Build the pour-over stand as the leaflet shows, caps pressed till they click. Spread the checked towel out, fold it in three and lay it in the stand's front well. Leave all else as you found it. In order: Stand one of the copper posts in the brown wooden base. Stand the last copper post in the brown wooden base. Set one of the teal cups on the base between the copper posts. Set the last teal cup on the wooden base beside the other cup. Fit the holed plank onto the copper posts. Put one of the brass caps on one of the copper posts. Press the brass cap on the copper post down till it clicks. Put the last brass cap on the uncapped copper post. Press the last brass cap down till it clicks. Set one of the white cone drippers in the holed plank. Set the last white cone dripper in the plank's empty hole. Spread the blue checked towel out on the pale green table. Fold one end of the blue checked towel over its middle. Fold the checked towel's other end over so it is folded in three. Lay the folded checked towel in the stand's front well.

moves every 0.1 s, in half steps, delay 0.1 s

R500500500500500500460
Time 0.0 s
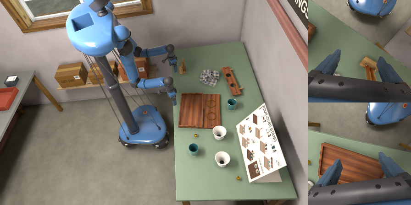C550 R475864544500600500464500593094e405827575 L483864639500600500464500593094e408818662

R504500514502496499460 L496500511501500497500
R510502533503492497460 L491498528501502493500
R515504559507486495500 L481498552503504488500
R522506584510478493471 L474496575504506485500
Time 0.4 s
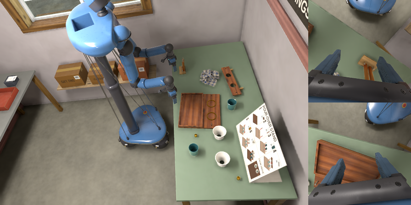C550 R477864549502600502460499592071e404827576 L482863643504600501465501594094e405819664

R527508600513474490500 L468496591505506482500
R529508605513474490500 L466496596506506480500
R530508607513472490500 L466496596507508477500
R532508606513472490500 L468496595508508479500
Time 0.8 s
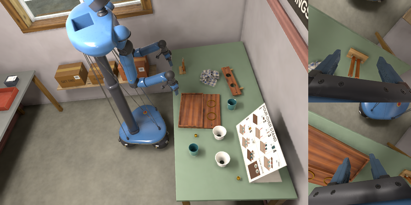C550 R483866571507599511443495582049e402827575 L475863663518598504470502595094e390825671

R532508606515472489500 L470496594506506480500
R532508606515472489500 L470496594506506480500
R532508606515472489500 L468496595508508479500
R531506609513472490500 L466494596508508479500
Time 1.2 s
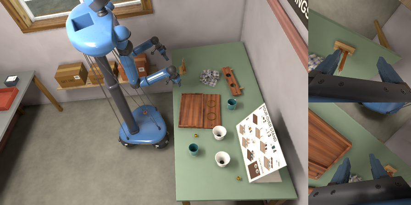C550 R489868594510597522426493567049e404827573 L468862684534594507475502597094e373827674

R531506609513472490500 L466494592506506480500
R530506607515472489500 L469494588506506480500
R530506607515472489500 L475496572505504482500
R530506607513472490500 L483498551504502489500
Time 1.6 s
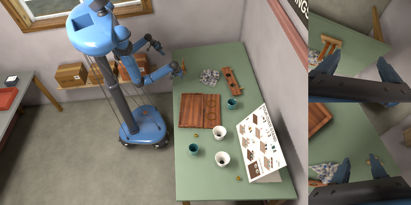C550 R496870618512593534413493549049e412827575 L461860704549587509481501598094e361827671

R532508606513472490500 L491498528504502494500
R532508606515472489500 L496500511
R529506605515474489500 L499500503
R527504602513474490500
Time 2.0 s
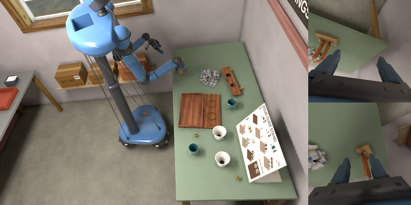C550 R502872641510589545404496529049e423826580 L459860710552585510482500598094e358827669

R524502584509478491500
R518502560508484494500
R511500535505492496500
hold
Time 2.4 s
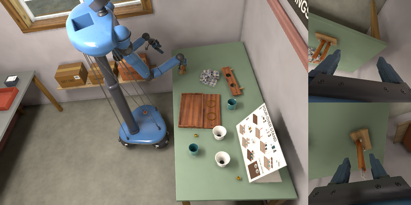C550 R506873658507585552401499515049e432823587 L459860710552585510482500598094e358827669

R501498502502500499500
hold
hold
R501506506
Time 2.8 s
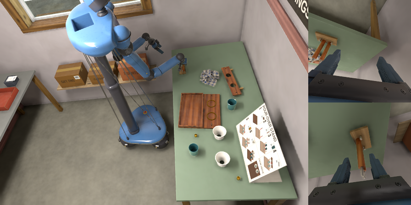C550 R506873658508585553401500515049e433823588 L459860709552585510482500598094e358827669

R504516518
R505526531
R506534539
R505534537
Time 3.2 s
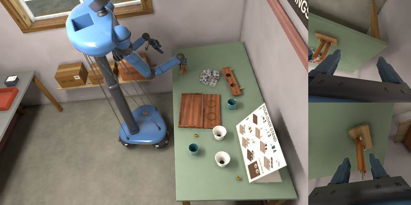C550 R507877663508585553401500515049e435822590 L459860710552585510482500598094e358827669

R505528531
R504522524
R502520519
R501512513
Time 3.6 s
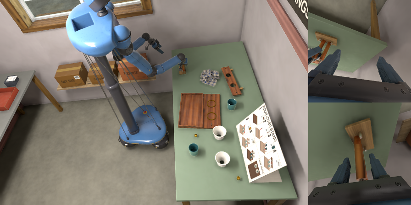C550 R508883670508585553401500515049e439820594 L459860710552585510482500598094e358827669

hold
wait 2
R500500500
R499498498
R498484486
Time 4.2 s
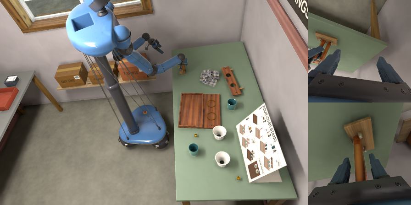C550 R508884671508585553401500515049e439819595 L459860710552585510482500598094e358827669

R497472473
R495462463
R493456459
R495462463
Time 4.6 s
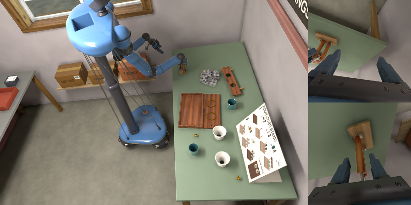C550 R508878665508585553401500515049e436821592 L459860710552585510482500598094e358827669

R497472473
R498486486
hold
hold
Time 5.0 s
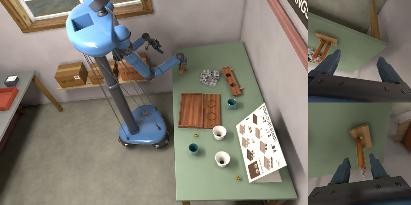C550 R507873660508585553401500515049e433823588 L459860709552585510482500598094e358827669

hold
R500508511
R503520521
R505530531
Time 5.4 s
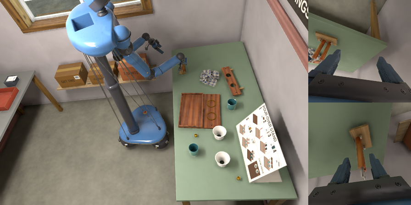C550 R507874661508585553401500515049e434823589 L459860709552585510482500598094e358827669

R505534535
R504532533
R505526526
R503520521
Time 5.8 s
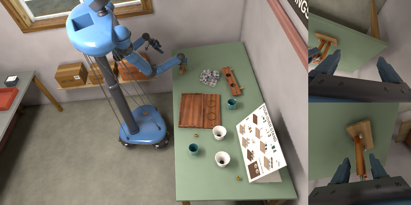C550 R508881668507585552401500515049e437821593 L459860710552585510482500598094e358827669

R502516514
R501510506
R499502503
hold
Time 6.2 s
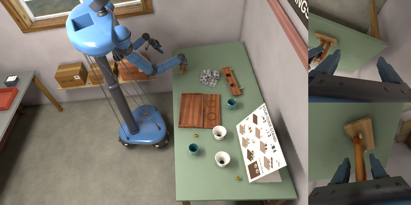C550 R508885671508585553401500515049e440819595 L459860710552585510482500598094e358827669

hold
R498486486
R497470473
R495462463
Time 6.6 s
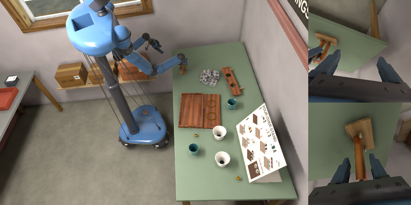C550 R508883670508585553401500515049e439820595 L459860710552585510482500598094e358827669

R495458459500498500500
R494462461
R496470471500500500500
R498484486
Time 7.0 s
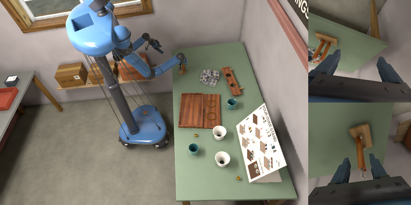C550 R507874661508585553401500514049e435822589 L459860709552585510482500598094e358827669

R500494496
hold
hold
R500510509
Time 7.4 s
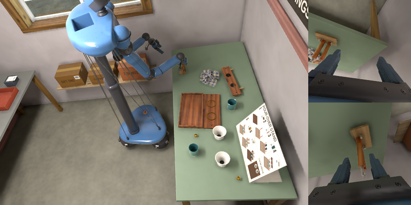C550 R507872660508585553401500514049e434823588 L459860710552585510482500598094e358827669

R503522521
R505532531
R505536535
R503532531
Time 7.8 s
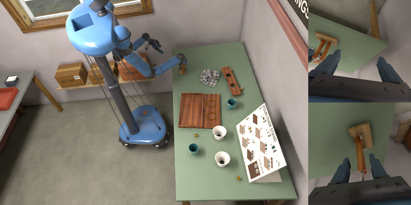C550 R508878665507585553401500514049e436822591 L459860709552585510482500598094e358827669

R503526527
R503522521
R502516514
R501508508
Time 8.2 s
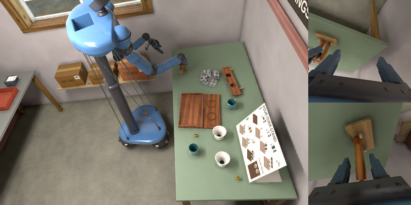C550 R508883670507585552401500514049e439820595 L459860710552585510482500598094e358827669

R499502503
hold
hold
R499486487
R497470473
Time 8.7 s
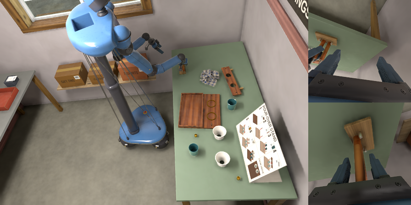C550 R508885671508585553401500514049e440819595 L459860710552585510482500598094e358827669

R494462461
R493458459
R495460463
R496468471
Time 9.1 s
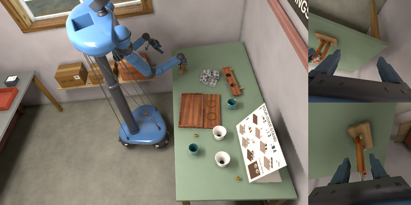C550 R507877664508585553401500514049e435822590 L459860710552585510482500598094e358827669

R497484484
R500496496
hold
hold
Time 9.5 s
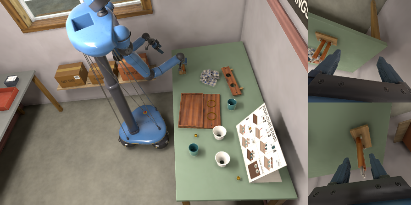C550 R507872659508585553401500514049e433823588 L459860710552585510482500598094e358827669

R500510511
R503520521
R505530531
R505536535
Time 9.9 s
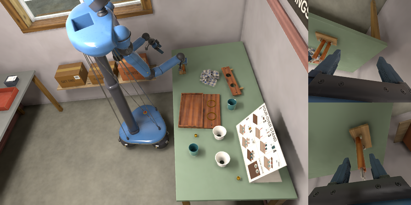C550 R507875662507585553401500514049e435822590 L459860709552585510482500598094e358827669

R504534533
R505526526
R503520521
R500516515
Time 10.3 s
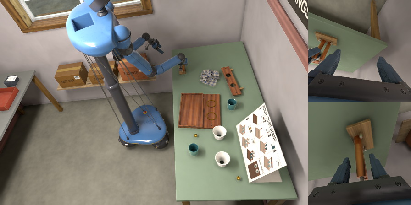C550 R508882669507585552401500514049e438820594 L459860710552585510482500598094e358827669

R499510507
R501502502
hold
hold
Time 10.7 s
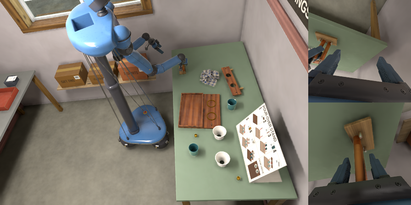C550 R508884671508585553401500514049e440819595 L459860710552585510482500598094e358827669

R499486487
R497472473
R494462461
R493456459
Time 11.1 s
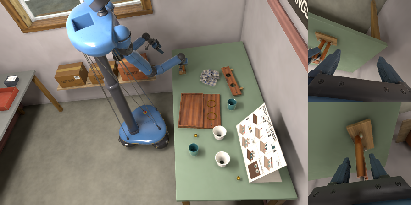C550 R508880667508585552401500514049e438820593 L459860710552585510482500598094e358827669

R493460464
R496470471
R497484484
hold
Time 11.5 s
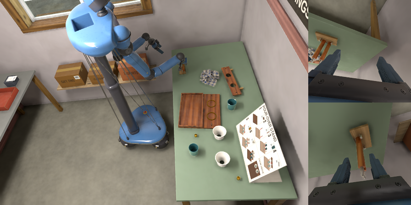C550 R507873660508585553401500514049e434823589 L459860709552585510482500598094e358827669

hold
hold
hold
R501516513
R502532525
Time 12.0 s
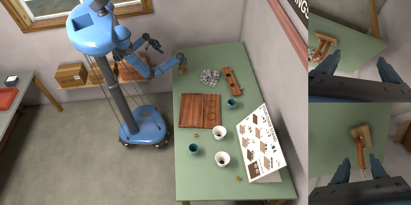C550 R507873660508585553401500514049e433823588 L459860710552585510482500598094e358827669

R504538533
R504536533
R504532529
R503524523
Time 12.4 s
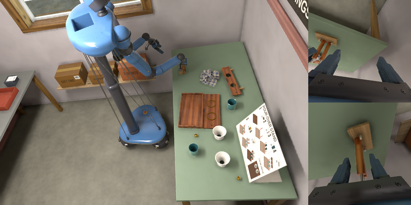C550 R507880666507585552401500514049e437821592 L459860710552585510482500598094e358827669

R501512513
hold
hold
hold
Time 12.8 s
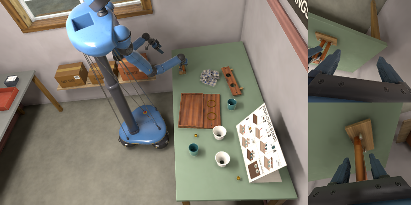C550 R508884669507585553401500514049e439820594 L459860710552585510482500598094e358827669

R499500498500502500460
R500500500500500500460
R500500500500500500460
hold
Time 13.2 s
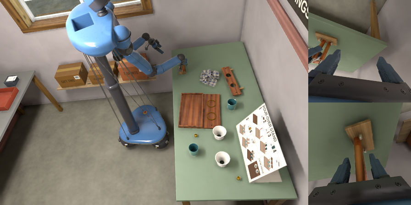C550 R508884669508585553401500514049e438820594 L459860710552585510482500598094e358827669

hold
R500498500500500500464
hold
hold
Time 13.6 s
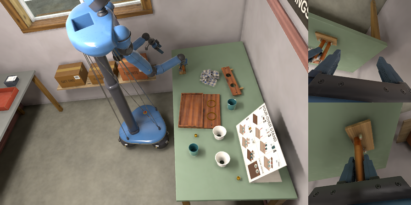C550 R508884669508585552401500515024e438820594 L459860710552585510482500598094e358827669

R500496500
R500480500
R499460498
R503448492500502500500
R512448482500506500500
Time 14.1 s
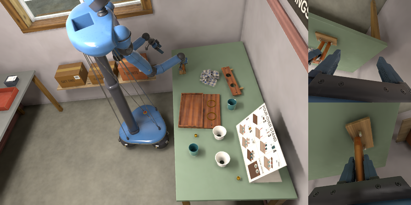C550 R508879669508585552401500515024e438820594 L459860710552585510482500598094e358827669

R524466461500518500500
R536486438500528500500
R545496423500534500500
R550498419500536500500
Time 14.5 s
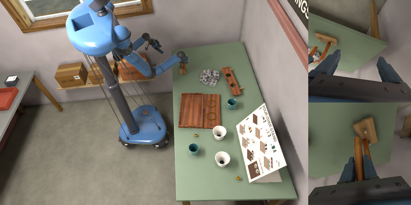C550 R513872661514585551404500527024e436822590 L459860710552585510482500598094e358827669

R549500417500538500500
R549500417499538498500 L500500500
R549500417499536498500
R549500417500536500500
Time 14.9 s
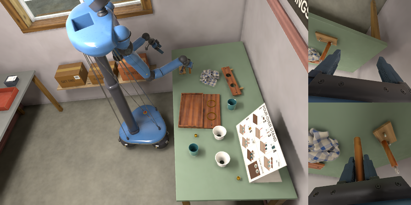C550 R524872643528585545415500553024e434823585 L459860709552585510482500598094e358827669

R549500417500538500500
R548502415498538501500
R548502415498536501500
R548500415499536498500
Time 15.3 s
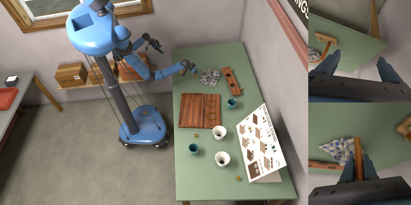C550 R535872624539585535433500575024e435823581 L459860710552585510482500598094e358827669

R548498415499538498500
R546498416500538500500
R546500416500536500500
R547500414500536500500
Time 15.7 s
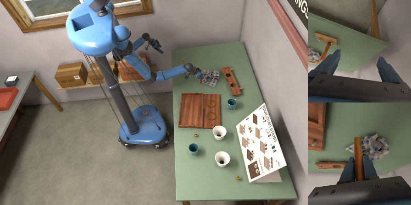C550 R544872608547585525454500589024e439822579 L459860710552585510482500598094e358827669

R545500414500538500500
R544500417499538498500
R542500418497534499500
R540498423498532501500
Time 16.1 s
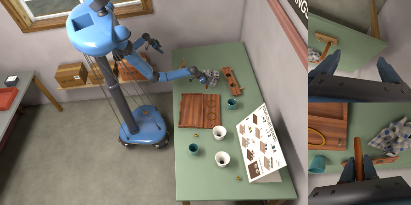C550 R556873587552585509484500599024e445820576 L459860710552585510482500598094e358827669

R530498443500526500500
R518498461500518500500
R509498481
hold
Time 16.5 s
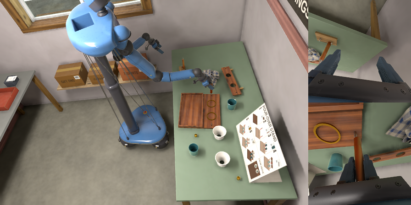C550 R563873573553585498503500600024e452817574 L459860709552585510482500598094e358827669

R498498501
hold
hold
hold
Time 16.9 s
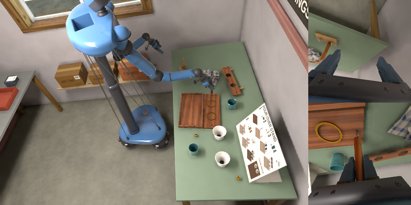C550 R563873573553585498504500600024e452816574 L459860710552585510482500598094e358827669

R499496503
R497496503
R497506503
R498518501
R500524500
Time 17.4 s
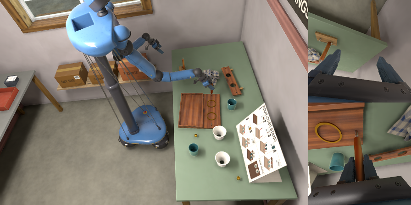C550 R563873573553585498504500600024e452816574 L459860710552585510482500598094e358827669

R500526500
R500532500
R498542501
R496548500
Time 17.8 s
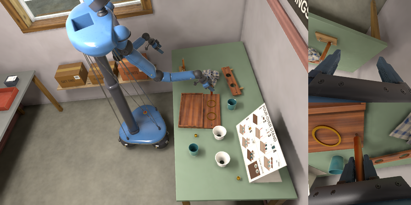C550 R563878573553584498504500600024e453816574 L459860710552585510482500598094e358826669

R496546500
R497532499
hold
R494514501
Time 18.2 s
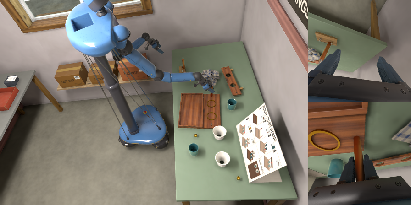C550 R563883573555584498504500600024e454815574 L459860710552585510482500598094e358826669

R494504501
R497502499
hold
hold
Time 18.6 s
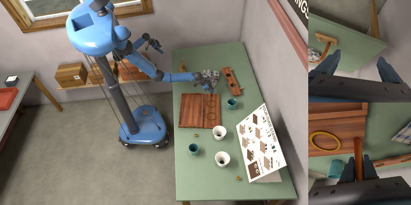C550 R563883573553585498504500600024e453816574 L459860709552585510482500598094e358827669

hold
R498502501500500500526
hold
hold
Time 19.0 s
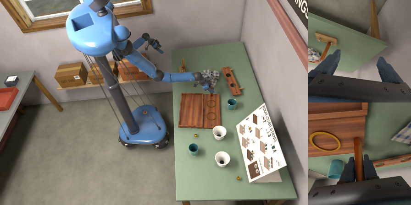C550 R563883573553585498504500600024e454816574 L459860710552585510482500598094e358827669

R500500500
hold
hold
R493490499 L500492500
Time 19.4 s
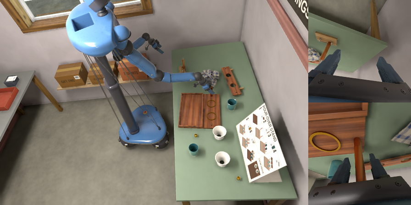C550 R563883573553585498504500600050e453816574 L459860710552585510482500598094e358827669

R480478500 L500480500
R464464503 L500466500
R450452505 L500452500
R441454520500496500500 L500452500
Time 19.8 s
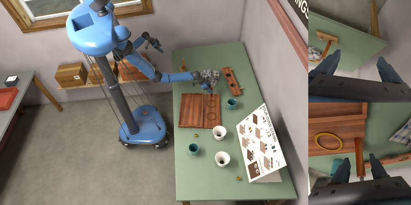C550 R558879573553585498504500600050e448819574 L459856710552585510482500598094e359827669

R435468542500490500500 L500464500
R433484562500482500500 L500478500
R431496576500478500500
R430500584500476500500
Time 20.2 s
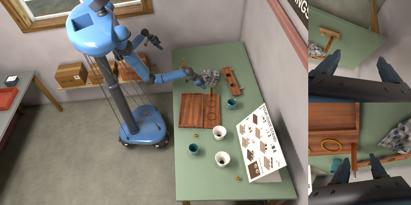C550 R545871582553585502497500600050e434824575 L459848709552585510482500598094e362827670

R432502583500476500500 L500500500
R432502585500476500500
R436500587500476500500
R440500592501474502500 L500500500
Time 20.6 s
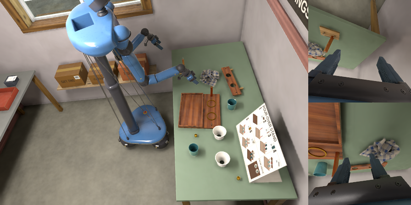C550 R529871600552585511479501598050e421827576 L459848710552585510482500598094e362827671

R445502594501474502500
R451502596500476500500
R457500600502476499500
R462500602503474501500
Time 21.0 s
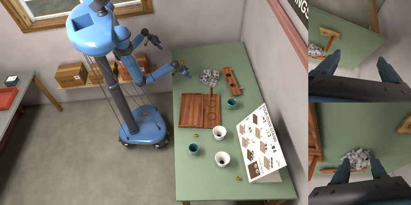C550 R518872618549585519463501593050e415827577 L459848709552585510482500598094e362827671

R467500604501474502500
R473500606500476500500
R475500607500476500500
R478500604501476502500
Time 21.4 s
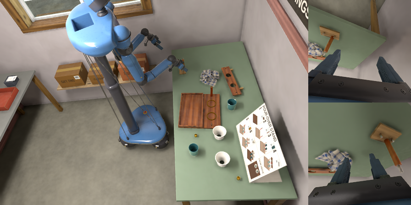C550 R509872643544585529444501583050e418827580 L459848709552585510482500598094e362827671

R478500599501478502500
R481500585502480499500
R485498561502486499500
R491498535500492500500
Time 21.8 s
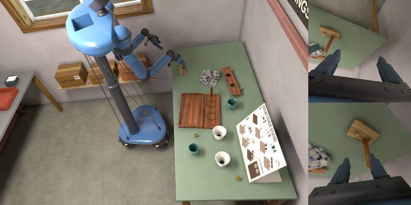C550 R505872665539585536431501573050e424825588 L460848710552585510482500598094e362827671

R498498514
hold
hold
hold
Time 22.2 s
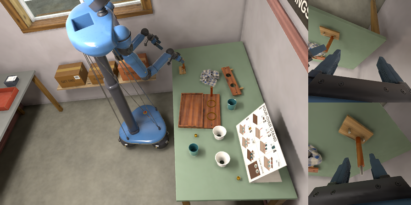C550 R503872670538585537429501570050e425824591 L459848710552585510482500598094e362827671

hold
R505510507
R513520514
R520530522
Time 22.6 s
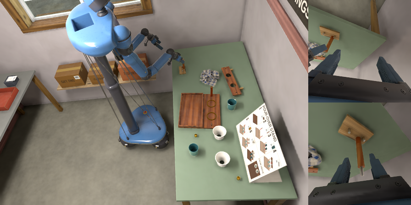C550 R504874671537585537429501570050e426824591 L459848709552585510482500598094e362827671

R526536524
R522532521
R518524516
R513520514
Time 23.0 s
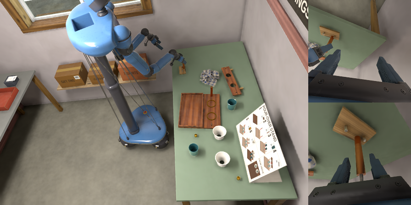C550 R509881675537585537429501570050e431822596 L460848710552585510482500598094e362827671

R510516513
R505508507
hold
R499500498
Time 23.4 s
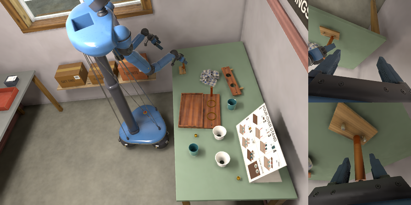C550 R511883677538585537429501570050e434820599 L459848710552585510482500598094e362827671

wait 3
R500500500501498502460
R500500500501498502460
R500500500500500500460
hold
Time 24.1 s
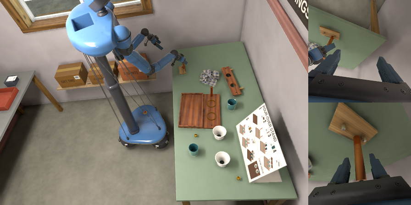C550 R511884677537585538428500570050e434820599 L459848710552585510482500598094e362827671

R500498500500500500461
R500498500
hold
hold
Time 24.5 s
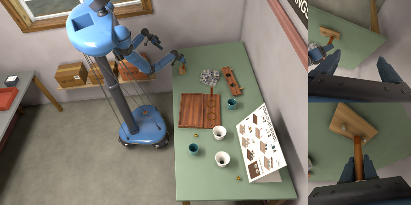C550 R511884677537585538428500570024e434820599 L460848710552585510482500598094e362827671

R500488500
R500470500
R499454494
R502442484500502500500
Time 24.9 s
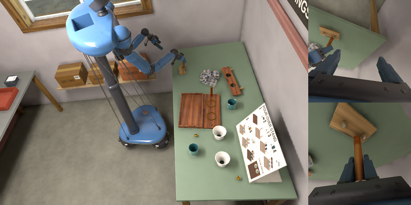C550 R511879677537585538428500570024e434820599 L460848710552585510482500598094e362827671

R507448462500508500500
R512466433500514500500
R515480410500516500500
R516484399500518500500
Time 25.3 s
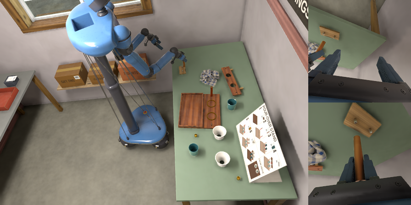C550 R513870666539585535434500575024e431822594 L459848710552585510482500598094e362827671

R517486396499518498500
R519486400499518498500
R516488417500516500500
R510492439498512501500
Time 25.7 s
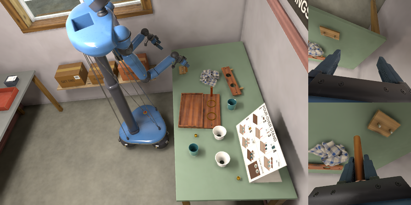C550 R517867644544585530444500583024e425825585 L460848709552585510482500598094e362827671

R506494464497508499500
R502498486
R502498499500500500500
hold
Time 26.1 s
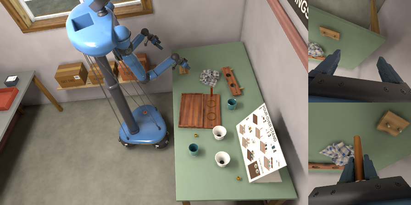C550 R518866638545585527448501585024e423826582 L460848710552585510482500598094e362827671

hold
B501499498
B504498492
B509496483
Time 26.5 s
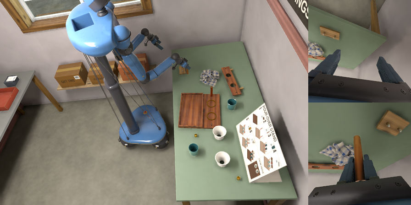C550 R519866637545585527448501586024e423826582 L460848709552585509483500598094e362827671

R502502499 B515493475
B519490467
B523488459
B527487452
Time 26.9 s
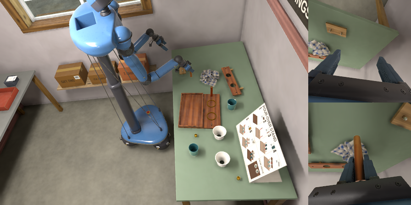C550 R527866624548585523456501590024e427826578 L475848700553585505491500600094e373827670

B530485446
B532483441
R499498498 B534482437
B535481435
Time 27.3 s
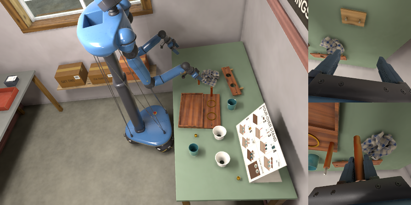C550 R541866595551585514472501596024e434826567 L503848679553585496508500600094e396827667

B536481433
B537480432
B537480432
B536481434
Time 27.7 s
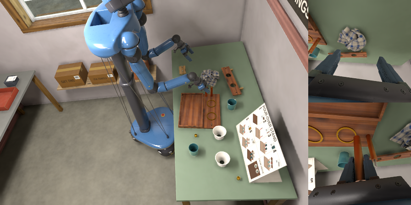C550 R551866557553585504492500600024e441826552 L532848647551585485529500596094e424827658

B534482437
B532483442
B529485446
B526487452
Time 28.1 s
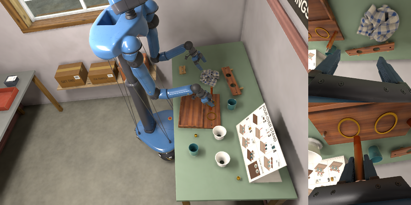C550 R554866521552585494511500599024e444826537 L551848614547585476546500589094e448827644

B522489458
B519491466
B514493474
B510495483
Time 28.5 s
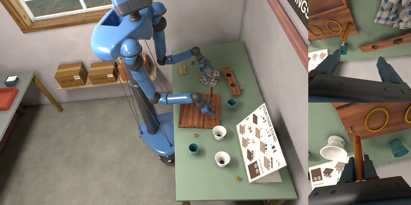C550 R551866500551585488522500598024e444826527 L559848593544585471556500583094e462827633

B505498491
hold
hold
hold
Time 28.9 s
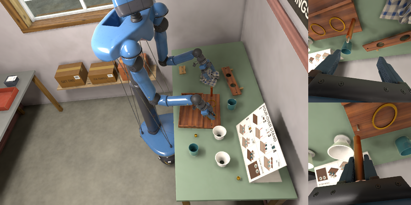C550 R550866494551585486525500597024e444826524 L561848586543585469558500581094e466827629

hold
hold
hold
E510500
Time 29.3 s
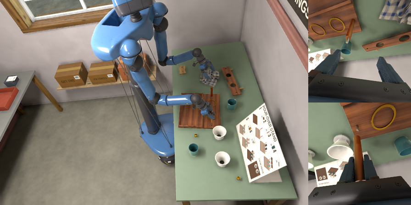C550 R550866495551585486525501597024e444826524 L561848587543585469558500581094e465827630

E534499
E567498
E598498
E618498
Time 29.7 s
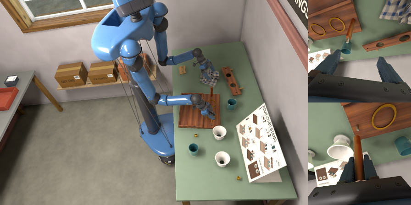C550 R550866494551585486525500597024e444826524 L561848586543585469558500581094e466827630

E622498
E609498
E580498
hold
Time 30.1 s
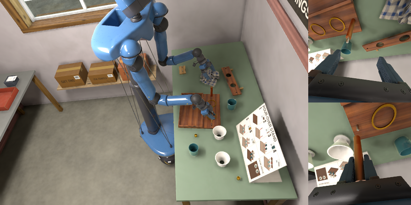C550 R550866494551585486525500597024e444826524 L561848586543585469558500581094e466827630

hold
hold
hold
hold
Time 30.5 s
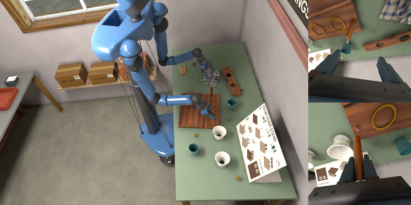C550 R550866494551585486525500597024e444826524 L561848586543585469558500581094e466827630

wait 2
R502512504
R503524505
R504528505
R504524505
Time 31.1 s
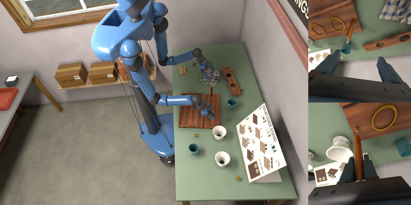C550 R551869495551585486525500597024e444826524 L561848586543585469558500581094e466827630

R502514504
hold
hold
hold
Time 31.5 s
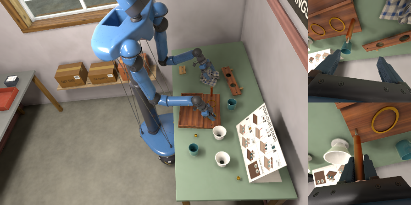C550 R551872496551585486525500597024e444826525 L561848586543585469558500581094e466827630

hold
R498510501500498500500
R498522501
R498526501
R498526501
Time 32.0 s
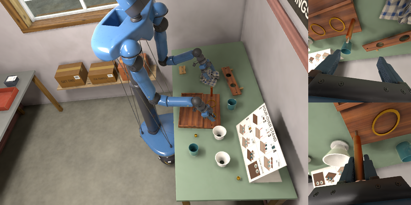C550 R551875496551585487524500597024e444826525 L561848586543585469558500581094e466827630

R500530500
R498542501
R498548501
R497544499
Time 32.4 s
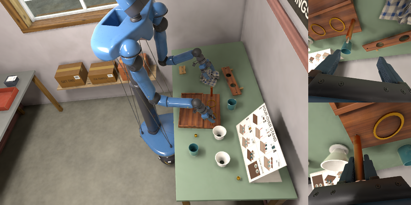C550 R551881496552584486524501597024e444826525 L561848587543585469558500581094e466827630

R497530499
hold
R496514500
R496506500
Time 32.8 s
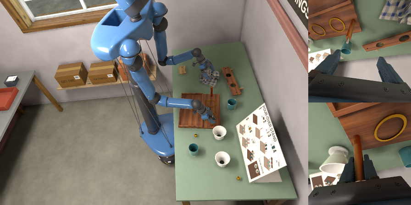C550 R551883496553584486524501597024e444826524 L561848587543585469558500581094e466827630

R497502499
hold
hold
hold
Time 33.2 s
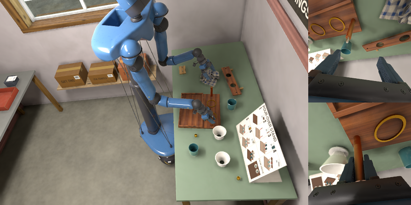C550 R551883496551585487524500597024e444826525 L561848586543585469558500581094e466827630

R498502501500500500526
hold
hold
hold
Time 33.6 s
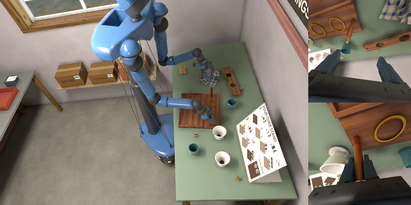C550 R551883496552585487524500597024e444826525 L561848586543585469558500581094e466827630

hold
hold
R494490501 L496504491
R482478504 L490510474500498500500
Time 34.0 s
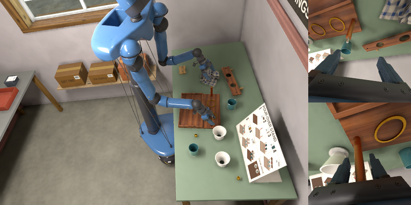C550 R551883496551585487524500597050e444826525 L561848586543585469558500581094e466827630

R466464507 L501520455500496500500
R453452509 L522534439500494500500
R451440499 L540546429500494500500
R457432478 L550550422500494500500
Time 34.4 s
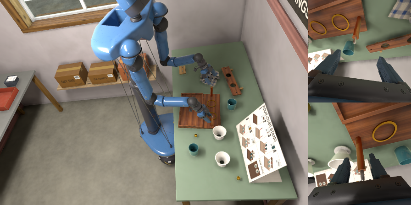C550 R543874497552585487524500597050e437827526 L564854575544585471556500583094e469827629

R464436455 L553552420500492500500
R468450436 L553554420498492501500
R471468434 L553554420498492501500
R476486447500498500500 L551552421500492500500
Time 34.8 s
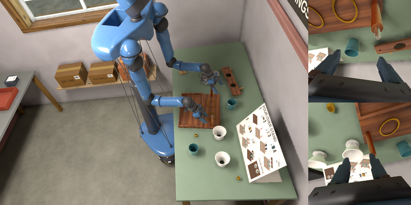C550 R534861487551585487524500597050e433827527 L575866558545585473551500586094e482827621

R485496467 L551550424499494498500
R494500487 L549548431499494498500
R499500498 L547538449500494500500
L544522475498496501500
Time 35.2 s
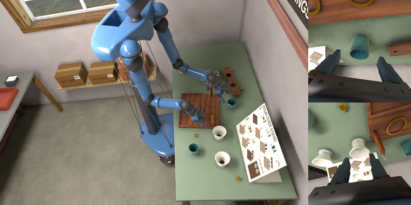C550 R532860481552585488523500597050e433827526 L586877542547585476546499589094e496823609

L533510496498496501500
L516504501500498500500
hold
hold
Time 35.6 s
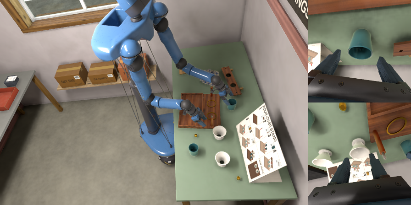C550 R532860481552585488523500597050e433827526 L592880540547585477544500590094e502819604

hold
hold
L507518497
L517538494
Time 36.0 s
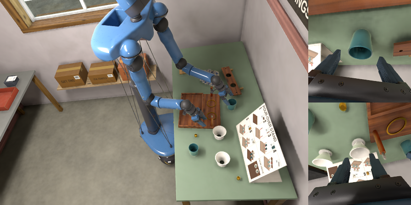C550 R532860481552585488523500597050e433827526 L592879540547585477544500590094e502820604

L524546491
L524546489
L520538491
L516528492
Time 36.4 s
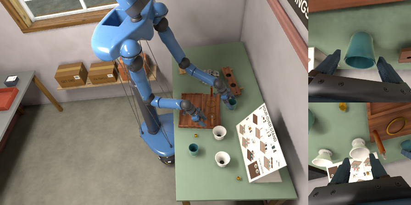C550 R532860481552585488523500597050e433827526 L597890538547585477544500590094e508816599

L509514496
hold
hold
hold
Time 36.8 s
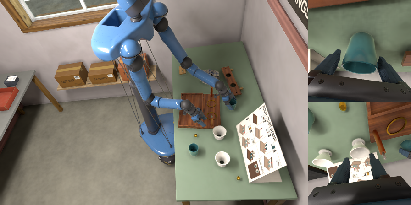C550 R532860481552585488523500597050e433827526 L598893537547585477544500590094e512813596

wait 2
L500500500500500500460
L500500500500500500460
L500500500500500500460
hold
L498498501500500500460
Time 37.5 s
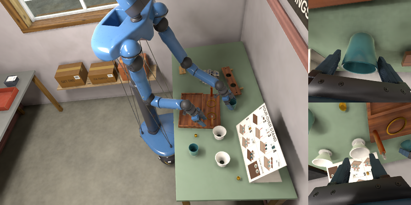C550 R532860481552585488523500597050e433827526 L598893537547585477544500590086e512813596

L500498500500500500460
L498502501500500500490
L500500500500500500490
L498492501500500500490
L498476501
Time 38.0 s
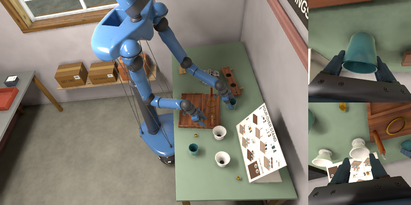C550 R532860481552585488523500597050e433827526 L598893537547585477544500590073e512813597

L488462503500496500500
L467456511500490500500
L444464522500482500500
L425476528499476498500
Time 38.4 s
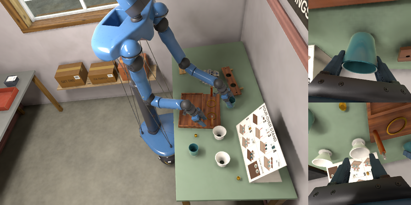C550 R532861481552585488523500597050e433827526 L596887538547585478542500591073e506817600

L413486532499472498500
L410488533500472500500
L413490532500472500500
L417490530500474500500
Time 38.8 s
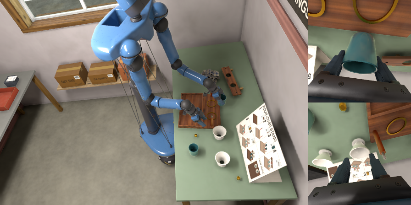C550 R532860481552585488523500597050e433827526 L579882544551585486525500597073e491824609

L430492526503478501500
L451494518503484501500
L472496511500490500500
hold
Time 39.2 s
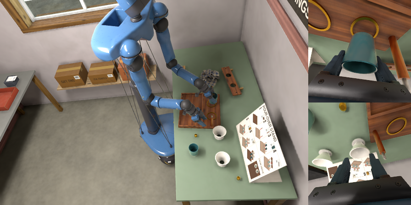C550 R532860481552585488523500597050e433827526 L562880551553585497506499600073e482826615

L497500499
hold
hold
L499512498
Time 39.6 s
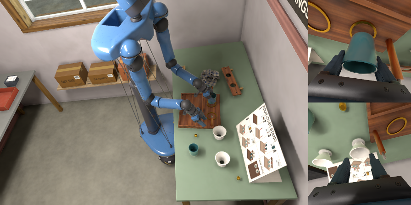C550 R532860481552585488523500597050e433827526 L560880551553585498504500600073e481826616

L497524499
L497528499
L497526499
L500522500
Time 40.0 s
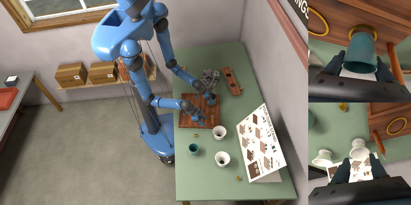C550 R532860481552585488523500597050e433827526 L560885551553585498504500600073e482826616

L500518500
L498510501
hold
hold
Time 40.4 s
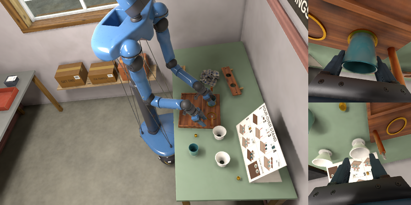C550 R532860481552585488523500597050e433827526 L560888551553585498504500600073e482826615

R500500500500500500540 L500502500501500502521
R500500500500500500540
R500500500500500500540
R500500500500500500540 L498502501500500500500
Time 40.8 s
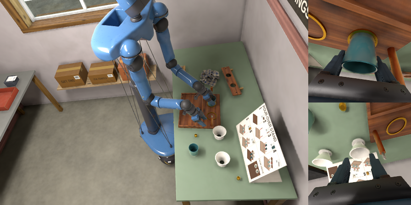C550 R532860481552585488523500597050e433827526 L560888551553585498504500600073e482826615

R500498500500500500534 L500500500
L500500500
hold
hold
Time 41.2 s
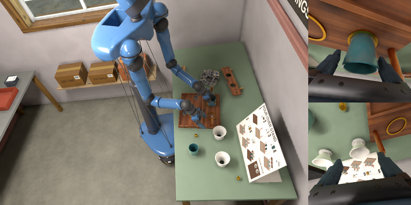C550 R532860481552585488523500597090e433827526 L560889551553585498504500600094e482826615

R497502499500502500500 L498496501
R490508487500508500500 L489482501
R479514474500514500500 L478466499
R464522460500522500500 L468448502
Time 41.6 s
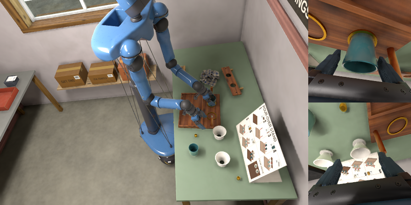C550 R531861480551585486526500597093e433827526 L559887551553585498504500600094e481826616

R451530448500530500500 L460440503
R446534441500534500500 L455452508500506500500
R445534438500536500500 L457470518500512500500
R445536438500536500500 L472478539500518500500
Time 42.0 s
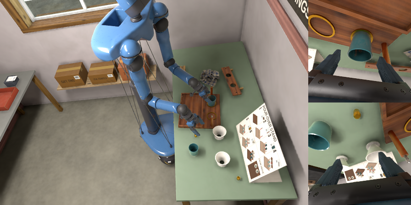C550 R521867469547585476545500589093e429827528 L551876552553585497506500600094e477827621

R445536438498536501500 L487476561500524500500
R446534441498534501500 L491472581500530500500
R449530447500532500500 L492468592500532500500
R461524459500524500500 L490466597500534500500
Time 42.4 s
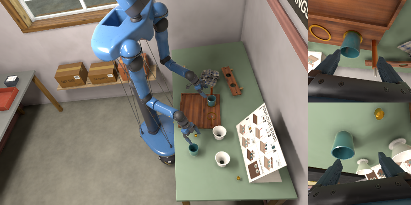C550 R511875456540585466565500576093e427827530 L547871562552585489521500598094e467827635

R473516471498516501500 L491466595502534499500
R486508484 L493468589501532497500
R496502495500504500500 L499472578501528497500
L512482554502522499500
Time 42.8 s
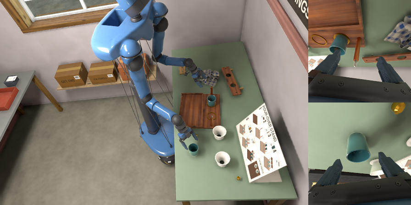C550 R503879448534585459577500564093e427827530 L544863585546585474548501588094e450823641

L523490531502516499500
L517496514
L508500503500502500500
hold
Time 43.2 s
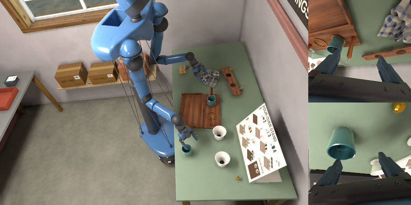C550 R503879448534585459577500564093e427827530 L547860593543585469558500581094e447823635

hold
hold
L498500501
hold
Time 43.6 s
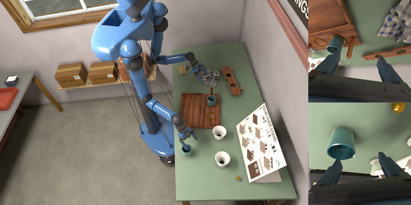C550 R503879448534585459577500564093e427827530 L547860593543584469558500581094e447823635

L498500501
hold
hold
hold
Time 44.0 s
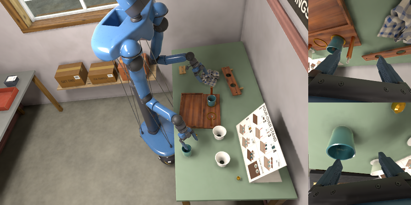C550 R503879448534585459577500564093e427827530 L547860593543585469558500581094e446823635

R486500498500506500500
R470500496500514500500
R453502498501522502500
R446508498501526502500
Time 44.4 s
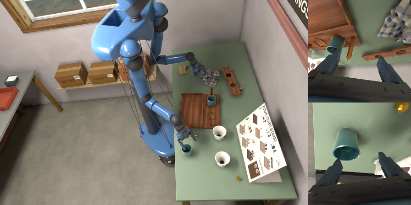C550 R500879448532585458580500560093e426827531 L547860593543585469558500581094e446823635

R463518491500520500500
R485532483500512500500
R504542476
R512546474
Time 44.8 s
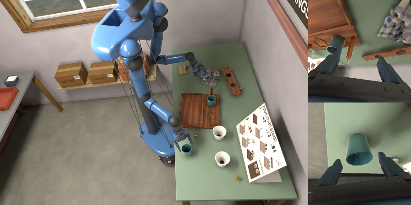C550 R492885445525585454588500547093e425827533 L547860593543584469558500581094e446823635

R511540477
R508530485
R506514493
hold
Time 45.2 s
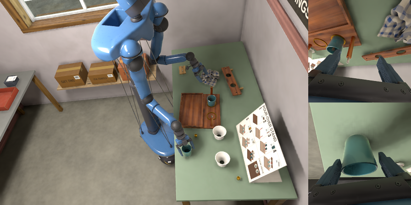C550 R495893441525585454588500547093e429827528 L547860593543585469558500581094e446823635

hold
hold
R499500498500500500460
R499500498500500500460
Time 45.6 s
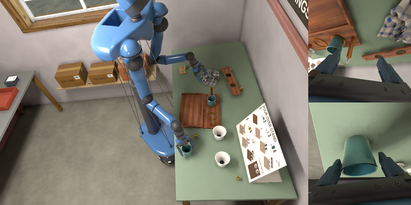C550 R494893441525585454588500547093e429827528 L547860593543585469558500581094e446823635

R500500500500500500460
R500498500500500500460
R500498500500500500460
R500498500500500500490
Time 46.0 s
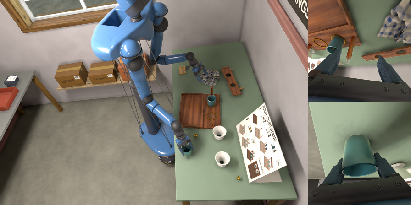C550 R494893441525585454588500547073e429827528 L547860593543585469558500581094e446823635

R500496500500500500490
R499478503500500500490
R496458506
R487448524500494500500
R479448545498486501500
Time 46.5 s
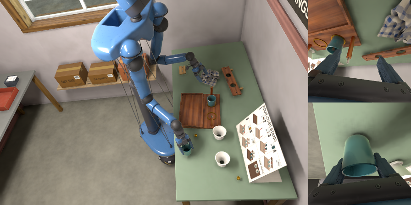C550 R494890441525585454588500547073e428827529 L547860593543585469558500581094e446823635

R496462562497482499500
R519478570499480498500
R546492580502478499500
R564498585503476501500
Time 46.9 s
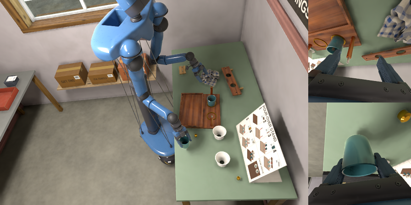C550 R494880454530585456582500557073e421827537 L547860593543585469558500581094e446823635

R572502588500476500500
R573500590500476500500
R571500591502474499500
R571498591502474499500
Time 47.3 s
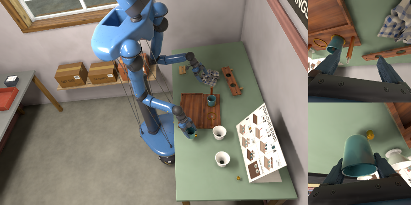C550 R508880473537585462570501571073e417827535 L547860593543585469558500581094e446823635

R570500589502476499500
R571500591500476500500
R573500590500474500500
R571500591502474499500
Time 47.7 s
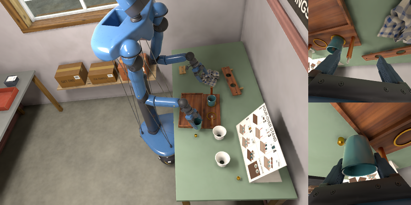C550 R523880493543585470556501583073e421827531 L547860593543585469558500581094e446823635

R573498590502474499500
R574498587502476499500
R577498570502476499500
R580498549500476500500
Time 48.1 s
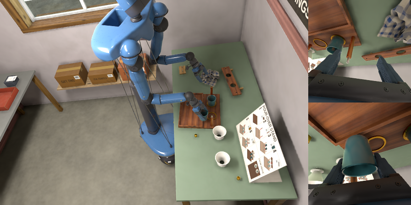C550 R539880512548585479540500592073e431827529 L547860593543585469558500581094e446823635

R567498522500480500500
R549498501500486500500
R526498494
hold
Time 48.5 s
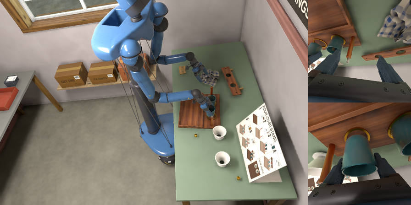C550 R553880518550585486525500597073e444826528 L547860593543585469558500581094e446823635

hold
hold
hold
hold
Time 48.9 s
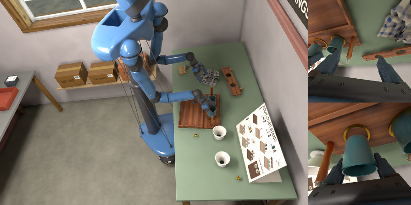C550 R554880518551585487525500597073e445826528 L547860593543585469558500581094e446823635

R502500499
R504502500
R503512501
R500522500
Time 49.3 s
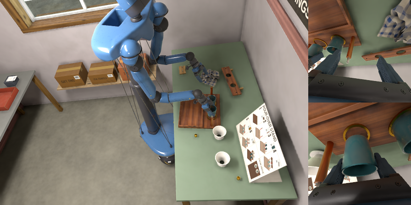C550 R555881518551585487525500597073e445826528 L547860593543585469558500581094e446823635

R498528501
R500526500
R500524500
R498518501
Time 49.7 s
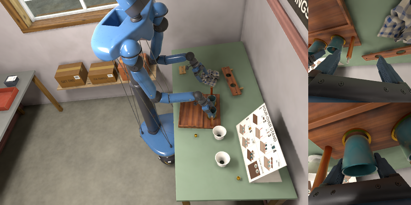C550 R555886518551585487525500597073e446826528 L547860593543585469558500581094e446823635

R498510501
hold
hold
R500502500500498500521
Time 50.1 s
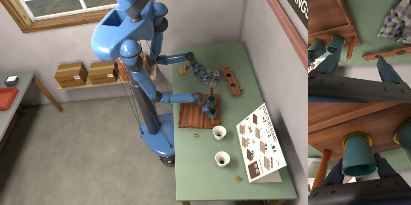C550 R555889518551585487525500597073e446826528 L547860593543585469558500581094e446823635

hold
hold
hold
hold
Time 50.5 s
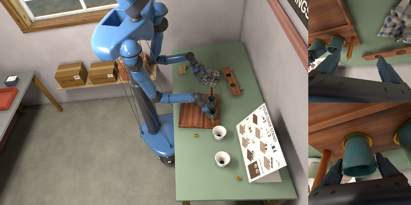C550 R555889518551585487524500597089e446826528 L547860593543585469558500581094e446823635

hold
R494490501 L508502503503504501500
R486476504 L523504507503510501500
R477462506 L543508511503516503500
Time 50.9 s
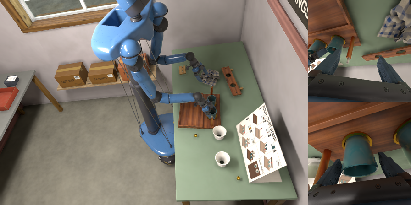C550 R555888518551585487524500597094e446826528 L548860593543585469559500581094e447823635

R468446508 L564512514506524504500
R465446505 L578516517506530504500
R471458498 L584518520506534504500
R467470482 L585518522509534505500
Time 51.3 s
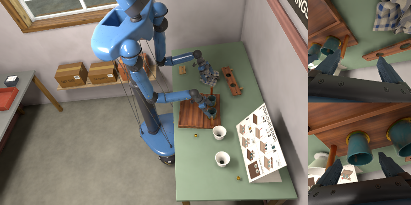C550 R548878519551585487524500597094e438827529 L561863596535587465572499569094e463827628

R455474461 L587518521509534505500
R446474446 L585516522508534503500
R439470436 L583516523508532503500
R436468433 L583516523509532505500
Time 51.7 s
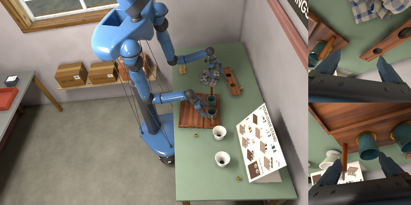C550 R539871512551585487524500597094e429827529 L580868601522590462588498547094e488826626

R433468432 L585516522509534505500
R436470433500500500500 L585518522508532503500
R440470437 L581518522508530503500
R450476448 L567514520507526501500
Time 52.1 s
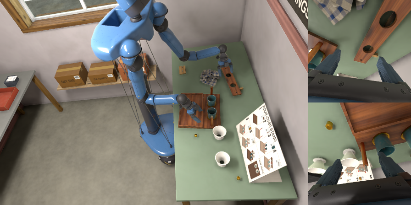C550 R524864497551585488524500597094e420827532 L599871606510593463597499523094e513818627

R464484461 L544508515505518502500
R478490477 L524506509503510501500
R489494490
L500500500
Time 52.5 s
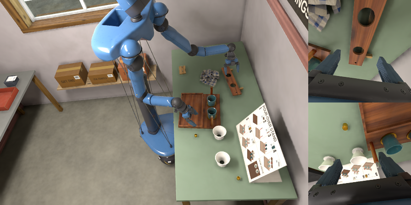C550 R516860488551585488524500597094e418827535 L610874609503594466600500509094e529808628

R500500500
hold
hold
hold
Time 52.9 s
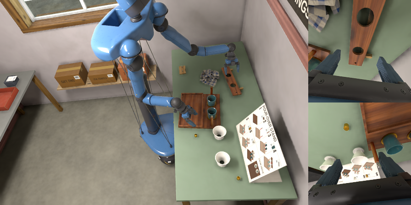C550 R516860488551585488524500597094e418827535 L610874609503594466600500509094e529808628

L502500499
hold
L502498499
hold
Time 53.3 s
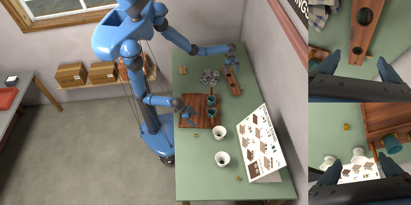C550 R516860488551585488524500597094e418827535 L610874609503594466600500509094e529808628

hold
R500500500 L498502501
R500510500e500510500 L498510501e500510500
R500526500e500526500 L500526500e502526499
R500538500e498538501 L500538500e502538499
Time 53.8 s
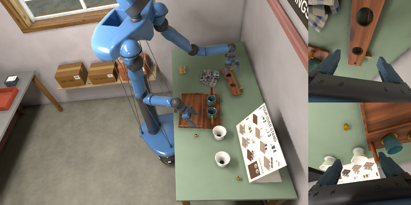C550 R516861488551585487524500597094e418827535 L610875609503594466600500509094e529809628

R500542500e498542501 L500542500e502540499
R500538500e498540501 L500538500e500540500
R500526500e500532500 L500526500e500532500
Re500516500 Le500516500
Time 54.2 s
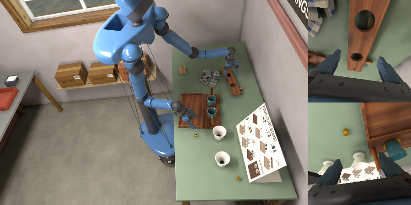C550 R516870488551585488524500597094e418836535 L610884609503594466600500509094e529817628

hold
R498500501
hold
hold
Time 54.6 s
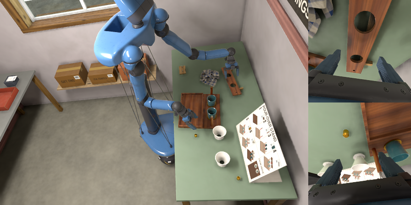C550 R516871488551585487524500597094e418838535 L610885609503594466600500509094e529819628

L497520499
L496540500
L496548500
L498550501
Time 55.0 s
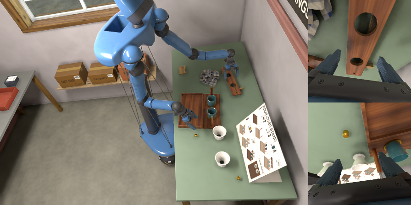C550 R516871488551585488524500597094e418838535 L610889609503594466600500509094e530819628

L498544501
L498532501
L500518500
hold
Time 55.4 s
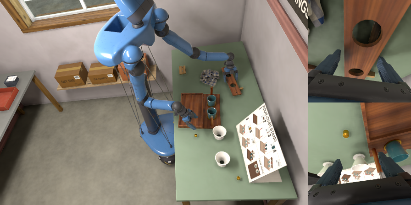C550 R516871488551585488524500597094e418838535 L609899609503594466600500509094e532817628

hold
hold
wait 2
L498500501501500502460
L498500501501500502460
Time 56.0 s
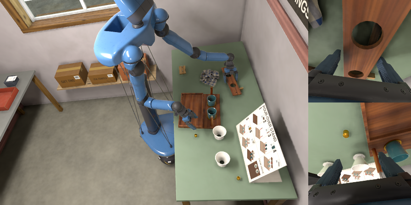C550 R516871488551585488524500597094e418838535 L609900609503594466600500509094e533816628

L500498500500500500460
hold
L500500500500500500460
L500500500500500500490
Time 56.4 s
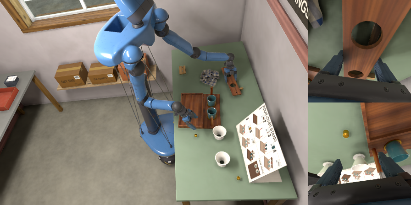C550 R516871488551585488524500597094e418838535 L609900609502594466600501509075e533816628

L500490500500500500490
L499470498500500500490
L492448488
L478434473500502500500
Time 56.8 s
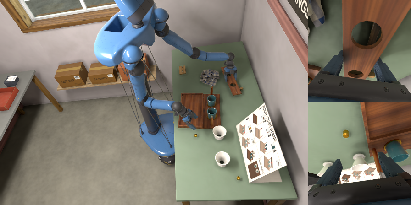C550 R516872488551585488524500597094e418838535 L610897609503594466600500509075e531818628

L467426458500506500500
L457424445500506500500
L453426436498506501500
L453428436498508501500
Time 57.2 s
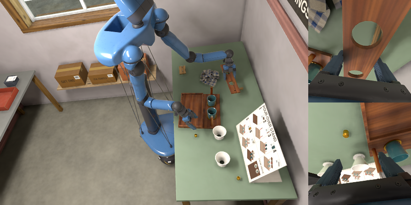C550 R516871488551585487524500597094e418838535 L604884602502594467600500506075e522825624

L453428436498508501500
L451430432498508501500
L448436427499508503500
L445446424501508502500
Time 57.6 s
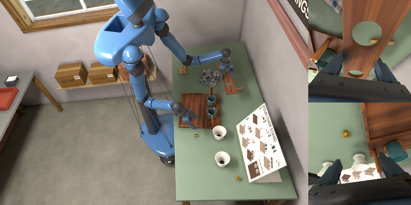C550 R516872488551585487524500597094e418838535 L592866586501594466600500501075e515828620

L441456421500508500500
L439468416498510501500
L438480414498510501500
L436492415498508501500
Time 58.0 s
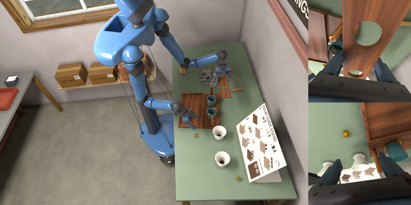C550 R516872488551585487524500597094e418838535 L580856569498594467600500494075e511830614

L436504415498508501500
L436514415498508501500
L438520419500508500500
L440524422500506500500
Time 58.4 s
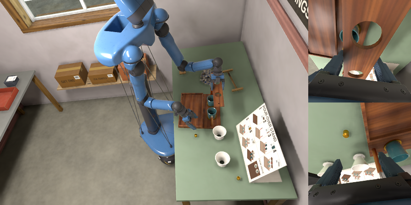C550 R516871488551585487524500597094e418838535 L566857550496594466599500488075e504831608

L449522433498506501500
L465518452
L480510472
hold
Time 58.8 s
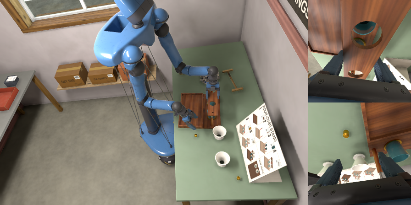C550 R516872488551585488524500597094e418838535 L555862535494594467599500484075e500832604

L498498501500502500500
hold
L500498500
L500504500
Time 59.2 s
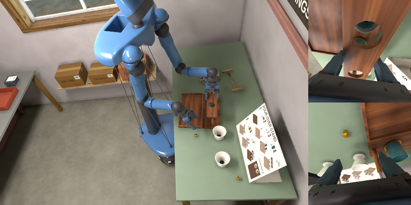C550 R516871488551585488524500597094e418838535 L553862534494594467599501483075e500832604

L501514502
L501522502
L499526503
L499528503
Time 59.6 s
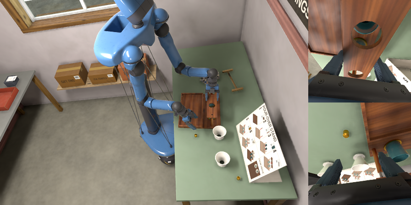C550 R516872488551585488524500597094e418838535 L554865534494594467599501483075e499832604

L500528500
L500522500
hold
hold
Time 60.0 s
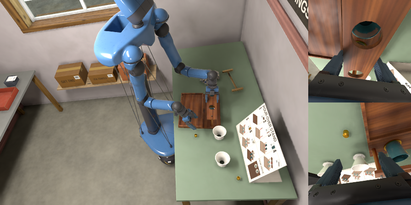C550 R516871488551585488524500597094e418838535 L554871534494594466599501483075e498832605

hold
R502500499500500500460 L500506500500500500519
R502500499500500500460
R500500500500500500460
hold
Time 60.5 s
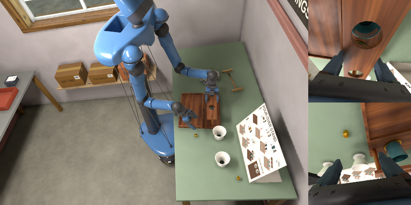C550 R516871488551585487524500597094e418838535 L554871534494594466599500483075e498832605

R502500499500500500464
hold
hold
L498498501
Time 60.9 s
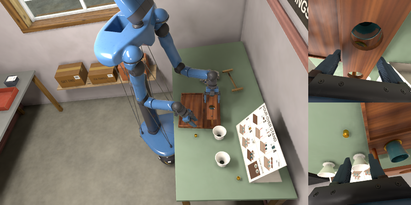C550 R516872488551585487524500597044e418838535 L554872534494594466599500483094e498833605

R498500501 L498496501
R496512495502504504500 L500480500
R494526487502508508500 L500460500
R493542479503512512500 L503442505
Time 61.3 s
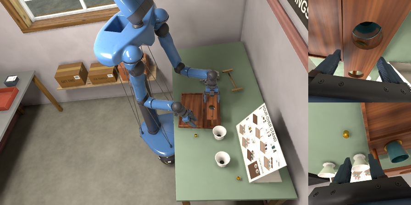C550 R515873488550586487525500597044e418838535 L553870534494594466599500483094e498832605

R488556475504518514500 L505434511500498500500
R486560474505520515500 L511448519497486499500
R486556474505520515500 L515466528495474498500
R488544479504514514500 L520480539495468498500
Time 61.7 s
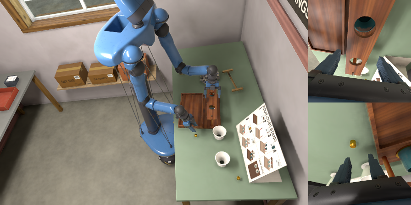C550 R513882483542590485535500594044e422838533 L555858536495594466599500485094e500832605

R492528488503510507500 L524484546495466498500
R496514495502506504500 L525486550495464498500
L525486550492464497500
R500498500 L525486548492464497500
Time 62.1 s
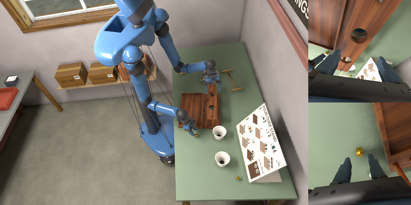C550 R511891479532593484544500590044e425838531 L560853546507592462599498514094e497834610

L525484548495466498500
L525484550495466498500
L525486550494464496500
L525486550494464496500
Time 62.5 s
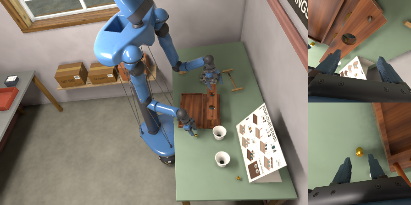C550 R511891479532593484544500590044e425838531 L566850557520590460592498540094e493836615

L525484550495466498500
L525486550495466498500
L525486550494466496500
L525486548494466496500
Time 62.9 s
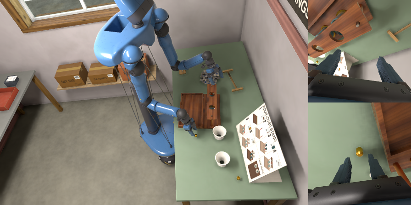C550 R511891479532593484544500590044e425838531 L571847568532587463578498563094e490837619

L521488545495468498500
L516490534497476497500
L511492524499484498500
L505496511500492500500
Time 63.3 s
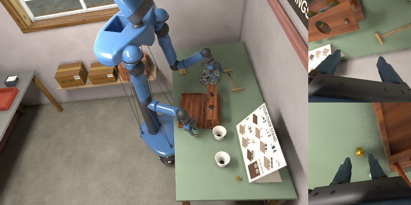C550 R511891479532593484544500590044e425838531 L576844578542585468561500579094e489837621

hold
hold
R502514499 L500498500
R505528497
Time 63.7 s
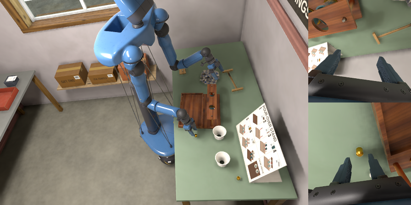C550 R511891479532593484544500590044e425838531 L577844579543585469558500581094e489837621

R507534497
R510536498
R510534498
R507524497
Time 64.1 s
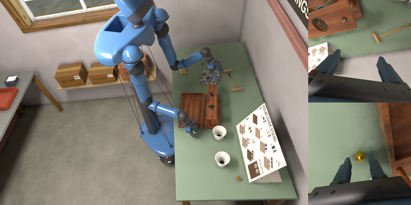C550 R513898479532593484544500590044e426839530 L577844579543585469558500581094e489837621

R503512497 L500500500
hold
hold
hold
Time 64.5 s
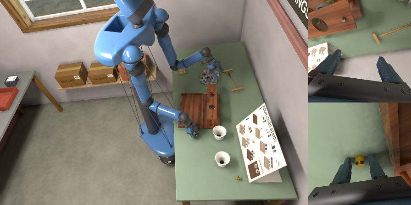C550 R514902478532593484544500590044e428839529 L577844579543585469558500581094e489837621

hold
R500500500500500500460
R500500500500500500460
R500500500500500500460
hold
R501498502500500500471
hold
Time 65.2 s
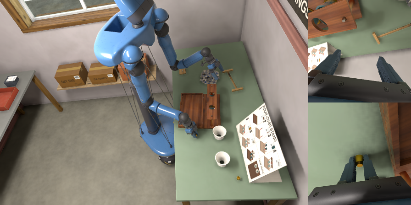C550 R514902478532593484544500590022e428839529 L577844579543585469558500581094e489837621

R500496500
R500478500
R501456502
R509434505500496500500
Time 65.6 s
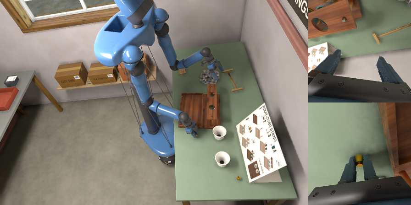C550 R514900478532593484544500590021e427839529 L577844579543585469558500581094e489837621

R515418508500494500500
R524406513500492500500
R530402517500490500500
R536400521500488500500
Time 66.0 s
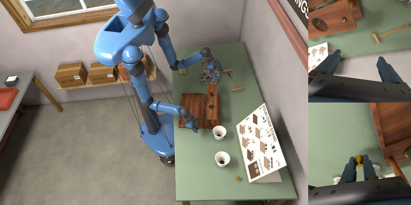C550 R517882480533593485541500591021e429839528 L577844579543585469558500581094e489837621

R545404525500488500500
R563426535501488502500
R579450543500488500500
R588476547500490500500
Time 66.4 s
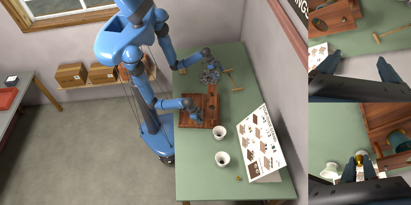C550 R528863486534593488533501595021e440838524 L577844579543585469558500581094e489837621

R585492546502490499500
R566498538502492499500
R545498525500494500500
R521498512
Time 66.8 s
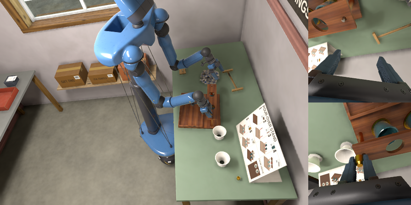C550 R545860495534593491526500597021e454835522 L577844579543585469558500581094e489837621

hold
R498500501501500497500
hold
hold
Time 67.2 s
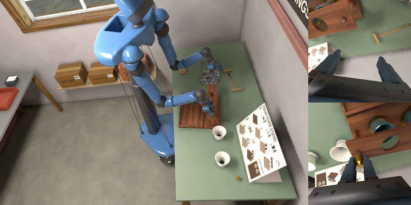C550 R548860497535593491524500597021e456834522 L577844579543585469558500581094e489837621

R499512498
R499522498
R499526498
R499522498
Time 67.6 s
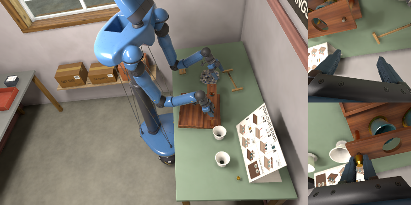C550 R548862497535593491524500597021e455834522 L577844579543585469558500581094e489837621

R499514498
hold
hold
R500504500501500502510
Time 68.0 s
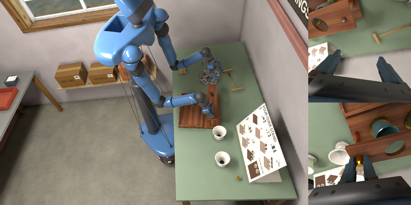C550 R548865497536593491524500597021e454835522 L577844579543585469558500581094e489837621

R500504500501500502507
hold
hold
R500496500
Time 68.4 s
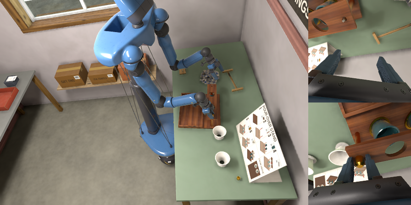C550 R548866497535593491524500597031e454835522 L577844579543585469558500581094e489837621

R498482501
R500468500
R502464495
R502470490
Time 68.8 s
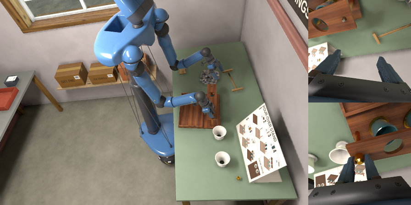C550 R548862497535593491524500597028e455834522 L577844579543585469558500581094e489837621

R504484480
R505500473
R504518480
R500528491
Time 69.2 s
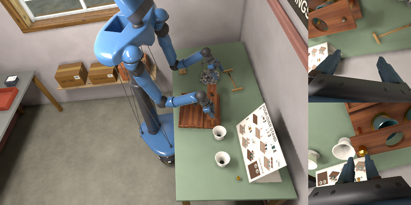C550 R549859493535593491524500597028e458833520 L577844579543585469558500581094e489837621

R497536499
R496546502
R497548499
R498542496
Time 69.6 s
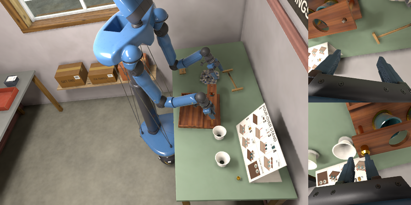C550 R549860492537592492524499597028e457833519 L576843580543585469558500581094e489837621

R498518496
R499492498
R501486497
R500488500
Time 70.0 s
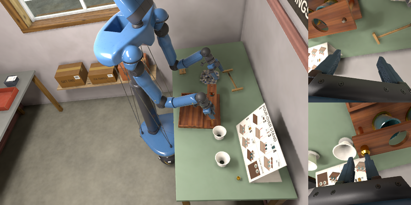C550 R549860492536593493524498597028e457833519 L576844580543585469558500581094e489837621

R497494503497500499500
hold
R496496502500500500516 L499500503
R497482499 L509502514500496500500
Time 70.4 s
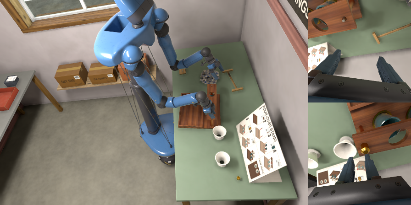C550 R549858492535593491524500597028e458833519 L577844579543585469558500581094e489837621

R495468498 L518502529500494500500
R487470486500502500500 L527500549500490500500
R479482470498506501500 L533500566500486500500
R470500445498508501500 L536500578500482500500
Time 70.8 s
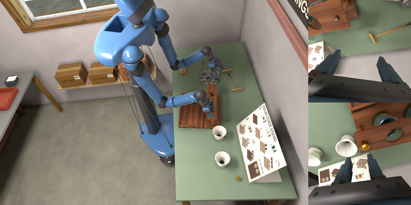C550 R548853491535593491525500597040e459833519 L579844584544585471556500583094e490837622

R464518422500510500500 L538500582500482500500
R460528408500512500500 L536500578500482500500
R458530405500512500500 L535500570502484499500
R458530405500512500500 L527500554502488499500
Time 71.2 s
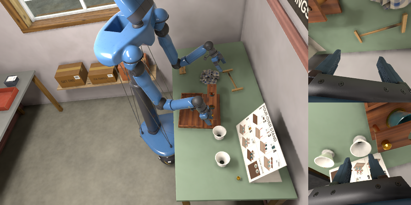C550 R540855475534593488532500595044e455833515 L588844603547585477543501590094e493836625

R458528405500512500500 L517500536500492500500
R458526405498512501500 L508500518
R458528405498512501500
R459528407500512500500
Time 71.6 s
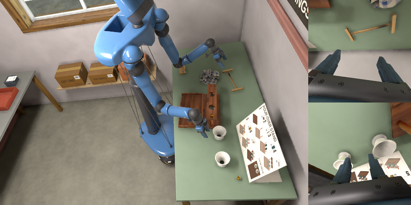C550 R532861456533593486539500592044e453833509 L593844612549585480538501593094e496836626

R456528406500512500500
R458528405498512501500
R458528405498512501500
R459528407499512498500
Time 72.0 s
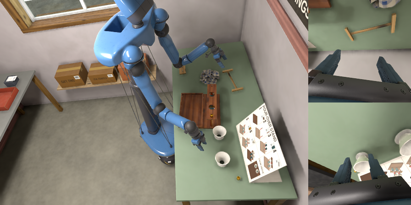C550 R523868435531593483547500588044e452831502 L593844612549585480538500593094e496836626

R457528407500512500500
R458526409498512501500
R463524416498512501500
R471520434498508501500
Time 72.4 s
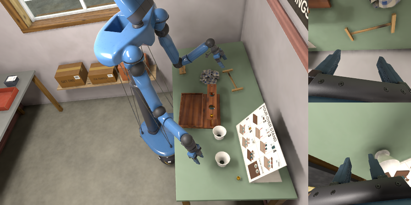C550 R512875412530593480556500583044e452827491 L593844612549585480538500593094e496836626

R480512456500506500500
R491504480
hold
R500498500
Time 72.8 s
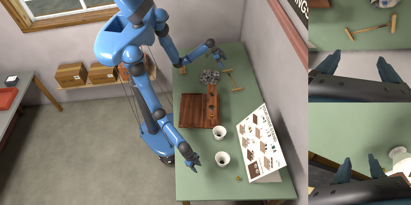C550 R508878401529593479560500580044e452823484 L593844611549585480538500593094e496836626

hold
hold
hold
L498498501
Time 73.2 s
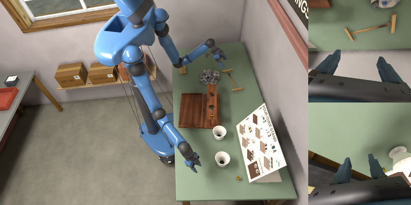C550 R508878401529593479560500580044e452823484 L593844612549585480538500593094e496836626

L498498501
hold
hold
B500497503
B502488512
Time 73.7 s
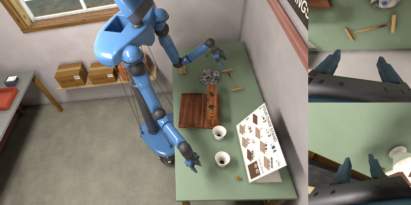C550 R508878401529593479560500580044e452823484 L593844612549585480538500593094e496836626

B505475525
R500502496500500500500 B509463538
B512453548
B514446554
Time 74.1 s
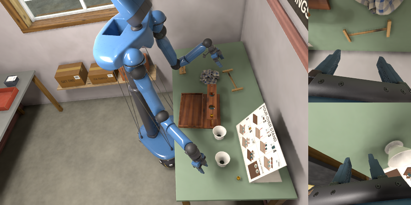C550 R521877398531593481553501585044e457823476 L587844615550585484529501596094e491836621

R500506494 B514442558
L501500498 B515443559
B514446557
B513452551
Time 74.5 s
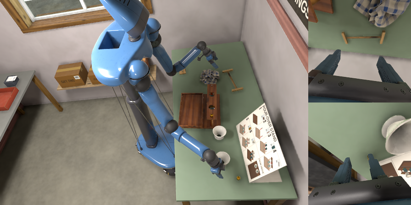C550 R550878389533593487537500593044e472823457 L576843614552585494512500599094e480836605

B510460542
B507470531
B504482519
hold
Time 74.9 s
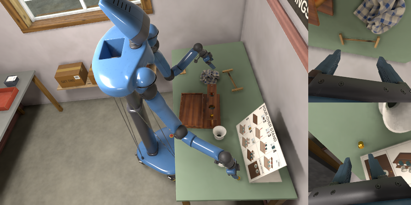C550 R569879387534593491525500597044e486823445 L569844614553585500500500600094e474836592

hold
R498512510 B500500500
R500534508
R502560504
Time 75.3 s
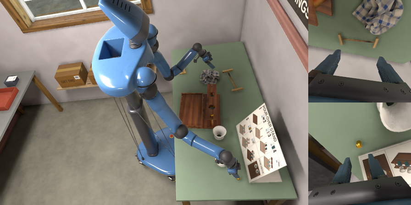C550 R570880390535593491525500597044e488823444 L568844616553585500499501600094e474836591

R506576500500500500500
R510572500
R514556499
R514540499
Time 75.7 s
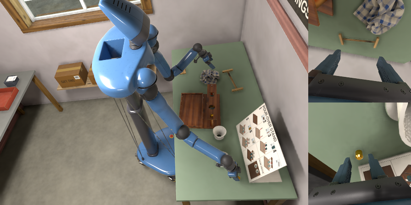C550 R572896389535593491525500597044e490822443 L569844614553585500499500600094e474836591

R510528500
R506514500
hold
hold
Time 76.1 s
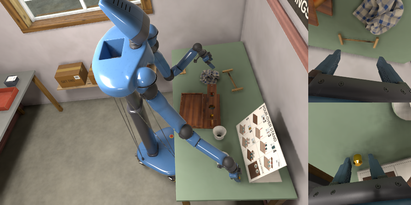C550 R574901389535593491525501597044e495817440 L569844615553585500499500600094e474836591

hold
R498500500500500500460
R498498500500500500460
R500498500500500500460
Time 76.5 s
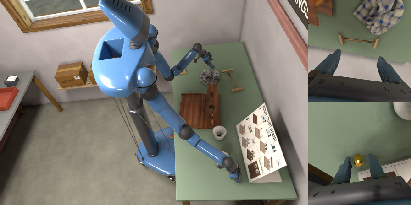C550 R574901389535593491525500597044e495817440 L569844615553585500499500600094e474836591

R500500500
R500500500500500500462
hold
R500496500
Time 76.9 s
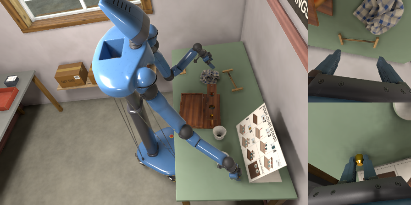C550 R574901389535593491525500597022e495817440 L569844615553585500499500600094e474836591

R500480502
R500462508
R503450532500494500500
R505448560500490500500
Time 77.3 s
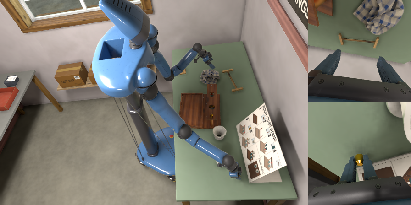C550 R574897389535593491525501597022e493819442 L569844615553585500499500600094e474836591

R506454584500486500500
R506460598500484500500
R508462602500482500500
R508464602500482500500
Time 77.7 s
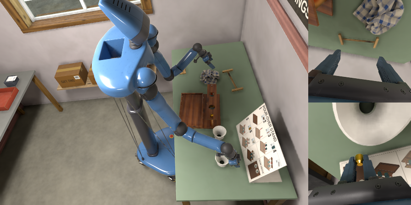C550 R576886406535593494515501599022e487827452 L569844615553585500499500600094e474836591

R508464602502482500500
R508464602502484500500
R508464604500484500500
R508464604500482500500
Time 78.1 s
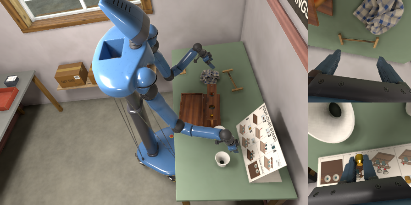C550 R577877432536593499501501600022e483830461 L569844615553585500499500600094e474836591

R508464602502482500500
R508464602502482500500
R506466602500482500500
R504466602500484500500
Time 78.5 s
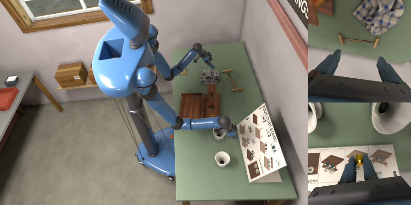C550 R579870452536593503489501599022e482832468 L569844615553585500499500600094e474836591

R500470604502484500500
R498474604502482500500
R495476606500482500500
R493478606500482500500
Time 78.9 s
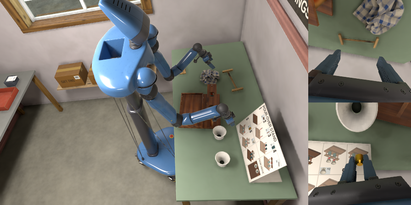C550 R579863477535593508475501597022e482832474 L569844615553585500499500600094e474836591

R491484607502482500500
R486488605502482500500
R482490605500482500500
R481492607500482500500
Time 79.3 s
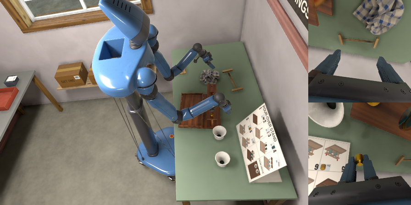C550 R577860501534593513462501592022e483832480 L569844615553585500499500600094e474836591

R479496607500484500500
R476498605502484500500
R476500605502482500500
R476500605500482500500
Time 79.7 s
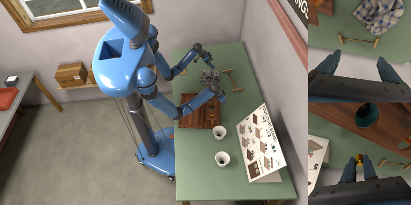C550 R572859524532593517450501587022e482831487 L569844615553585500499500600094e474836591

R474500605500484500500
R474498605502484500500
R474498605502482500500
R476500605500482502500
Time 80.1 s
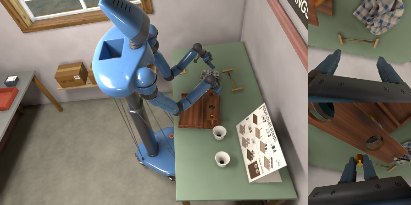C550 R566859548529593521439501580022e483829496 L569844615553585500499500600094e474836591

R476500601500484502500
R478498595502484500500
R481498573502488500500
R486498549500492500500
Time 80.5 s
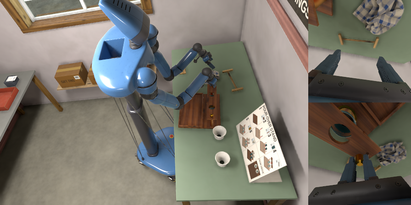C550 R562860567526593524431501572022e486825505 L569844615553585500499500600094e474836591

R493498522
hold
R500500498
hold
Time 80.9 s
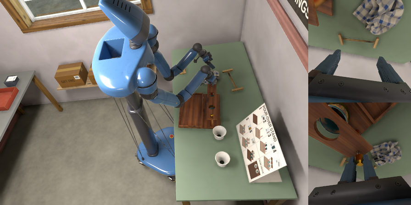C550 R560859574525593525429501570022e487823509 L569844615553585500499500600094e474836591

hold
R502508498
R502518498
R502522498
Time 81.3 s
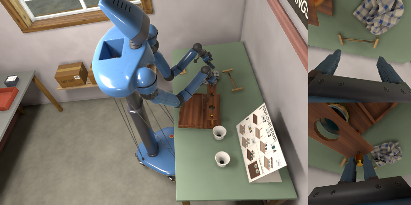C550 R560860574525594525429501570022e487823508 L569844615553585500499500600094e474836591

R500520498
R500514500
R500504500
R498504498500500500500
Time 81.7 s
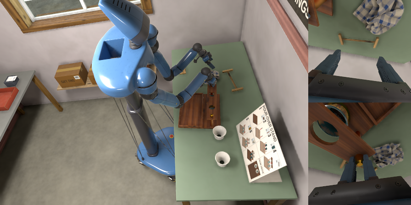C550 R561864574526593525429501570022e486824508 L569844615553585500499500600094e474836591

hold
R500504500
R500504500500500500510
R500504500500500500506
hold
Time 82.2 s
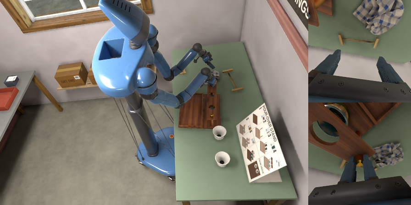C550 R561864574526593526429501570022e486824508 L569844615553585500499500600094e474836591

hold
hold
hold
R498496498
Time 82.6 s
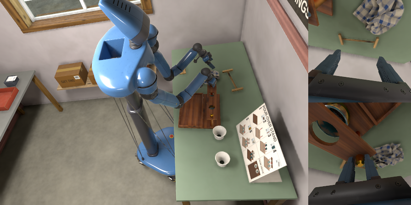C550 R561865574526593525429501570028e486824508 L569844615553585500499500600094e474836591

R498480498
R502464500
R516466497
R528482493
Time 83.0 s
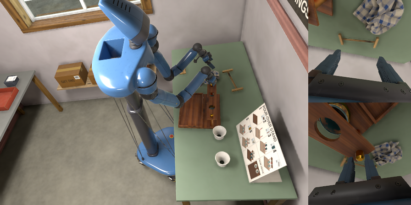C550 R561861574526593526429501570028e486824508 L569844615553585500499500600094e474836591

R526506493
R516524495
R506532498
R500546496
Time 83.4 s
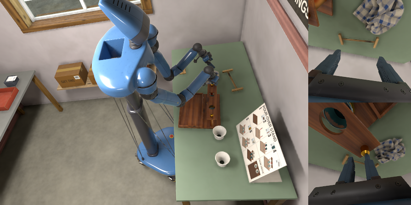C550 R566859573526593526429500570028e490822509 L569844615553585500499500600094e474836591

R498548496496500502500
R500544496
R504518496
R504492496
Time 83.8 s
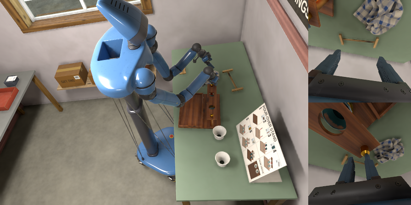C550 R565860572526593527428499570028e490821508 L567843614553585500499500600094e474836591

R504486500
hold
hold
hold
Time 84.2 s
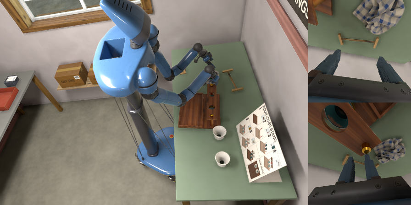C550 R566858572525593525429500570028e490821509 L569844615553585500499500600094e474836591

hold
hold
R504502502
R504502502
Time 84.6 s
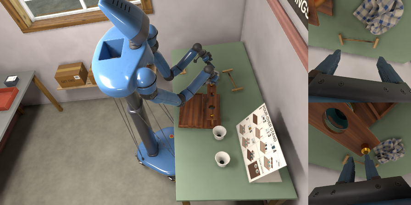C550 R566858572525593525429501570028e490821509 L568844615553585500499500600094e474836591

hold
hold
hold
R496480496500500500504
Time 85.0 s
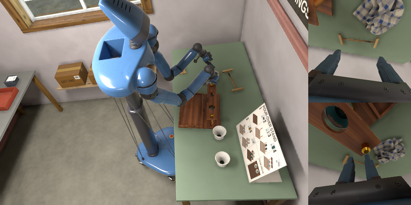C550 R566858572525593525429501570028e490821509 L569844615553585500499500600094e474836591

R494464492
R497464478502504500500
R500472460504508500500
R505482434506512502500
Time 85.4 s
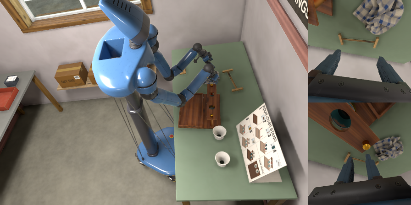C550 R565852569526593526430500571032e490822508 L569844615553585500499500600094e474836591

R510492413508518504500
R514500401510520504500
R516500399510520502500
R514500399510520502500
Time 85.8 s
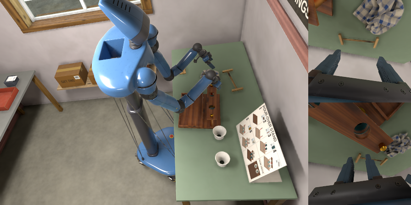C550 R568850550528592529440493580032e488826499 L569844615553585500499500600094e474836591

R512502399510522504500
R508506400510522504500
R506510400510522502500
R500514400510522502500
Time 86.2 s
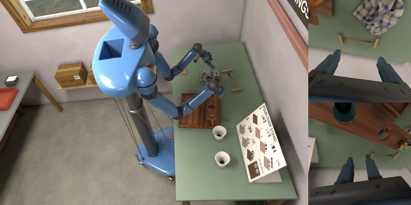C550 R570851527531590531454485588032e483831488 L569844615553585500499500600094e474836591

R496518400510522502500
R492524402510522500500
R486528403510520500500
R482532405510520498500
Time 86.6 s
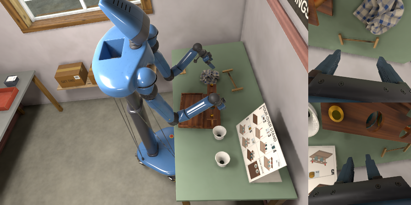C550 R569855505536587533469478592032e476834479 L569844615553585500499500600094e474836591

R478534409508522498500
R474538411508522498500
R472540411510522498500
R472540411510522498500
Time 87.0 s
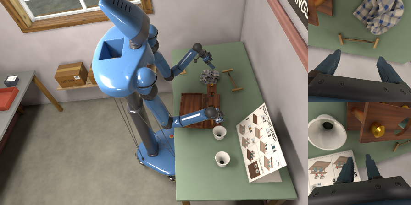C550 R564863485543584533484471594032e464837474 L569844615553585500499500600094e474836591

R472540411510520500500
R472540415510520500500
R475538423508518498500
R479528441506514498500
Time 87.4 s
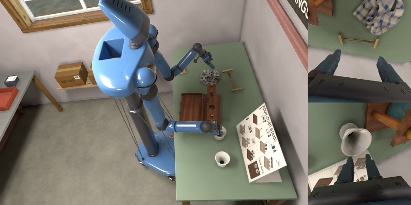C550 R558872466549581533498463593032e456838473 L569844615553585500499500600094e474836591

R486518461504510500500
R493510480
hold
hold
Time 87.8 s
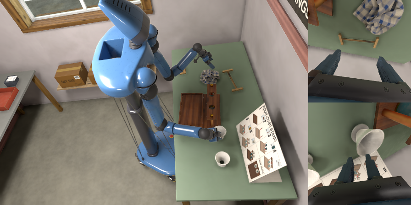C550 R555876458551580532503461592032e453838473 L569844615553585500499500600094e474836591

R500498500
R500502500
R504516506
R511532514
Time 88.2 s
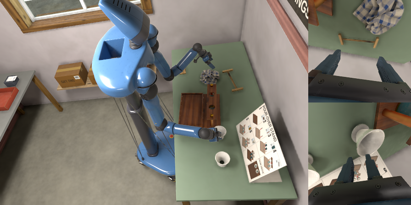C550 R555876459551580532503461592032e453838473 L569844615553585500499500600094e474836591

R515542519
R515546519
R515540515
R512528509
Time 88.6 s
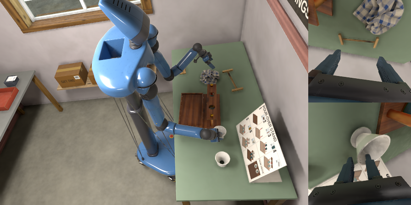C550 R559886462551580532503461592032e454838473 L569844615553585500499500600094e474836591

R506514504
R500504502500502500500
hold
hold
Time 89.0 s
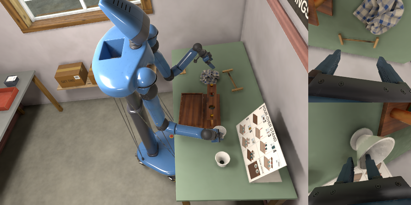C550 R560889463551580532504461592032e455838473 L569844615553585500499500600094e474836591

hold
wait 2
R500498498
hold
hold
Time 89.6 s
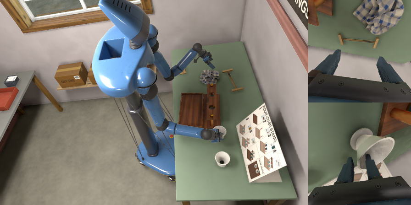C550 R560888463551580532504461592032e455838473 L569844615553585500499500600094e474836591

hold
R498500500500500500468
hold
R500500500
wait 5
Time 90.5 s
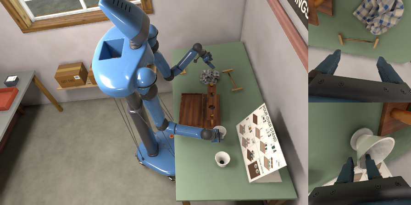C550 R560888463551580532504461592026e455838473 L569844615553585500499500600094e474836591

hold
hold
R500488500
R500468500
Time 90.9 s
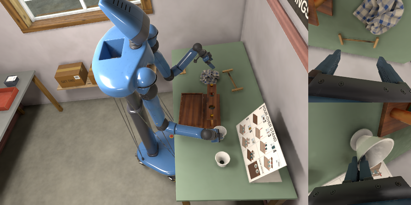C550 R560888463551580532504461592009e455838473 L569844615553585500499500600094e474836591

R502442502500496500500
R504422504502492500500
R506404506506490500500
R508394508508486500500
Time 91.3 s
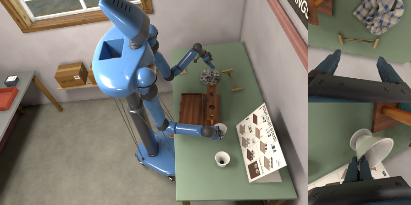C550 R560877464550580533501461592009e456838472 L569844615553585500499500600094e474836591

R511392518508482500500
R513394529508480500500
R514408551508478500500
R513428580510478500500
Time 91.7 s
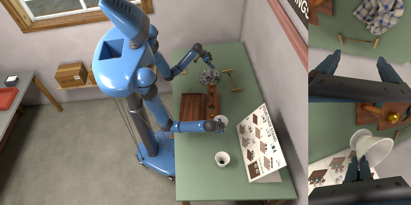C550 R562854467546578543490456589009e466837469 L569844615553585500499500600094e474836591

R512454600510478502500
R509478610508480502500
R509492614508482502500
R509498614508484502500
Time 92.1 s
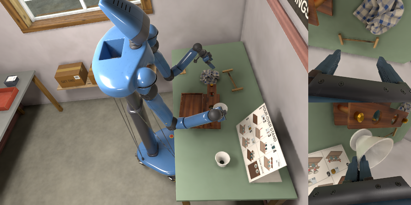C550 R565843488537575554476451584009e473835470 L569844615553585500499500600094e474836591

R509498612508484502500
R507498612508482502500
R507498612508482502500
R507498612508484502500
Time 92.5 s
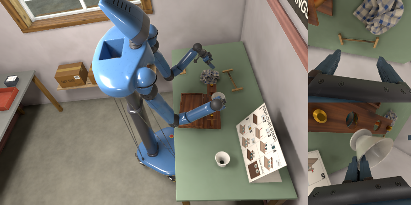C550 R567843513528573563467446578009e478834476 L569844615553585500499500600094e474836591

R505502606508484502500
R498512598508484502500
R489522575506486502500
R482528545504488500500
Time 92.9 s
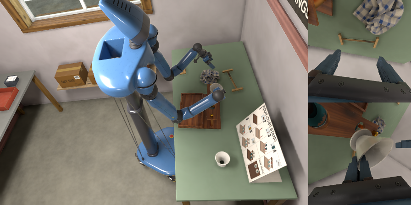C550 R568844536519570569458442570009e483831482 L569844615553585500499500600094e474836591

R483524521504492500500
hold
hold
R500500498
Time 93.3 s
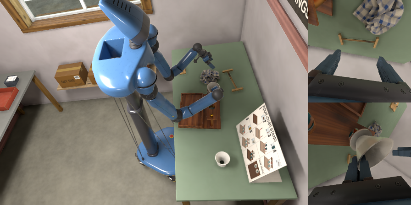C550 R565849543514568572454440566009e482832483 L569844615553585500499500600094e474836591

hold
R498498498502502500500
R496496496508502500500
R494502496508500500500
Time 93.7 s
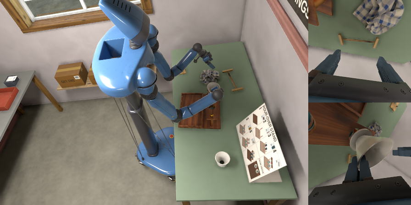C550 R565849543515568572455440566009e481832483 L569844615553585500499500600094e474836591

R496512498
R500516500
R500514500
R500510500
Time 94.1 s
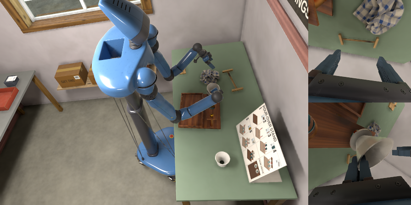C550 R564851542515565574454438564009e480833482 L569844615553585500499500600094e474836591

R500508498
R500506496
R502504494498500500500
R500500498492500496500
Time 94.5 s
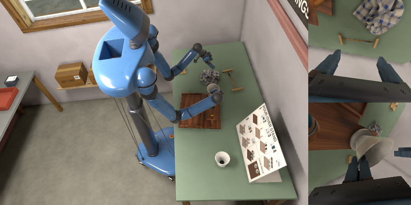C550 R564853542515566574454438564009e479833482 L569844615553585500499500600094e474836591

R498496504484500493500
R494496510478500491500
R493500512476500489500
R493502512480500491500
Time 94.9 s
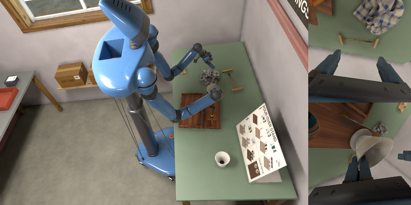C550 R564853542517571568452446569009e479833484 L569844615553585500499500600094e474836591

R494506508490500494500
R498506504
R498504500500500500500
hold
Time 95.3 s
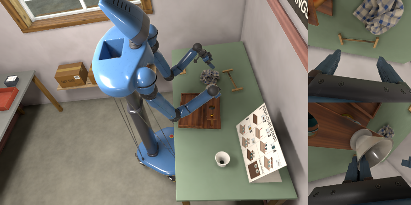C550 R563854544522578559449458575009e478833486 L569844615553585500499500600094e474836591

hold
R500504502498500500523
hold
hold
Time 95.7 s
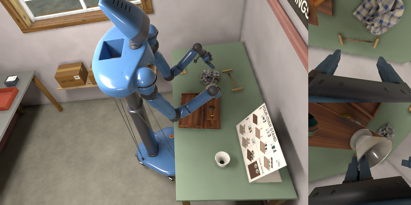C550 R563854544522578558450458576009e478833486 L569844615553585500499500600094e474836591

hold
hold
hold
R498496498
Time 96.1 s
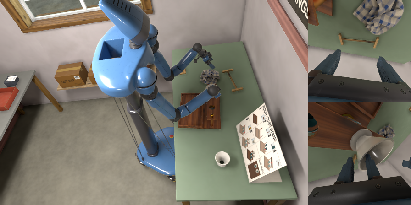C550 R563855545522579558450458576032e478833486 L569844615553585500499500600094e474836591

R496482490
R491466480
R489452468
R486448457500502500500
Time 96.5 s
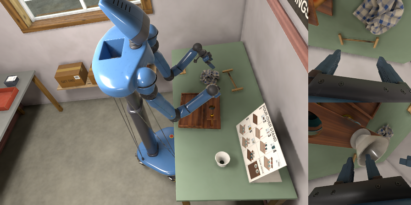C550 R562851543522579558450458576032e478833485 L569844615553585500499500600094e474836591

R487470438500510500500
R489500418500518502500
R488516406500522500500
R488524400500524500500
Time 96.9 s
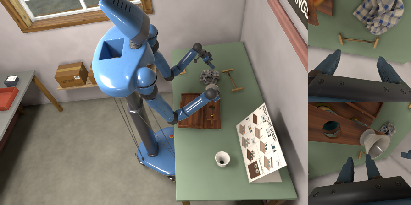C550 R559845526527579556457458580032e474835481 L569844615553585500499500600094e474836591

R488528396498524500500
R488528396498524500500
R488528398498524500500
R488526398498524500500
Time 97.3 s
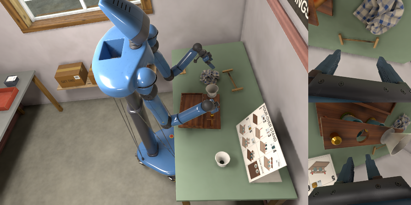C550 R557850506536579550470458586032e463837476 L569844615553585500499500600094e474836591

R488526396498524500500
R488528396498524500500
R488528396498526500500
R488528396498526500500
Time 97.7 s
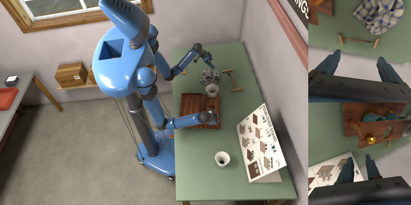C550 R553857481545579541489459591032e455838474 L569844615553585500499500600094e474836591

R488528396498524500500
R490526396498524500500
R487528394498524500500
R488528394498524500500
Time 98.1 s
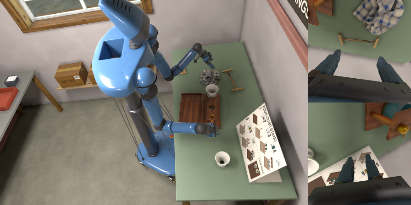C550 R551863458552579532506460591032e452838474 L569844615553585500499500600094e474836591

R488528394498526500500
R487528394498526500500
R488526394498524500500
R487526394498524500500
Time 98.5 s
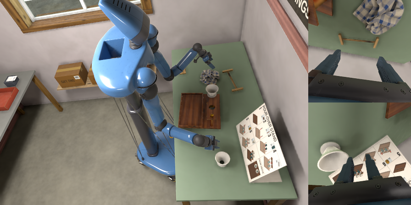C550 R547869435557579521523460589032e453838472 L569844615553585500499500600094e474836591

R488526398498524500500
R488524404498522502500
R489520426498518502500
R494512450498512500500
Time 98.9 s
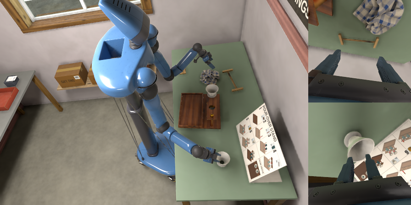C550 R545875413559580511537461584032e456838467 L569844615553585500499500600094e474836591

R497504476
R500500494500502500500
hold
hold
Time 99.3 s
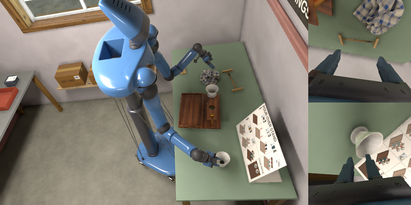C550 R544876409560580508541461582032e457837465 L569844615553585500499500600094e474836591

R508516502
R518534503
R524542503
R524544503
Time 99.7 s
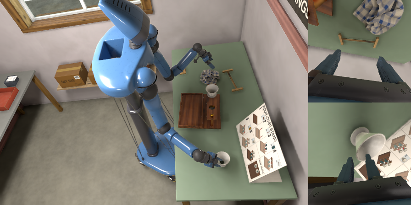C550 R547881409560580508541461583032e458837464 L569844615553585500499500600094e474836591

R520538503
R516528501
R508514500
hold
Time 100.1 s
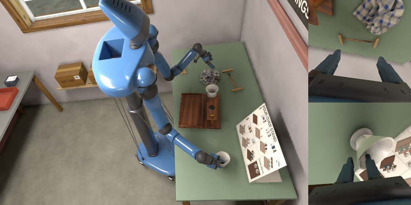C550 R551889410560580509541461583032e461837463 L569844615553585500499500600094e474836591

hold
R498500502500500500468
hold
R500500500
hold
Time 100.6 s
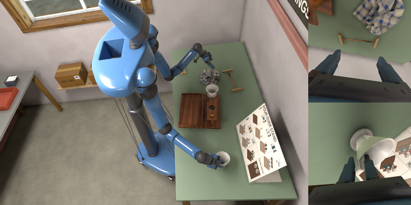C550 R551889410560580508541461583019e460837463 L569844615553585500499500600094e474836591

hold
hold
R500496500
R500480500
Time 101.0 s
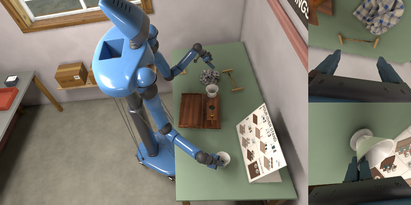C550 R551889410560580508540461583009e461837463 L569844615553585500499500600094e474836591

R502460504
R509440518502496500500
R517426533504490498500
R528418549504484498500
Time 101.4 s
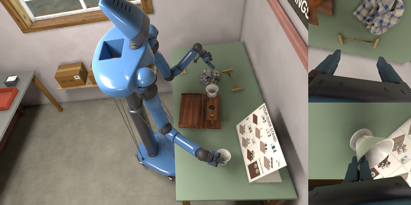C550 R552879412560580510539460583009e461837463 L569844615553585500499500600094e474836591

R533418559506480498500
R535420565506478496500
R535420567506478496500
R531424573508476498500
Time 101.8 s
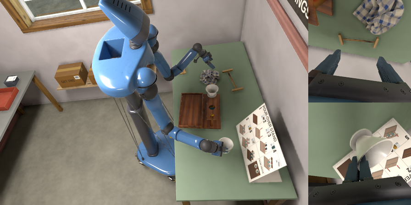C550 R559861425559578521525457587009e464836462 L569844615553585500499500600094e474836591

R527432579508476498500
R520444589508476498500
R514452597508476498500
R508464604508476498500
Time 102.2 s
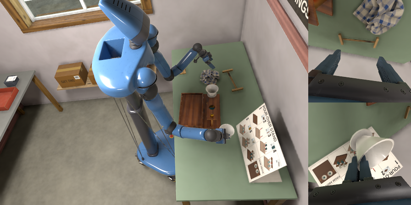C550 R564849441555576534511453588009e470835461 L569844615553585500499500600094e474836591

R503476606508478500500
R495488608508478500500
R491496608508478500500
R491498608508478500500
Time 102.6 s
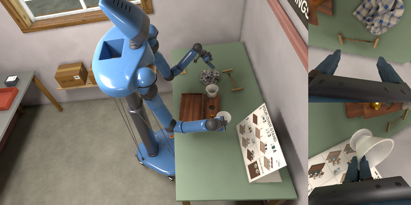C550 R565844467547574548494448585009e471835466 L569844615553585500499500600094e474836591

R491496608508478500500
R491498608508478500500
R491500607508480500500
R484510599508480500500
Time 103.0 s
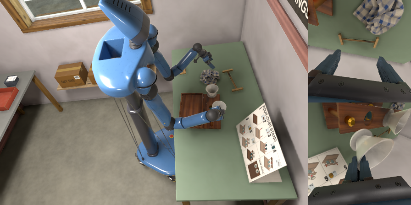C550 R563843489540571558482444581009e469836471 L569844615553585500499500600094e474836591

R478520587506480502500
R477526561506484502500
R481526533504488500500
R489516512
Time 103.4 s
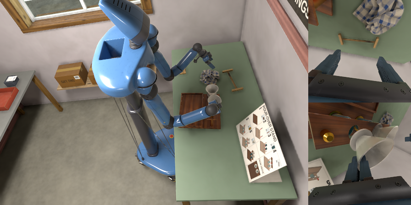C550 R558848508530569566471440575009e467837474 L569844615553585500499500600094e474836591

hold
hold
hold
R496496498504500498500
R494494496506502496500
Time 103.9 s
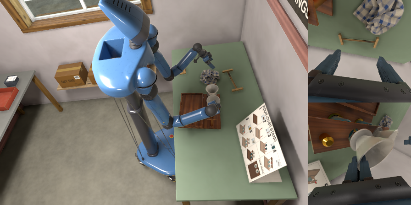C550 R558849509529568567469440574009e466837474 L569844615553585500499500600094e474836591

R494504496
R498514498502500498500
R500516500
R500512500
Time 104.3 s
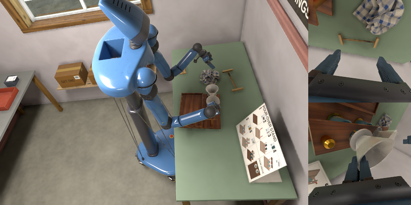C550 R557850508531566568469439573009e463837474 L569844615553585500499500600094e474836591

R500510500
R500508498
R500504496500500500500
R500502494496500500500
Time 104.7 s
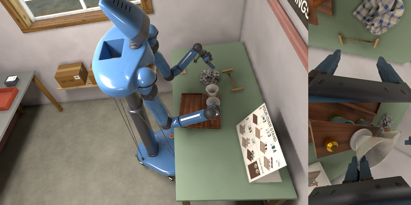C550 R557853508531566568468439573009e462837474 L569844615553585500499500600094e474836591

R498500500486500497500
R498496508478500495500
R497498512476500495500
R497500514476500495500
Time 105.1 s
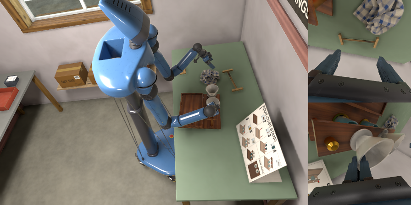C550 R557854508532572561467448579009e462837475 L569844615553585500499500600094e474836591

R496504510484500497500
R498506506494500498500
R498504502
R498502500500500500500
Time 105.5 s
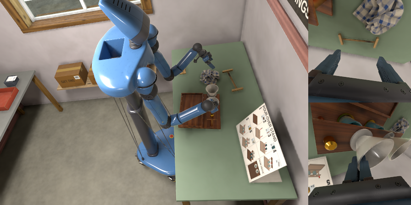C550 R556854511535578552466459585009e462838476 L569844615553585500499500600094e474836591

hold
hold
R500502502498500500523 L487502485500506502460
R500500500 L474504465502512504460
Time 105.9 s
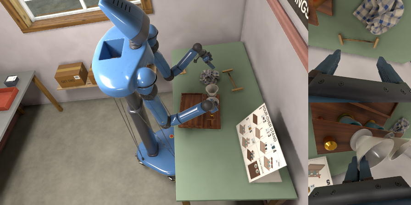C550 R556854511535578552466459585009e461838476 L568844614553585500500500600094e474836591

R494484492 L459508442502520506460
R489464482 L447510424502526508460
R489448474500498500500 L438510417502528508460
R493442470498496498500 L436510415502530508471
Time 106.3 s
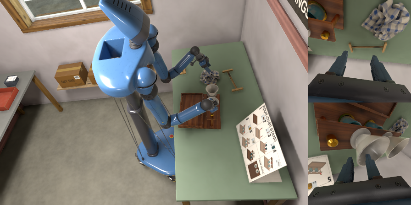C550 R555849508535579551466460585032e462838476 L559846601548588493516499599054e467837587

R499460478492488494500 L436512415504532508500
R505482488486478491500 L436514415504532510500
R512492491482472489500 L436514413502530510500
R514494491480470489500 L434512413502530510500
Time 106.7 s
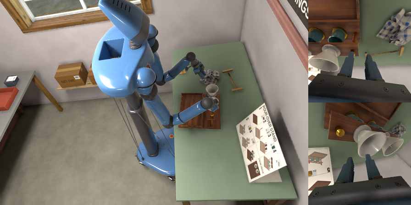C550 R555842504533581549454468583032e467837475 L544849582540591486539497592031e456839584

R514494489480470489500 L434512415502530510500
R516494489479472487500 L434512415502530510500
R518494489479472487500 L436512417502530510500
R518494489482470489500 L443512424500528508500
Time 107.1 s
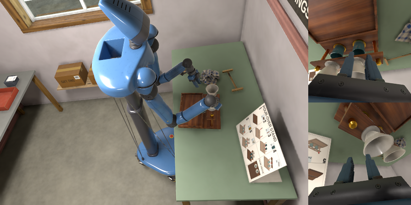C550 R559841502530585543434486574032e473835476 L530851563529594481558498581031e446838584

R518496489482470489500 L455508442500522506500
R520496489479472487500 L470504459500514504500
R520496489479472487500 L487502479500508504500
R520494489479470487500 L496502494
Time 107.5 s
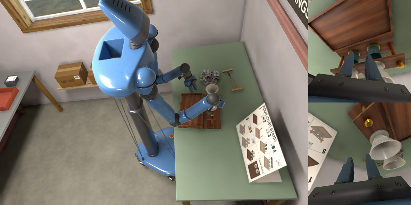C550 R562840500529588538420501560032e479833476 L522853552523595478569499572031e443838587

R520494489479470487500
R520494489479472487500
R518494489482472489500
R518494489482472489500
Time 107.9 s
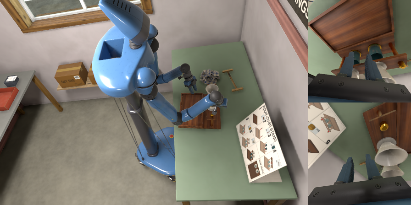C550 R567839497531591530409519536032e483832477 L521853551522595478570500571031e443838586

R520494489479470487500
R520494489479470487500
R520494491481472487500
R518494491484476489500
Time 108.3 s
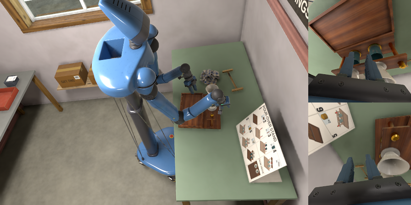C550 R571837494533591523406531511032e486830477 L521853551522595478570500571031e443838586

R514496493486480493500
R510498496490486494500
R504498498
hold
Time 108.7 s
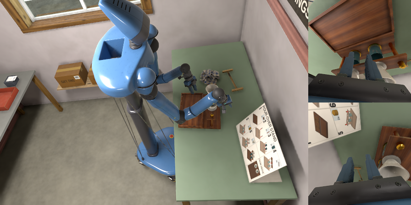C550 R574837493535592519407536496032e488829478 L521853551522595478570500571031e443838586

R500498500500500498500
hold
R500500500500500500500
hold
B500503500
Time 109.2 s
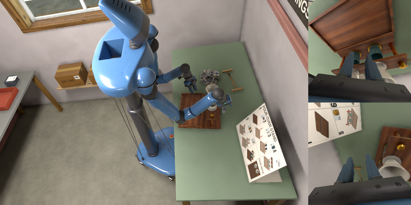C550 R574837493536591519407537495032e488829478 L521853551522595478570500571031e443838586

B499510500
B498518500
R498498506 B498524500
B497531500
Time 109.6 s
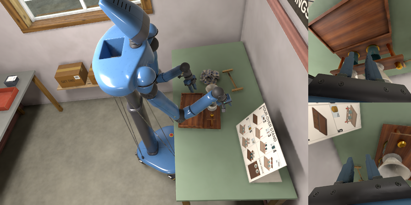C550 R574837496536591520407537495032e488829482 L521853554522595479570500571031e443838590

B497537500
B496542500
B496545500
B496549500
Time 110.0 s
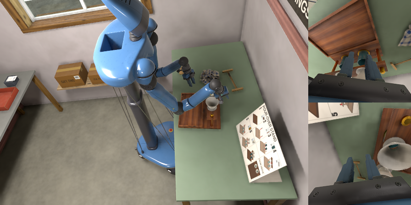C550 R573837515536591519407537495032e487829498 L520853574522595478570500571031e442838606

B496552500
B495555500
B495556500
B495556499
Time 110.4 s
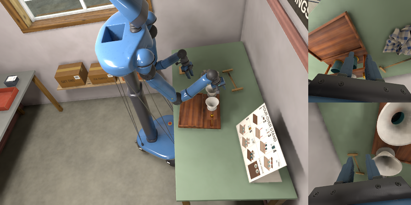C550 R572837535536591519407537495032e486829521 L519853594522595478570500571031e441838629

B495555499
B495554500
B495552500
B495549500
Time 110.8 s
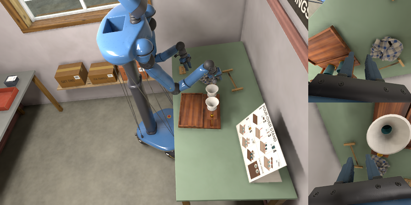C550 R571837563536591519407537495032e485829545 L518853622522595478570500571031e440838654

B496545500
B497540500
B497535500
B497529500
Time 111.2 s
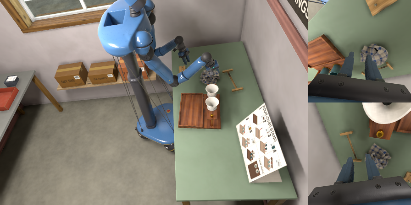C550 R570837583536591519407537495032e484829566 L517853642522595478570501571031e439838674

B498522500
B499516500
B499509500
hold
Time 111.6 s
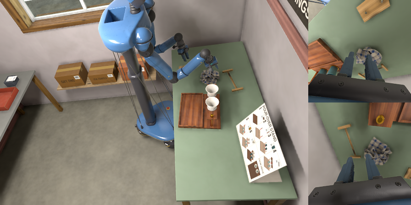C550 R569837592536591519407537495032e483829576 L516853651522595478570501571031e439838685

hold
R500514500500496502500 L508506490500502500500
R498530508498490506500 L517516483
R499548518497482512500 L531528475500504500500
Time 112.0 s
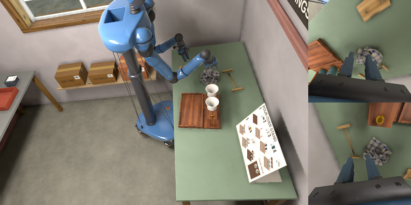C550 R569839592534592520407536493032e483829577 L517854649522595478571500571031e439838685

R499564524497476514500 L541536470500506500500
R501574526497472516500 L544542464500508500500
R499576524495472518500 L546544460500508500500
R499576522495472518500 L548542458500508498500
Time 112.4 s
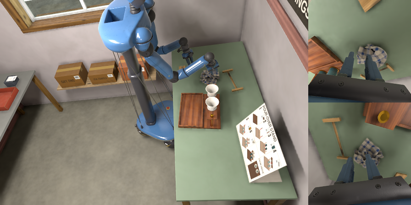C550 R569853597519596522406525475032e484829578 L526863642520595477574501567031e445839683

R499576522495472516500 L548542458500508498500
R499576524497472516500 L546544460500508500500
R499574524497472516500 L544542462500508500500
R499572522495474516500 L544540464500508498500
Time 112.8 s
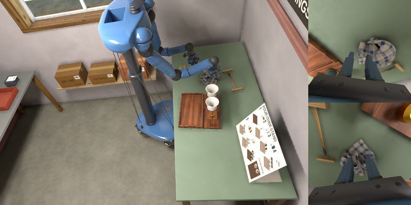C550 R569871602501598521412511454032e489826580 L537872633519595476578500563031e455838679

R499566520495476514500 L541536466500508498500
R499550516496482510500 L531528473
R498532510498488506500 L519518481500502500500
R498514504500494504500 L508508492500502500500
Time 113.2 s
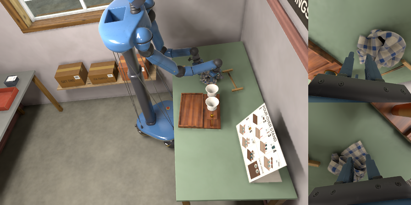C550 R569883606489598517419501441032e496821583 L544879626518595475581500559031e463837675

R498502502 L502500498
hold
hold
hold
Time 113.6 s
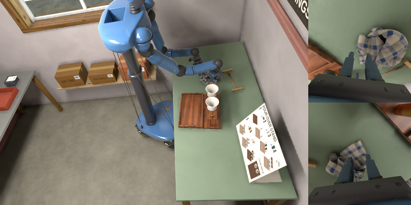C550 R569885607487598517421500439032e498820584 L545880625518595475581500558031e464837674

hold
hold
L500500502
hold
hold
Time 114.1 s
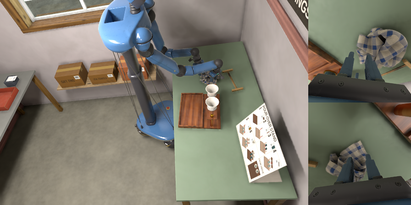C550 R569885607487598517421500439032e498820584 L546881626518595475581500558031e464837674

hold
R496514502500496500500 L500520498500502500500
R494532502500492500500 L502544496500506500500
R490544504502488502500 L502560496500508500500
R492548504502488502500 L502564496500508500500
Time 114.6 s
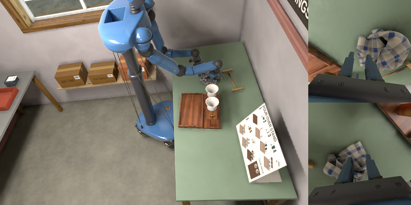C550 R568888607486598517423500437032e498820584 L546885625517595475582500557031e464837674

R494546504 L500556496
R496540502500498500500 L500544498
R498534500 L500536500
R500530500 L498532500
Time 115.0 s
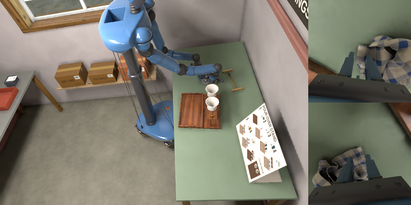C550 R567898608484597517426500432032e501818585 L546898624516595474584500554031e465837674

R500518500 L498518500
R500506500
hold
L500502500
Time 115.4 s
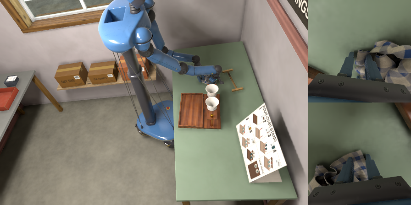C550 R567902608485597517426500432032e503816585 L546902624517595474584500554031e465837674

R498502498500500500468 L500502500500500500470
hold
hold
hold
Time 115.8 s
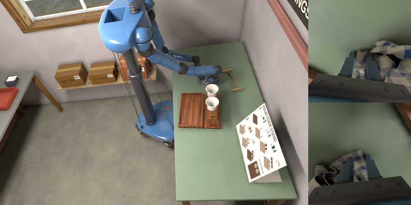C550 R567902608485597517426501432032e502816585 L546902624517595474584499554029e465837674

R498502500
hold
hold
hold
R498488500 L500486500
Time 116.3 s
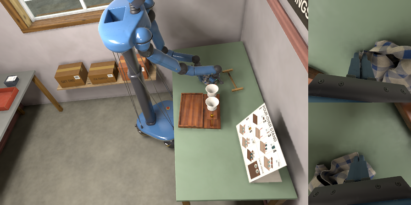C550 R567902608485597517426501432002e502816585 L546902624517595474584500554008e465837674

R498470500 L500468500
R500454500 L502454500
R498448500 L500448500
R500454500 L498454500
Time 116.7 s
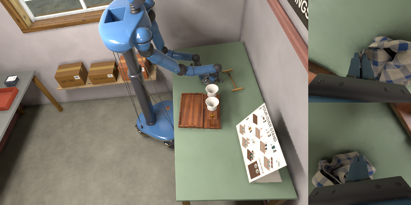C550 R567897608485597517426500432002e499819584 L546896625517595474584500554008e464837674

R498466500 L498466500
R500480500 L500482500
L502494500
hold
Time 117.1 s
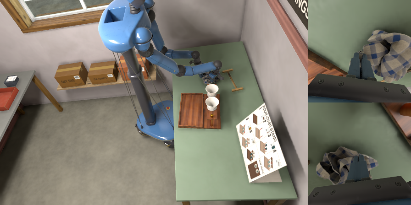C550 R566889608485597517426500432002e497820584 L546889625517595474584500554008e464837674

hold
hold
hold
R498492498502506500500 L504492506498504500500
R498484494502514500500 L509484512498506500500
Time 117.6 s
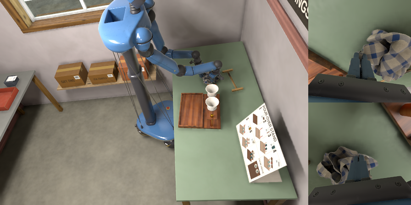C550 R567889608485597517426500432002e498820584 L546889625517595474584500554008e464837674

R498474492504522502500 L515472519498508498500
R496466490506528504500 L519466527496512498500
R495460488508532502500 L523462531496514498500
R495460488508534502500 L523460533496514498500
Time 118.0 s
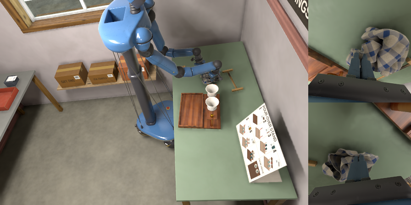C550 R566883606487597522417502445002e495822582 L549883629516594471588500548008e466836675

R495460488508536504500 L523458533496514498500
R495458488510536504500 L523458533496514498500
R495458488508536502500 L523460533496514498500
R495460488508534502500 L523460533496514498500
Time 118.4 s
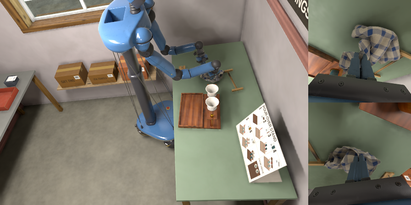C550 R565874604493595531405503469002e490826578 L555874636514593466592500538008e471835676

R496460490508534504500 L523458531496514498500
R496458490508536504500 L523458529496514498500
R496458490508536502500 L521458527496514498500
R498456492508534502500 L519456525494514500500
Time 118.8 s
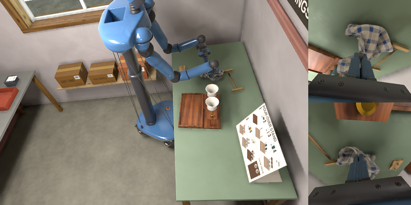C550 R564865601501593538400502496002e486828576 L560865643511592462596500528008e477834678

R498454492510534504500 L519454523494514498500
R500450494512532501500 L517450521494512498500
R502440496520520497500 L517440517482508497500
R504428496530506495500 L517428515470502493500
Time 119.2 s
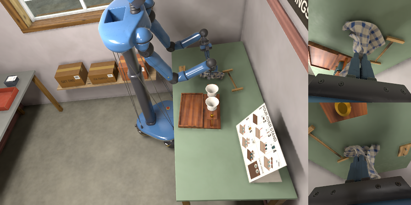C550 R564855600510590543402500522002e483830574 L564855648508590456598500518009e485831679

R506420498534500493500 L514420509466500494500
R508416500536498490500 L512418503464500494500
R512416499536500490500 L514416499464500494500
R516416501536500490500 L516416497464500496500
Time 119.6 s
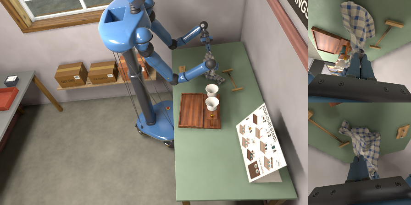C550 R565840599515578560403500525002e484829570 L567840650511578439599500517009e489829684

R520420501536500492500 L522420497464500496500
R528422501534500493500 L528422497466500494500
R540418500522498495500 L540418496478502495500
R552414498508496498500 L552414498492506498500
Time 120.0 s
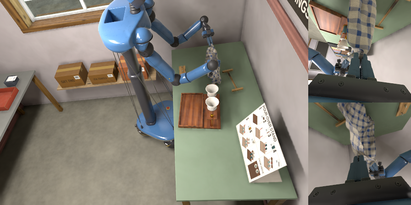C550 R570820599520556581403500524002e489826565 L572820650514556418599500517009e494826688

R562416497502494498500 L562416497498506500500
R568422499502494500500 L568422497498504500500
R570428497 L570428497500504500500
R566434497500498500500 L564434497500504498500
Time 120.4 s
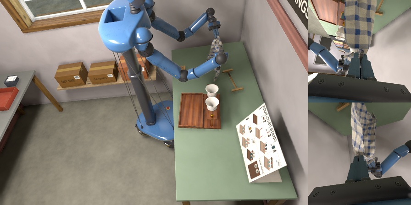C550 R583802599517552584402500520002e506813562 L585802649511552415599500513009e511813690

R548448498500498498500 L548448498500504498500
R530464499500498498500 L530464499
R514482499 L514480499
hold
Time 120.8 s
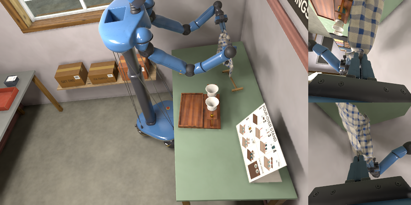C550 R594791598515552584402500518002e517800561 L597790649508552415600500510009e522799691

hold
L498500500498500500500
hold
hold
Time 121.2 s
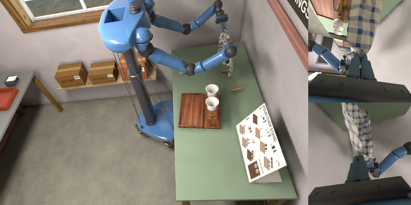C550 R595790598515552584402500518002e517799561 L597790649509552415599500510009e523799691

R500498500
hold
hold
hold
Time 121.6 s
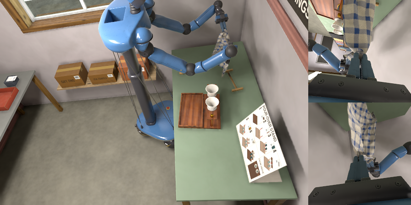C550 R595790598515552584402500518002e517799561 L597790649509551415599500510009e523799691

hold
hold
hold
hold
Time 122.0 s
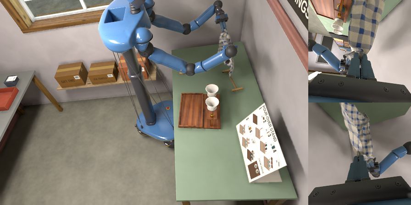C550 R595790598515552584402500518002e517799561 L597790649509551415599500510009e523799691

hold
hold
hold
hold
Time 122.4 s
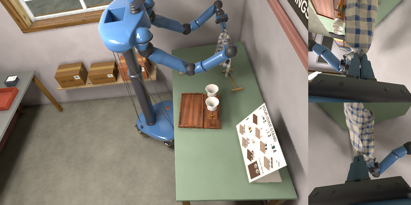C550 R595790598515552584402500518002e517799561 L597790649509551415600500510009e523799691

hold
hold
hold
hold
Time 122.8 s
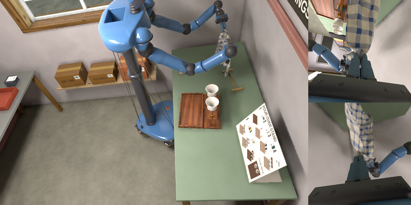C550 R595790598515552584402500518002e517799561 L597790649509551415599500510009e523799691

hold
hold
hold
hold
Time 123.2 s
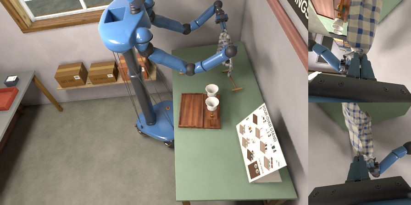C550 R595790598515552584402500518002e517799561 L597790649509551415599500510009e523799691

hold
hold
hold
hold
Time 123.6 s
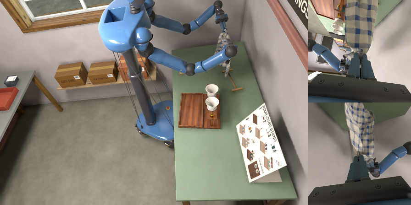C550 R595790598515552584402500518002e517799561 L597790649509551415600500510009e523799691

hold
hold
hold
hold
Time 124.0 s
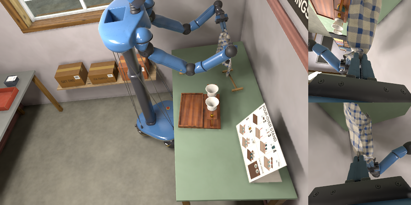C550 R595790598515552584402500518002e517799561 L597790649509551415599500510009e523799691

hold
hold
hold
hold
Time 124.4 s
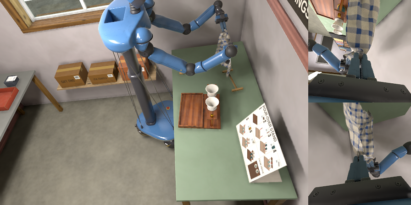C550 R595790598515552584402500518002e517799561 L597790649509551415600500510009e523799691

hold
hold
hold
hold
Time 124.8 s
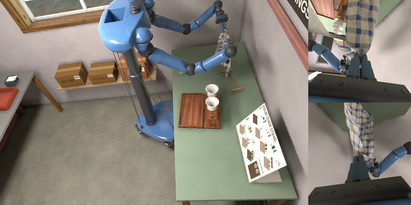C550 R595790598515552584402500518002e517799561 L597790649509551415600500510009e523799691

hold
hold
hold
hold
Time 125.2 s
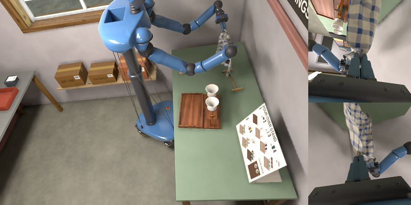C550 R595790598515552584402500518002e517799561 L597790649509551415600500510009e523799691

hold
hold
hold
hold
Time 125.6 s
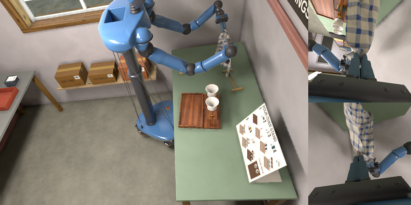C550 R595790598515552584402500518002e517799561 L597790649509551415600500510009e523799691

hold
hold
hold
R500486498504500500500 L500486502498500500500
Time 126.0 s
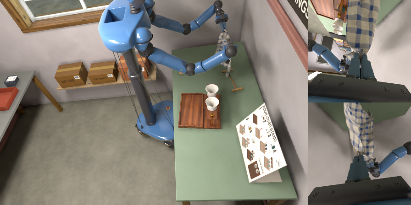C550 R595790598515552584402500518002e517799561 L597790649509551415600500510009e523799691

R500470496508500500500 L500470504494500498500
R498458492510500498500 L500456508490500498500
R498452492512500497500 L498452508488500499500
R500456492510500498500 L498458506490500498500
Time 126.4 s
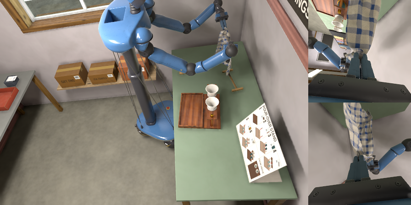C550 R595784597516547587402500518002e518797560 L597784650509548413599500510009e524797692

R500468494508500500500 L498468506492500500500
R498482498 L500482504
hold
hold
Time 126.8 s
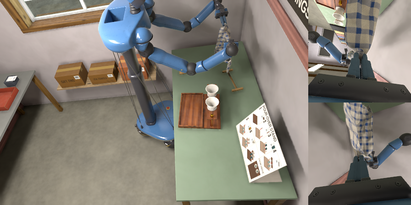C550 R595777596516542589402500518002e519795558 L597777651509542410599500510009e525795694

R500500500
hold
B500499500
B500495500
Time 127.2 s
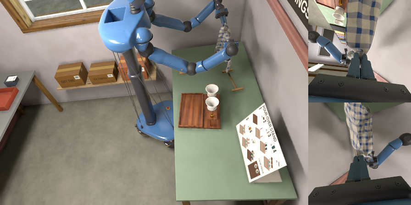C550 R595777596516542589402500518002e519795558 L597777651509542410599500510009e525795694

B500489500
B500482500
B500476500
B500471500
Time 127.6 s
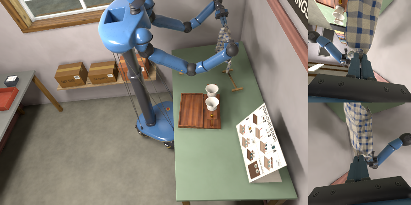C550 R595777593516543589402500518002e519795554 L597777648509542410599500510009e525795689

B500467500
B500462500
B501457500
B501453500
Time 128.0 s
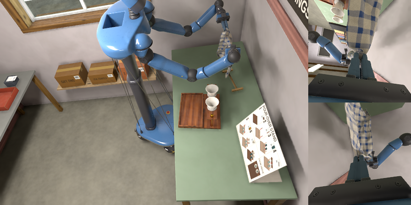C550 R594777577516542589402500518002e519795539 L596777632509542410599500510009e524795675

B500449500
B500446500
B501442500
B501440500
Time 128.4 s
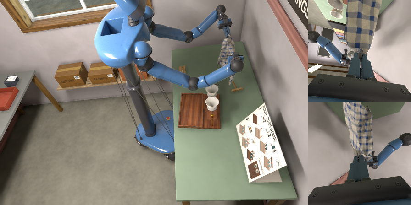C550 R594777556516542589402500518002e518795517 L596777610509542410599500510009e523795653

B500437500
B500435500
B500434500
B501434500
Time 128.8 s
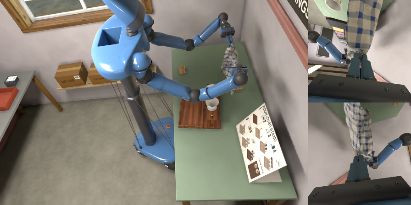C550 R593777528516542589402500518002e517795489 L595777582509542410599500510009e522795625

B501434500
B501434500
B500434500
B500435500
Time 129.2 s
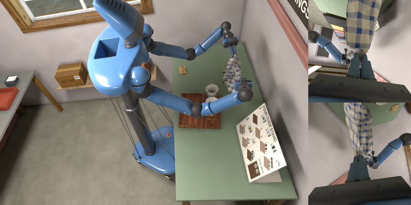C550 R592777498516542589402500518002e516795460 L594777552509543410599500510009e522795595

B500437500
B500439500
B501442500
B501445500
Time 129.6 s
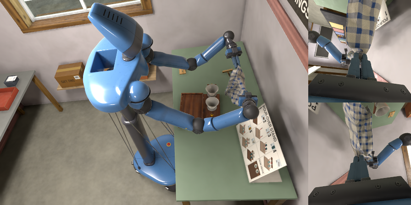C550 R590777469516542589402500518002e515795432 L593777524509543410599500510009e520795567

L500500504 B500448500
B500452500
B500456500
B500461500
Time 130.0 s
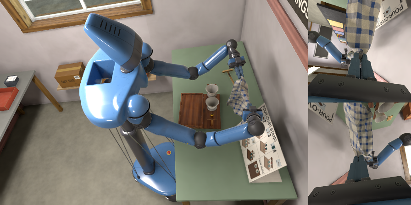C550 R590777446516542589402499518002e514795408 L592777501509543410599500510009e520795544

B500465500
B501471499
B501476500
B500482500
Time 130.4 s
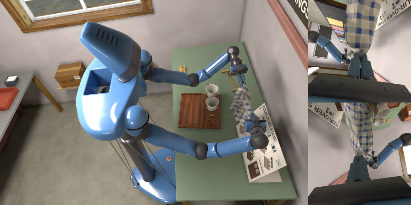C550 R589777430516542589402500518002e513795393 L591777484509543410599500510009e519795528

B500487500
B500493500
hold
B500499500
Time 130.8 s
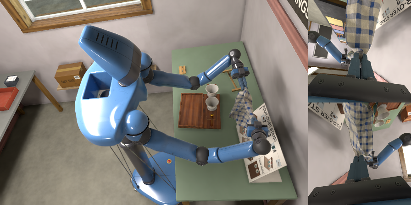C550 R589777424516542589402500518002e513795386 L591777478509543410599500510009e519795522

B500498500
B500497500
B500496500
B500495500
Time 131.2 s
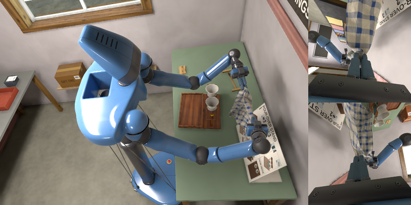C550 R589777425516542589402500518002e513795386 L591777479509542410599500510009e519795522

B500494500
B500494500
B500494500
B500493500
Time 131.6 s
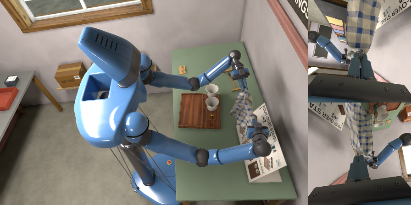C550 R589777421516542589402500518002e513795383 L591777476509543410599500510009e519795519

B500492500
B500491500
B500491500
B500490500
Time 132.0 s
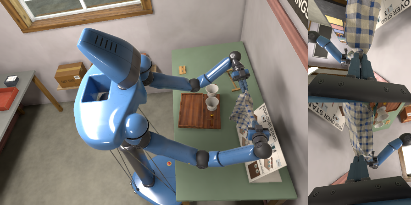C550 R589777419516542589402500518002e513795380 L591777473509542410599500510009e519795516

B500490500
B500490500
B500490500
B500490500
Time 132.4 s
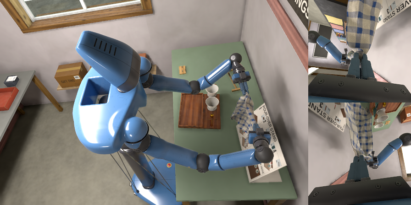C550 R589777414516542589402500518002e513795376 L591777469509543410599500510009e518795511

B500489500
B500489500
B500489500
B500490500
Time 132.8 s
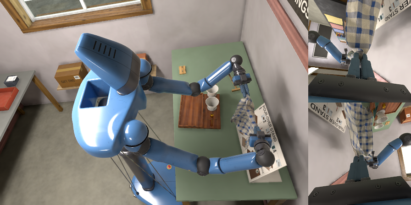C550 R588777409516542589402500518002e513795371 L591777464509542410599500510009e518795507

B500490500
B500491500
B500491500
B500491500
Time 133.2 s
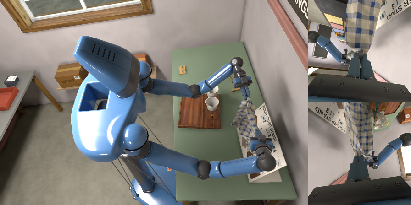C550 R588777405516542589402500518002e513795367 L590777459509543410599500510009e518795502

B500492500
B500493500
B500493500
B500494500
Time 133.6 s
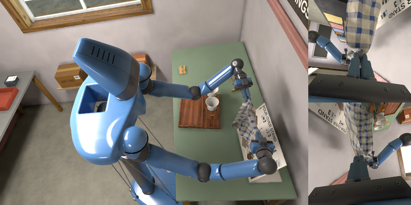C550 R588777401516542589402500518002e512795363 L590777455509543410599500510009e518795499

B500495500
B501496500
B501496500
B500497500
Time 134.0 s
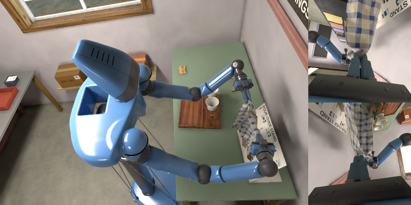C550 R588777399516542589402500518002e512795361 L590777453509543410599500510009e518795496

hold
hold
hold
hold
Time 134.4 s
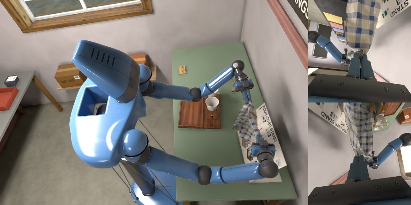C550 R588777398516542589402500518002e512795360 L590777452509543410599500510009e518795496

hold
hold
hold
hold
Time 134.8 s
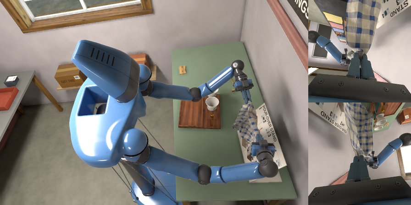C550 R588777398516542589402500518002e512795360 L590777453509542410599500510009e518795496

hold
hold
hold
hold
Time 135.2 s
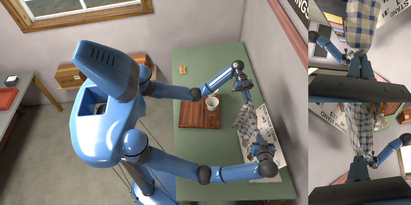C550 R588777398516542589402500518002e512795360 L590777452509543410599500510009e518795496

hold
hold
hold
hold
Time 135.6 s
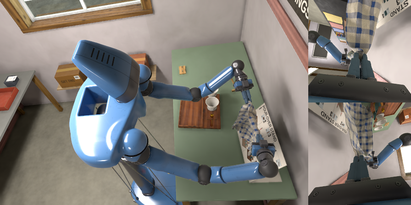C550 R588777398516542589402500518002e512795360 L590777453509543410599500510009e518795496

hold
hold
hold
hold
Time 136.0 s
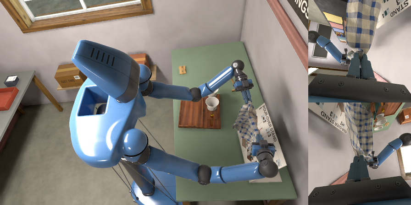C550 R588777398516542589402500518002e512795360 L590777453509543410599500510009e518795496

hold
hold
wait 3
R492516506496502500500 L492518506
R485534513494502500500 L485538515500498500500
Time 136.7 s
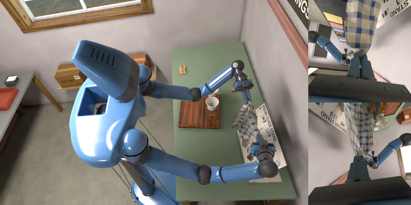C550 R588777398516542589402500518002e512795360 L590777453509543410599500510009e518795496

R475552519490502502500 L475560525
R469566523486502503500 L469576531500498500500
R465574528484504503500 L467586533500496500500
R467576525484504503500 L467586531
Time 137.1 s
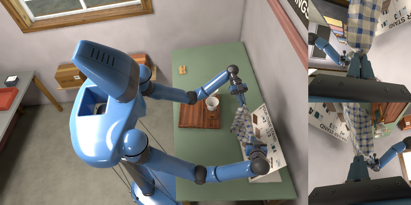C550 R582790402517550585402500520002e507803363 L585792458511543410599500512009e511804497

R473578523486502503500 L471586527506498500500
R477578517488500503500 L477584521512500501500
R480570501492500502500 L482576503516500501500
R485560479496500502500 L485564481520500503500
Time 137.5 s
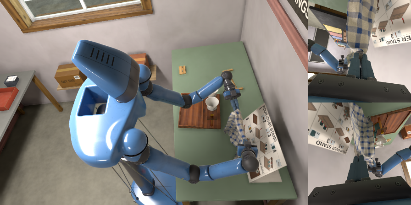C550 R576807407517559579402500521002e499813369 L579811464512547413599500513009e501814498

R488546450504500500500 L486548453522500503500
R489536426510500498500 L487534429526500503500
R488530418512500497500 L486530419526500503500
R485532423512500497500 L487530423524500503500
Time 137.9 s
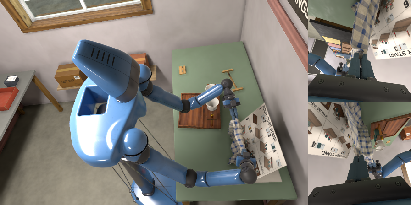C550 R574817395518556581402500521002e493818365 L576821452511563423599500513009e498818491

R471536443506504500500 L476534445516500503500
R457540470496506502500 L463538472508500502500
R436550495486510503500 L444546495498498500500
R420558510482512503500 L428556509492498498500
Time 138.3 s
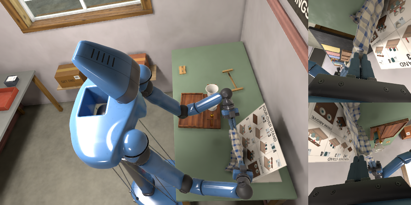C550 R567826384520554581403500524002e486822360 L570830441510571430599500514009e493822484

R412566512482506505500 L420564512
R412572508484500505500 L420568508502500500500
R416576502484496505500 L422572503506500502500
R420580500486494505500 L424576501508502502500
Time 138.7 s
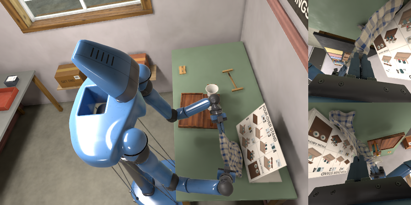C550 R547841387522565573404501528002e467833366 L553844444511569429599500515009e474832485

R422580501486494505500 L424578503510502502500
R420578504486494505500 L422578505510502502500
R418576504484494505500 L420576506510502502500
R418578502484494505500 L422576505512502501500
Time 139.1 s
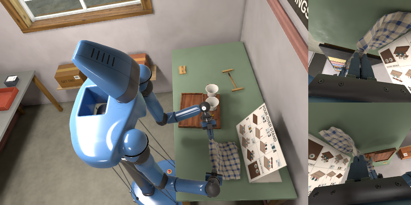C550 R532857387517572567403500524002e450837372 L538860444510574433599500514009e455837484

R420578502482494505500 L422574503516504503500
R422578501476492505500 L424574503522506503500
R422580499474492505500 L426574503526506503500
R424578499474494503500 L426574505526508503500
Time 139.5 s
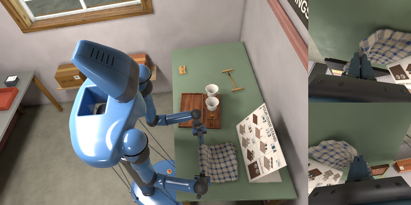C550 R512877387510583555402500518002e433838378 L518878445506583445599500511009e438838484

R424576501474494503500 L426572505524508503500
R422572501476492505500 L426568505524506503500
R428558501480492505500 L430552505520506501500
R434542503482492503500 L434536503516508499500
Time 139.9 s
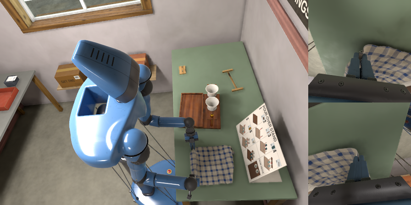C550 R495893387505592539401500513002e416836381 L502894446502592461600500505009e425837488

R438528503484492501500 L438526501514510501500
R438522503486492501500 L438520501514510501500
R446516502490492500500 L444516502512508499500
R456514502492494500500 L456512502508506500500
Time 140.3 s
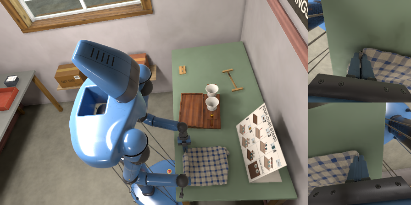C550 R481899388502596529400500507002e403832380 L488899447500596471600500498009e416835494

R476508503494496500500 L476506501504504502500
R494502500
hold
hold
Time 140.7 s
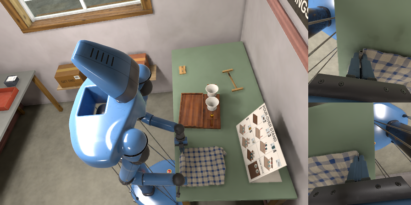C550 R477901388501597525400500504002e398830379 L484901447499597474600500496009e414833497

hold
hold
L498500498
hold
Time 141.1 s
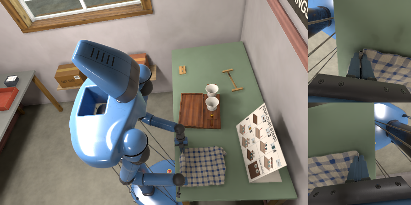C550 R477901388501597526400500504002e398830379 L484901447499597474600500496009e414833497

hold
hold
R514484501502500498500 L512484499500500496500
R530464501504500494500 L528466501498500492500
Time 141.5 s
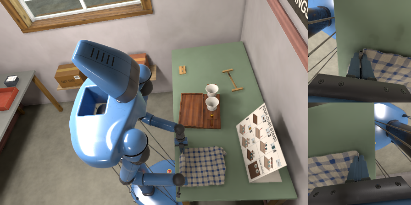C550 R477901388501597526400500504002e398830379 L484901447499597474600500496009e414833498

R548444500503498488500 L546448502495500488500
R562428501505498484500 L560432501493502484500
R572420501505500482500 L568424501493502482500
R574418501505500482500 L570422503493500482500
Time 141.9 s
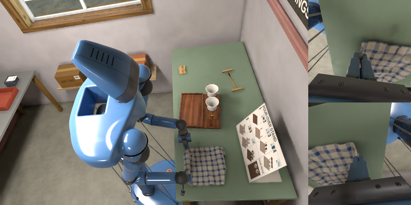C550 R489887388511595529401510504002e402832380 L495888447509595470599490496009e415834494

R574418503507498482500 L572422503493500482500
R576418503507498482500 L572422503493500482500
R578420503505498484500 L574424503493502482500
R578420503505498484500 L574424503493502484500
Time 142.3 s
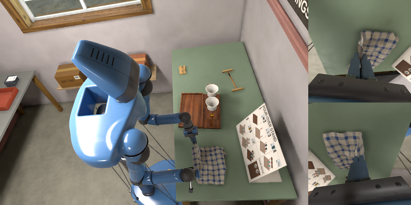C550 R506869389523591533403524504002e413836379 L511870448521591465597476496009e423837489

R578422505505498484500 L576424503493502484500
R580422504505498484500 L578426505493502484500
R580422504507498484500 L578426505493502484500
R580424504507498484500 L576426505493504484500
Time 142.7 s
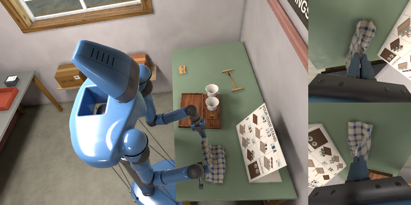C550 R521853390532587537406534503002e431838377 L526856448530587460594466496009e437838485

R580424504505498482500 L576426505493502484500
R580422506505498482500 L576426505493502484500
R580422506505498484500 L576424505493502484500
R580424506505498486500 L576424505493502484500
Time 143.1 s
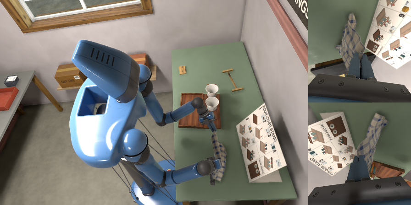C550 R541834391543580542412546503002e451837374 L545837449540580455588453496009e455837483

R576426505504498490500 L574428505496502490500
R574428505502498494500 L572430505
R574430505 L570430505500500496500
R572430505500500496500 L570430505
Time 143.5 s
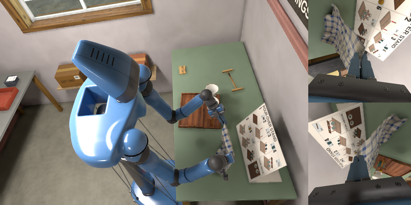C550 R556820392547576544414552503002e472831372 L560823450544576452586448497009e475832482

R572428505 L568432505498500498500
R572428503502500496500 L568430505498500498500
R570430503 L566432505
R566434505 L564434505500500496500
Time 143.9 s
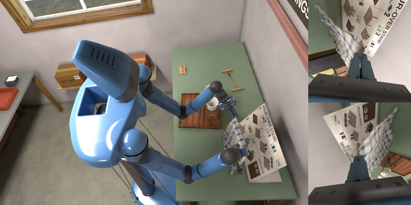C550 R573804393549575545415553503002e491820371 L575808451545575452585447497009e493822482

R552448504500500498500 L550448504
R534464502 L532464503
R516482501 L514482501
hold
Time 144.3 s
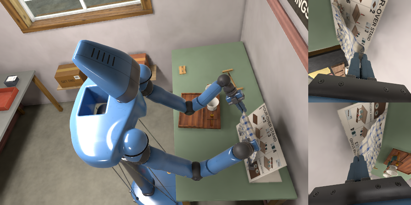C550 R585793394549575545416554503002e503809371 L587797452546574451584446497009e505812482

L498498500
R496498500500500498500
hold
hold
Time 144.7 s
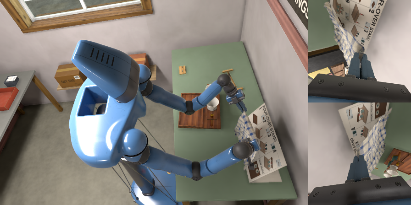C550 R585792394550574545416554503002e503809371 L587796452547574452584445497009e506811482

hold
R500500500
hold
hold
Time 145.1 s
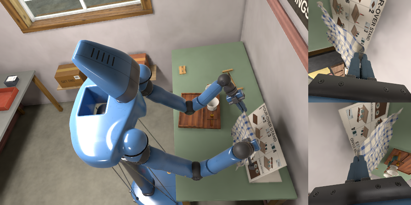C550 R585793394550574545416554503002e503809371 L587796452547574452584445497009e506811482

hold
hold
hold
hold
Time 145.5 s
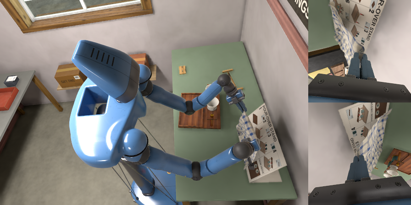C550 R585793394550574545416554503002e503809371 L587796452547574452584445497009e506811482

hold
hold
hold
hold
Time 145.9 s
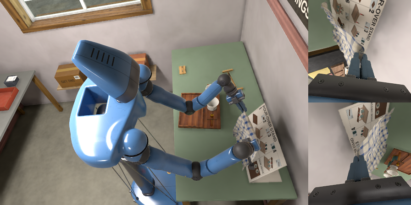C550 R585793394550574545416554503002e503809371 L587796452547574452584445497009e506811482

hold
hold
hold
hold
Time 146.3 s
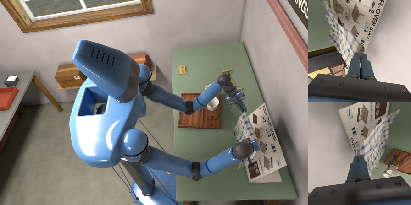C550 R585793394550574545416554503002e503809371 L587796452547574452584445497009e506811482

hold
hold
hold
hold
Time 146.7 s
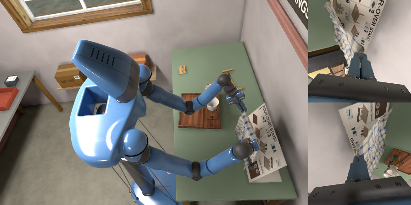C550 R585793394550574545416554503002e503809371 L587796452547574452584445497009e506811482

hold
hold
hold
hold
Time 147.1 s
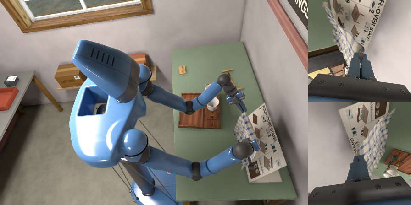C550 R585793394550574545416554503002e503809371 L587796452547574452584445497009e506811482

hold
hold
hold
hold
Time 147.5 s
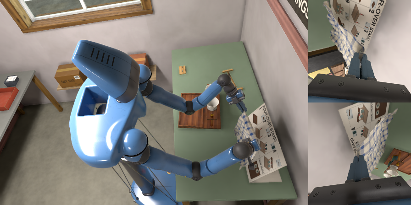C550 R585793394550574545416554503002e503809371 L587796452547574452584445497009e506811482

hold
hold
hold
hold
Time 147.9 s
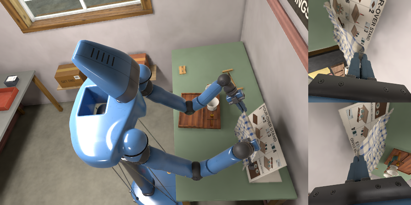C550 R585793394550574545416554503002e503809371 L587796452547574452584445497009e506811482

hold
hold
hold
hold
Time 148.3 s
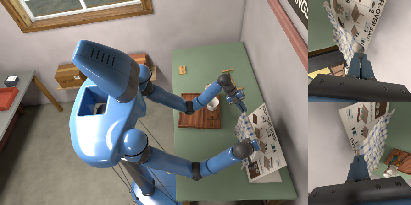C550 R585793394550574545416554503002e503809371 L587796452547574452584445497009e506811482

hold
hold
hold
R512512505 L512512507
R525526511 L525528513
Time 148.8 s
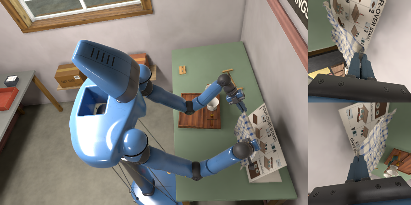C550 R585793394550574545416554503002e503809371 L587796452547574452584445497009e506811482

R533536517 L533540519
R533542517 L533546521
R513550511 L513554513
R484554503 L484558503500500500500
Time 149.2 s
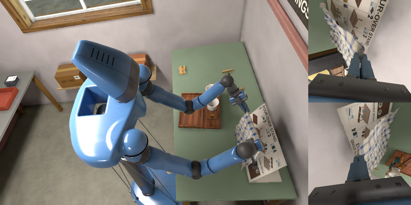C550 R591800397549574545416554503002e503810373 L594804456546574451584446497009e505812484

R455550484 L455554486
R434546467 L437546469
R424544461 L428544459
R422546459 L426544459
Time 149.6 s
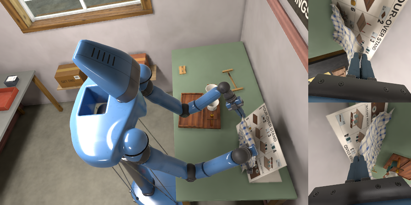C550 R584812394550574545416555503002e493819372 L586817453546574451584446497009e495821483

R420554468500500502500 L424550467500500504500
R419562478498502506500 L423558477502500506500
R417566486498502508500 L423564485502500506500
R416568492496500508500 L421566489502500508500
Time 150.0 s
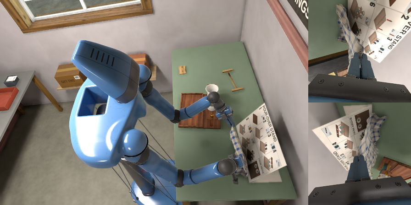C550 R566824387549575544415553504002e475830370 L569828446545575452585447497009e478830480

R416572496497502512500 L422568493505498512500
R418576498495502516500 L422570497505498516500
R420578500495502518500 L424574501505498518500
R422580501495502518500 L426576503507498518500
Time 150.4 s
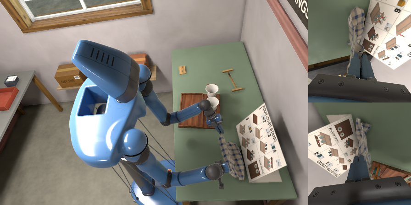C550 R548840385543580542411546504002e457836373 L552843444539580455589454496009e461836481

R422580503495502518500 L426576503507498518500
R422580503495502518500 L424576503507498518500
R422578503495502518500 L424574505507498518500
R422578503495502518500 L426574503505500518500
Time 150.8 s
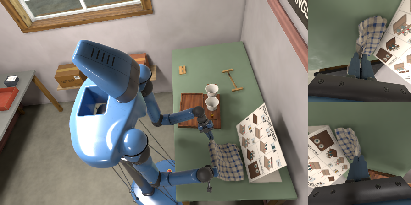C550 R530858386532587538406533504002e439839376 L536860445529587460594467496009e446838483

R422578503495502518500 L428574503505500518500
R424578501495500518500 L428574503507498518500
R426578501497500518500 L426574503507498518500
R426578503497502518500 L428572503507500516500
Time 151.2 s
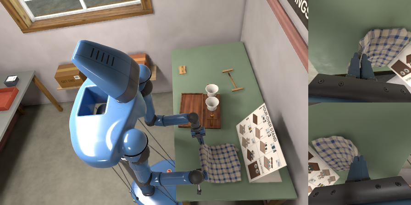C550 R513875387520592534402520504002e424838378 L519877446517592464598480496009e433838486

R426578503495502516500 L428572503505500516500
R428572501495500516500 L430566503505500516500
R432554503495500514500 L434550503507500514500
R436536503494500510500 L438534503506500510500
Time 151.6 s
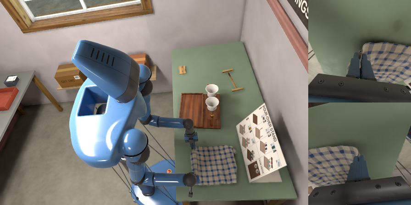C550 R497892387508595532400508504002e413835380 L504893447506595468600492496009e424837489

R436526503494500506500 L438526501504500506500
R438522503494500506500 L438520501504500506500
R446518504496500506500 L446514502504500506500
R456512504496500504500 L458512502504500504500
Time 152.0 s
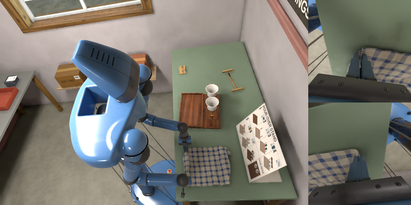C550 R483899388503596527400502504002e402832380 L490899447500596472600498496009e416835495

R476506501 L476508499
hold
hold
hold
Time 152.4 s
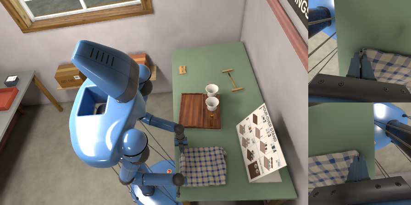C550 R477901388501597526400500504002e398830379 L484901447499597474600500496009e414833498

hold
hold
R512486499502500498500 L512484501498500496500
R528466499504500492500 L526466501498500492500
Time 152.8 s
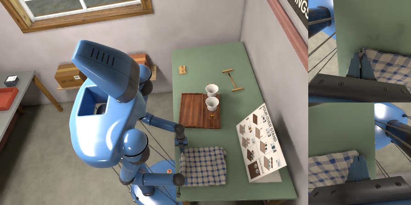C550 R477901388501597526400500504002e398830379 L484901447499597474600500496009e414833498

R546446500503500488500 L542448500495500488500
R560430499505500484500 L556434500493500484500
R568418499507498482500 L564426499493500480500
R568416499507498480500 L564422499493502480500
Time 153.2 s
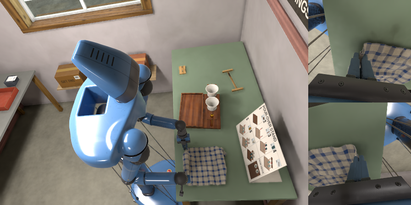C550 R486889388510595529400509504002e401831380 L493890447507595470600491496009e414834495

R568416499505500480500 L564420499493502480500
R568416499505500480500 L564418499491502480500
R568414499507498478500 L564418499491502478500
R570414499509496476500 L566418499491502476500
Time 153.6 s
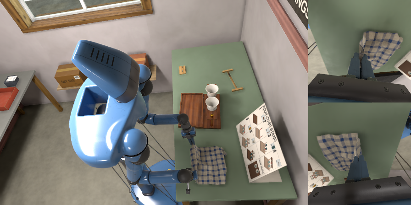C550 R501871388524591533403524504002e410835380 L507872447521591465597476496009e420836490

R568414501507496476500 L564418499491504476500
R568412501507496476500 L564416499491504476500
R566412501507496476500 L564414499491504476500
R566412501507496476500 L562414499491504476500
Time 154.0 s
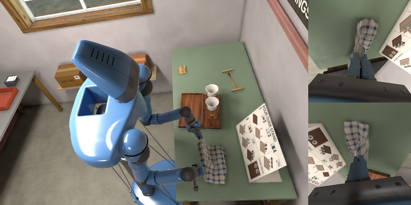C550 R517851388539584539409541503002e423838379 L521854447536583458591459496009e429838487

R564410501509496476500 L560412499491502476500
R562408499509498476500 L556412499491502476500
R556410500505498480500 L552412500493504480500
R552410500503496484500 L548414500495504484500
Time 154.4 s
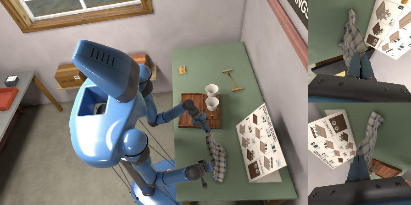C550 R531832388552573545418556504002e439839376 L534835447549573451582443497009e441839484

R550412500503496486500 L546414500495504488500
R548412500505496488500 L544412500495504488500
R544412500505496488500 L540412498495504488500
R540416500503498488500 L536418498495502488500
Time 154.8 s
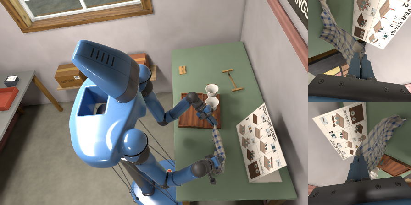C550 R542812388558566548424565503002e459836371 L545815447554565447575434496008e460837482

R530434501502498490500 L528436501496502492500
R520454501502498494500 L518456501498502494500
R510476500 L508476500
R502492500500500498500
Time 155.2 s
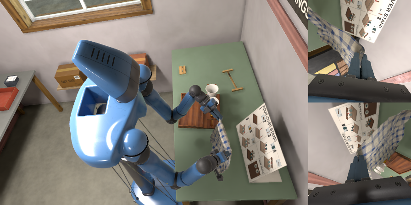C550 R549798388561561550428570503002e473830368 L551802447557561445571430497008e474832482

hold
hold
hold
B497500500
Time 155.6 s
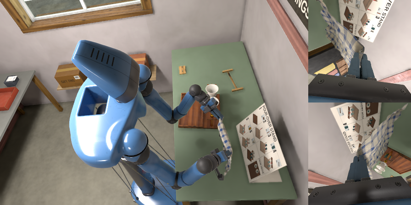C550 R549796388562560551429570503002e474830368 L551800446558560445571429497008e474832482

B489500500
B479500500
R490496500 B468500500
B458500500
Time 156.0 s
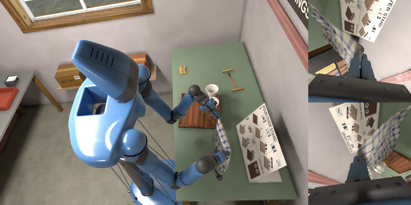C550 R548797388561561551429570503002e469830368 L550801447558560445571430497008e470832482

B450500500
B444500500
B439500500
B436500500
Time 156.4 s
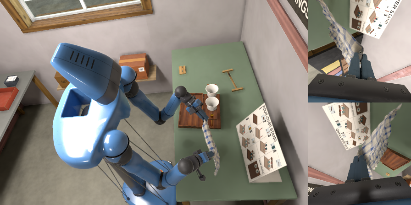C550 R527797389562560551429570503002e448830369 L529800447558560445571429497008e449832483

B435500500
B435499500
B437499500
B440500500
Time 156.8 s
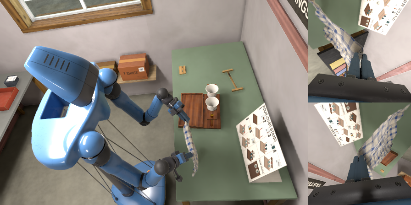C550 R499797390562560551429570503002e419830370 L501800449558560445571429497008e420832484

L502500500 B445500500
B451500500
B459500500
B468500500
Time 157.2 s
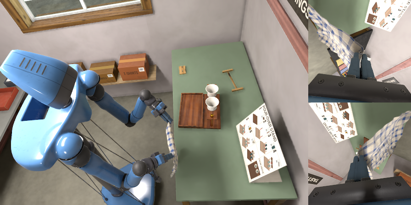C550 R469796391562560550429571503002e394830371 L471800450558560445570429497008e395832485

B478500500
B489500500
hold
hold
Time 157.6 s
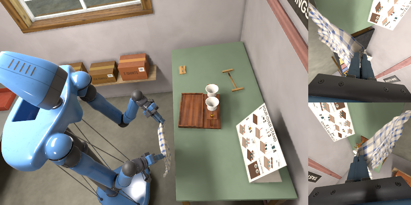C550 R458796392562560550429571503002e384830371 L461800450558560445570429497008e385832485

hold
hold
hold
hold
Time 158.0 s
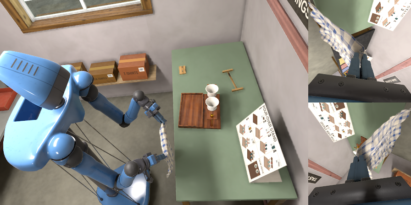C550 R461797392562560551429570503002e384830371 L463801450558560445571429497008e385832485

B500500500
R500508500 L500508500
R502526500498500504500 L502526500502500504500
R500548498498502506500 L500548498502498508500
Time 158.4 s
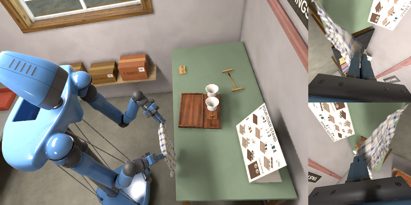C550 R459797392562560550429571503002e384830371 L462801450558560445570429497008e384832485

R494570496498504508500 L494570496502496510500
R488584497496504510500 L490584496504496510500
R488588497497504512500 L490590498504496510500
R492594496495504514500 L492594498505496514500
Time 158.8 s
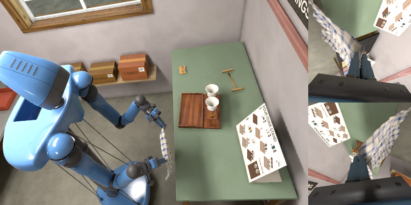C550 R459812391559565548425566503002e374834374 L461815449555565448575434497008e375836485

R498600494493504518500 L496600496507496520500
R502606494493504522500 L500604494509496522500
R502606494493506524500 L500604494509496524500
R502606492493506524500 L498604496509496524500
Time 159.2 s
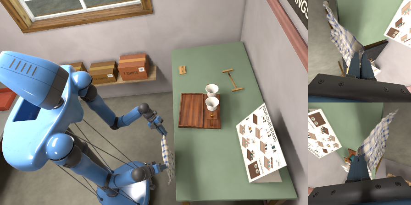C550 R458834390550575544416555503002e365837376 L460837449547574452583445496009e366837486

R502604492493504524500 L500600496509496524500
R504602494493504522500 L502598496509496524500
R510598494491504522500 L506594498509496522500
R516596495491504520500 L510592498509496520500
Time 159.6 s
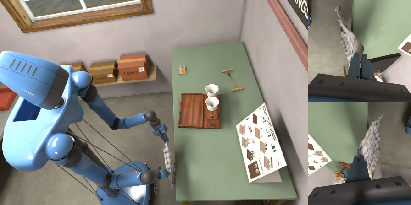C550 R459857389537585538408539503002e364837377 L460860447533585459592462496009e367837485

R520592497493502518500 L514586499509498518500
R522588497495502516500 L516582499509498516500
R526584497495502516500 L520578499507498516500
R532576499493502514500 L524570501507498514500
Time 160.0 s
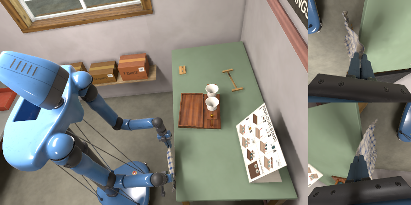C550 R463878388525591533403525503002e370836377 L463880447522591465597475496009e373836483

R538560498495502512500 L532554501507498512500
R542546496494502510500 L538542498506498508500
R546538496494502508500 L542534498506500506500
R546532498494502506500 L540528500506500506500
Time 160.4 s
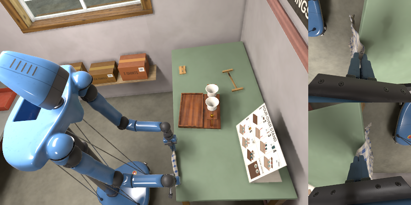C550 R471893387516594529401515504002e382831377 L470893447514594470599485496009e384832481

R540524498494500504500 L536520500504498506500
R528516499496500504500 L526514501504498504500
R514506499 L512506501502500502500
L502500500
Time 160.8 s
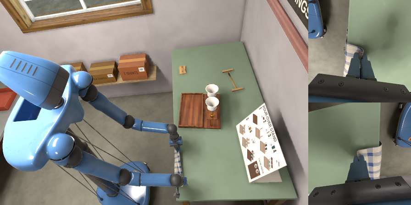C550 R480899387512596526401511504002e395825377 L478899447509596474599489496009e395827478

hold
hold
hold
hold
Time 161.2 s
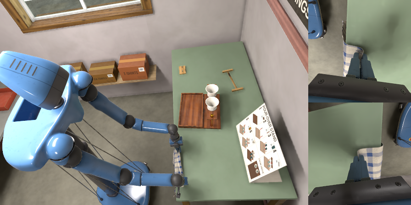C550 R480899387512596525401511504002e396824377 L478899447509596474599489496009e396826478

L502500500
L502500500
hold
hold
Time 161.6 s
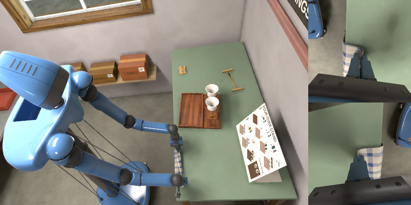C550 R480899387512596525401511504002e396824377 L478899447509596474599489496009e396826478

hold
B501500500
B503500500
B506500500
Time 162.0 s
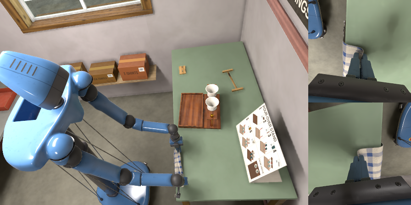C550 R480899387512596525401511504002e396824377 L478899447509596474599489496009e396826478

B509500500
B512500500
B514500500
B517500500
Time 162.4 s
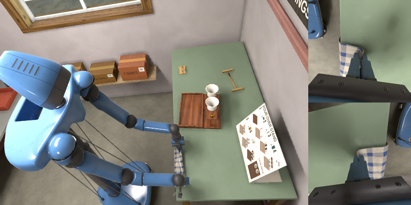C550 R484898387512596525401511504002e399824377 L482899446509596474599489496009e400826478

B520501500
B523501500
B524500500
B526500500
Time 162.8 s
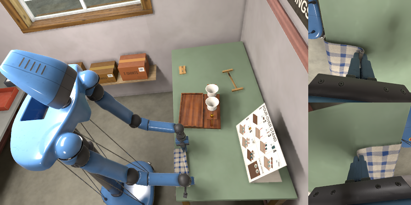C550 R492898387512596525401511504002e408824377 L491899446509596474599489496009e409826478

B528500500
B530500500
B531500500
B533501500
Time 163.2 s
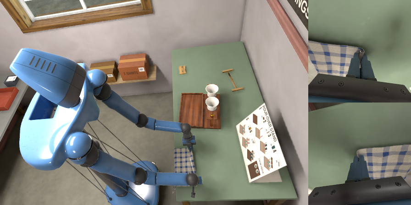C550 R505899386512596525401511504002e420824376 L503899446509596474599489496009e421826477

B534501500
B534501500
B534500501
B534500501
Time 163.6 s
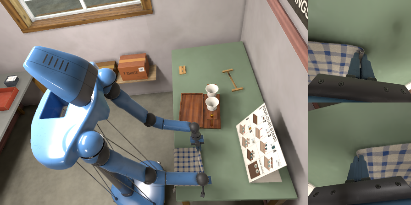C550 R520899386512596525401511504002e435824376 L518899446509596474599489496009e436826477

B534500500
B534501499
B534501500
B532500500
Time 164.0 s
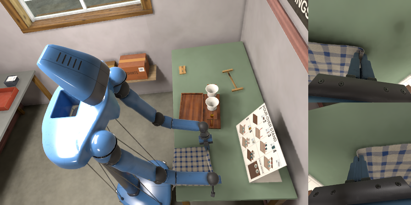C550 R535899385512596525401511504002e450824375 L533899445509596474599489496009e451826477

B531500500
B530501500
B528501500
B526500500
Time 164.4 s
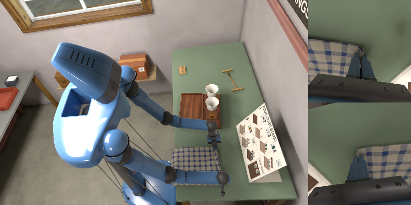C550 R549899385511596525401511504002e464824375 L547899445509596474599489496009e465826476

B524500500
B522500500
B519500500
B517500501
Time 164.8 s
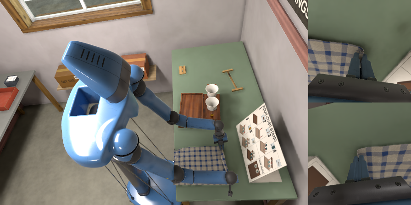C550 R560899385511596525401511504002e475824375 L558899444509596474599489496009e476826476

B514500500
B511500500
B508500500
B505501500
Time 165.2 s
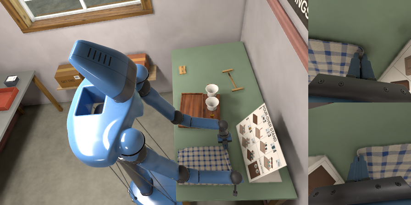C550 R566899385511596525401511504002e482824374 L564899444509596474599489496009e482826476

hold
hold
hold
hold
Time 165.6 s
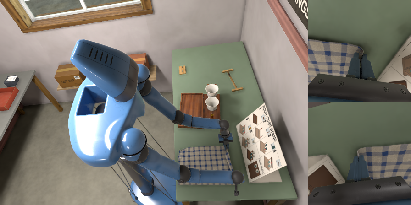C550 R568899385511596525401511504002e483824375 L566899444509596474599489496009e483826476

hold
hold
R500500500500500500526 L500500500500500500519
hold
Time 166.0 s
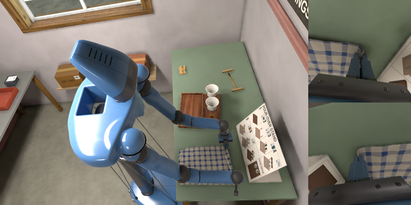C550 R567899385512596525401511504002e483824375 L565899444509596474599489496009e483826476

hold
hold
hold
hold
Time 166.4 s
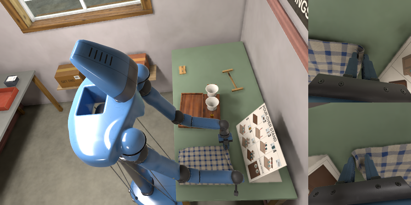C550 R567899385512596525401511504028e483825375 L565899444509596474599489496023e483826476

R500502498500500498500 L500502502500500498500
R496510496500500496500 L496508506500500494500
R498514494500500492500 L502512506500500492500
R514508495500500490500 L524508503500500490500
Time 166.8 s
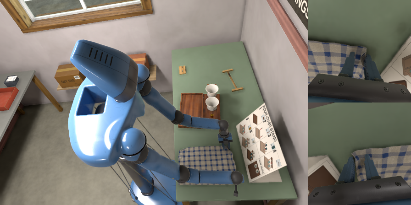C550 R567900384513596525401512504028e482825374 L565900445511596474599487496028e482827476

R530502497499500488500 L544500500499500488500
R542500498499500488500 L554500498499500488500
R540498498500500490500 L554498498499500488500
R532490501500500490500 L542492498500500490500
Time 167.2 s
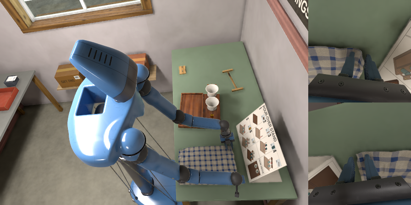C550 R573901383521595525402521504028e484824374 L573901445519594473598479496028e486824476

R516482499 L524482499500498494500
R500472500502504498500 L506472502498496498500
R492470498506508504500 L492470502496492504500
R492480498510514510500 L490480502493486512500
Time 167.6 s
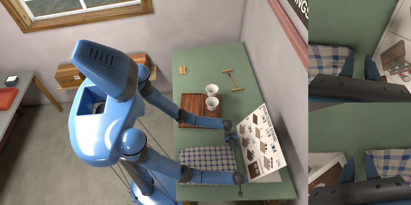C550 R577898383525594525403525504028e484823374 L580898445524593473597475497028e489822476

R494490496513522513500 L494490502487480517500
R496496496515524517500 L496494504485476517500
R496494496517524517500 L494496506485476519500
R494494494515524515500 L494494506487476519500
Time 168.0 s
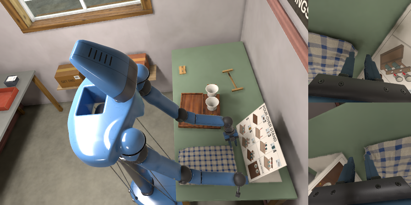C550 R575894383520593530403514521028e486822372 L578894446518593468598485513028e490822477

R492496494513520515500 L494494504489480515500
R494494496511514512500 L494494502490486510500
R496496498506510506500 L496496502494490506500
hold
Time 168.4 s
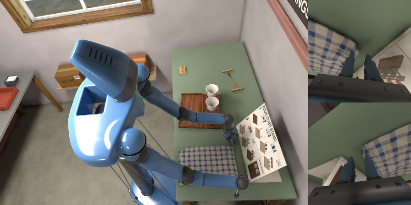C550 R574893382515592537407501536028e488820370 L577893447513592462596499529028e492821479

hold
R496510502 L498512496
R490522506 L496524492
R488528509 L496528490
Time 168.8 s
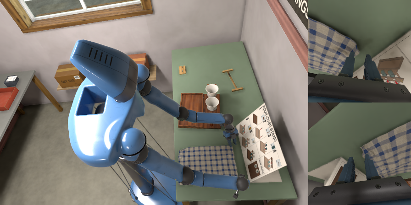C550 R574894382516591538408500538028e488821370 L577894447513591461595500531028e492821479

R490530506 L498528490
R490528506 L498528492
R492522506 L498522492
R494514502 L498512496
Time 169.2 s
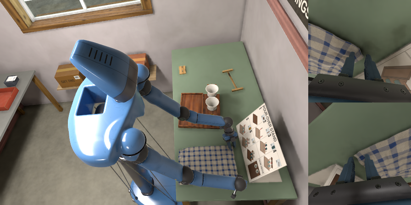C550 R572900383516591538407500538028e487821371 L576901445513591461595500531028e494819478

hold
R498504500 L498504500
hold
R500504500500500502490 L498504500500500502473
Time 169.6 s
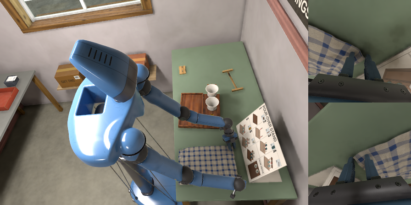C550 R571902384516591538407500538027e487821371 L576902444513591461595499530028e495819477

R500504500500500502490
R498504500500500500490
R498504500500500500490
R500504500500500500491
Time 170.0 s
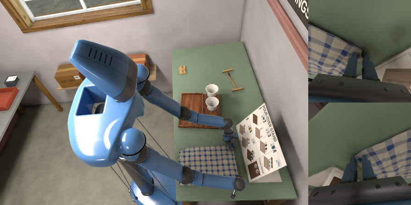C550 R571902384515591538407500538017e488821371 L576902444512591461595500530011e495819477

R500504500500500500491
R500504500500500500491
R500504498500500500495
hold
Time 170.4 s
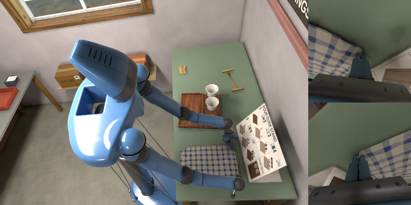C550 R571902384516591538407500538008e488821371 L576902444513591461595500530002e495819477

hold
hold
hold
hold
hold
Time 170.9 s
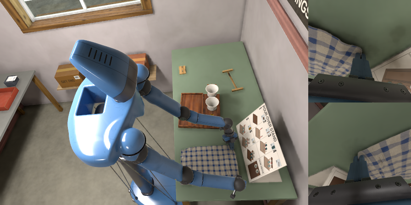C550 R571902384516591538407500538003e488821371 L576902444512591461595500530002e495819477

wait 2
R492486500498498502500 L494486500502502500500
R482464501496494502500 L484464501502506500500
R468440503496490500500 L466440499504510502500
R448428504496488500500 L446428500506514502500
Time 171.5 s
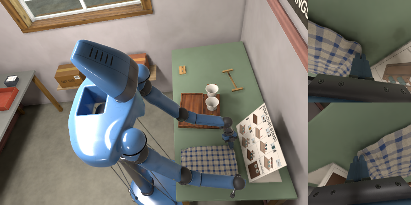C550 R570898384514592537407500536003e484823371 L574898444512592462596500528002e491822478

R428432505494488502500 L428432499506516502500
R414444506494486502500 L414444500506514502500
R406464506494486502500 L406464500506514502500
R402482506494486502500 L400482500506516502500
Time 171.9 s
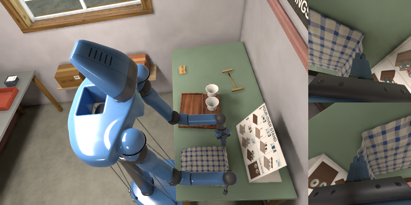C550 R553883385510594534403501526003e470831374 L557883444507594466598499518002e477830478

R400500506494486502500 L398500498506516502500
R400514506494486502500 L400514498506516502500
R404532506494486502500 L406532500506516502500
R414546506494486502500 L414546500506516502500
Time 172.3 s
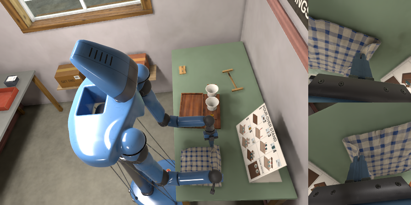C550 R531884386506595530401501516003e451837376 L535884444503595470600499506002e459836480

R432552505494488502500 L430554499504514502500
R448552504496490502500 L448554500504510502500
R464546504498492502500 L464546502504508502500
R476538501498494502500 L476536501502508500500
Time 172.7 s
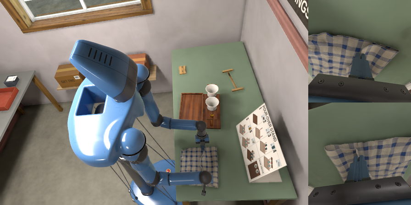C550 R518894387503596527400500509003e437839377 L522894444500596473600500498002e446838483

R488520501498496500500 L488520501502504500500
R496506500
hold
L500500500
R500500500500500500529 L502500500500500500530
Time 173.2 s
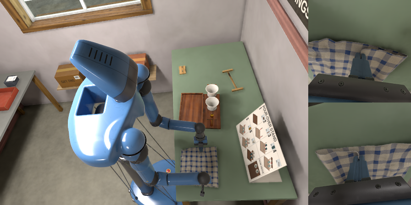C550 R515899387501597526400500506003e434839377 L519899444498597474600500494002e444838484

hold
L500500500
hold
hold
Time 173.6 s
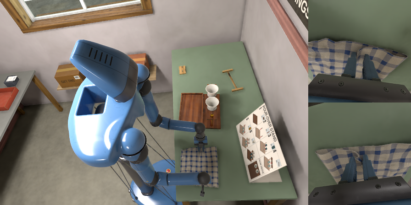C550 R515899387501597526400500506027e434839377 L519899444498597474600500494028e444838484

hold
R498500500 L498500500
R484502501 L484502501
R466504501 L466502501
R452494502 L452494502
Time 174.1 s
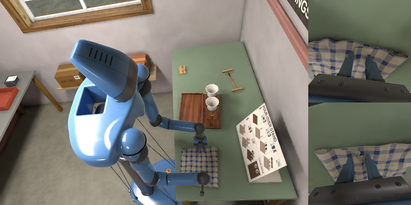C550 R514899387501597526400500505032e433839378 L518899444498597474600500494032e443838484

R444482504500502500500 L448482502500502500500
R442470505 L448470502
R442464505500502500500 L450464502498502500500
R434472507500504500500 L444472502498504500500
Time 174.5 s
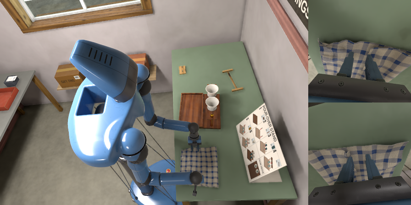C550 R502896388502597526400500506032e421838378 L507896445498597475600500493032e433838487

R422484507500504500500 L432486505500504500500
R414496508500504500500 L426498505500504500500
R416506508 L428504503500504502500
R434510507500502502500 L444508502
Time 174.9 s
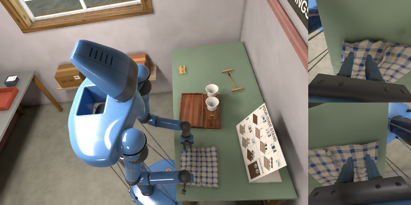C550 R486892390503597526400500509032e404833379 L493892446498597474600500491032e421836493

R458508504500502502500 L464510502500502500500
R482506501 L484506501
hold
L500500500
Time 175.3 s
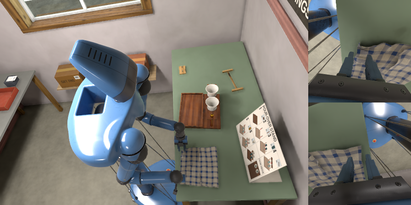C550 R475893390503597526401500511032e394829380 L484894446498597474599500489032e415834498

hold
hold
R498498502
L498500500
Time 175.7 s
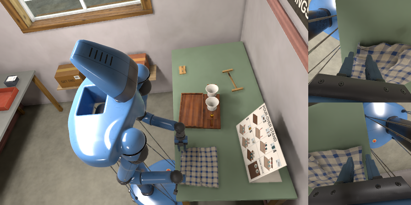C550 R475894390502597526401500511032e394829380 L484894446497597474599500489032e414834498

R500500500 L498500500
hold
hold
hold
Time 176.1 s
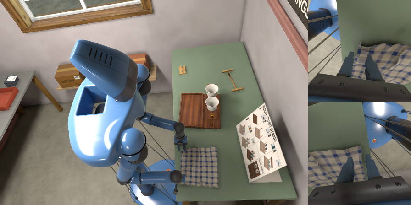C550 R475894391502597526401500511032e394829379 L484894446497597474599500489032e414834498

R500514500 L500514494
R500528502 L499530486
R500534502 L499536486
R500534500 L500534494
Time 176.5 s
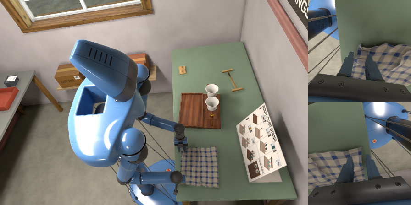C550 R475897391502597526401500511032e395829379 L483897444497597474599500489032e415835498

R500526500 L500524508
R500516500 L501512518
L501504514
hold
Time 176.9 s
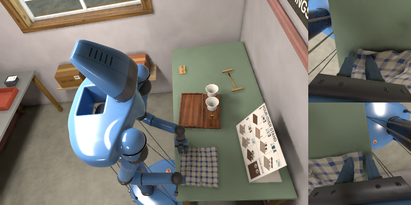C550 R475902391502597526401500511031e395830379 L484902445497597474599500489032e415835498

hold
hold
R498504500500500500468 L500502500500500500468
hold
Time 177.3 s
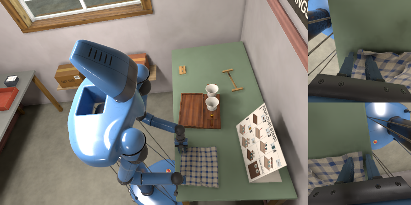C550 R475902391503597526401500511031e395830379 L484902446498597474599500489032e415834497

hold
hold
L498502500500500502500
hold
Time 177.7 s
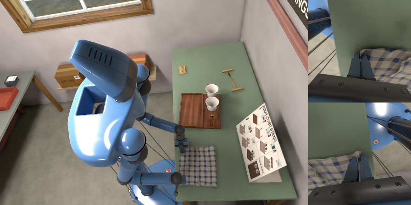C550 R475902391504597526401501511004e395830379 L484902446498597474599499489002e415834497

hold
hold
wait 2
R504486500 L506484500
R514464499 L516462499
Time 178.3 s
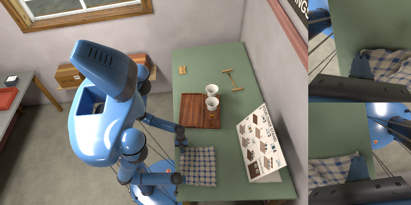C550 R475902391504597526401501511002e395830379 L484902446497596474599500489002e415835497

R532440497 L534440497
R548428494 L550430494
R568432493 L566434493
R582444490 L580444493
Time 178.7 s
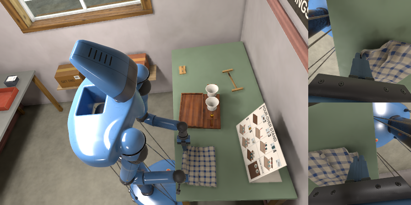C550 R482891390503597526401501511002e400832379 L490891445497596474599500489002e419836494

R592462490 L590462492
R598480488 L596478492
R598496488 L598496490
R598510490 L598510490
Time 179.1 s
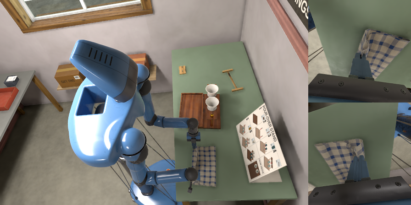C550 R501882388503597526401500511002e421838378 L509882444497596474599500489002e437839486

R594526490 L594528492
R586540490 L586540492
R570548491 L570548495
R556550494500502498500 L556550496
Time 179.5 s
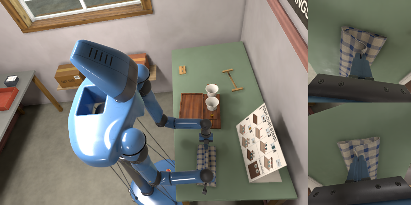C550 R522887386502597526401499510002e441838377 L530887442496596474599501489002e456837480

R538544494 L538544496
R524534497 L524534499
R512520497 L510518500
L502506500
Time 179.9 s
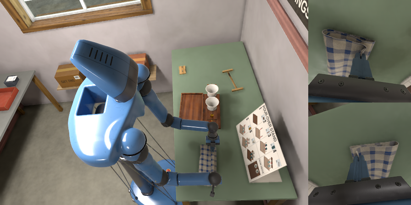C550 R531897385503596526401500511002e450837376 L540897441497596474599501489002e465834478

hold
hold
hold
R500500500500500500540 L500500500500502500540
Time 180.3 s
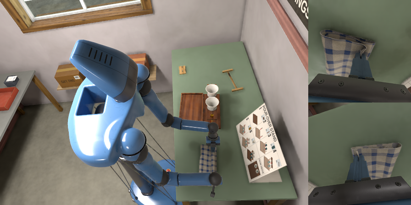C550 R532898384503597526401500511002e450837376 L540898441497596474599500489002e465834478

R500500500500500500540 L500500500500502500540
R498500500500500502540 L500498502500500500540
R498500500500500500540 L498498502500500500540
R500498500500500500537 L498500500500500500530
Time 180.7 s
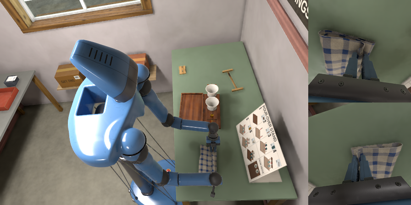C550 R532898384503597526401500511009e450837376 L540898441497596474599500488016e465834478

hold
hold
hold
hold
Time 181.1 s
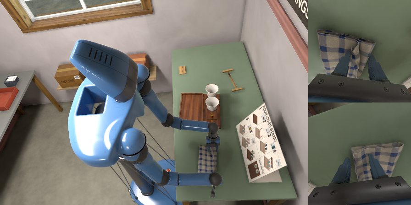C550 R532898384503597526401500511046e451837376 L540898441497596474599500489046e465834478

R500494500496500500500 L500494500504500500500
R500486500492500502500 L500484500510500500500
R500476502486500505500 L502474500516500501500
R500466504480500509500 L506466500520500503500
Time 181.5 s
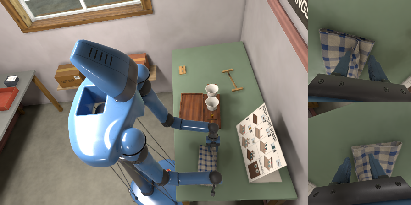C550 R532896384501598522401499511046e451837376 L540895441497598479599501489046e465834477

R502474506478498509500 L510474502522500505500
R502492508478498509500 L514492503522502505500
R502508506482500509500 L512508505520502503500
R502516504486500505500 L508516504514500501500
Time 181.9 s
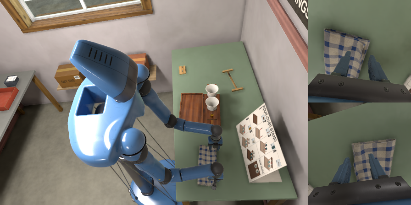C550 R532892386495600506401494511046e455836378 L543892441494600495599506488046e471832473

R500512502492500502500 L502514502508500502500
R498504500
hold
hold
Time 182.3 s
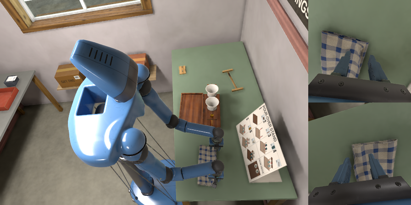C550 R532894386493600501401493511046e457836379 L543894442493600501599507489046e473831471

R500502500 L500502498
R502514502 L502514498
R504526504 L502524496
R502530504 L502528496
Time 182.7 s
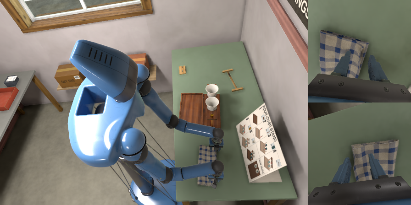C550 R532896386493600501401493511046e457836379 L543896441493600500599507489046e474830471

R502528502 L502528498
R500526502 L500526500
R498522500 L500522500
R498512500 L500512500
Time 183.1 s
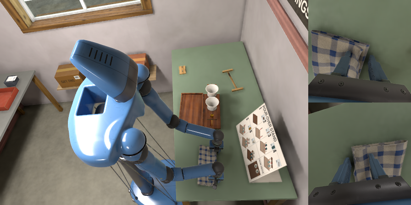C550 R533902387493600501401493511046e458835379 L543902441493600500599507489046e475830471

L500504500
hold
hold
R500502500500500502460 L500502500502500500460
R500502500500500502460 L498502500500500500460
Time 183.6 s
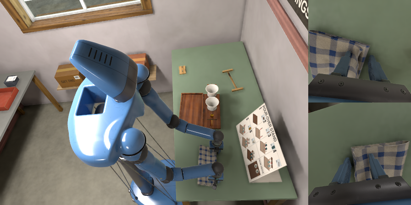C550 R533903387494600501401493511046e458835379 L544903441493600500599507489046e475830470

R500502500500500500460 L500502500500500500460
L500502502500500500460
R500502500500500500460 L500502500500500500490
L500502500500500500493
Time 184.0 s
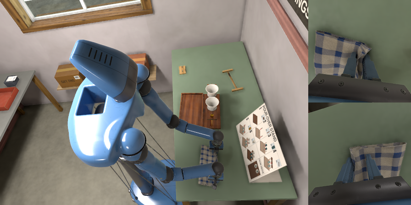C550 R533903387493600501401493511034e458835380 L543903441493600501599507489021e475830470

hold
hold
L500502500500500500495
hold
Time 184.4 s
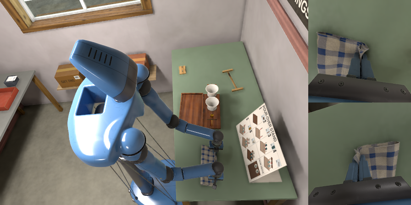C550 R533902387493600501401493511006e458835380 L543903441494600501599507488007e475830470

hold
hold
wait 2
R496490498500500496500 L498486502500500498500
R492472500500500492500 L494468502500500494500
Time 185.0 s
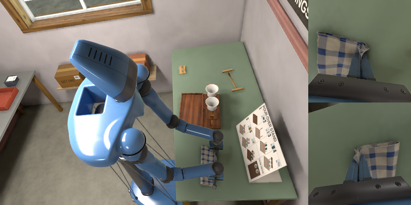C550 R533902387493600501401493511006e458835380 L543903441494600501599506488007e475830470

R490458500498500490500 L492454500500500490500
R488448501498500490500 L488450501500500490500
R488452501500500492500 L488454503500500490500
R492462500500500492500 L490462502500500492500
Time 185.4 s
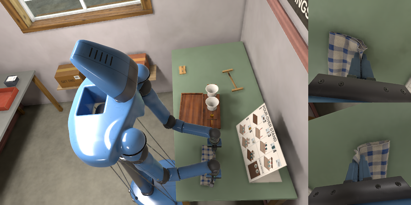C550 R531894387500600500401500511006e451837379 L542894441500600500599500489006e468833472

R498480500 L496480500500500496500
R500494500
L502500500
hold
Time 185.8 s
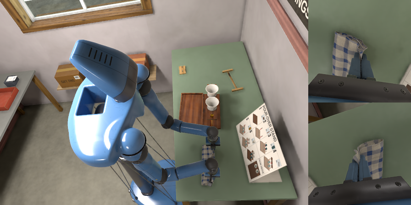C550 R530889387503600500401503511006e449837379 L540889441504600500599497489006e465834474

hold
L498500500
R496494500 L496494500
R490480500500500498500 L490480500500500498500
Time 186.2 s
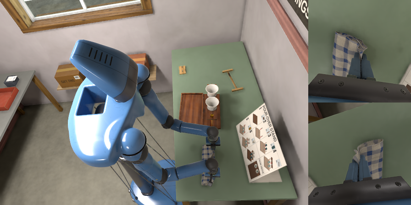C550 R530889387503600500401503511006e449837379 L540889441503600500599497489006e465834473

R484464507500500496500 L484462507500500496500
R477448517498500492500 L477448519498502494500
R476444535498502492500 L474444535498502492500
R481454559500502492500 L479456559500502492500
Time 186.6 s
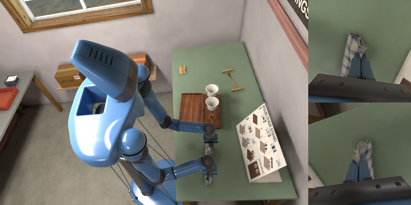C550 R526880390507600499401508512006e445838379 L537880444507600499599493488006e461835475

R487468577500502492500 L485470577500502492500
R492476584500502492500 L490476585500502492500
R496478584500502492500 L492478586500502492500
R494480584500502494500 L492480586500502492500
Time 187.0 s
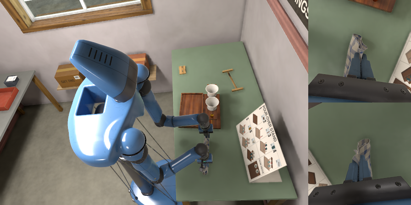C550 R523873404513599498402513513006e443838381 L533873458513599498598487487006e452837481

R494478584500502492500 L492480584500502492500
R492478584500502492500 L492478584500500492500
R492478584500502492500 L490478585500500492500
R492478584500500492500 L490478585500502492500
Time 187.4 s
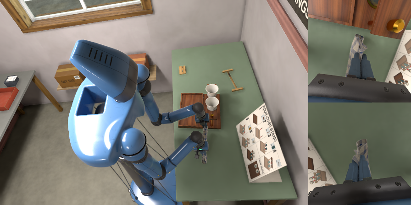C550 R522868425520598496403520515006e447837385 L532868480520598496597480486006e446838485

R494478584500500492500 L492478584500502492500
R494480582500502492500 L492478582502502492500
R493480572500502494500 L491482572502502494500
R494486554500500496500 L494486554500500494500
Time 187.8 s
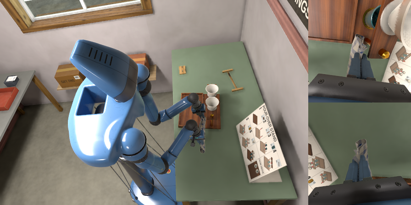C550 R520864444525597495405526515006e451836393 L529863498525597496595474484006e443838486

R497490534500500496500 L497490534
L499496514
R500498502 L500498502
hold
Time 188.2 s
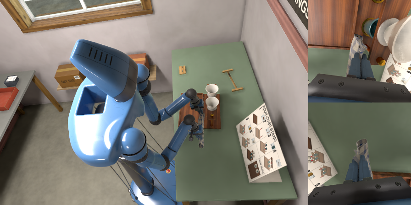C550 R520862450527596495405528516006e453834398 L529862504527596495595472484006e443838487

hold
hold
hold
B499501500
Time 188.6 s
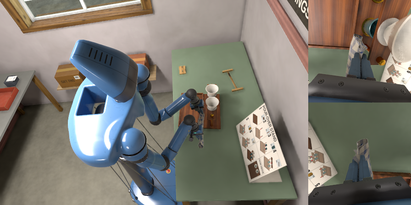C550 R520862450527596495405528516006e453834398 L529862504527596495595472484006e443838487

B498505500
B495511500
B492517500
R498500506500500500500 B489522500
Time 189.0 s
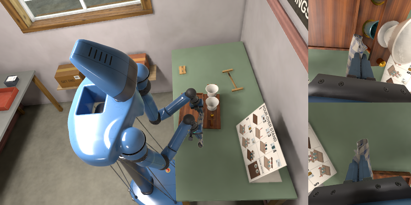C550 R519862452527596496405528516006e452834400 L528862507527596496595473484006e442838489

B487528500
B485532500
B484536500
R500498500 B483538500
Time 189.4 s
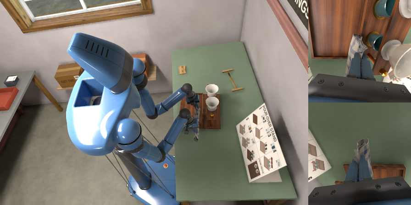C550 R513862466527596496405527516006e447834412 L522862520527596495595473484006e437838501

B481540500
B480542500
B480543500
B481542500
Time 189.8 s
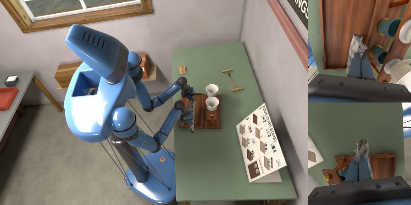C550 R505862484527596496405527516006e440834430 L514862539527596495595473484006e430838519

B481541500
B482539500
B483536500
B485532500
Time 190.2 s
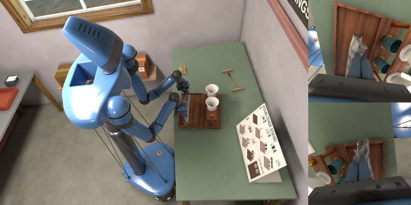C550 R498862503527596495405528516006e432834449 L507862557527596495595472484006e422838537

B487528500
B489524500
B491519500
B494513500
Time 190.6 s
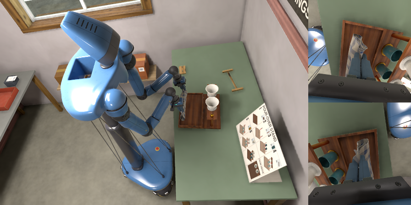C550 R492862515527596495405528516006e426834462 L502862570527596495595472484006e416838550

B497507500
hold
hold
hold
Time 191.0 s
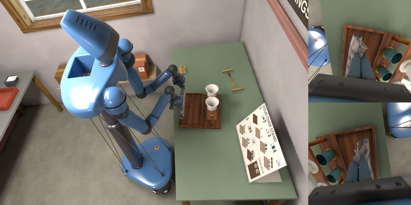C550 R491862518527596495405528516006e425834466 L500862572527596495595472484006e415838554

hold
hold
hold
R500518502500500504500 L500518502500500504500
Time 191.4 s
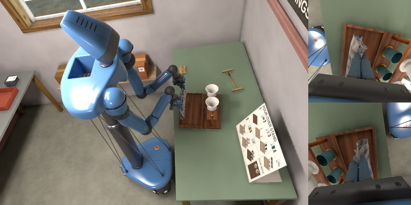C550 R492862517527596496405527516006e425834465 L501862572527596495595473484006e415838554

R502540502502500508500 L502540500502500508500
R506554500503500512500 L506556500503500512500
R512560499503500514500 L512560499503500514500
R526558497503500514500 L526556499503500514500
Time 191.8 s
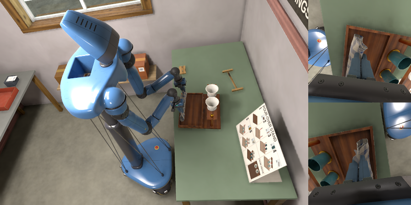C550 R492871518520598497403521516006e426834465 L501871572520598496597480484006e416838554

R540550494503500514500 L538550496503500514500
R546544494503500514500 L546544494503500512500
R548542492503500512500 L548542492503500512500
R546542492503500512500 L546542492503500512500
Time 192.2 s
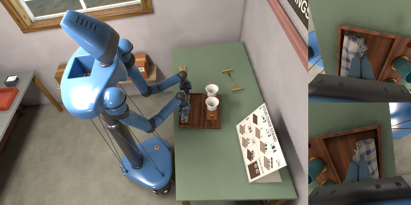C550 R501882517509600498402510516006e432832467 L510882571510600498598490484006e425837556

R542540492503500512500 L542540492503500512500
R534538493502500510500 L534538495502500510500
R528536495502500508500 L528536495500500508500
R522532497500500508500 L522532495500500508500
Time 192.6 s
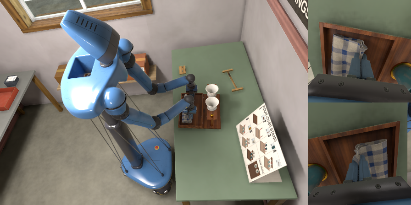C550 R510892515501600500401501516006e442827470 L519892570501600500599499484006e438834557

R516526497500500506500 L516528497500500508500
R508516498500500504500 L508516500
L502504500
hold
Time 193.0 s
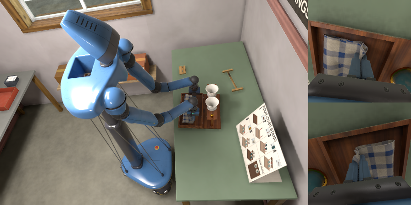C550 R513897515496600500401496516006e448823472 L522896569496600500599503484006e445832558

hold
R500500500500500500518 L498502500500500500518
hold
hold
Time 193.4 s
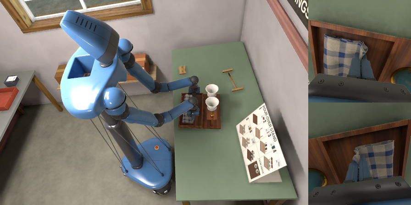C550 R513896515497600500401497516006e448823472 L522896569497600500599503484006e445832558

hold
hold
hold
hold
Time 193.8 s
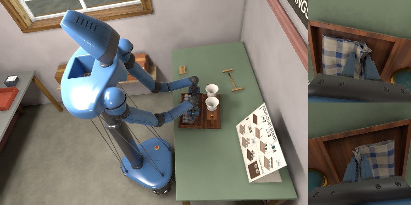C550 R513897515496600500401496516020e448823472 L522897569497600500599503484024e445832558

hold
hold
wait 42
R506498500500500496500 L506498500500500496500
R516498497500500492500 L516498497500500492500
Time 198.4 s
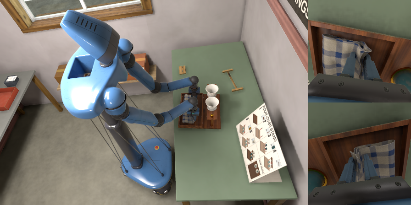C550 R513897515496600500401496516024e448823472 L522897569497600500599503484024e445832558

R526496495497500486500 L526496495497500486500
R536494494497500480500 L536494494497500480500
R532490495497500480500 L532490497497500480500
R518484497497500484500 L518484497497500484500
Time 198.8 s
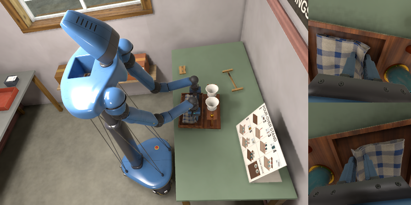C550 R518896514507600499402507516024e448824472 L527896568507600499598493484024e444832558

R502470500497500488500 L504470498497500488500
R490452502498500490500 L490452500498500490500
R484450503500500492500 L482450503500500492500
R484462501 L484460503
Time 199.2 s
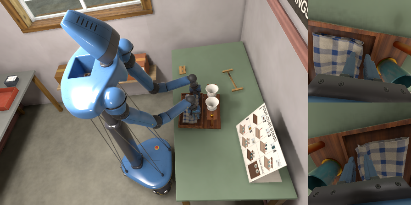C550 R520889514517599497403517516024e444826471 L529889568517599497597483484024e440834558

R490478500498500498500 L492478500500500498500
R498490502 L500492500
hold
R502500500
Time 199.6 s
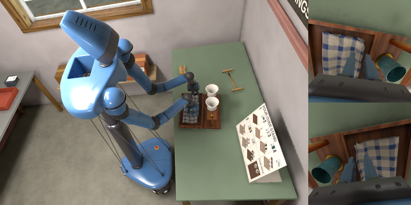C550 R517883514519598496403519516024e441828470 L527883568519598497597481484024e437834557

hold
hold
hold
L500498498
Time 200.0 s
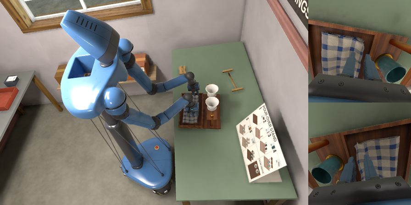C550 R518884514519598496403519516024e441828470 L527884568519598497597481484024e437834557

R500500498
hold
hold
R498498500502500500540 L500498500498500500540
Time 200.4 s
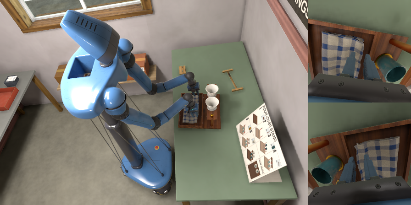C550 R518884514519598496403519516024e441828470 L527883568519598497597481484024e437834557

R494492498502500502540 L498492502494496500540
R490488494504500504540 L496486508490492502540
R485482489506500504540 L497478514484488505540
R481474485506500506540 L497472518478484505540
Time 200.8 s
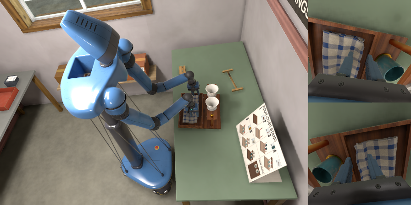C550 R517882513518598498403518516047e440828469 L526882569518598493597481488041e438834558

R477470483508500508533 L497468520474482507539
R477470483510500508500 L495466522474482507500
R477468483510498508500 L495466524474480507500
R477468483508498508500 L495466522472480507500
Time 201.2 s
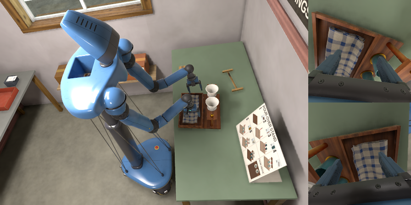C550 R512876510513599505402512517094e437831465 L526875573516596478599485504094e442833563

R475470483508500508500 L497466522472480507500
R477468485508500508500 L495468524474482507500
R477470485508498508500 L495468524476482505500
R479474485508498508500 L495472520476482505500
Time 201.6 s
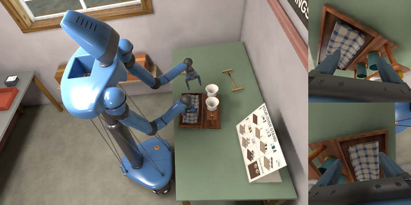C550 R507869506508599512402506517094e435832462 L525868578515591461598493521094e445830569

R483480489506500506500 L497478514482488505500
R490486492504500504500 L498484510488492505500
L500492504494496502500
R500498498
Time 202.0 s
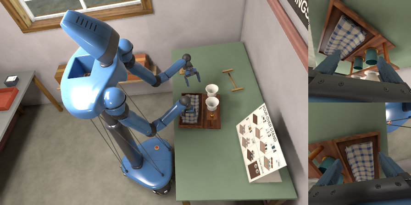C550 R503864504503599517401501516094e434833459 L524863582517585450595500531094e446829573

L500500500
hold
hold
hold
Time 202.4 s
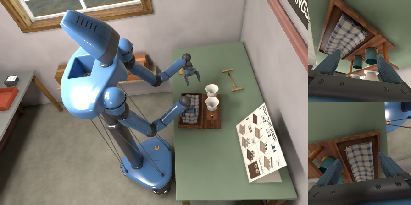C550 R503864503503599517401500516094e434833459 L524863582517585450595500532094e446829573

hold
hold
hold
hold
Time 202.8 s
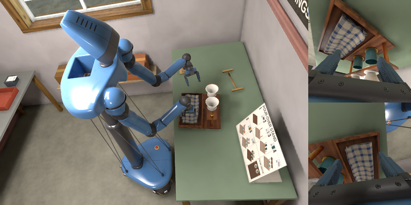C550 R503864503503599517401500516094e434833459 L524863582517585450595500532094e446829573

done
